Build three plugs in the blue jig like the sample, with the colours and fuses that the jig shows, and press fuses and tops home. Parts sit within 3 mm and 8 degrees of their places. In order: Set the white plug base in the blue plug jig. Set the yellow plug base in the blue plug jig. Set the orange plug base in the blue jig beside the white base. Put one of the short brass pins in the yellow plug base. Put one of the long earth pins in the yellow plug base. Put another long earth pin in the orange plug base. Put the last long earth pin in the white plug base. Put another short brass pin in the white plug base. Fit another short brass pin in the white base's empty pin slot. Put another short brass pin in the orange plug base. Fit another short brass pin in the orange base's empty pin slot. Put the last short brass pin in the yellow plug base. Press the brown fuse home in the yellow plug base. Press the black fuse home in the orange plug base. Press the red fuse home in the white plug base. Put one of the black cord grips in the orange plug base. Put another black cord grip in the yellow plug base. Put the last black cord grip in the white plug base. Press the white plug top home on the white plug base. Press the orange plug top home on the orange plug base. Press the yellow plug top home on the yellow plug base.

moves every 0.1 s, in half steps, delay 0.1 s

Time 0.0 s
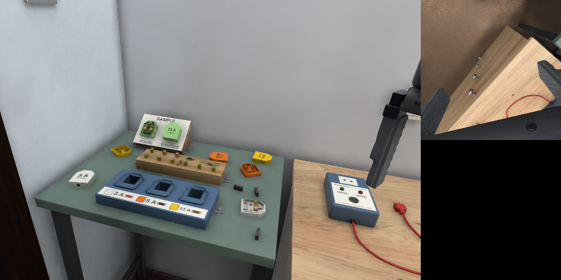C526 R555537299500600501436500577110e491439263

hold
B502501504
B507504513
R500500500 B513508527
B519513540
B525517551
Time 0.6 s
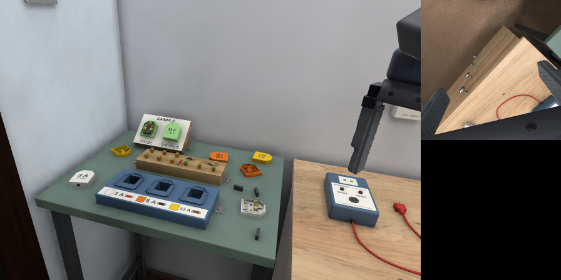C526 R552537312500600501431499572110e491439271

B530520560
B532522568
B534523573
B535524575
B536525574
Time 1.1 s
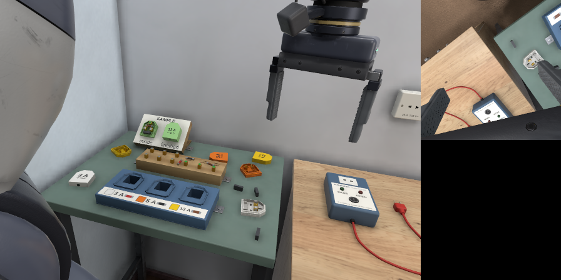C526 R537537351500600501416500555110e488439294

B534524572
B531521565
B527518558
B523515548
B518512537
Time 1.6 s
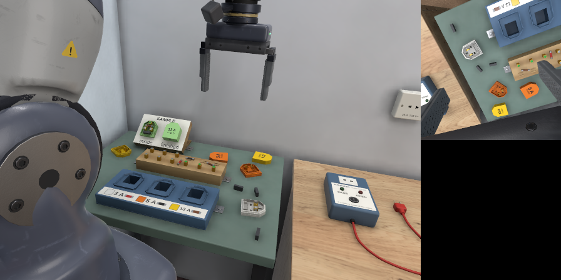C526 R512538388500600500405500532110e477439321

B512508524
B505503511
hold
hold
hold
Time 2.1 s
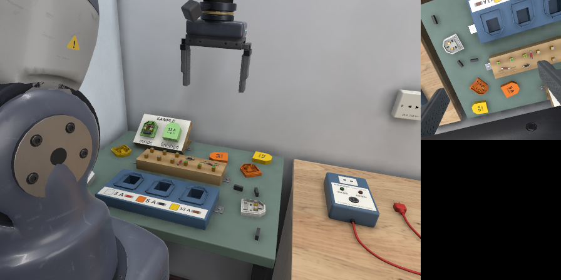C526 R505537395500600500404500527110e473439329

hold
hold
R518526492500522500460
R537556485500544500460
R548580481500556500460
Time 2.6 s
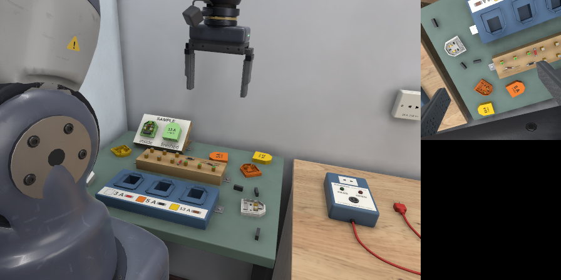C526 R507541394500600500407500537103e474440330

R555590479500562500468
R557598477500568500500
R555600477500570500500
R552602480500570498500
R548602481500570498500
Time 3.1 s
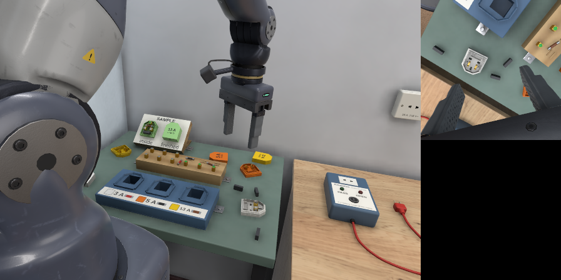C526 R522567389499600500446499584067e487447341

R539604483500568498500
R532600487500564500500
R520582493500558500500
R510560494500550498500
R503530497500530498500
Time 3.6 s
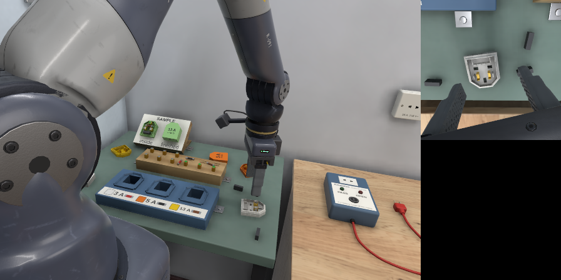C526 R531594386500600500507500600066e504463354

R499508498
R498500500500502500500
hold
R500498498
R501498496
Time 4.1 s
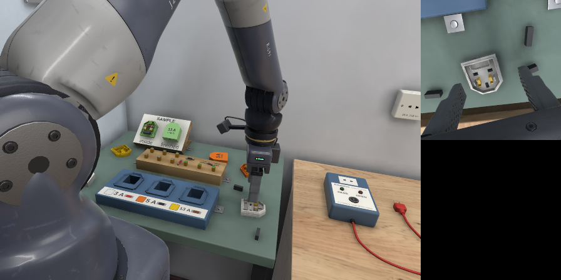C526 R531595386500600500512500599066e504464355

R503504486
R506512477500502500500
R504520483
R502528492
R500532498
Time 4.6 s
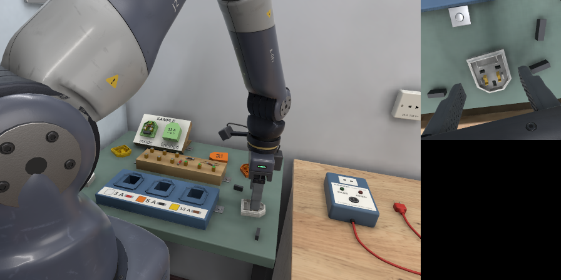C526 R532599383500600500513500599066e506465354

R500534500
R500524500
R498512500500500500473
R499504498
hold
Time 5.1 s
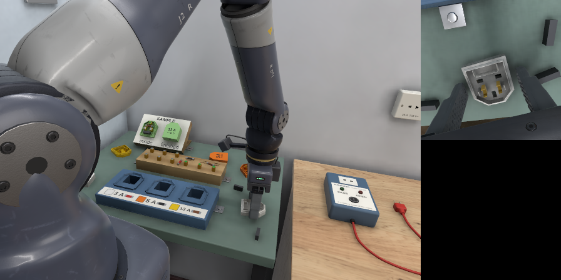C526 R532605383500600500513500599057e509470358

hold
hold
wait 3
R500496500
R500488500
R496474499500498498500
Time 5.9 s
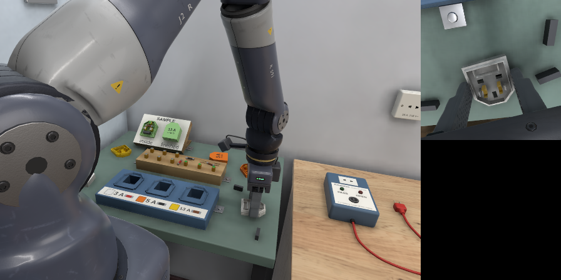C526 R532605383500600500513500599049e509470358

R484452500500482500500
R466438506500464500500
R431446513500452500500
R396466519500448500500
R379484521500442500500
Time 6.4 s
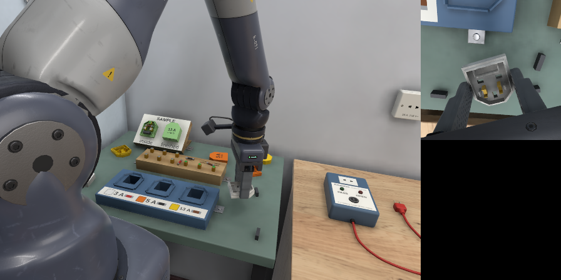C526 R521593385500600500485500599049e500461354

R377494520500440502500
R377498522501440502500
R377500522501440502500
R377500522500440502500
R377500522500440502500
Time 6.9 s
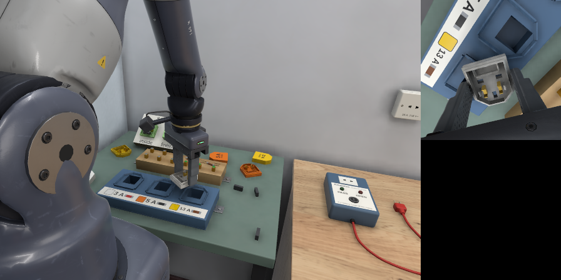C526 R484591392501600500430500572049e476456360

R377500520500442502500
R384500518501444502500
R407506516501450502500
R435512512500458502500
R467508508500474500500
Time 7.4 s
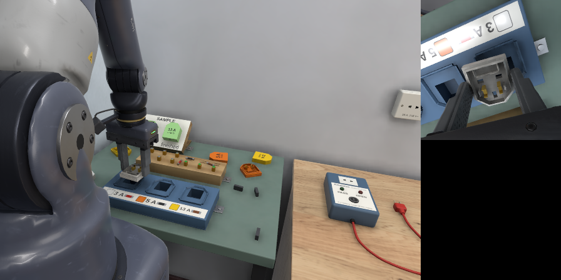C526 R458592396500600500406500533049e460456362

R489502501
hold
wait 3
R502498499
R503498497
hold
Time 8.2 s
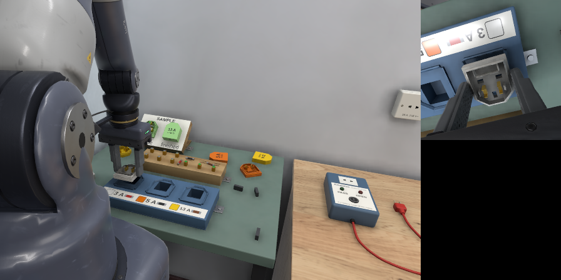C526 R456593397500600500403500526049e457457364

hold
hold
R504508501500502500500
R503518503
R502522500
R502518500
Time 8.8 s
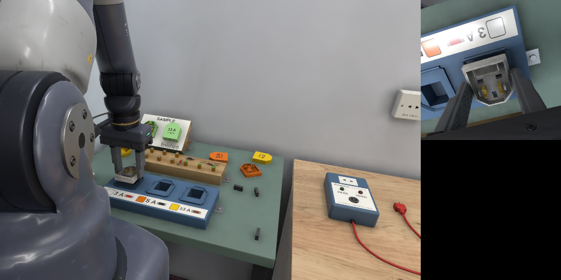C526 R456596397500600500404500527049e458460366

R502512499
R500508498
hold
hold
hold
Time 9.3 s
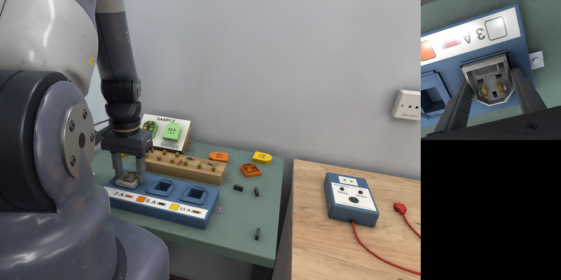C526 R456598397500600500404500527049e458461368

R502500500500500502510
R502498500500500502508
R500498498
hold
hold
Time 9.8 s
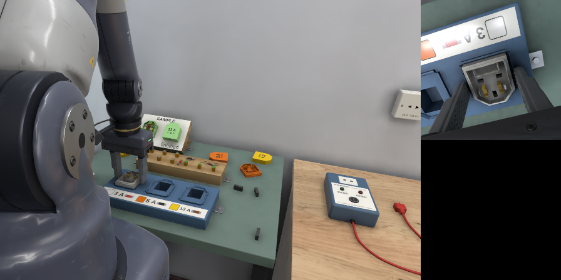C526 R456598397500600500404500527057e458461368

hold
R502492500
R502478500
R500470502500516500509
R496472509500542500500
R490480522500564498500
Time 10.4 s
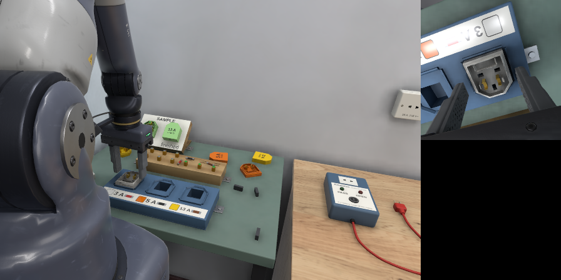C526 R456594397500600500406500535065e458459365

R487488536500576498500
R483494543500580500500
R479498550502586500500
R478498554502590500500
R480498555500592500500
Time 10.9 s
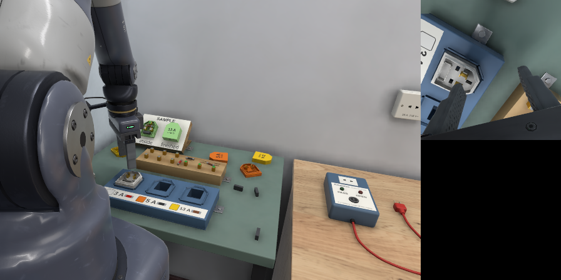C526 R451592409500600500455500589066e455460366

R480498555500592500500
R478500554502592500500
R478500554502590500500
R478498556500586500500
R478498554500578500500
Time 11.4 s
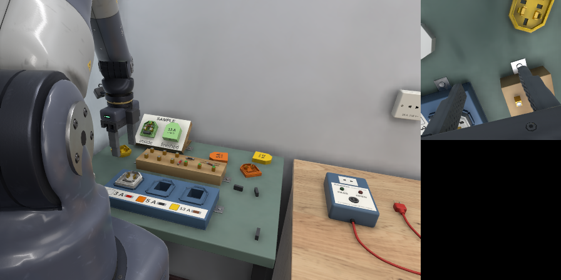C526 R445592424500600500538500593066e452466372

R478500554502570500500
R478502552502554500500
R481504551
R483510543500506500500
R487516534
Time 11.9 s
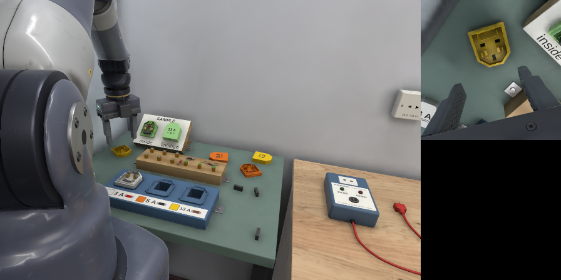C526 R439592439500600500575501566066e449475379

R493520521
R496520509
R500516502
R500506500
hold
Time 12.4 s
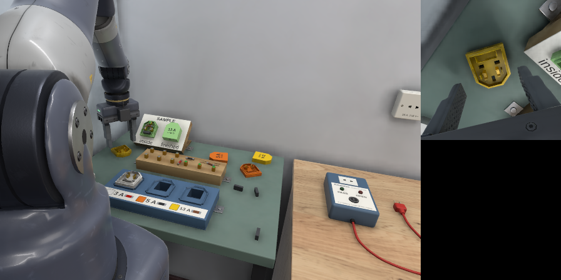C526 R437598444500600499575501566066e448482383

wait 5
R501496496
hold
hold
hold
R502514499
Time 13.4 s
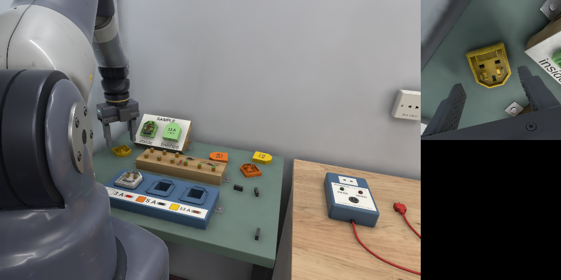C526 R437597444500600500575501566066e448482383

R502526499
R502530499
R502524499
R501518496
R500508498502500499474
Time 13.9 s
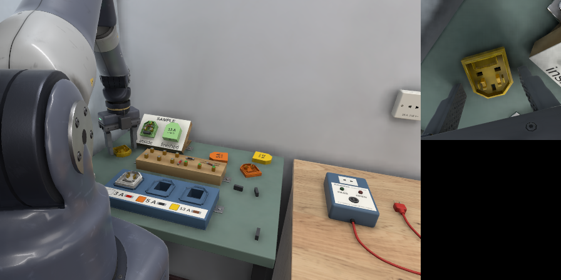C526 R437604444500600499575501566066e447486385

hold
hold
hold
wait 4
R502496499
R502486499
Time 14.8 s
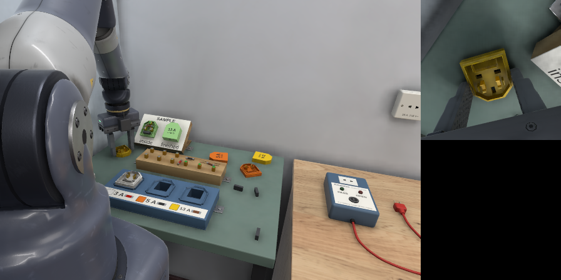C526 R437605444500600500575500566049e447487385

R503472495500496500500
R515450483500472502500
R533436469500446502500
R562446443500430500500
R585468418498422500500
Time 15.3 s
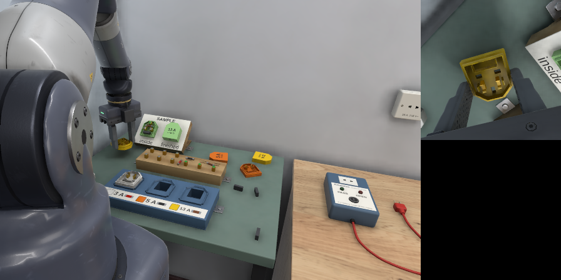C526 R441595441500600501560500580049e450478381

R595486409498416500500
R598494407500412500500
R598498405500408500500
R596498407498408500500
R598500405498406500500
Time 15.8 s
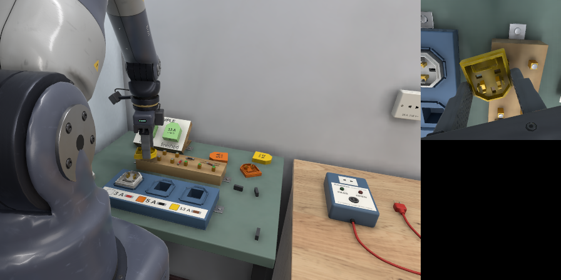C526 R465591417500600501485499599049e464463370

R596500407500408500500
R595500409500412500500
R592502412498416500500
R571516431499424498500
R547526454500434498500
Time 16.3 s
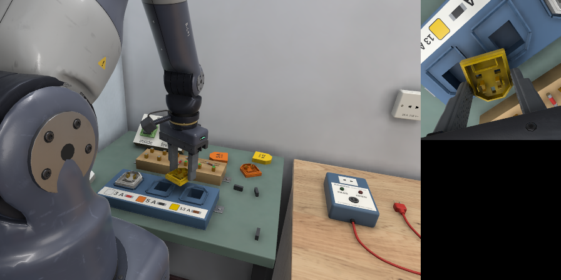C526 R493592391499600500413499550049e483457359

R524520479500460500500
R508506494
hold
hold
R500500500
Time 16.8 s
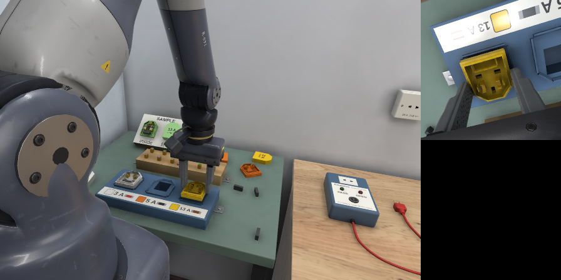C526 R498596387500600500404499527049e486458360

hold
R500500500
R500500502
hold
R500500500
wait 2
R500504498
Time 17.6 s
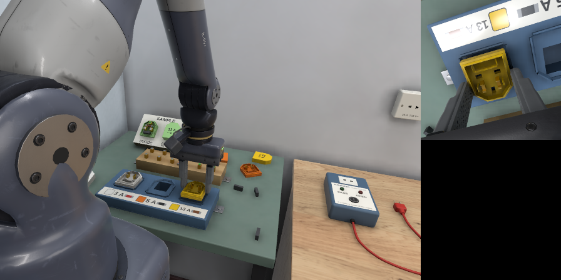C526 R498596387500600500404499527049e486459360

R500508498
R500508500
R500506500
R500504498
R500504498
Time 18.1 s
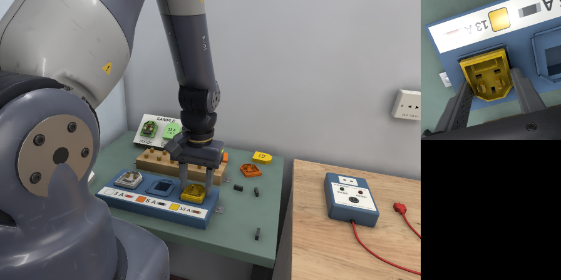C526 R498598387500600500404499527049e486460361

hold
hold
R500500498
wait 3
R500500500500500500510
R500500500500500500508
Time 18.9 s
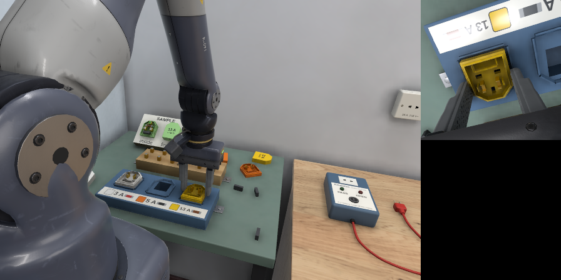C526 R498598387500600501404499527049e487460362

hold
R500500498
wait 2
R499494498
R499482498
R508472508498494500509
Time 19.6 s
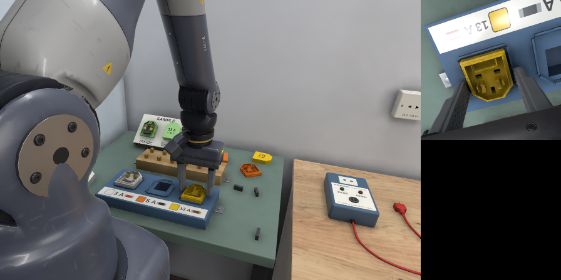C526 R497597387500600501404499527057e487460362

R530470528498484500500
R555476553500476500500
R574488573500472500500
R587496588500468500500
R588500591500466500500
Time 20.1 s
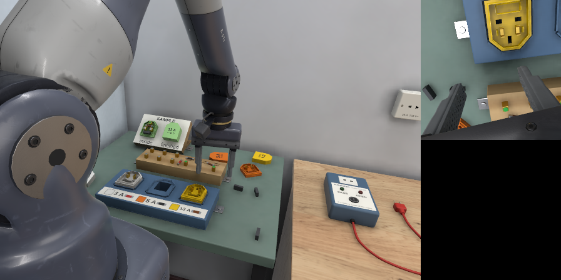C526 R511592400500600500400500508066e489461361

R589502589502466499500
R588504586502466499500
R577510577500466500500
R552528554500470500500
R529534530502478499500
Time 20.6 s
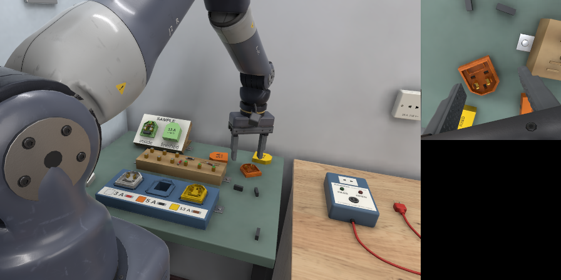C526 R534595424499600499404499474066e502480371

R512520511502488499500
hold
hold
hold
hold
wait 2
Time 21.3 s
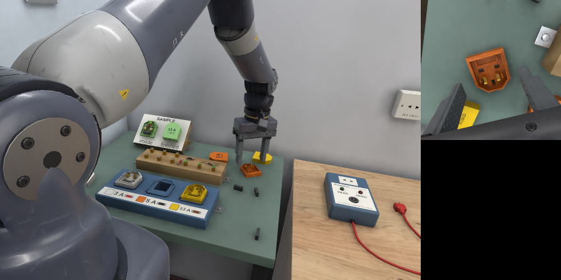C526 R535598426500600500405500469066e503483373

hold
R500510498500502500500
R501524496
R501530496
R500526498
R499518498
R499508498500500500474
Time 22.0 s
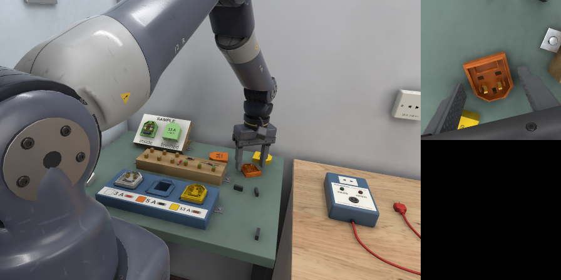C526 R535604426500600500405500469066e504487374

hold
hold
hold
hold
hold
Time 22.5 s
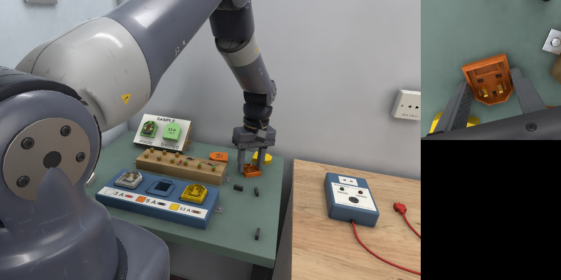C526 R535605426500600500405500469049e504488375

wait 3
R500488498
R497472497500502500500
R484450490500510500500
R464436479500518500500
R428446457500522500500
R399468441500524500500
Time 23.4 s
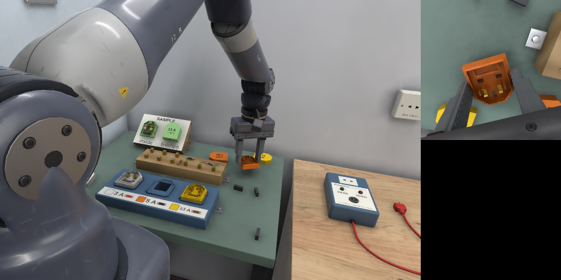C526 R532595424500600500403500476049e501479371

R387486434500528500500
R385494432500528500500
R383498431500528500500
R385498432500528502500
R387500434500528502500
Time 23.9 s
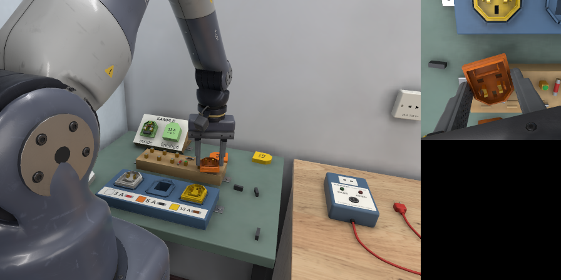C526 R502591406501600501400501502049e485462364

R392502438500528502500
R418516450500524502500
R445526465500520502500
R473520483500512500500
hold
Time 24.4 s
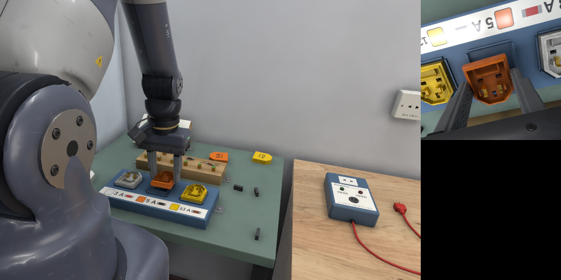C526 R478595392500600500403500525049e472457363

hold
hold
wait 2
R502500500
hold
hold
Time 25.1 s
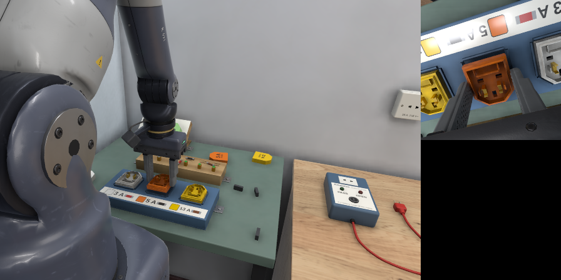C526 R477596391500600500404500527049e472458364

hold
R500504498
R501508496
R500508498
R500506498
R500506498
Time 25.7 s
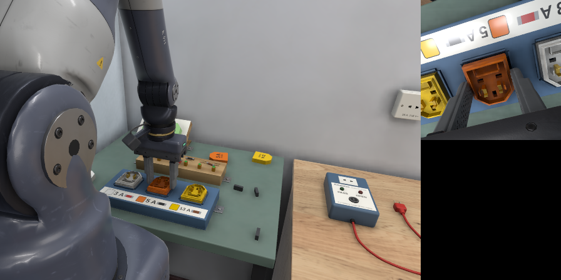C526 R477597391500600500404500527049e472459365

R500504498
hold
hold
R500502498500500500510
R500500498500500500508
hold
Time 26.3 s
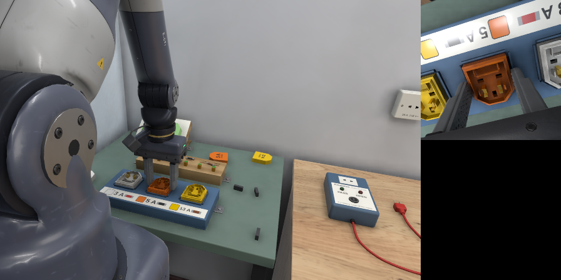C526 R477598391500600500404500527055e472460366

hold
hold
hold
R500492500
R502478500
R502470515500500500462
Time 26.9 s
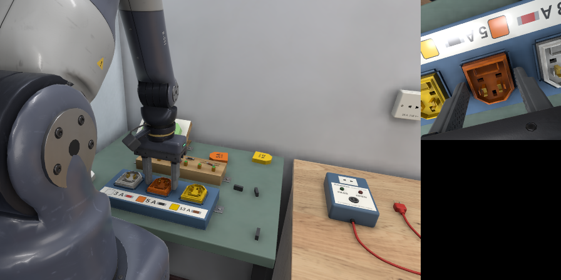C526 R477597391500600500404500527057e472459365

R506470543
R508478574
R510490599
R510502599
R509510579
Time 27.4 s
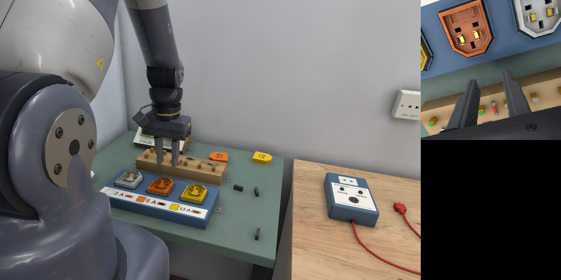C526 R478592409500600500404500527025e471460366

R504508549
R501504519
R501500502
hold
hold
hold
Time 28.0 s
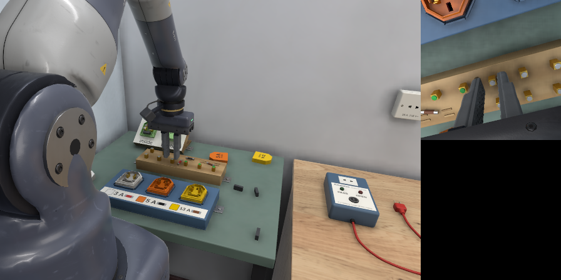C526 R479593418500600500404500527019e472466371

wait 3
R499506496
R499514496
R500516498
R500510500
hold
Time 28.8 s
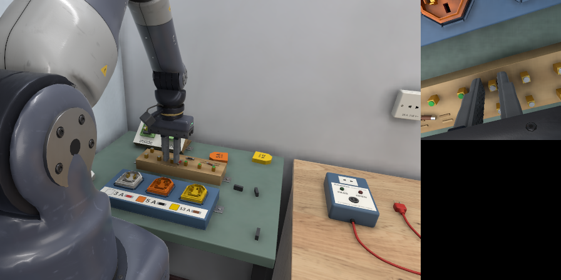C526 R479596418500600500404500527019e472467373

R500500498
R500500498502500500481
hold
R500498498
hold
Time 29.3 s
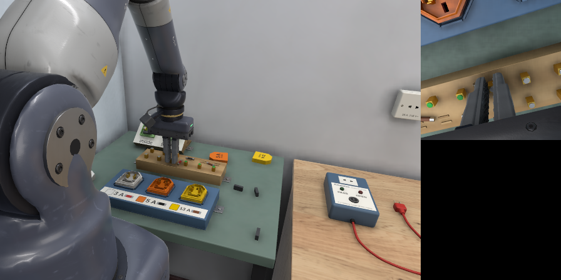C526 R479597418500600501404500527008e472467373

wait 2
R500496498
R500484498
R500472498
R500462498
R503458495
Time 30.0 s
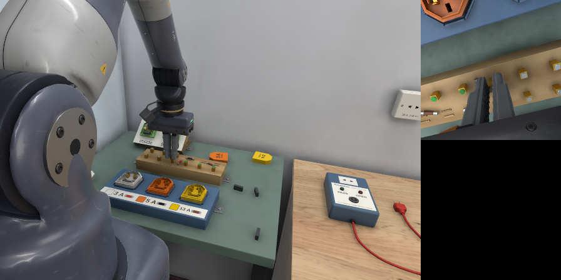C526 R479592418500600501404500527008e472465371

R510458476
R521466452
R531480425
R540492407
R542498399
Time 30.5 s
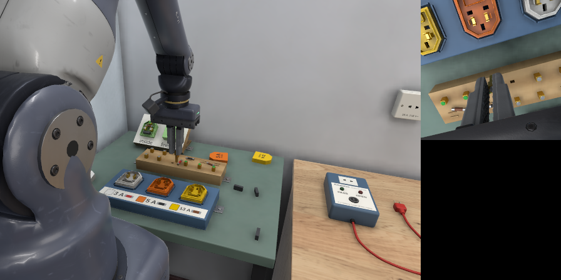C526 R485585404500600501404500527008e475455359

R542500399
R537504410
R528510431498500500500
R516518461
R505524487
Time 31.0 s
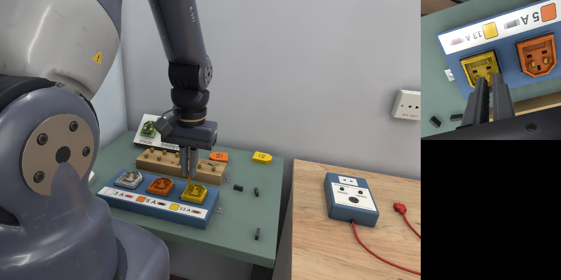C526 R494586384500600500404500527008e480451352

R500516498
hold
hold
R500500500
R500502500500502500500
R498504500
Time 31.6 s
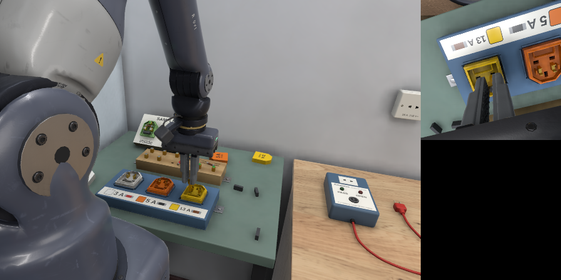C526 R494589383500600500404500527008e482453354

R499506498
R500510498
R500512498
R500510498
R500510498
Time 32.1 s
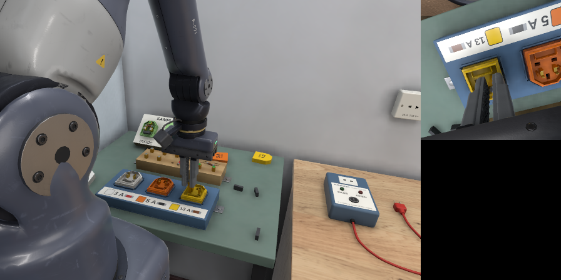C526 R494591383500600500404500528008e482454356

R500510500
R500510500
R500510498
R500512498
R500512498
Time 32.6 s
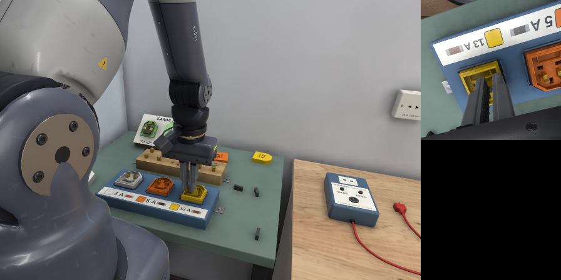C526 R494594383500600500404500528008e483456358

R500508500
hold
hold
R500500498500500500510
R500500498500500500506
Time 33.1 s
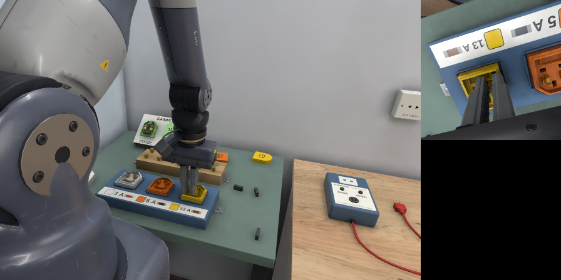C526 R494596383500600500404500528008e484458360

hold
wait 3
R500498498
R500486498
R501474502500500500505
R511476521
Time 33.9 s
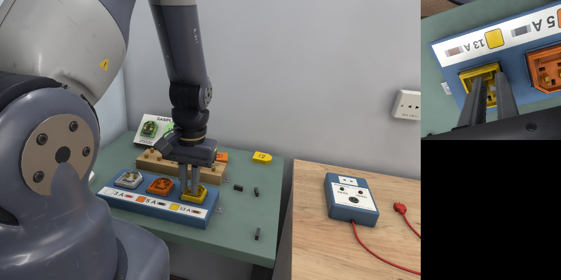C526 R494594383500600500404500528014e484457359

R522486543
R535494567
R543498581
R546500586
R545500584
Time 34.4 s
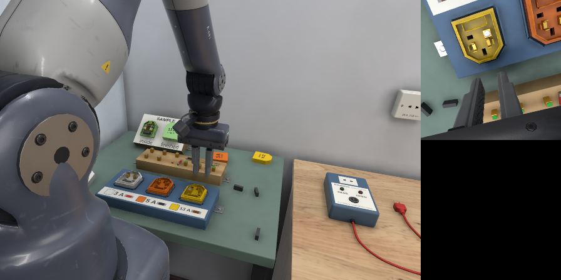C526 R502592399500600500404500528019e485459361

R535504567
R525510548
R513508524
hold
R500498498
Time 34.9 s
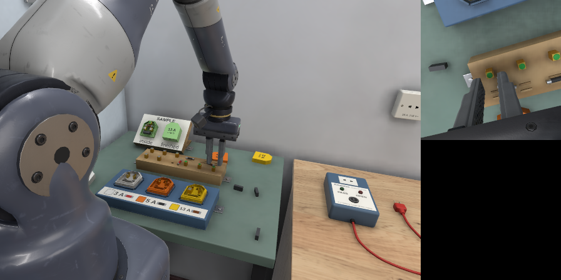C526 R509593413500600500404500528019e489467368

hold
hold
R500506498
R499514498
R499516498
R498510500
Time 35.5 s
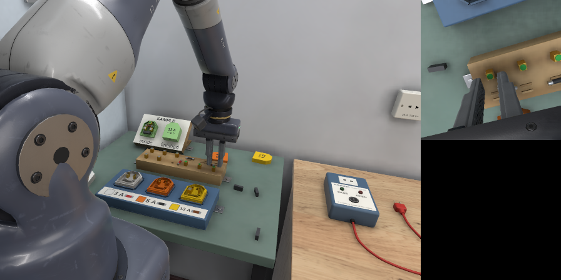C526 R509595413500600500404500528019e489469369

R500504500
hold
hold
R500498498502498500481
hold
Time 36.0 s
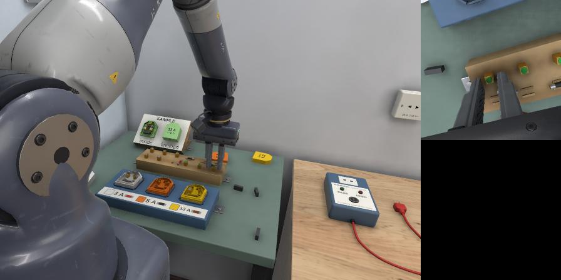C526 R509597413500600500404500527018e489469369

R500498498500500500500
hold
hold
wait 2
R500484498
R500468498
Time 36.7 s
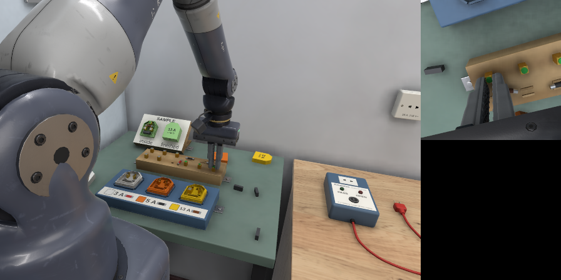C526 R509596413500600500404500527008e489469369

R500456498
R499452496
R491454479
R482464458
R471478435
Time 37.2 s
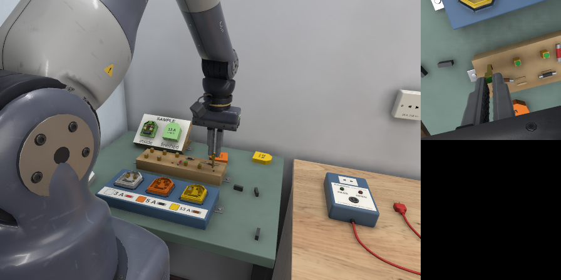C526 R507585410500600500404500527008e487462363

R463492416
R463502418
R471510435
R483518461
R494522484
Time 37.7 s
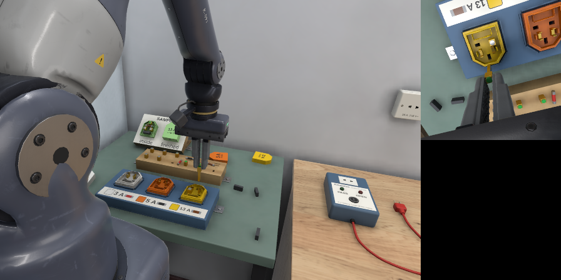C526 R499585392500600500404500527008e483453354

R499516498
R500506500
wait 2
R500500498
R500502498
R500506498
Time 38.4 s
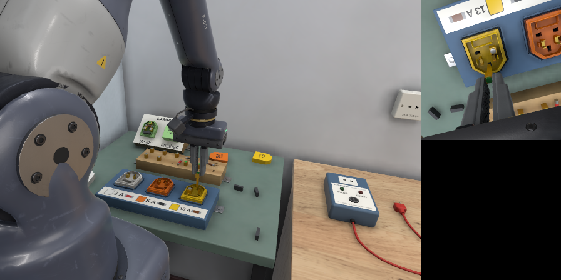C526 R499588391500600500404500527008e483455356

R500508498
R500510498
R500510498
R500510498
R500510500
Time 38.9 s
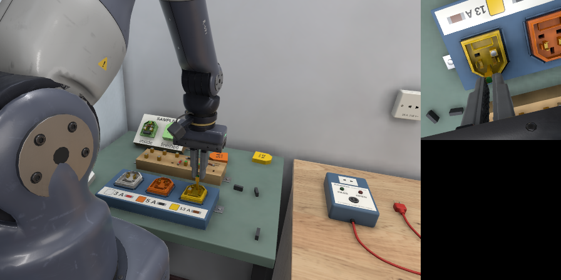C526 R499590391500600500404500527008e484456357

R498510500
R499510498
R500510498
R500512498
R500512498
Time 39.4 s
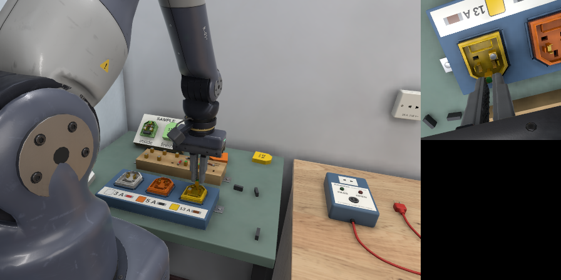C526 R499594391500600500404500527008e485459360

R500510498
R500510500
hold
R500502498
hold
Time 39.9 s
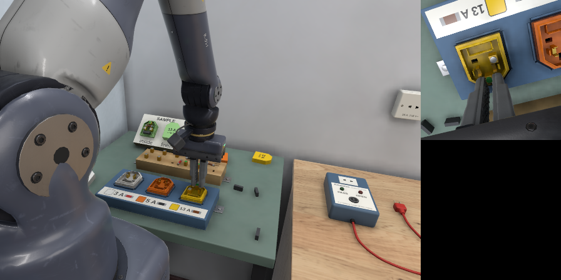C526 R499596391500600500404500527008e486460362

hold
R500500498500500500510
R500500498500500500506
hold
hold
R500498500
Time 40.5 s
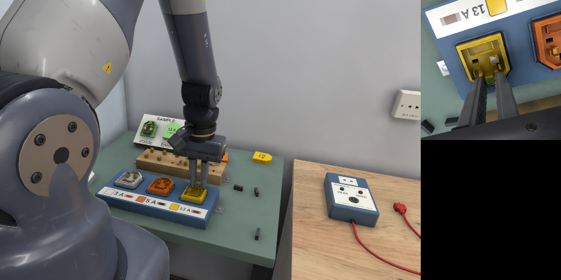C526 R499596391500600500404500527014e486460362

R500488500
R500476500500500500505
R499476518
R500484549
R503492579
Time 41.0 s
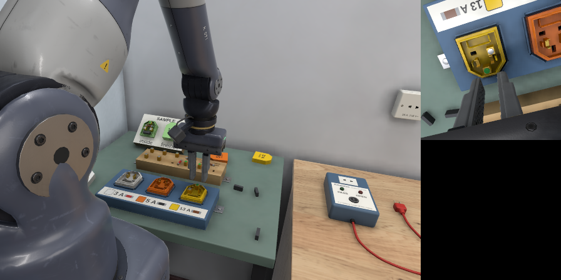C526 R499592394500600500404500527019e485458360

R503498594
R503504587
R501508568
R501508537
R499502512
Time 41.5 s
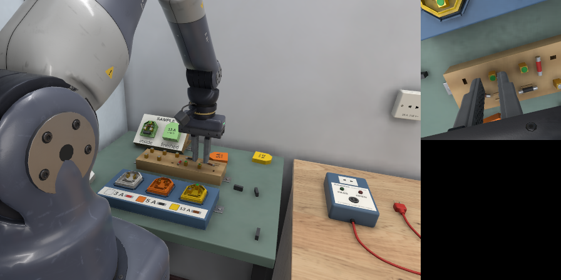C526 R499593415500600500404500527019e483466368

hold
R500498498
hold
R500506498
R501514496
R501516496
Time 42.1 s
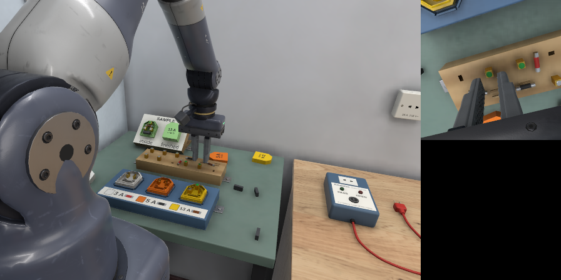C526 R499594416500600500404500527019e483467370

R500512498500500500481
hold
hold
hold
hold
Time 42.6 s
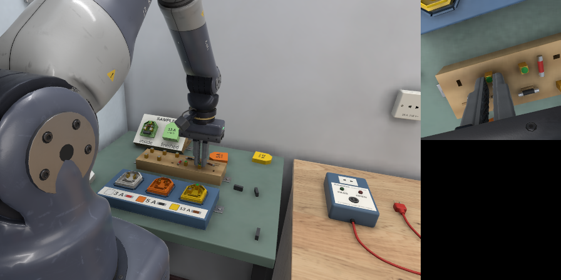C526 R499596416500600500404500527008e484469371

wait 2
R500488498
R500472498
R500460498
R499452498
R485454486
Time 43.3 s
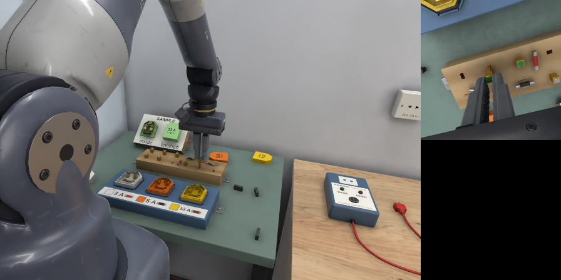C526 R499590416500600500404500527008e483465368

R467460467
R443474446
R425488429
R423500429
R435508440
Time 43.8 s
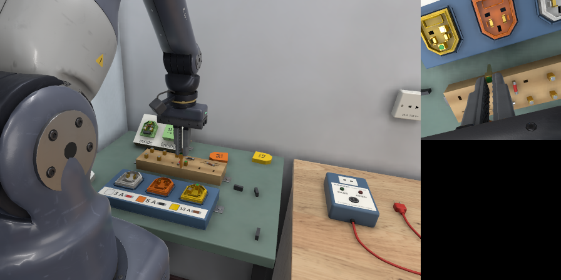C526 R486583403500600500404500527008e475455359

R458518461
R484524483
R499518496
hold
hold
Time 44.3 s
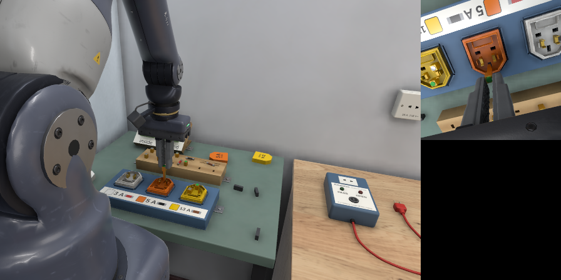C526 R478588397500600500404500527008e471454359

hold
R500500500
R500504500
R500508498
R500508498
R500510498
R500510498
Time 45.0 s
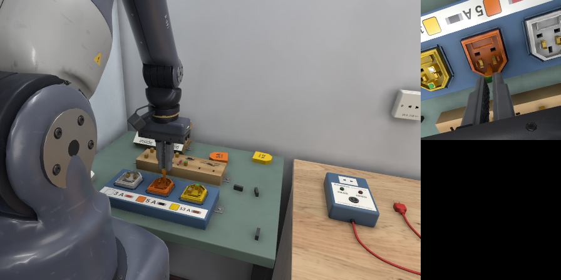C526 R478589397500600500404500527008e471455360

R500510498
R500510498
R500510498
R500510500
R500512500
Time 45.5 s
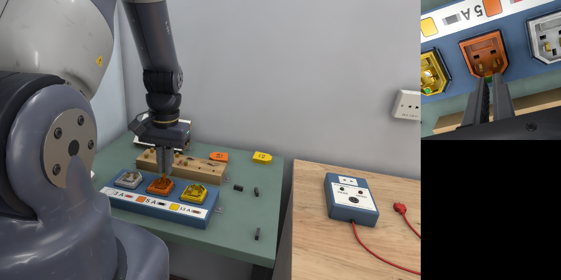C526 R478592397500600500404500527008e472457363

R500512498
R500510498
R500510498
R500508498
R500506498
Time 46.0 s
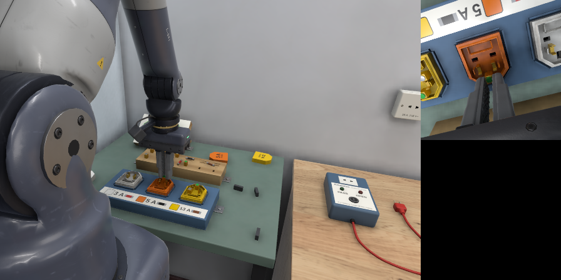C526 R478596397500600500404500527008e472459365

hold
R500498498
hold
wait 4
R500500498500500500510
R500500498500500500506
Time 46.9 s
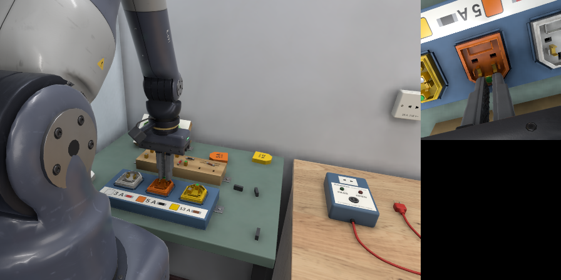C526 R478596397500600500404500527009e472460365

hold
hold
hold
R500490500
R500478500502500500505
R509474515
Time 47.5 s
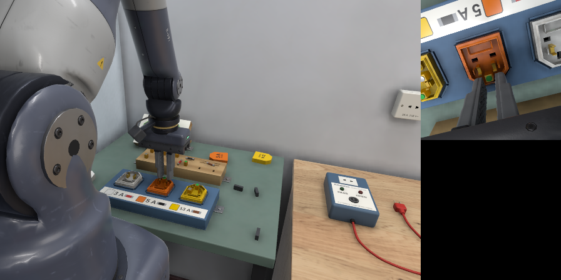C526 R478595397500600500404500527014e472459365

R523480539500500500500
R537492565
R545498582
R542504579
R532510560
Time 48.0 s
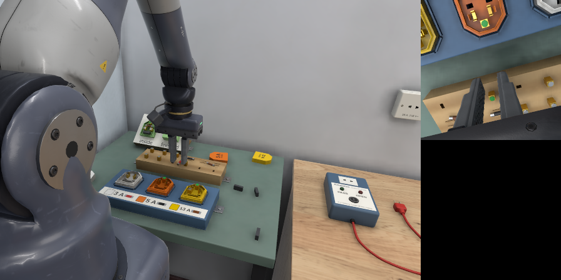C526 R486592412500600500404500527019e475462367

R518510534
R507504512
hold
hold
R500506498
R500514498
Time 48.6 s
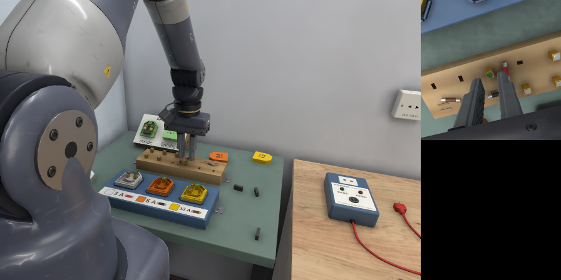C526 R490593419500600500404500527019e478467371

R500514498
R500510498
hold
hold
R500498498500502500481
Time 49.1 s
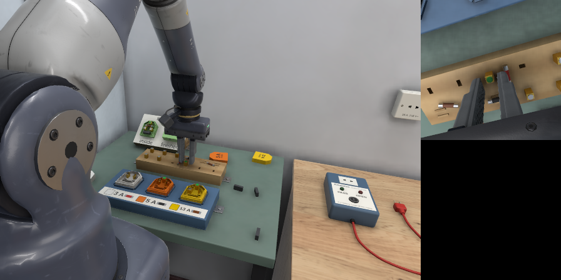C526 R490597419500600500404500527019e478469373

hold
hold
hold
hold
hold
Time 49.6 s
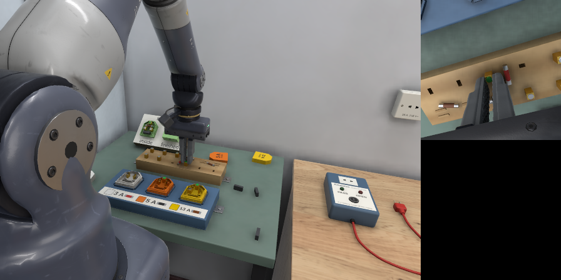C526 R490596419500600500404500528008e478469373

R500496498
R500484498
R500468498
R500456498
R497450497
R480456489
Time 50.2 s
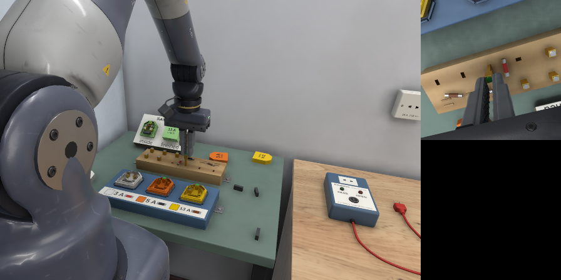C526 R490589418500600500404500528008e477465370

R458466479
R434480467
R418492457
R407498452
R409500452
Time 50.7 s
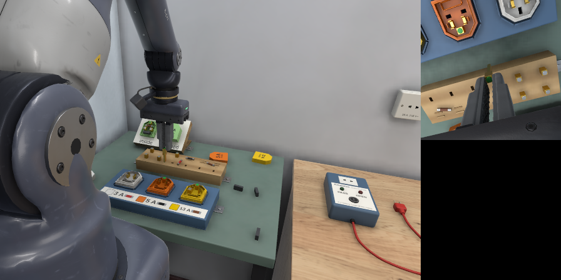C526 R474583411500600500404500528008e469457363

R422504459
R440510468
R468518481
R492522492
R500516498
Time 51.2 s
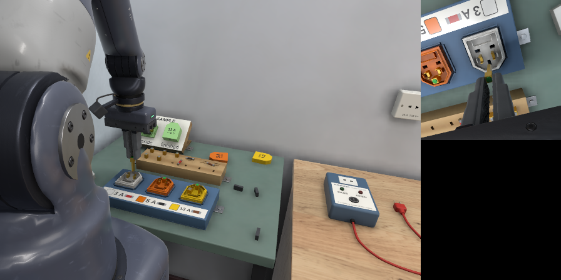C526 R458587402500600500404500528008e459455360

hold
hold
R502498499
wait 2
R500500498500498500500
R500502498
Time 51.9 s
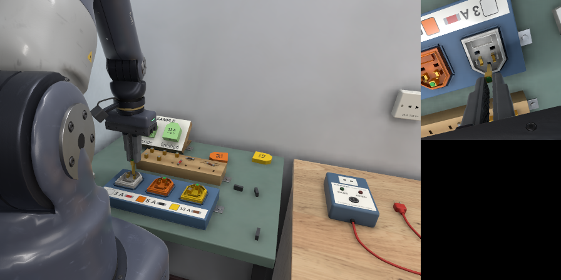C526 R458588402500600500404500527008e459456362

R500506498
R500508498
R500510498
R502510499
R502510499
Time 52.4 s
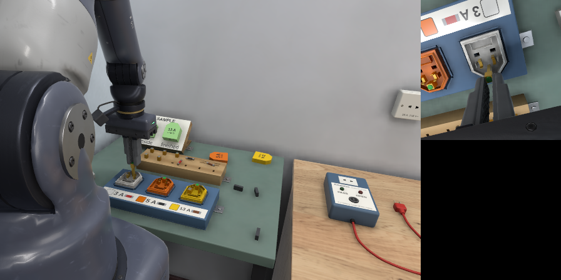C526 R458590402500600500404500527008e459457363

R500510498
R500510498
R500510498
R500510498
R500510498
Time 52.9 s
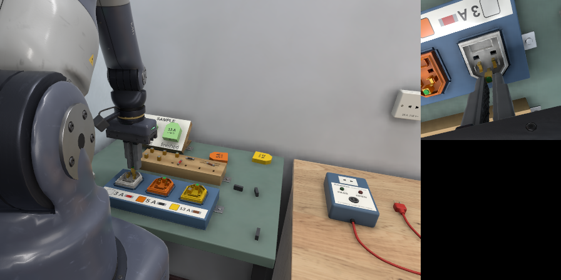C526 R458594402500600500404500527008e459459366

R500510498
R502510499
R502510499
hold
R500498498
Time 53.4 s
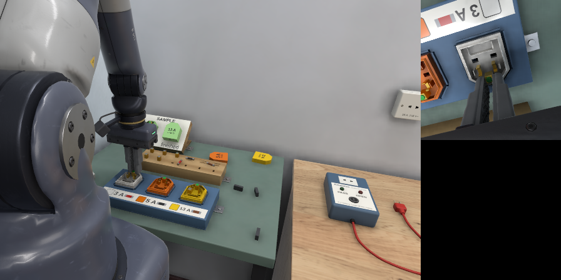C526 R458596402500600500404500527008e459461368

hold
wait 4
R500500500500500500510
R500500500500500500506
hold
hold
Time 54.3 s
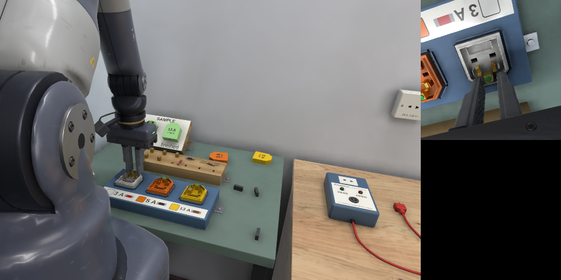C526 R458596403500600500404500527018e459461368

hold
R500490498
R502476499502500500505
R503474513
R505482538500500500500
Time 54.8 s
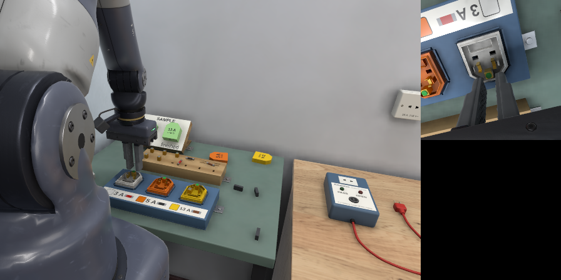C526 R458593404500600501404500527019e459459366

R508492566
R510498583
R509504577
R507510555
R504508534
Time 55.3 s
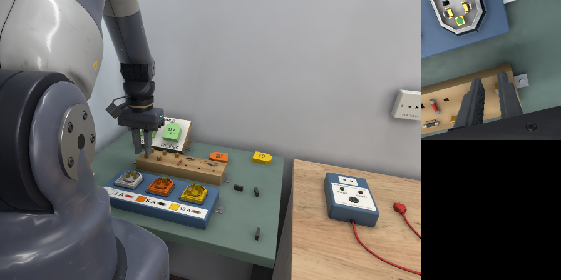C526 R460592421500600500404500527019e460465371

hold
hold
R500500498
R499508498
R499516496
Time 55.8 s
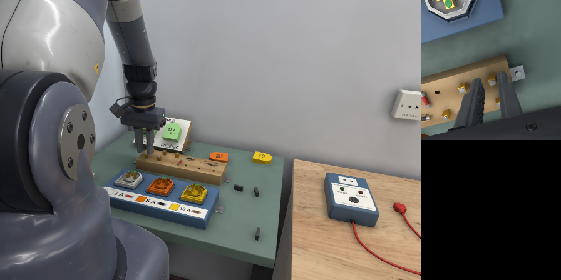C526 R460593424500600500404500527019e460467374

R501514496
R500508498500500500481
R500504498
R500500498
hold
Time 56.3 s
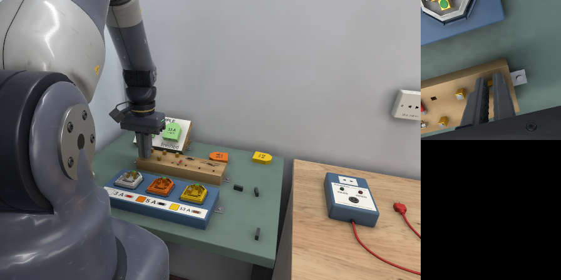C526 R460596424500600500404500527008e460469375

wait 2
R500496498
R500486498
R500472498
R500460498
R500456494
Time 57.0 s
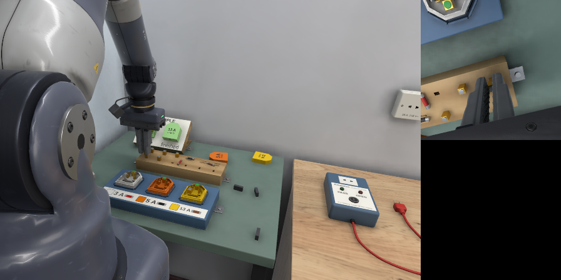C526 R460593424500600500404500527008e460467374

R495458472
R488466441
R479480410
R476494393
R477504397
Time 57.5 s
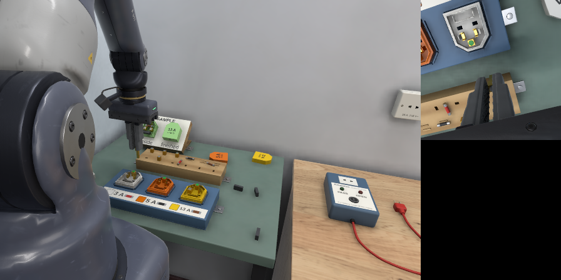C526 R456585409500600501404500527008e459457364

R482510417
R489518452
R496522483
R500516498
hold
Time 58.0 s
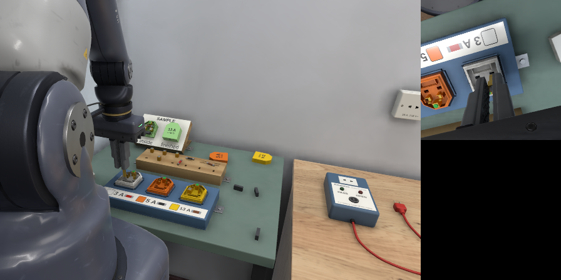C526 R453589395500600500404500527008e456454359

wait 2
R502500499
R500502498
R500506498
R500508498
R500510498
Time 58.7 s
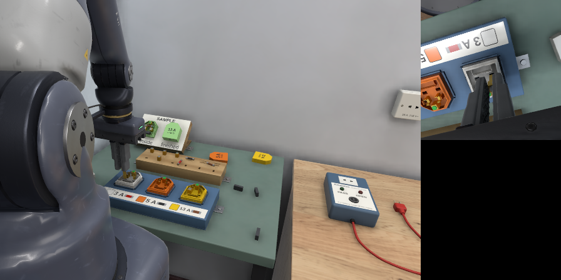C526 R453590395500600500404500527008e456455361

R500510498
R500510498
R502510499
R502512499
R500512498
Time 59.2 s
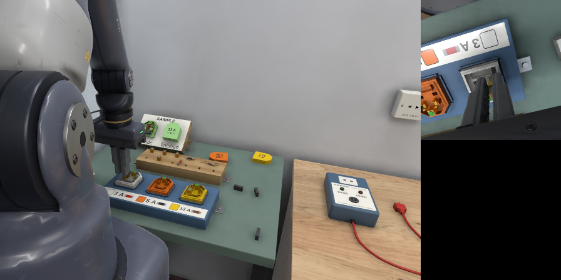C526 R453593395500600500404500527008e456457363

R500510500
R500510498
R500510498
hold
hold
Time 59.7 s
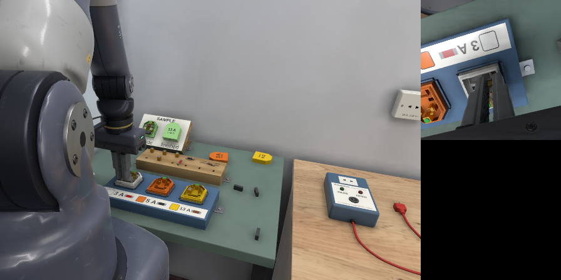C526 R453596395500600500404500527008e455459365

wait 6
R500498498500500500510
R500498498500500500506
hold
hold
R502500500
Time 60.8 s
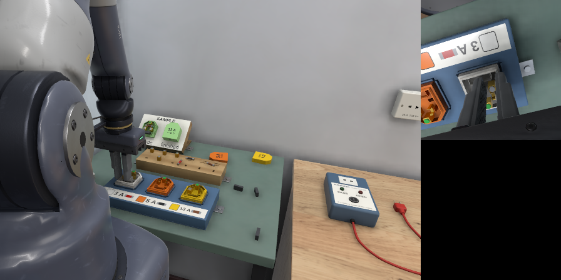C526 R453596395500600500404500527014e455459365

hold
R500492498
R500478498
R507474514500500500505
R514482543
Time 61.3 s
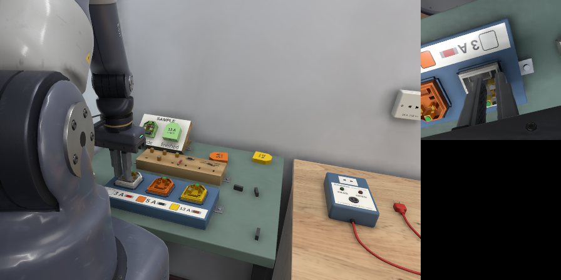C526 R453594395500600500404500527014e455457364

R520490575
R525496597
R529498606
R530500609
R526504593
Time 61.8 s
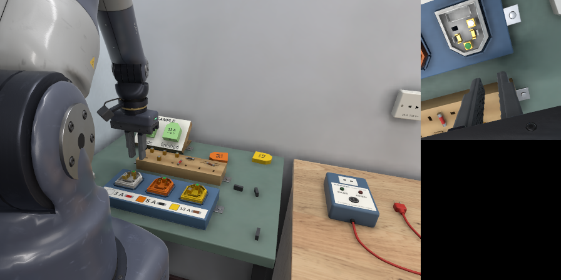C526 R458591416500600500404500527019e459463370

R520508569
R512508542
R506504518
hold
hold
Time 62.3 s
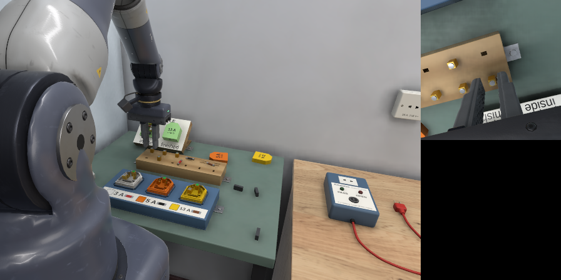C526 R462593433500600500404500527019e462472377

R501506496
R499514496
R500516498
R500510498502500500481
hold
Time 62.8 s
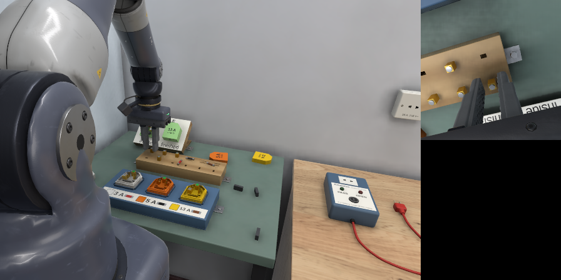C526 R462596432500600500404500527019e462473378

R500498498500500500500
R500498498
hold
hold
R500496498
R500484498
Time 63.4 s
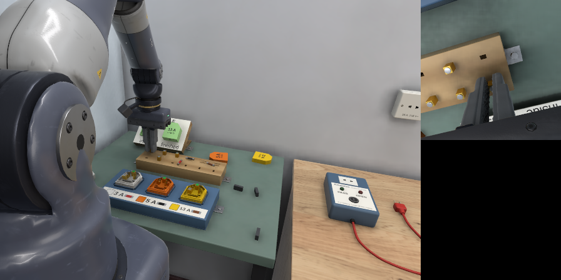C526 R462596432500600500404500527008e462473378

R500472498
R500462498
R501456494
R499458473
R495466447
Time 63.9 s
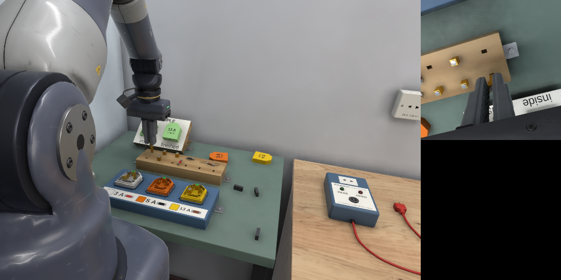C526 R462589432500600500404500527008e462469375

R492480418
R492492395
R490498386
R487498387
R490504402
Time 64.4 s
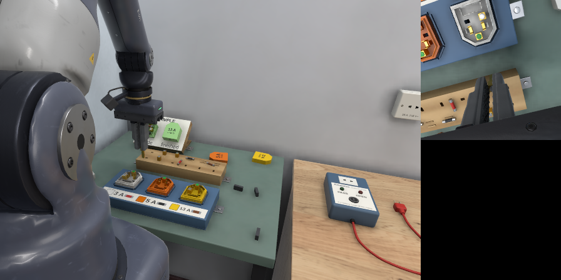C526 R460585410500600501404500527008e460456362

R492510424
R497518456
R500524484
R500516498
hold
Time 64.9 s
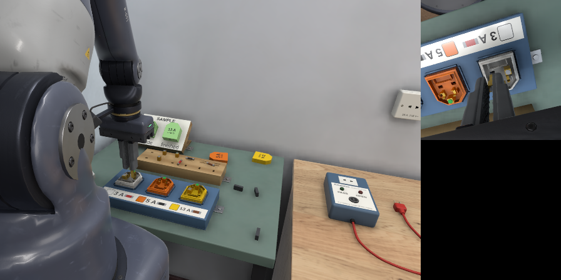C526 R458589393500600500404500527008e459454359

hold
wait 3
R502500500
hold
hold
hold
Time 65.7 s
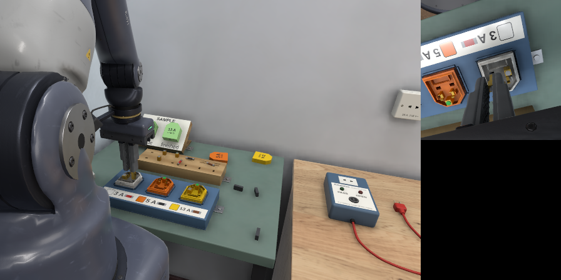C526 R458589393500600500404500527008e459454359

R500500498
R500502498
R500506498
R500508498
R500510498
R500510498
R500510500
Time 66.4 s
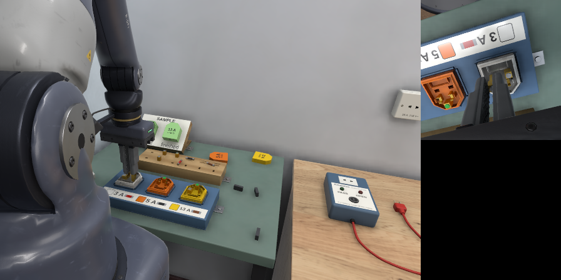C526 R458591393500600500404500527008e459455361

R500510500
R500512498
R500512498
R502510499
R502510499
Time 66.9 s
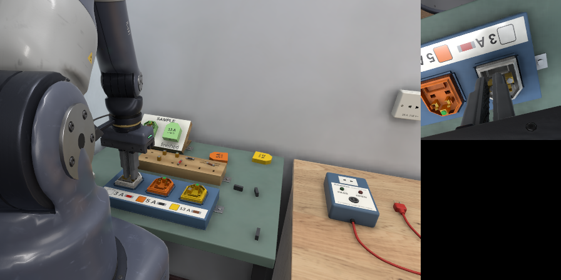C526 R458595393500600500404500527008e459458364

R500510498
hold
R500498498
hold
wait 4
R500500498500500500510
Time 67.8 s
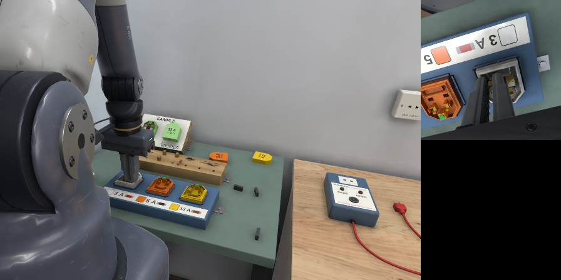C526 R458596393500600500404500527008e459458365

R500500498500500500506
hold
hold
hold
R502488500
R502476500500500500505
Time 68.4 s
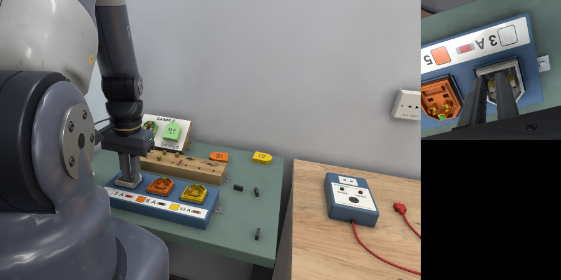C526 R458596393500600500404500527014e459458365

R511474521
R526484554
R538492586
R545498606
R541504597
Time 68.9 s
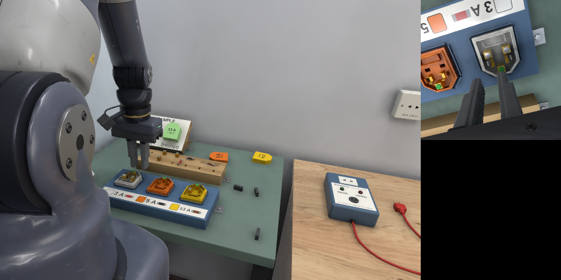C526 R463591404500600500404500527019e462459365

R533510574
R519510540
R507504514
hold
hold
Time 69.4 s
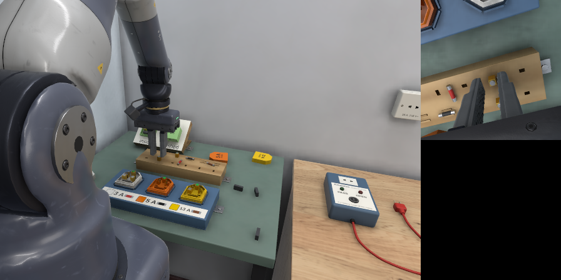C526 R470593421500600500404500527019e466466373

hold
hold
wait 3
R501508496
R501516496
R500514498
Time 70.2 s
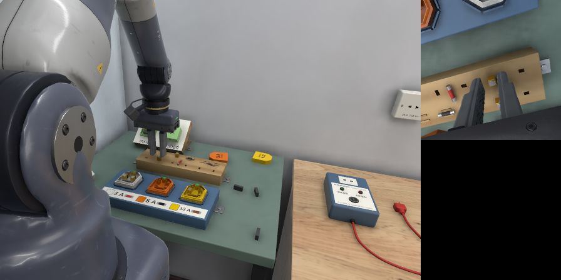C526 R469594421500600500404500527019e466467373

R500508498500502500481
R500504498
hold
hold
hold
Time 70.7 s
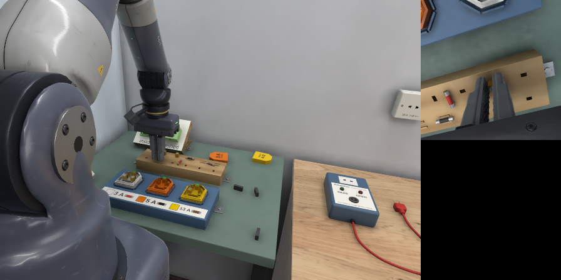C526 R469596421500600500404500528008e466468374

hold
R500498498
R500486498
R500472498
R500460498
R502456492
R504458466
R508466434
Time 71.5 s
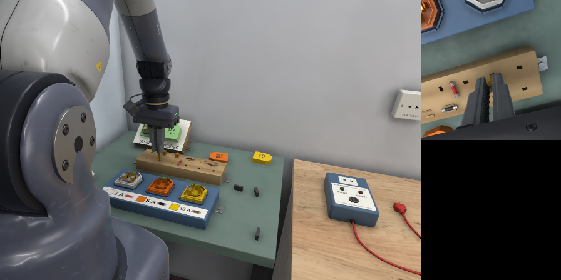C526 R469588420500600500404500528008e466461368

R512480402
R513492382500498500500
R514504388
R511512408
R507518448
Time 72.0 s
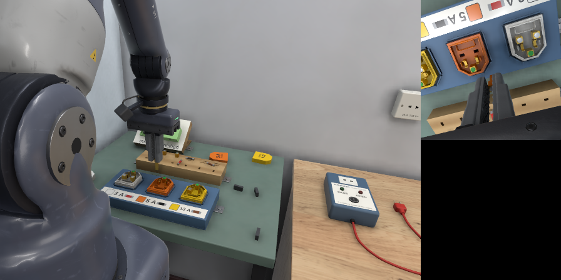C526 R473585393500600501404500527008e468451356

R502522482
R500516498
hold
hold
hold
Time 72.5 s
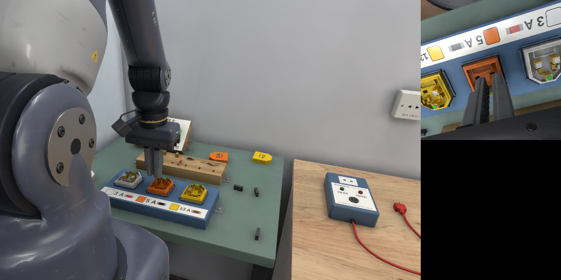C526 R473589389500600500404500527008e469453358

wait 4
R500500500
R500504498
R500506498
R500508498
R500510498
R500510498
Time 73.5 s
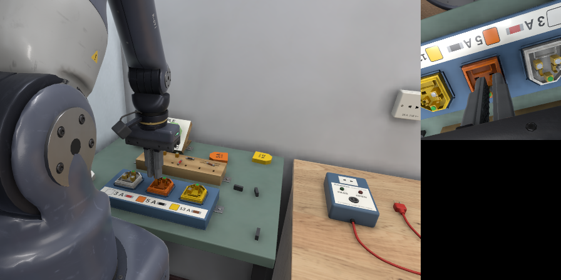C526 R473590389500600500404500527008e469454359

R500510498
R502512499
R502512499
R500510498
R500510500
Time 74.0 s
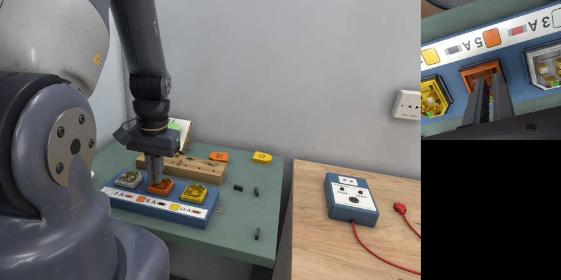C526 R473594389500600500404500527008e469456362

R500510500
R500510498
R500506498
R500498498
hold
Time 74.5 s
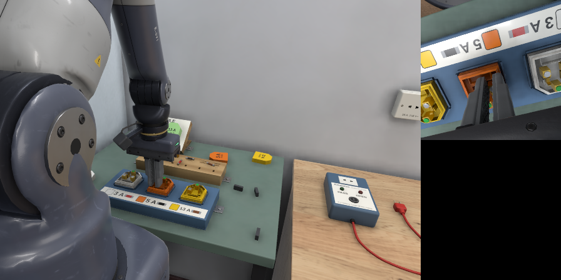C526 R473596389500600500404500527008e469458363

hold
R500500498
hold
hold
R500500498500500500510
R500500498500500502506
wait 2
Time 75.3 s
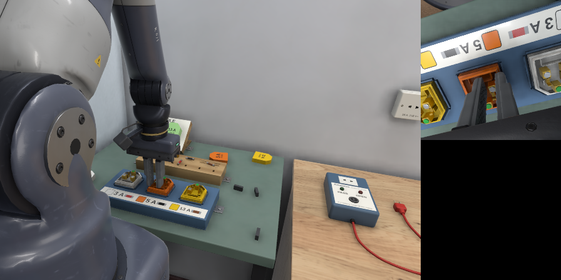C526 R473596389500600500404500527014e470458364

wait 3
R500490500
R500476500500500500505
R501474519
R499482551
R499492584
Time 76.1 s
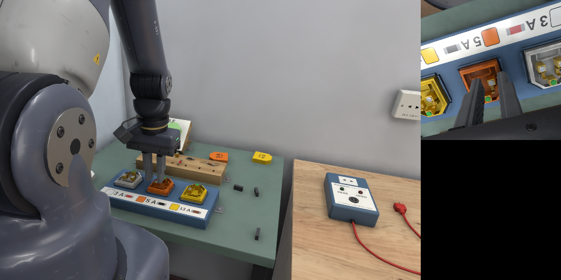C526 R473592391500600500404500527019e469456361

R498498607
R497500617
R497500617
R498502598502500499500
R498510572
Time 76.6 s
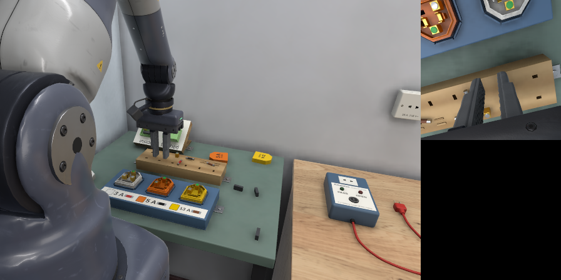C526 R472592419499600499404500527019e468465371

R499510543
hold
hold
hold
R500498498
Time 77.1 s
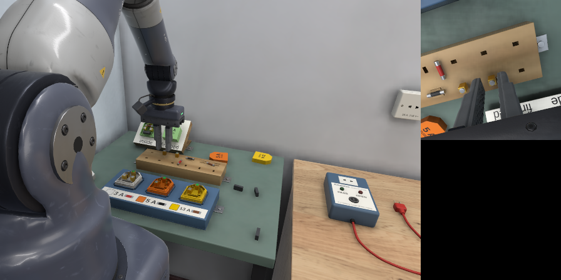C526 R472593430500600500404500527019e467470376

R500500498
R500508498
R500514498
R500514498
R500508498500500500481
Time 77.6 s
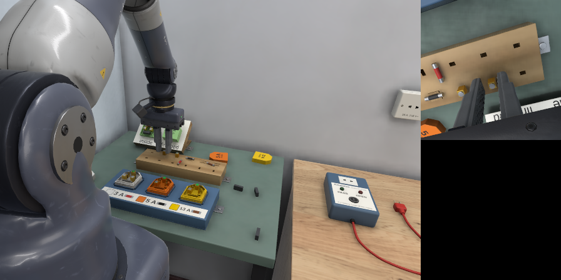C526 R472596430500600500404500527019e467472377

hold
R500500498
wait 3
R500496498
R500484498
R500470498
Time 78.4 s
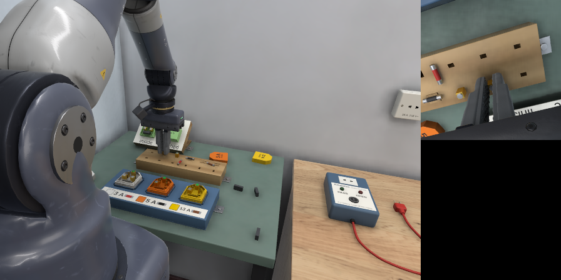C526 R472596430500600500404500527008e467472377

R500460498
R502456492
R506460468
R510468436
R515480407
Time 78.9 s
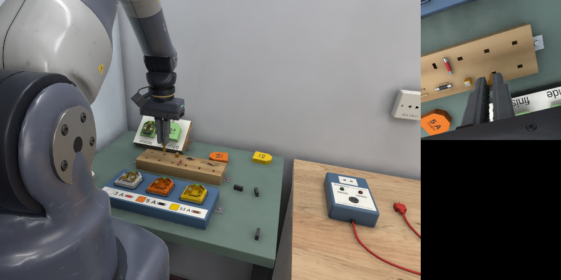C526 R472587427500600500404500527008e467465372

R518492387
R521498377
R519500383
R516504397
R512512419
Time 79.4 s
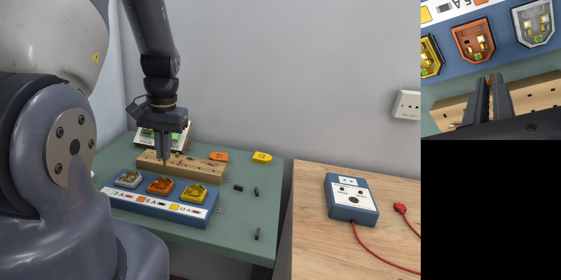C526 R477585396500600501404500527008e471452356

R507520454
R503522486
R500514498
R500504500
hold
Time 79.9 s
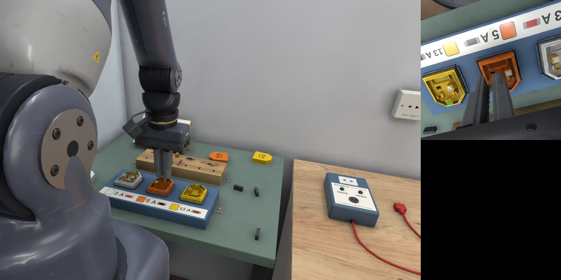C526 R479589388500600500404500527008e472453357

hold
R500500498500500502500
R500502500
R500504500
R500506500
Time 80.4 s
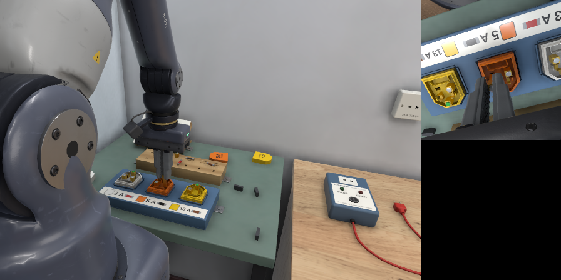C526 R479590388499600500404500527008e472453357

R500510500
R500510500
R500510498
R500510498
R500512498
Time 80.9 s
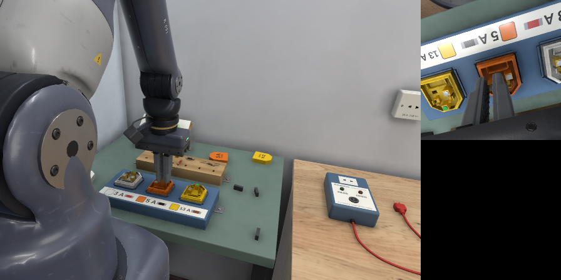C526 R479592388500600500404500527008e473455359

R500510500
R500510498
R500510498
R500512498
R500508500
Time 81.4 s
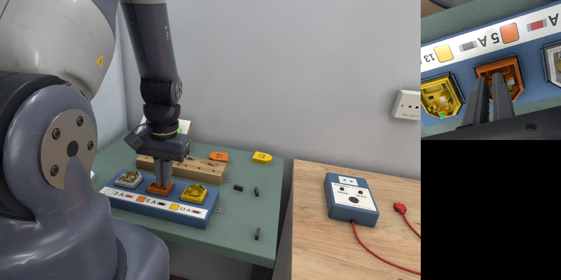C526 R479595388500600500404500527008e473457362

hold
R500500498
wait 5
R500500498500500500510
R500500498500500500506
hold
R500498500
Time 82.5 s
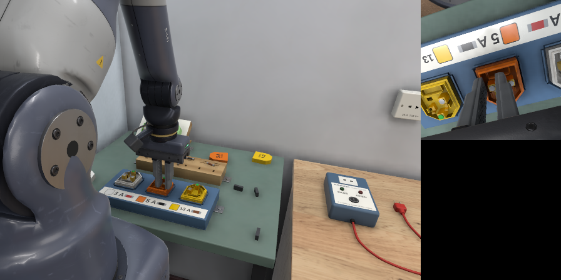C526 R479596388500600500404500527014e473458363

hold
hold
R500494498
R502482499
R503474511500500500505
R504480540
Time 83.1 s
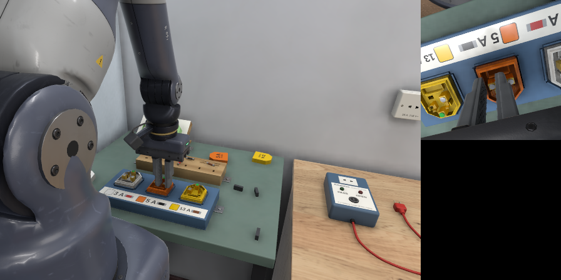C526 R479594388500600500404500527014e473456361

R505490571
R508496597
R511498612
R510500614
R507502601
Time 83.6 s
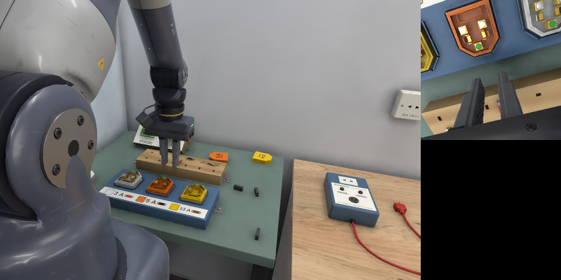C526 R480591409499600500404500527019e473461367

R505508578
R504510550
R502506523
hold
hold
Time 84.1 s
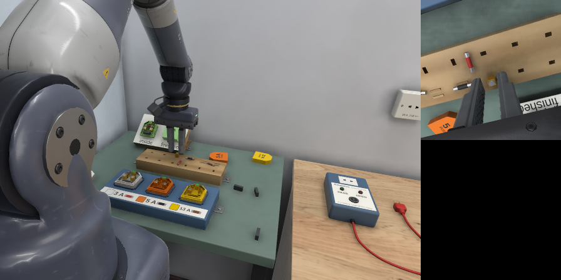C526 R481593427499600499404500527019e473470375

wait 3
R501498496
hold
hold
R501508496
R501516496
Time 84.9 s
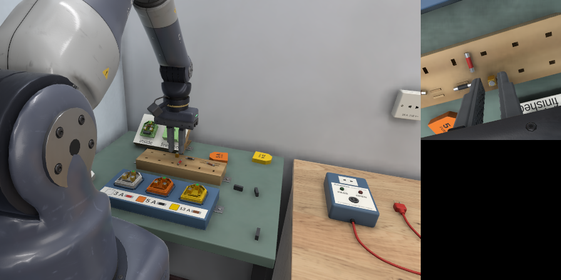C526 R481593427499600500404499527019e473470375

R500516498
R500508500502500499481
R500502498
R501500496500500500500
R500498498
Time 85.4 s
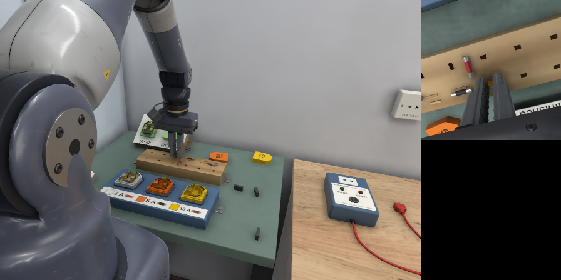C526 R481596427500600501404500527008e473471376

hold
hold
R500496498
R500486498
R500472498
R500460498
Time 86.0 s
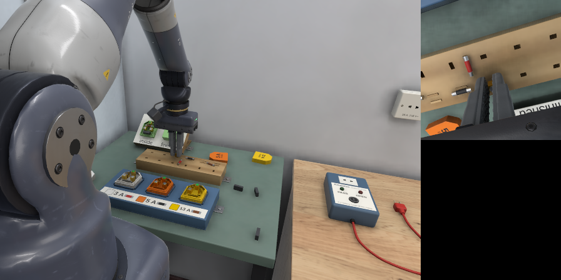C526 R481595427500600500404500527008e473471376

R504456493
R515458467
R525466434
R537480404
R546492382
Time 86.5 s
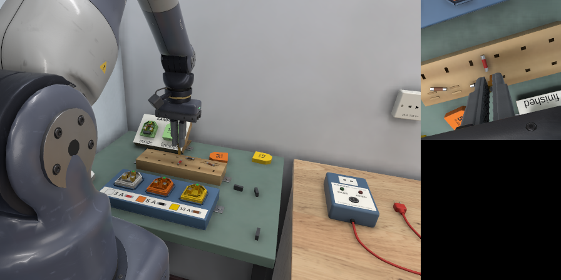C526 R484585420500600501404500527008e474462367

R549498372
R548500376
R543506389
R533512409
R520520447
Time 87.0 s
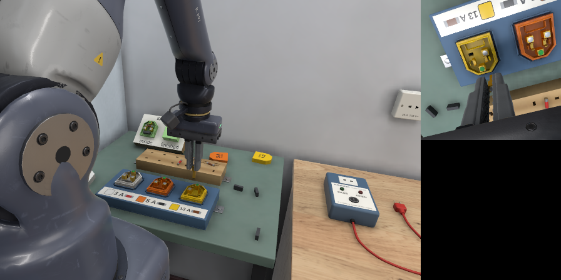C526 R497585388500600501404499527008e482452353

R507522481
R500516498
hold
hold
hold
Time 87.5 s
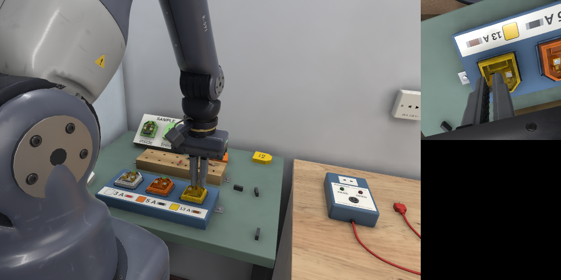C526 R499589382500600500404500527008e485453353

hold
hold
R501500502
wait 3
R499500498
R499502498
R499506498
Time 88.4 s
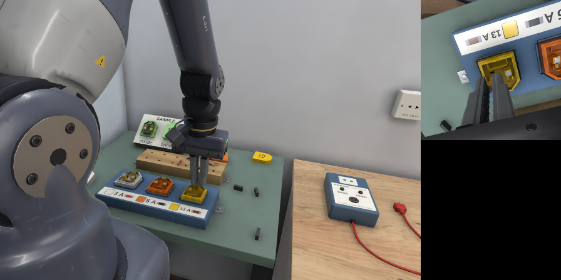C526 R499589382500600500404500527008e485453353

R499508498
R499510498
R500510498
R500510498
R500510498
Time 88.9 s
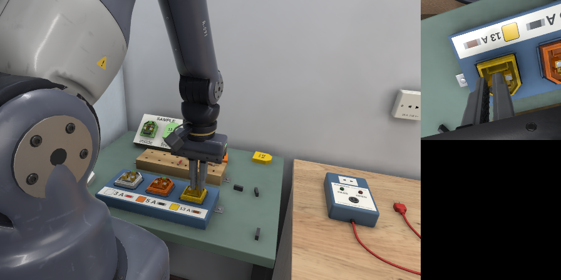C526 R499592382500600500404500527008e486455355

R500512498
R500512498
R500510500
R500510500
R500510500
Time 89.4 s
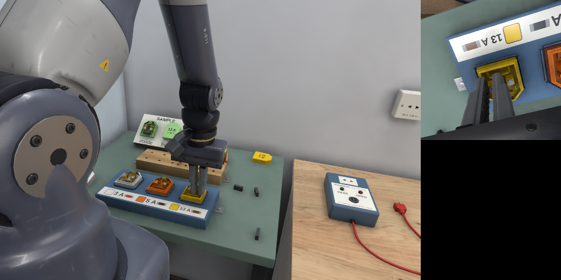C526 R499595382500600500404500527008e487457357

R500506498
R500500498
hold
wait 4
R500500498500500500510
R500500498500500502506
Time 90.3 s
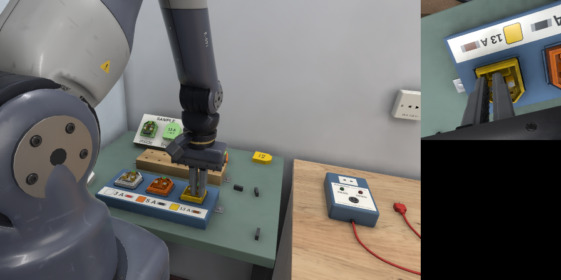C526 R499596382500600500404500527008e487458358

hold
R498498500500500500500
hold
R500490498
R502478499500500500523
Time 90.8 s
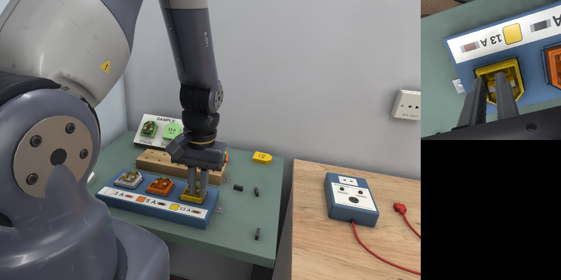C526 R499596382500600500404500527014e487458358

R504476517500506500500
R511482548500512500500
R515492578500518500500
R520498600500522500500
R521500611500522500500
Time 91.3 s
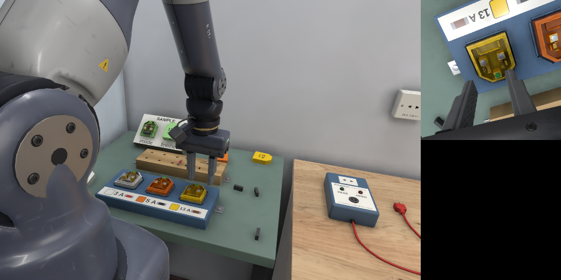C526 R501592394500600500407500537037e486459361

R522500609500522500500
R518506591502522500500
R514514566502520499500
R509514537502514499500
R503506513500506500500
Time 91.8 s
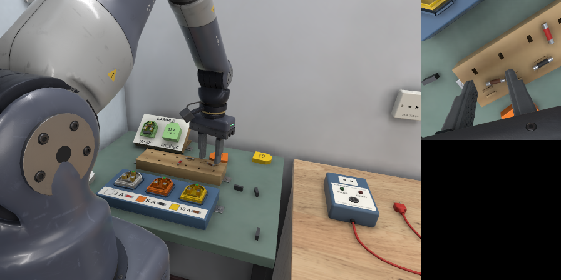C526 R506593418500600500415500553037e487469370

hold
hold
hold
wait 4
R502508499
R504518499
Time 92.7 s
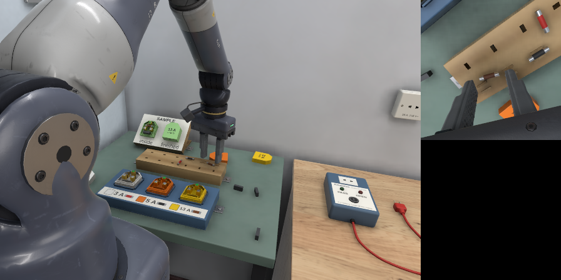C526 R506594420500600500417500555037e487470371

R504518499
R502510499
hold
hold
R500498498502500500478
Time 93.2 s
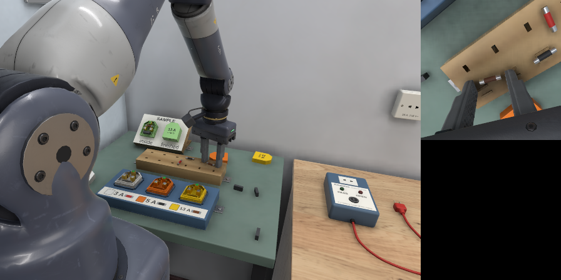C526 R507598420500600500417500555037e488472373

hold
hold
hold
hold
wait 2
R499488498
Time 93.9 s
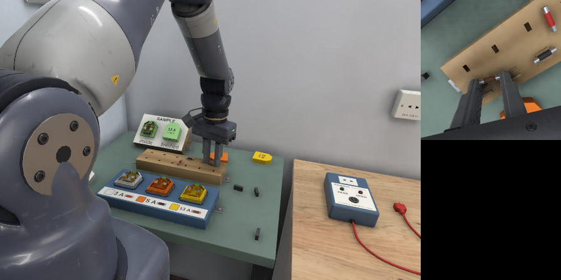C526 R507598420499600501417499555024e488472372

R497476495500498500500
R494470476500492500500
R488472451500484500500
R480482425500480500500
R474492407500478500500
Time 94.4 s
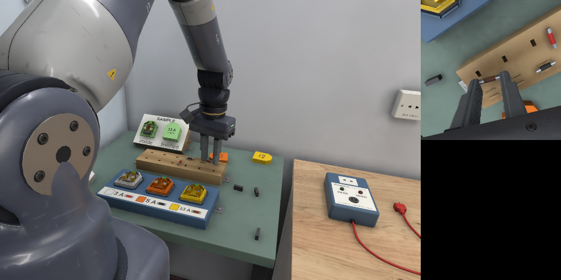C526 R505592413500600501413499548024e487467368

R471498402500478500500
R472500406498478500500
R479504427498480500500
R485508447500482500500
R493506471500488500500
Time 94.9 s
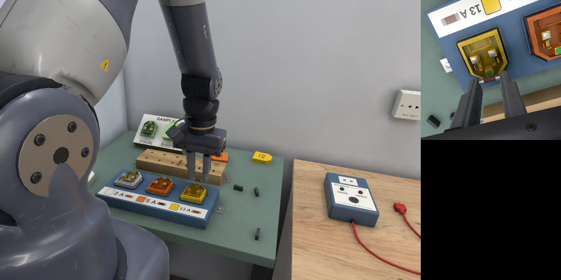C526 R498593389500600501404500529024e485457359

R499502489
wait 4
R500500500
hold
R500500500
hold
hold
R500504500500502500500
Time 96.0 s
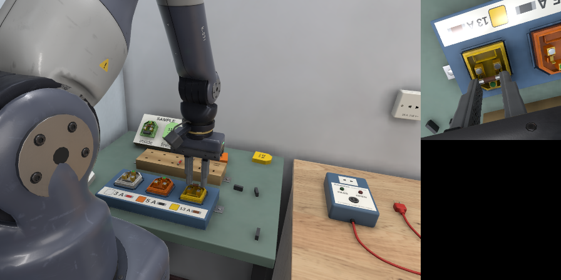C526 R498593388500600500404500527024e485457359

R498508500
R498510500
R500512498
R500512498
R500512498
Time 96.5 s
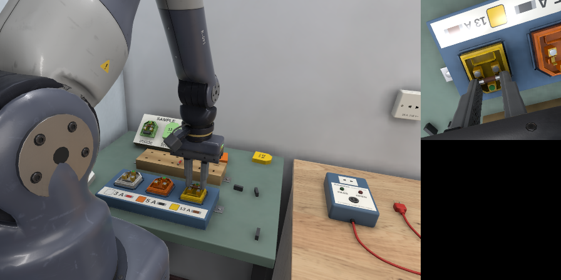C526 R498595388500600500404500528024e485459360

R500514498
R500516498
hold
hold
R500508498
R500502498500500500510
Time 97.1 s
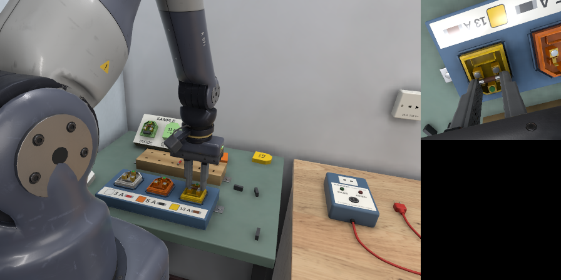C526 R498596388500600500404500528024e486459361

R500500498500500500506
hold
hold
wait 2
R500498498
R500486498
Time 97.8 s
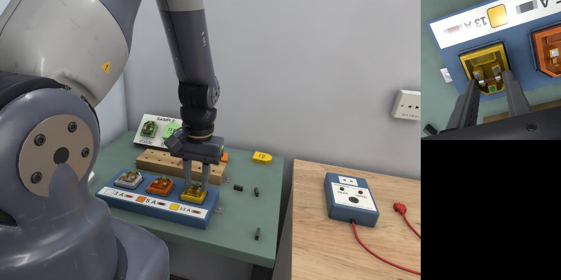C526 R498596388500600500404500528030e485459360

R499476504500500500506
R494478532
R490486564
R487494592
R485498608
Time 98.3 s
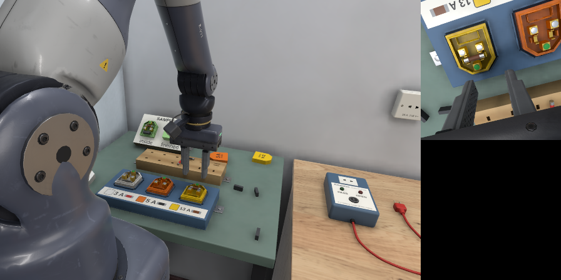C526 R496591398500600500404500528036e483458360

R484500613
R483502607
R487510585
R492518558
R495514528
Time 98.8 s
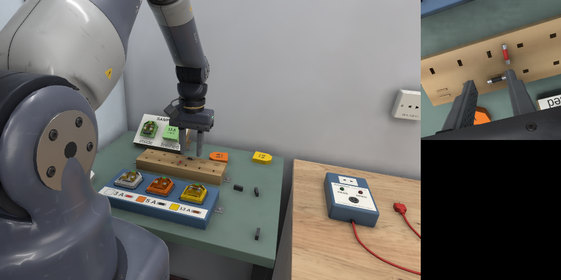C526 R492593425500600500404500527036e479468372

R499504506
hold
hold
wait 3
R501498496
hold
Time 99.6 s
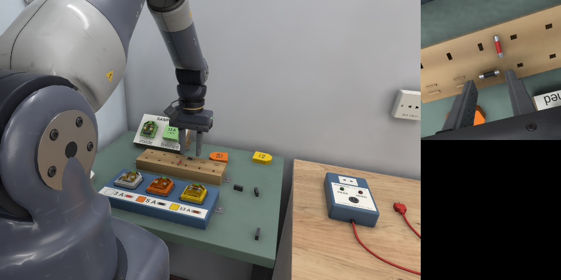C526 R492594427500600500404500527036e479471375

hold
hold
R500508498
R500516498
R500516498
R500512498
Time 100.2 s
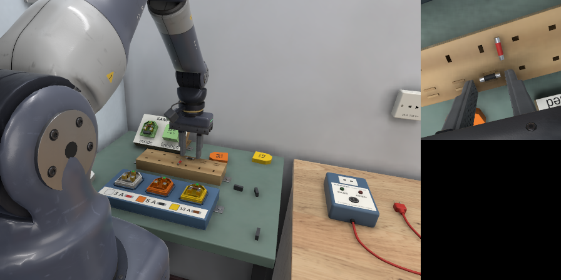C526 R492596427500600500404500527036e479472375

hold
hold
R500498500500500500479
hold
R500498498
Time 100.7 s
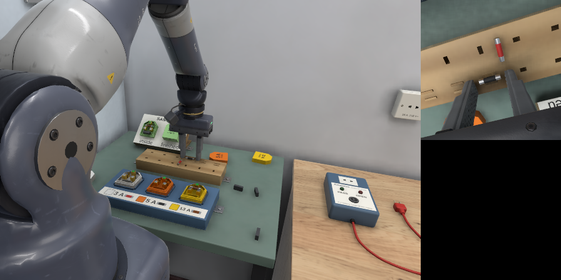C526 R492598427500600500404500527027e479473376

hold
hold
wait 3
R500496498
R500488498
R500476494
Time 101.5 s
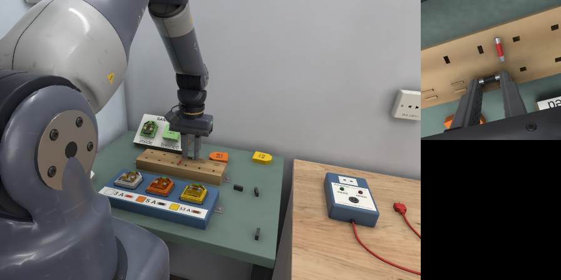C526 R492597427500600500404500527024e479473376

R490472475
R478474449
R466482423
R460492405
R457498400
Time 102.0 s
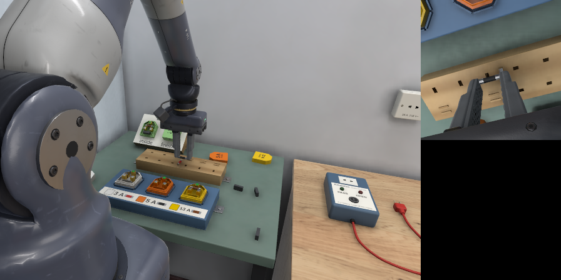C526 R486592414500600500404500527024e476465370

R458500405
R466504423
R477508445
R489506470
R497502489
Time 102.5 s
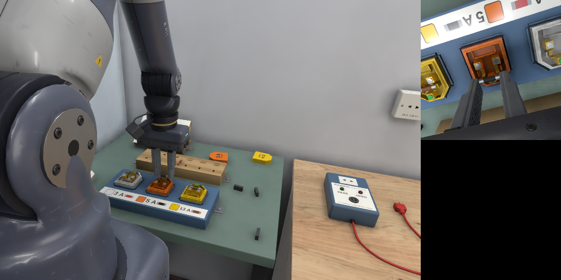C526 R477593394500600500404500528024e472457362

hold
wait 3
R502500500
hold
hold
hold
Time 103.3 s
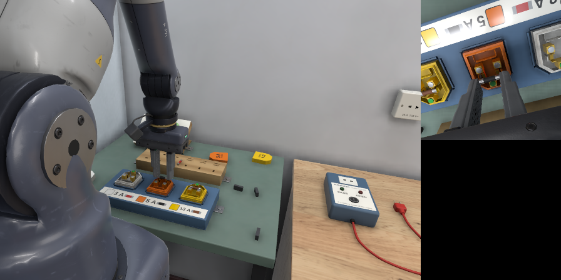C526 R478593394500600500404500528024e472457363

R498504500
R498508500
R499510498
R499512498
R500512498
R500510498
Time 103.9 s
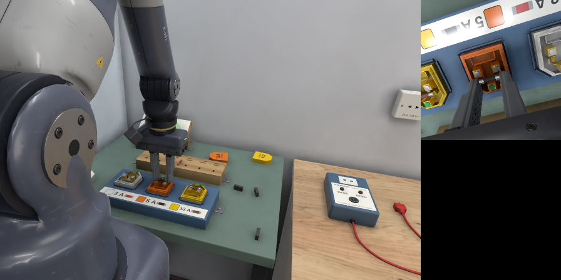C526 R477595394500600500404500528024e472459364

R500512498
R500514498
hold
hold
R500506498
R500502498502500500510
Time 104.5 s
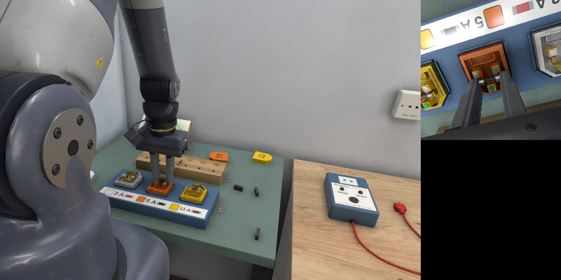C526 R477596394500600500404500527024e472459365

R500500498502500500506
hold
hold
hold
hold
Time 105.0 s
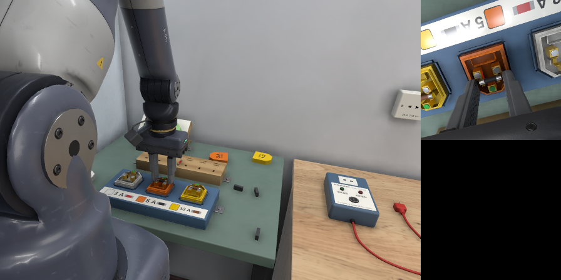C526 R477596394500600501404500527031e472459364

R500496500
R500484500
R501474502500494500506
R505478514500470500500
R507488529500444500500
R512494544500426500500
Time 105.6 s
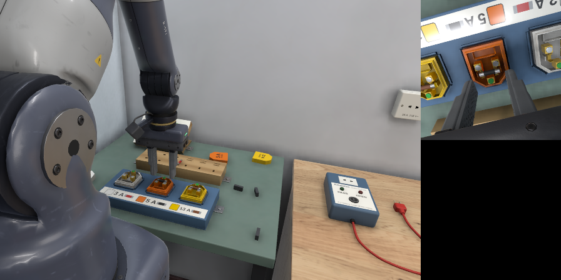C526 R477592395500600501402500518037e471457362

R514498557500418500500
R517500564500414500500
R518500567500410500500
R515502562500410500500
R513506553500414500500
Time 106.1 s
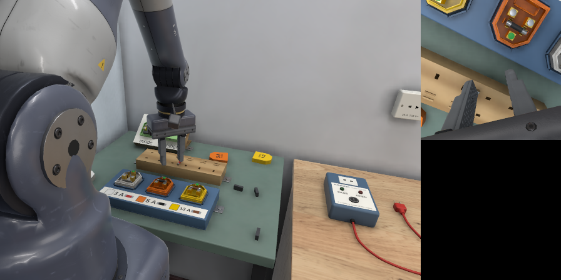C526 R481591411500600500417500445037e473462367

R509512537500420500500
R507514522500432500500
R504510507502460500500
R502502500
hold
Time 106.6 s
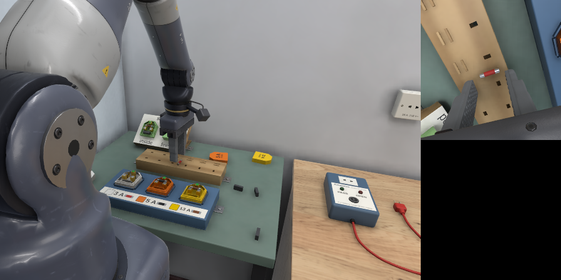C526 R483594420500600500466500406037e474467372

hold
hold
R500508498500496500500
R500516498500494500500
R500516498500496500500
R500510498500498500478
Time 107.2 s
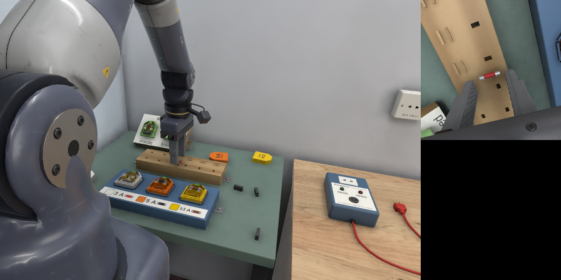C526 R483596420500600500469500405037e474468373

R500504498
hold
R501500496
hold
hold
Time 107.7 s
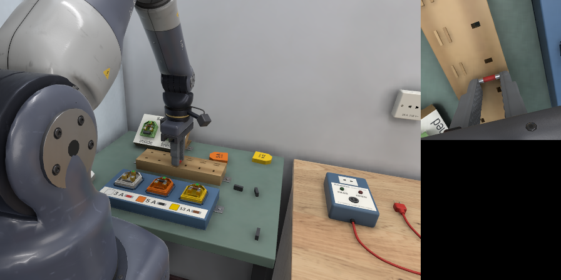C526 R483598420500600500470500405024e475469374

R500498498
R500488498
R499476498500504500500
R488472489500530500500
R474474479500558500500
R455482466500574500500
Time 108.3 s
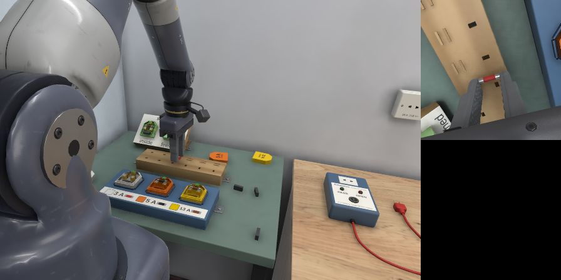C526 R482594419500600500461500408024e474467372

R441492454500584500500
R437496449500588500500
R433498446500592500500
R437500449500592500500
R445500455500588500500
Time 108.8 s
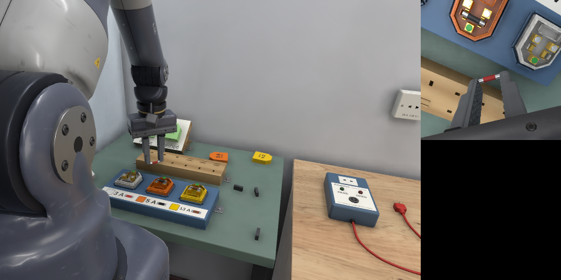C526 R467592407500600500408500462024e465460366

R457504464500582502500
R471508476500570502500
R486506488500540500500
R495502495500514500500
hold
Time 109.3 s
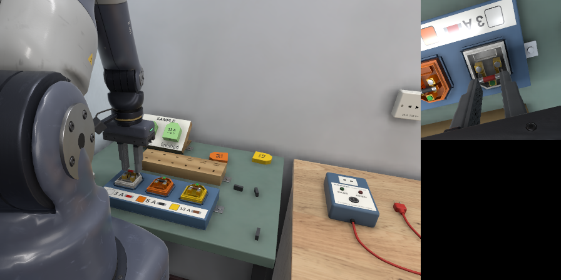C526 R457593399500600500403500526024e458458365

R502498499
hold
hold
R500504500
R500510500
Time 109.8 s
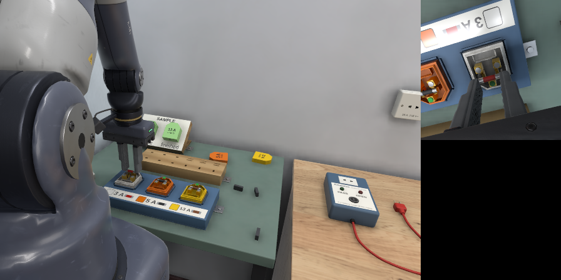C526 R457593399500600500404500527024e458458365

R502512500
R502510500
R500510498500502500500
R500512498
R500512498
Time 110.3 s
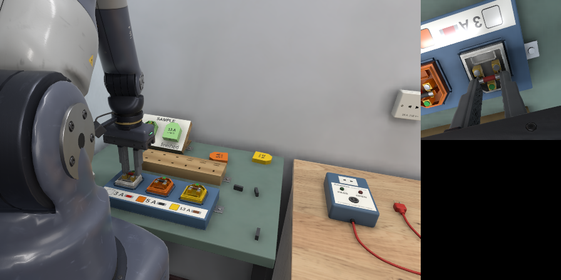C526 R457596400500600500404500527024e458460367

R500512498
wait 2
R500506498
R500500498500500500510
R500500498500500500506
R500500498
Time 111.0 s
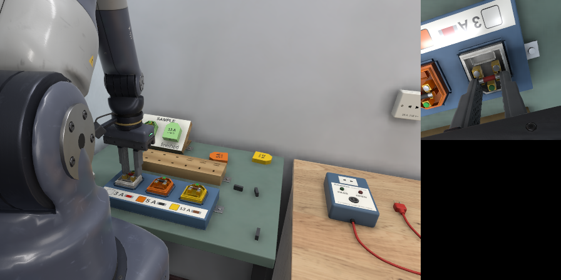C526 R457596400500600500404500527028e458460367

hold
hold
hold
R500496498
R500484498
R506474500500500500508
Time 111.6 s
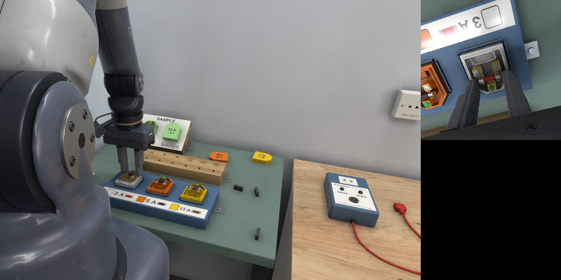C526 R457595400500600500404500527030e458460367

R537478499502502500500
R572486500502504500500
R603494501500504500500
R621498502500504500500
R628500501500506500500
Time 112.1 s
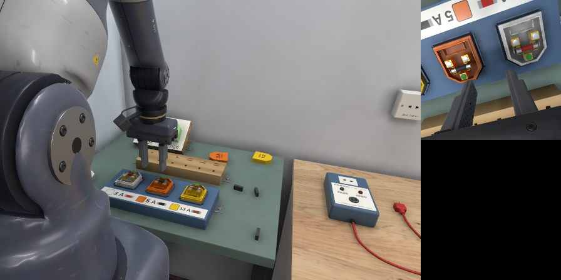C526 R474591400500600500404499530038e467457363

R626500501498506500500
R630500502499506498500
R630500502500506498500
R626504501
R617510501500504500500
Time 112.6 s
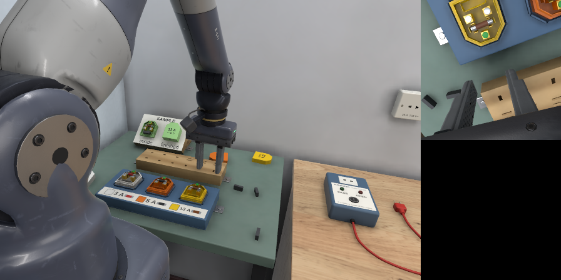C526 R508591401499600500406499535038e487461362

R584526501500506498500
R549538500500506498500
R519526499
R506510500
hold
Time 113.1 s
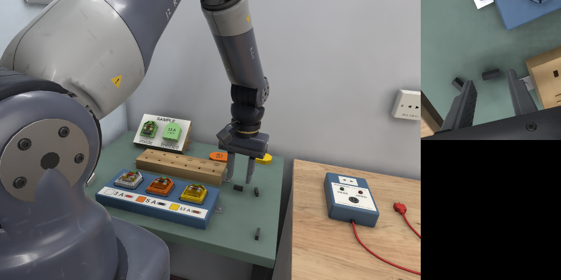C526 R525598402499600500408499538038e500469363

R498498500
hold
hold
R499498498
hold
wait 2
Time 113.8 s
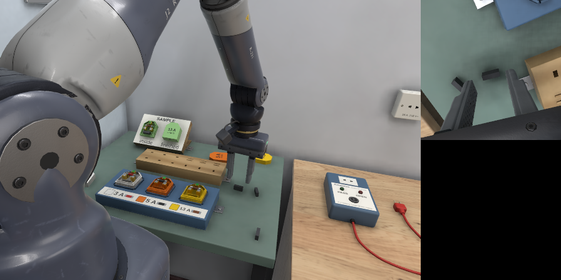C526 R525598402500600500408500538038e500469363

R499512498500502500500
R499524496
R499528498
R500524498
R500516498
R500508498500500500475
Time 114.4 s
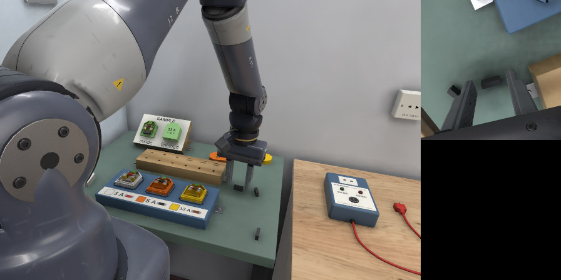C526 R524603401500600500408500539038e501472366

hold
R498500500
hold
hold
hold
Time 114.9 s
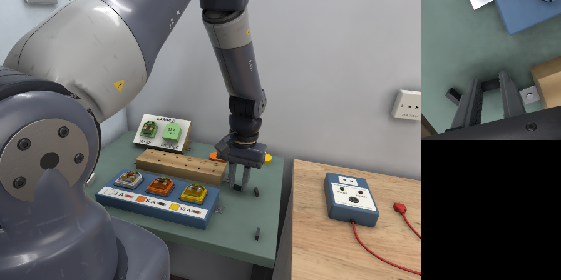C526 R524604401500600500408500539023e501473366

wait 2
R500498498
R500488498
R499472498
R483450494500498500500
R464436489500496500500
R429446478500494500500
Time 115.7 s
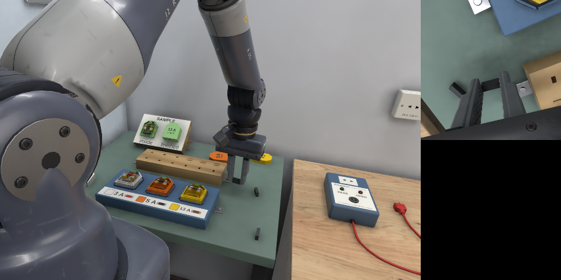C526 R522597401500600500407500538023e499469364

R397466466500494500500
R380482461500492500500
R378494461500492502500
R379500463500492502500
R385500465500492500500
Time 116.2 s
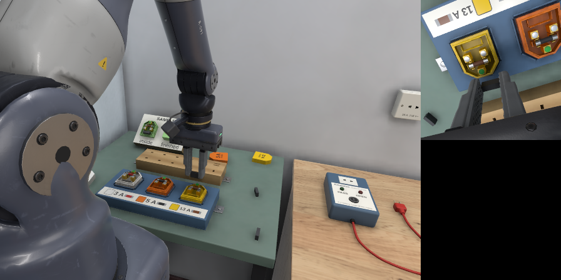C526 R490590391500600500405500531023e479455358

R406504470500494500500
R431508478500494502500
R464508487
hold
hold
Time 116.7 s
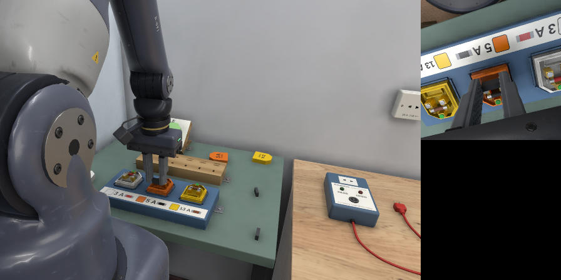C526 R475592386500600500404500527023e470454359

hold
hold
hold
R502500500
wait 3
R500508498
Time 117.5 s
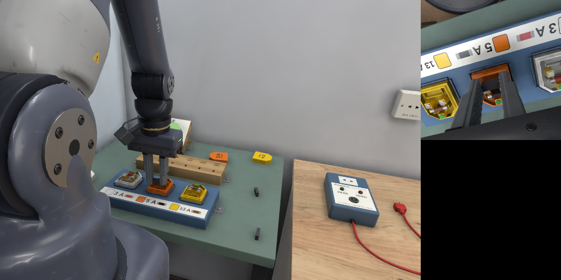C526 R475592386500600500404500527023e470454359

R500514498502498500500
R502516499
R502514499
R500510498
R500506500
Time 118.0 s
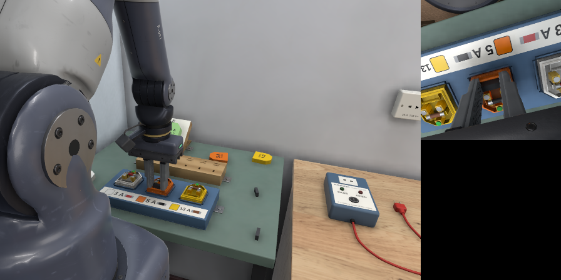C526 R475596386500600501404500526023e471457362

hold
hold
R500500498
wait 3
R500500498500500500510
R500500498500500500506
hold
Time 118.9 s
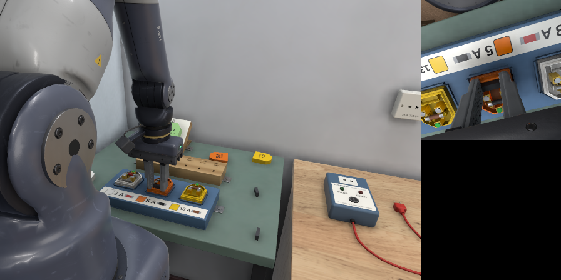C526 R475596386500600501404500526023e471457362

hold
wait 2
R500494500
R500482500
R512474495500490500509
R540480481500470500500
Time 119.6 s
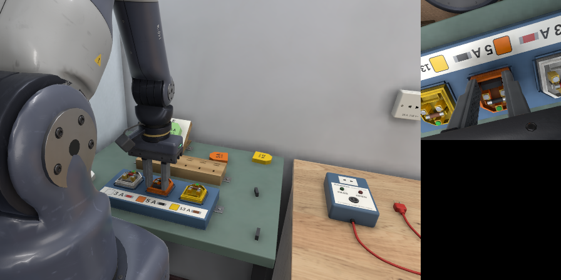C526 R475594386500600501404500526029e471456361

R570488468500450500500
R593496460500438500500
R604500454500432500500
R609500451500426500500
R609500451500424500500
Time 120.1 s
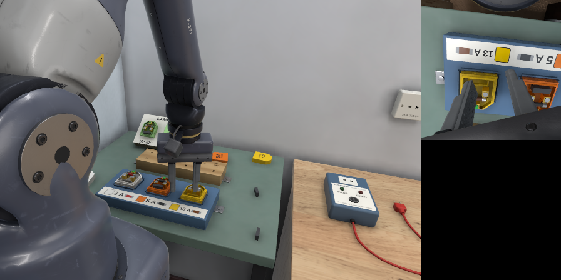C526 R494592378499600501402499481038e484453354

R611500452500422498500
R611502452500422498500
R607506451499426498500
R593514458499432498500
R563530473500438498500
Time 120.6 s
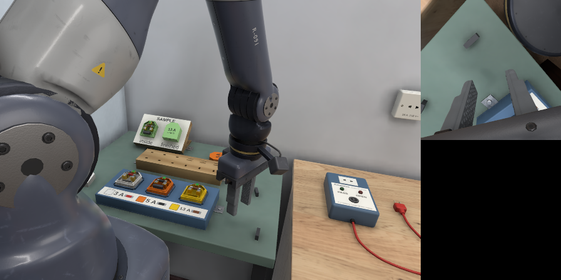C526 R524592365499600501438500421038e502455344

R533536486500450500500
R512522495498474500500
R502506499500492498500
hold
hold
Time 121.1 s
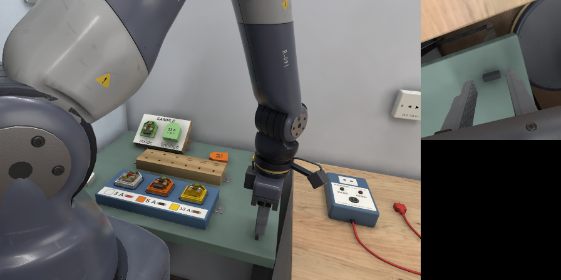C526 R533598361499600500469500405038e511461343

R498512500
R498524500
R498528500
R500524500
R500516500
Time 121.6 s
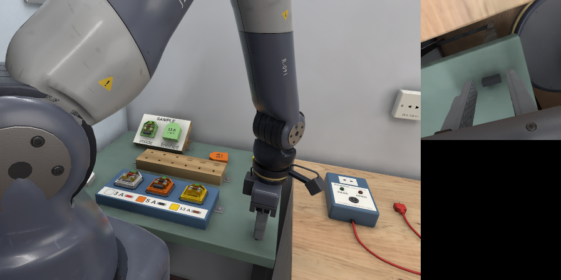C526 R533602361500600501469500405038e513464345

R500508500500500500476
hold
hold
hold
hold
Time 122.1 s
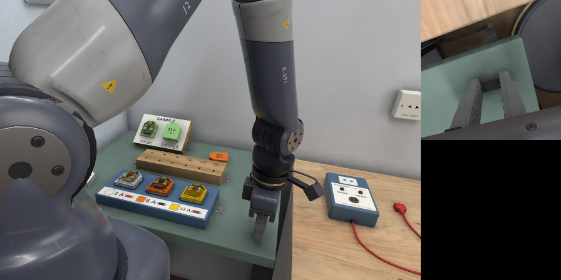C526 R533605361500600500469500405023e514466346

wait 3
R500498500
R500488498
R498474500500504500500
R491456504500528500500
R477444511498556500500
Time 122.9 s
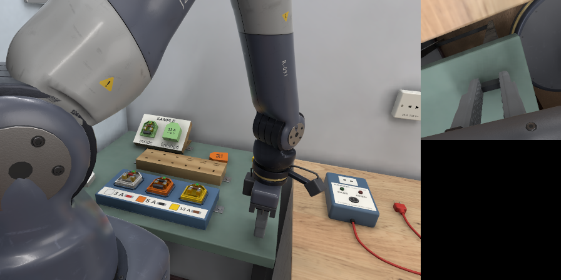C526 R532601361500600501466500406023e513464345

R450448525498576500500
R424460539500584500500
R408476547500588500500
R403490548500594500500
R406498546500592500500
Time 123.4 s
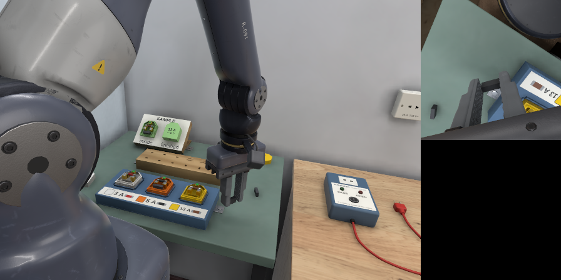C526 R512590372501600500408500462023e494453348

R410502545502590500500
R429506536502580500500
R450510525501570502500
R474508512501542502500
R493502504500514500500
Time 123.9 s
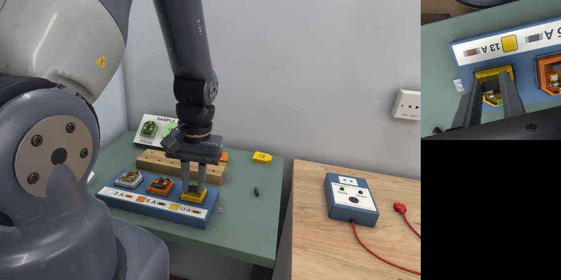C526 R496592380500600500403500526023e484454355

hold
hold
R500508498
R500516498
R502516499
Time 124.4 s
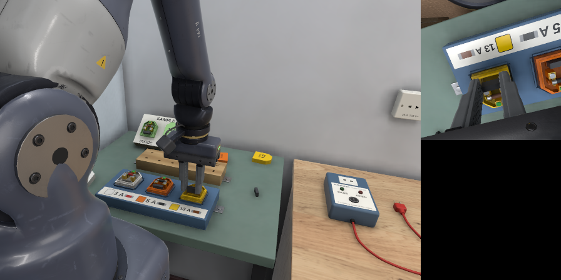C526 R495593380500600500404500527023e484455356

R502512499
R500510498
R500506500
R500502500
hold
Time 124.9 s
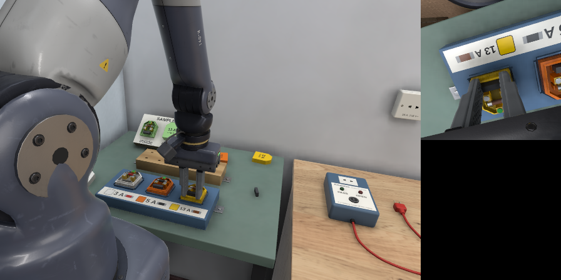C526 R496596380500600500404500527023e485457358

hold
R500500498502500500510
R500500498502500500506
hold
hold
hold
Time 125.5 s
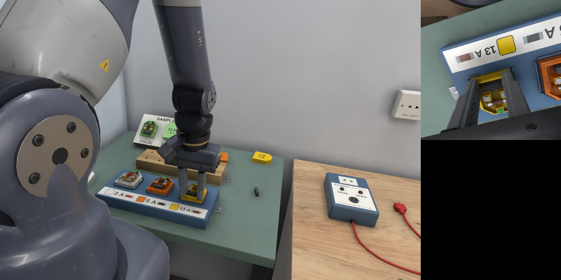C526 R496596380500600501404500527029e486457358

hold
R500496500
R500484500
R506474501500504500509
R535478515500530500500
R571488530500560500500
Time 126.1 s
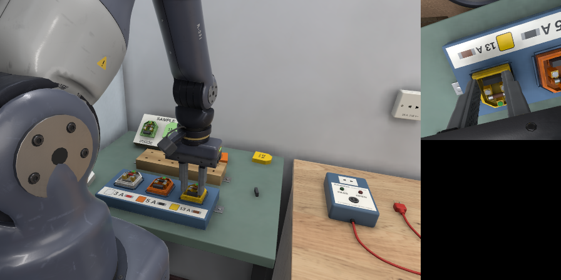C526 R497593381500600500405500531033e485455356

R601496542500582500500
R615498550500590500500
R621502553500592500500
R615506552500592500500
R587524539500586500500
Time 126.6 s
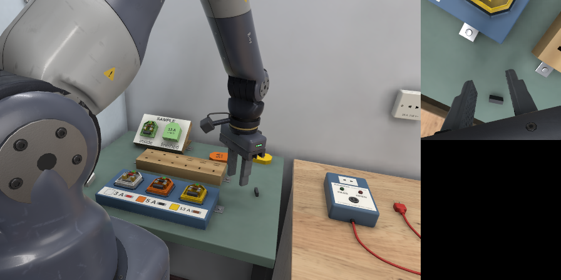C526 R525592394499600500455499589038e498461357

R554538522500574498500
R524528510500544498500
R508508502500516498500
R499500498
hold
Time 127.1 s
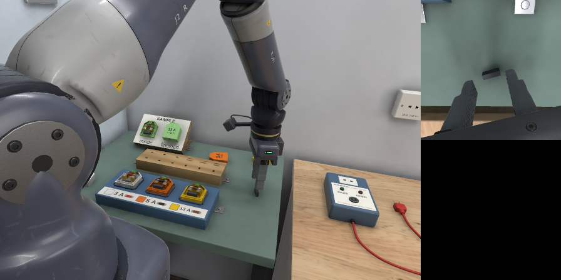C526 R536598399500600500498500600038e506471361

hold
hold
R498498500
hold
R499498498
R499498498
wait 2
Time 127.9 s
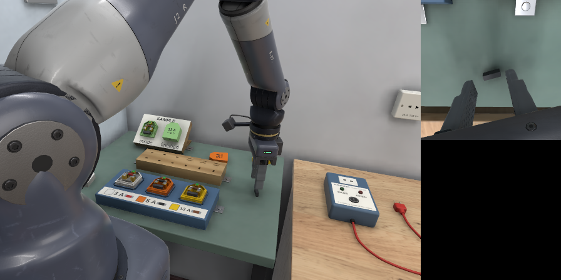C526 R536598399500600500498500600038e506470361

R498512500
R498524500
R499528498
R500524498
R500516498
R500506500500500500476
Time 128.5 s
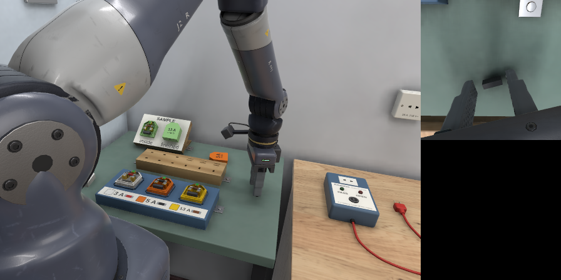C526 R535603399500600500497500600038e507474363

hold
R499500498
hold
hold
hold
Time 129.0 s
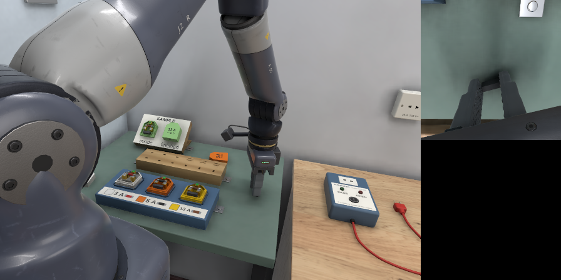C526 R535604399500600500497500600023e508475363

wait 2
R500498500
R500488500
R496474499500496500500
R482450498500482500500
R462434495500468500500
R424444491500460500500
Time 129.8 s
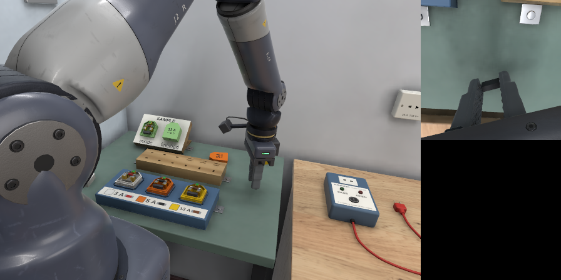C526 R533597399500600500489500599023e505471361

R389464490500454500500
R373484488500450500500
R371494488500448502500
R371498488500446502500
R371500490500444502500
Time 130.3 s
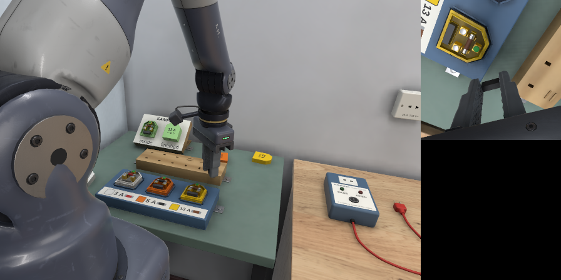C526 R502590396500600500446500584023e488458359

R371500488500446502500
R369498487500446502500
R373498488501450502500
R377500489501452502500
R401506491500456500500
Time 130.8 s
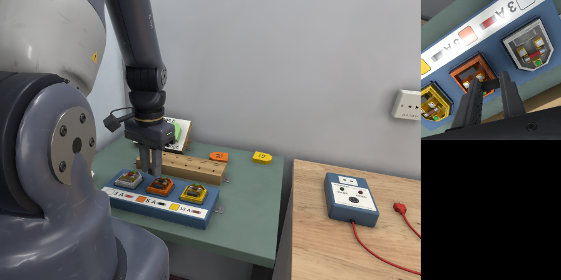C526 R467590392500600500412500548023e467454360

R427510494500462500500
R464508497500478502500
hold
hold
hold
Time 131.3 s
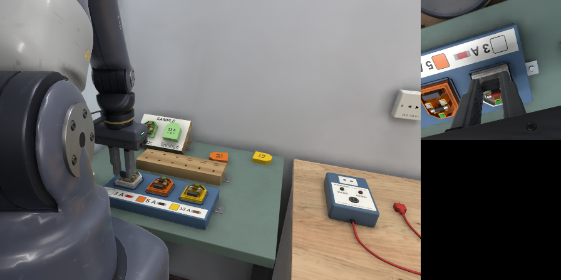C526 R454592391500600500404500527023e457455361

R500500498
hold
R500504498
R500510498
R500514500500498500500
R500516500
R502512499
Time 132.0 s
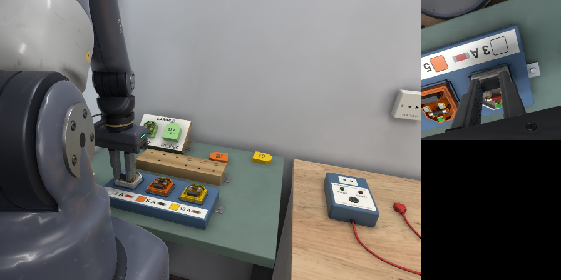C526 R454594391500600500404500526023e456457363

R502508499
hold
hold
R500500498
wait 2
R500500498500500500510
R500500498500500500506
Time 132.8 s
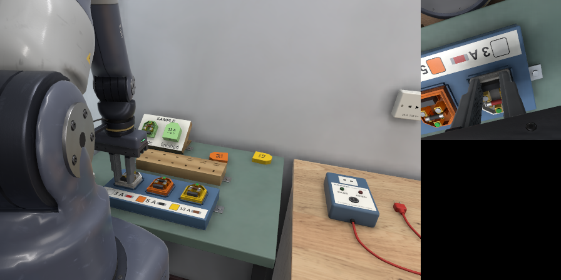C526 R454596391500600500404500527023e456458364

hold
hold
hold
hold
R502490500
R502478500
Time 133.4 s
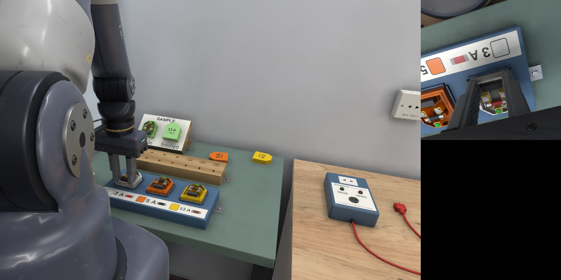C526 R454595392500600500404500526029e456458364

R486474505502498500537
R459482514502492500500
R431490528500486500500
R410496539498484500500
R400502543500484500500
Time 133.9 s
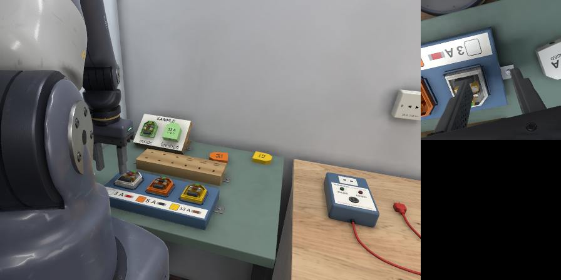C526 R443591396500600500402500519053e451456362

R401506541500484500500
R417516533500484502500
R449532520501486502500
R477532509501490502500
R493516502
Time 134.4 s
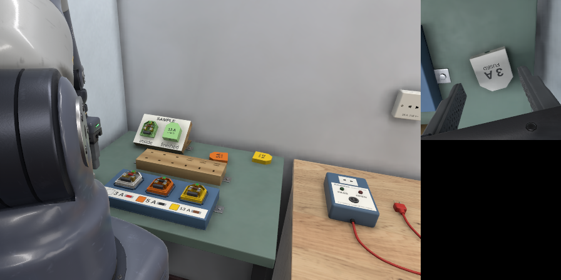C526 R422597405500600500400500505066e437465367

R500502500500498500500
hold
hold
R503514497
R505528497500502500500
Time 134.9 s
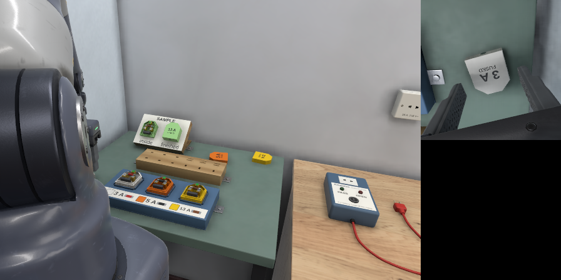C526 R422598405500600500400500504066e436465368

R502530499
R502526500
R500518498
R502508499502500500474
hold
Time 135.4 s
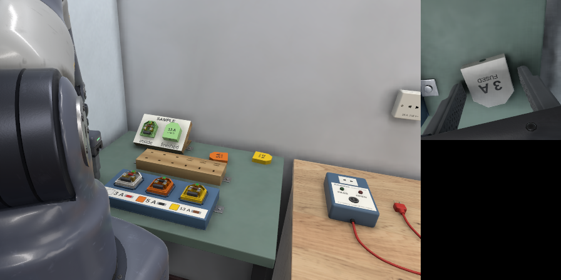C526 R422605405500600500400500505066e435470371

R500500498
hold
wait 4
R502498499
R502488499
R505474497
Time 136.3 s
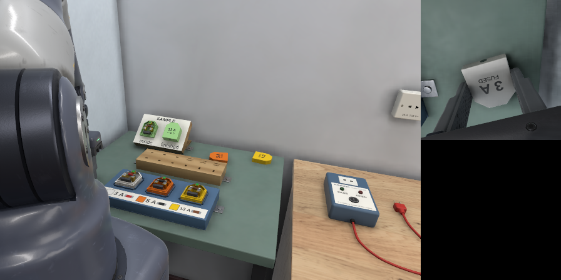C526 R422605405500600500400500505049e435471372

R514452495500506502500
R531436491500512502500
R564444483500514500500
R595462477500516500500
R610480472498516500500
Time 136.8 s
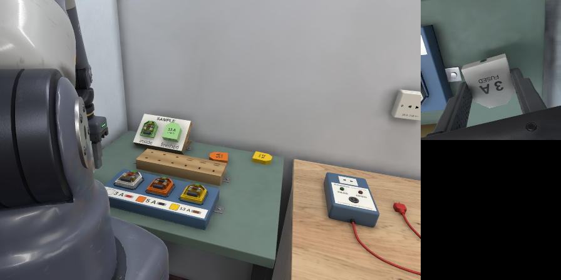C526 R430593403499600501401499512049e442461365

R611494470499518498500
R589506475500516498500
R564510483500512500500
R534506490500508500500
R511502497
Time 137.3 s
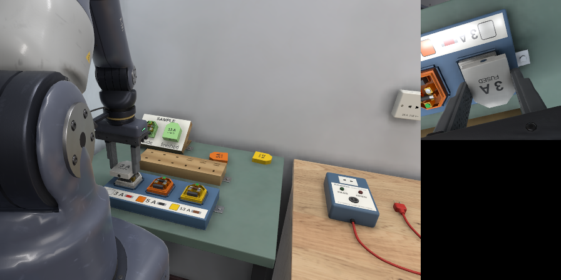C526 R455592397499600500404499526049e457457363

hold
hold
R500506498
R500514498
R500516498
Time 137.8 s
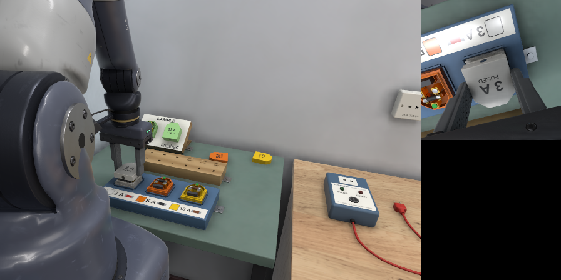C526 R456593397500600500404500528049e458457364

R500512498
R500512500
R500516500
R500520498500500500500
R500524498
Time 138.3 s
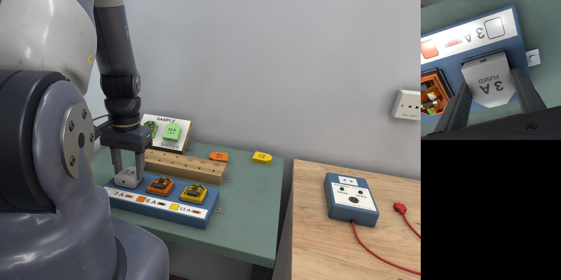C526 R456596397500600500404500528049e458459366

hold
hold
R500512498
R500502498500500500510
R500500498500500500509
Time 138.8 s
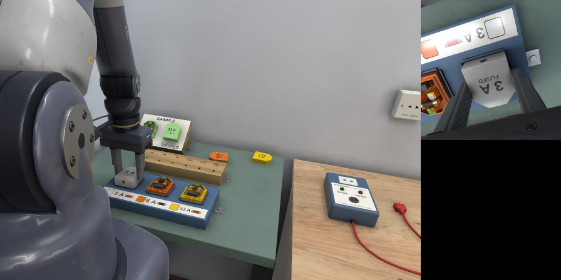C526 R456596397500600500404500528053e458459366

hold
hold
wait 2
R500496498
R500484498
R505474503500496500508
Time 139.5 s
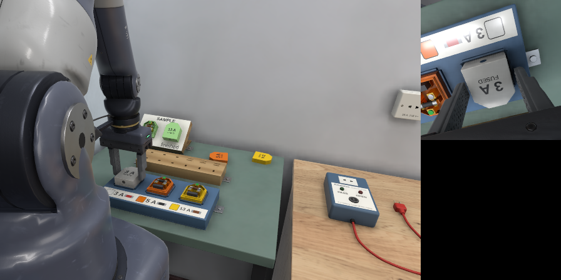C526 R456596397500600500404500528058e458459366

R531478522500472500500
R562486547500446502500
R587494565500430502500
R600498577500422500500
R607500581500414498500
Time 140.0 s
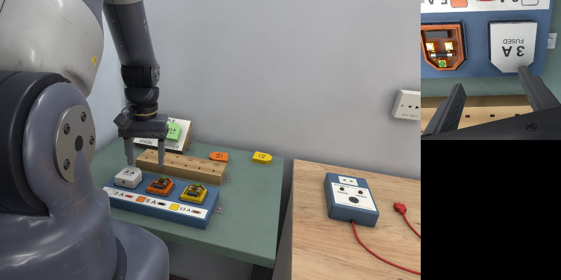C526 R467591406499600500400499494066e465459366

R607500581500410500500
R607500581500408500500
R604500578500412498500
R604502580502414499500
R599508575502416500500
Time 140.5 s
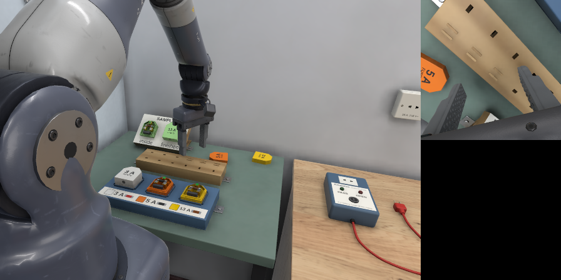C526 R496591428500600500436499423066e481471374

R573524554500424500500
R544538532500434498500
R517528515502460499500
hold
hold
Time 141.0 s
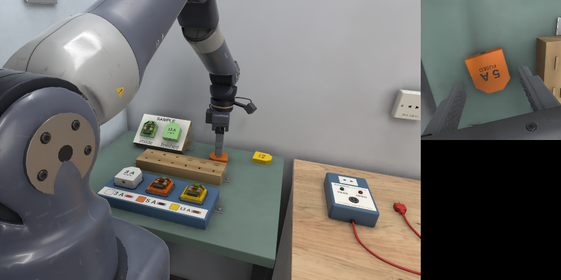C526 R513597442500600500494500400066e490486381

R499498498
R499502498
R500514498
R500526498500502500500
R500530498
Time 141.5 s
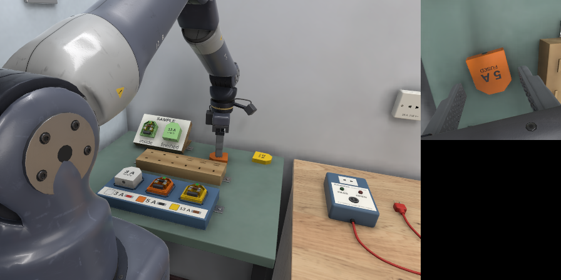C526 R513599442500600500494500400066e490487381

R499528498
R499518498
R500508498500500500474
R500502500
hold
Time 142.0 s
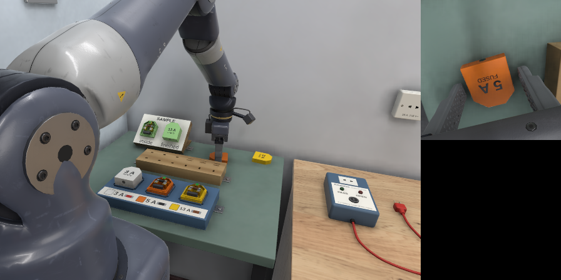C526 R513605442500600500493500400057e491491383

hold
R500498498
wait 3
R500496498
R500486498
R499474496500504500500
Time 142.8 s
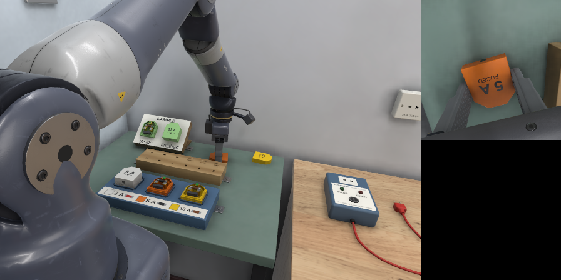C526 R513605442500600500493500400049e491491383

R491452487500528500500
R480438472500552500500
R460444445500568500500
R441462417500578500500
R429478404500586500500
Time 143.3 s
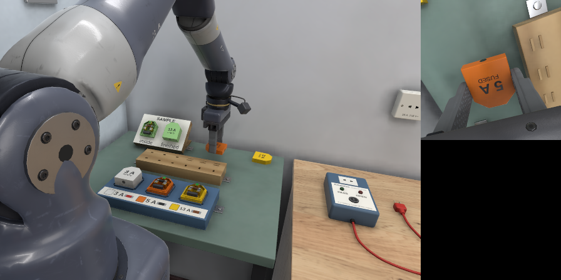C526 R508593435500600500461500408049e487478377

R429492399500588502500
R429498399500588502500
R427498399498590500500
R430498402498586500500
R433500407500582502500
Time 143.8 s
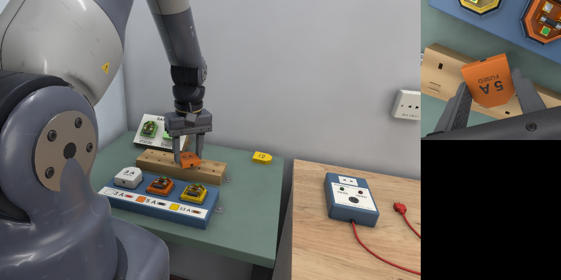C526 R489591409500600500406501467049e477461366

R445506424500576502500
R462510445500564500500
R480508472500538500500
R494502490
R500500498500502502500
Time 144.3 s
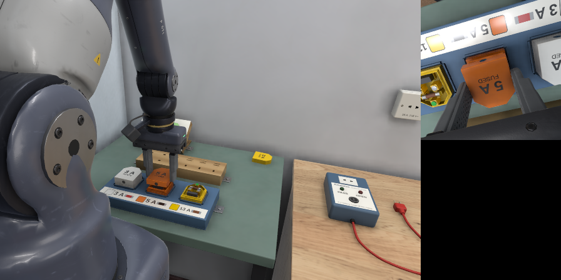C526 R476592391500600500404500526049e471456361

hold
hold
hold
hold
R502508500
R502516500500502500500
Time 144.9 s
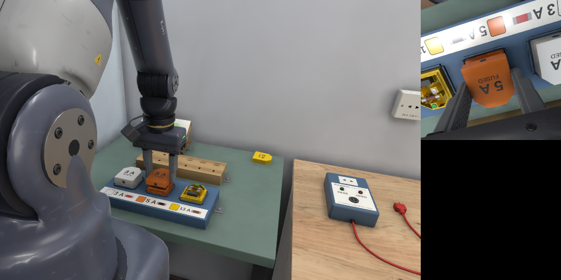C526 R476593391500600500404500527049e471456361

R502516500
R502512500
R500514498
R500514498
R500520498
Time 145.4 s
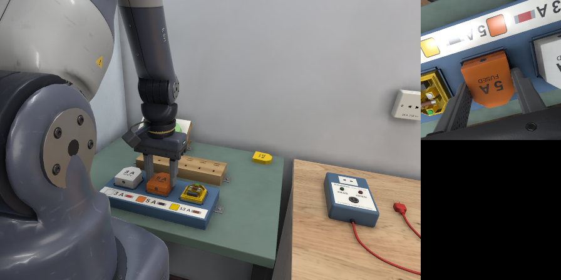C526 R477596391500600500404499528049e472458364

R500522500
hold
R500524500
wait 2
R500512500
R500502498500500498510
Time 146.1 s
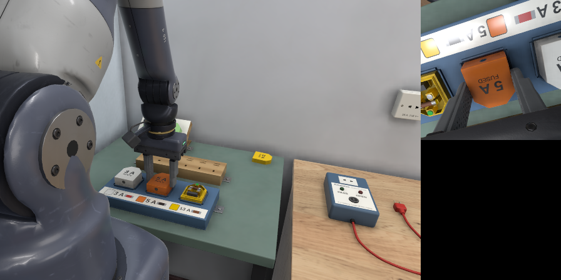C526 R477596391499600500404499528049e472459364

R500500498500500498509
hold
hold
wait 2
R500496500
R500486500
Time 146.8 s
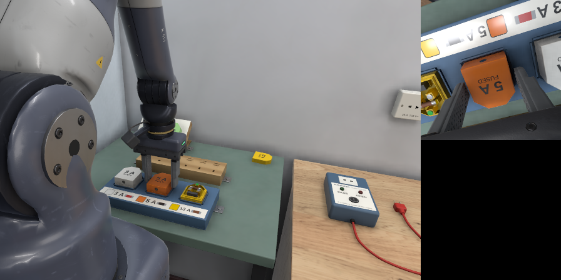C526 R477596391500600500404500528058e472458364

R505474503500500500515
R529478518
R555486537502502500500
R576494552
R591498564502502499500
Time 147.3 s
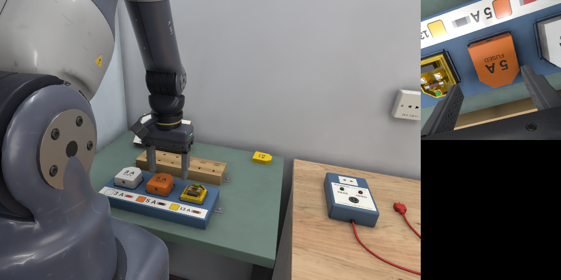C526 R482592396500600501404500529073e474457362

R596502568502502499500
R596500568504504499500
R596500570
R596500570502502499500
R594500567503502497500
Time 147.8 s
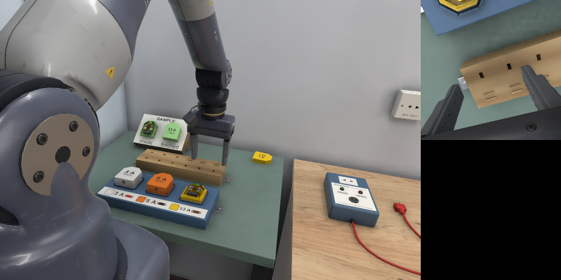C526 R510592417500600503405499531073e490468368

R594500567505504497500
R596500568
R596500568502502499500
R592502567502502499500
R586506561505504497500
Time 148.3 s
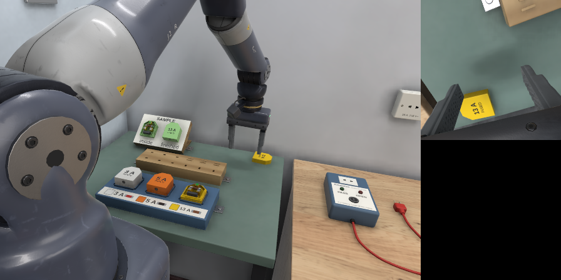C526 R534592434501600505406500533073e500482373

R561520542
R537532526502502499500
R514524512
hold
hold
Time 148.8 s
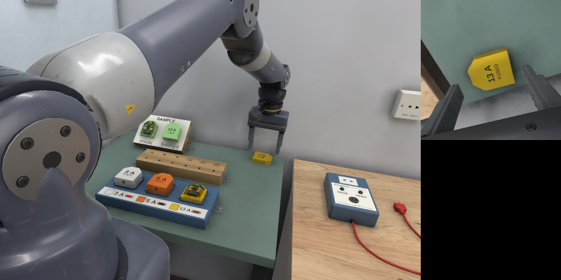C526 R548597444502600506406500535073e507499378

R499498498
R499502498
R498512500
R498526500
R499530498
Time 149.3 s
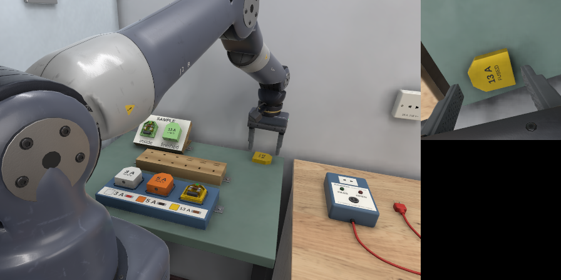C526 R548599444502600507406500535073e507499378

R499526498
R499518498
R500510498500502500474
hold
hold
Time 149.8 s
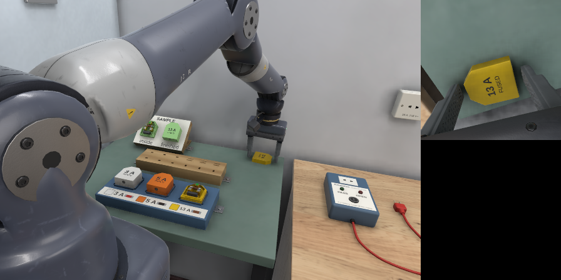C526 R548605444502600507406500535070e508503379

hold
hold
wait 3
R498496500
R498486500
R497472497500496500500
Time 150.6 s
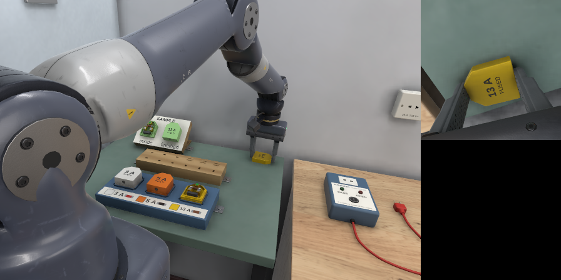C526 R548605444502600507407500536056e508503379

R491452487500478500500
R478436472500458500500
R454442445500446500500
R431460421500438500500
R418480409500434502500
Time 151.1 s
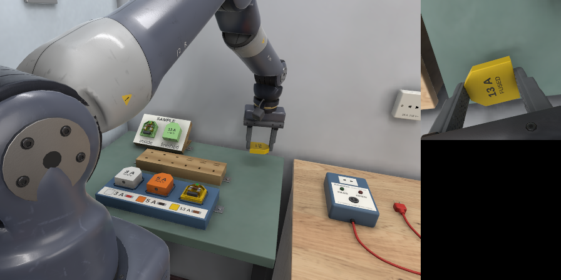C526 R541592436501600508400500504056e505488374

R415492404498432501500
R415500404498430501500
R415500402500428502500
R417498403500428502500
R417498403500430500500
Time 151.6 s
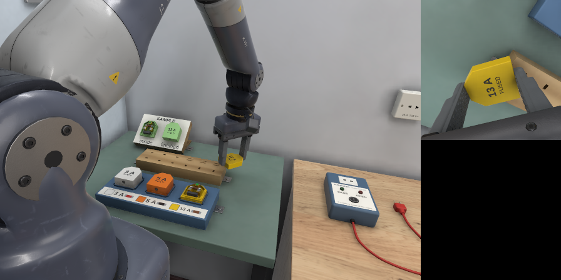C526 R518591410496600506418500442056e496467364

R419500405498434500500
R422500410498436501500
R438506427500442502500
R456510447500450502500
R478508472500470500500
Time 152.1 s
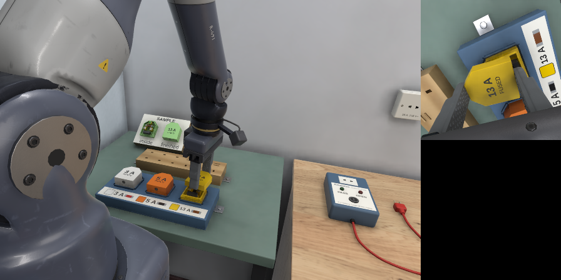C526 R499592387494600503464500407056e488457356

R494502490500490500500
hold
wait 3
R500500500
hold
hold
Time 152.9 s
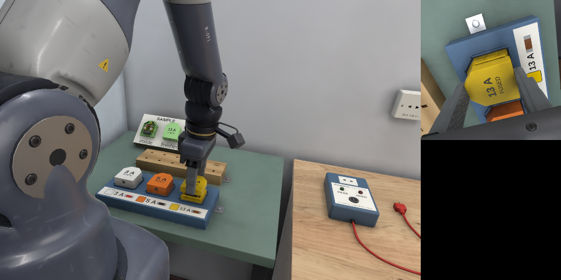C526 R497593386493600502472500404056e487456356

hold
R500508498
R502516499
R502516500
R500512500
R499514498
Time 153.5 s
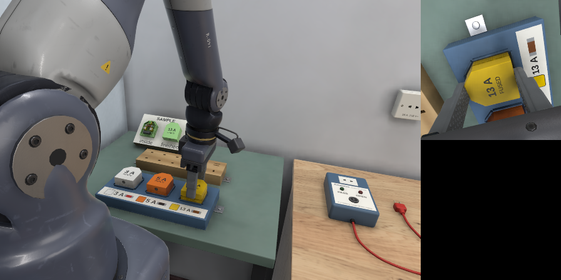C526 R497596386493600502472500404056e488458359

R500516498
R500520498
R499524498
hold
hold
R499512498
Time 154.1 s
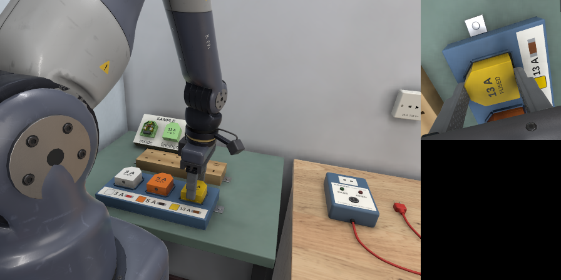C526 R497596386494600503472501404056e488459359

R499502498498500501510
R499500498498500501509
R500500498500500500500
hold
hold
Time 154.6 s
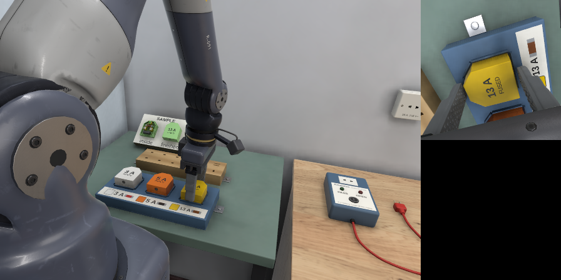C526 R497596385494600502472500404065e488459359

hold
R500496500500500500515
R500482500
R500464498
R498440491
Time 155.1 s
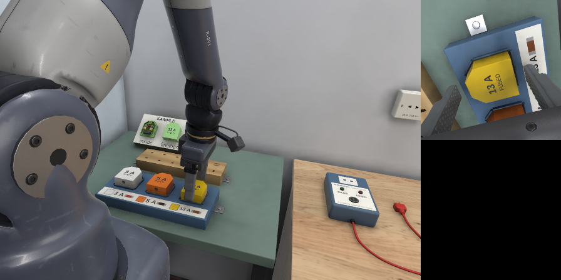C526 R497592386494600502472500404080e487456356

R496422483
R492412473
R490410465
R491422463
R492440467
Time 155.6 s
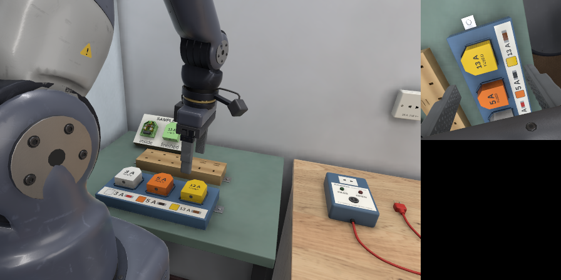C526 R495572379494600502472500404080e479444340

R493460478
R496476484
hold
R500496498
hold
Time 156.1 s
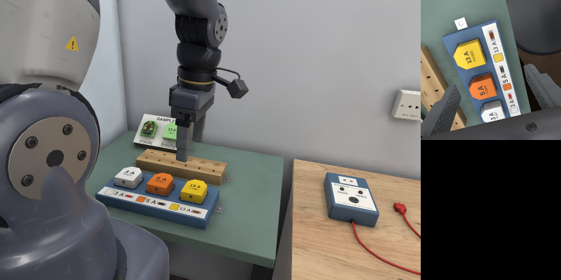C526 R494564375493600502472500404080e474439328

hold
hold
hold
hold
hold
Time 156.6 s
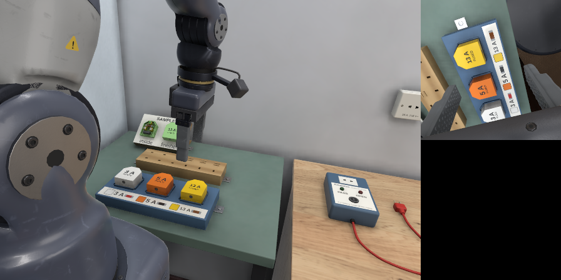C526 R494564375493600502472500404080e474439328

hold
hold
hold
hold
hold
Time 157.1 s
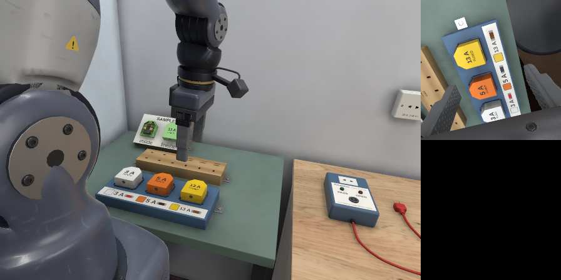C526 R494564375493600502472500404080e474439328

done
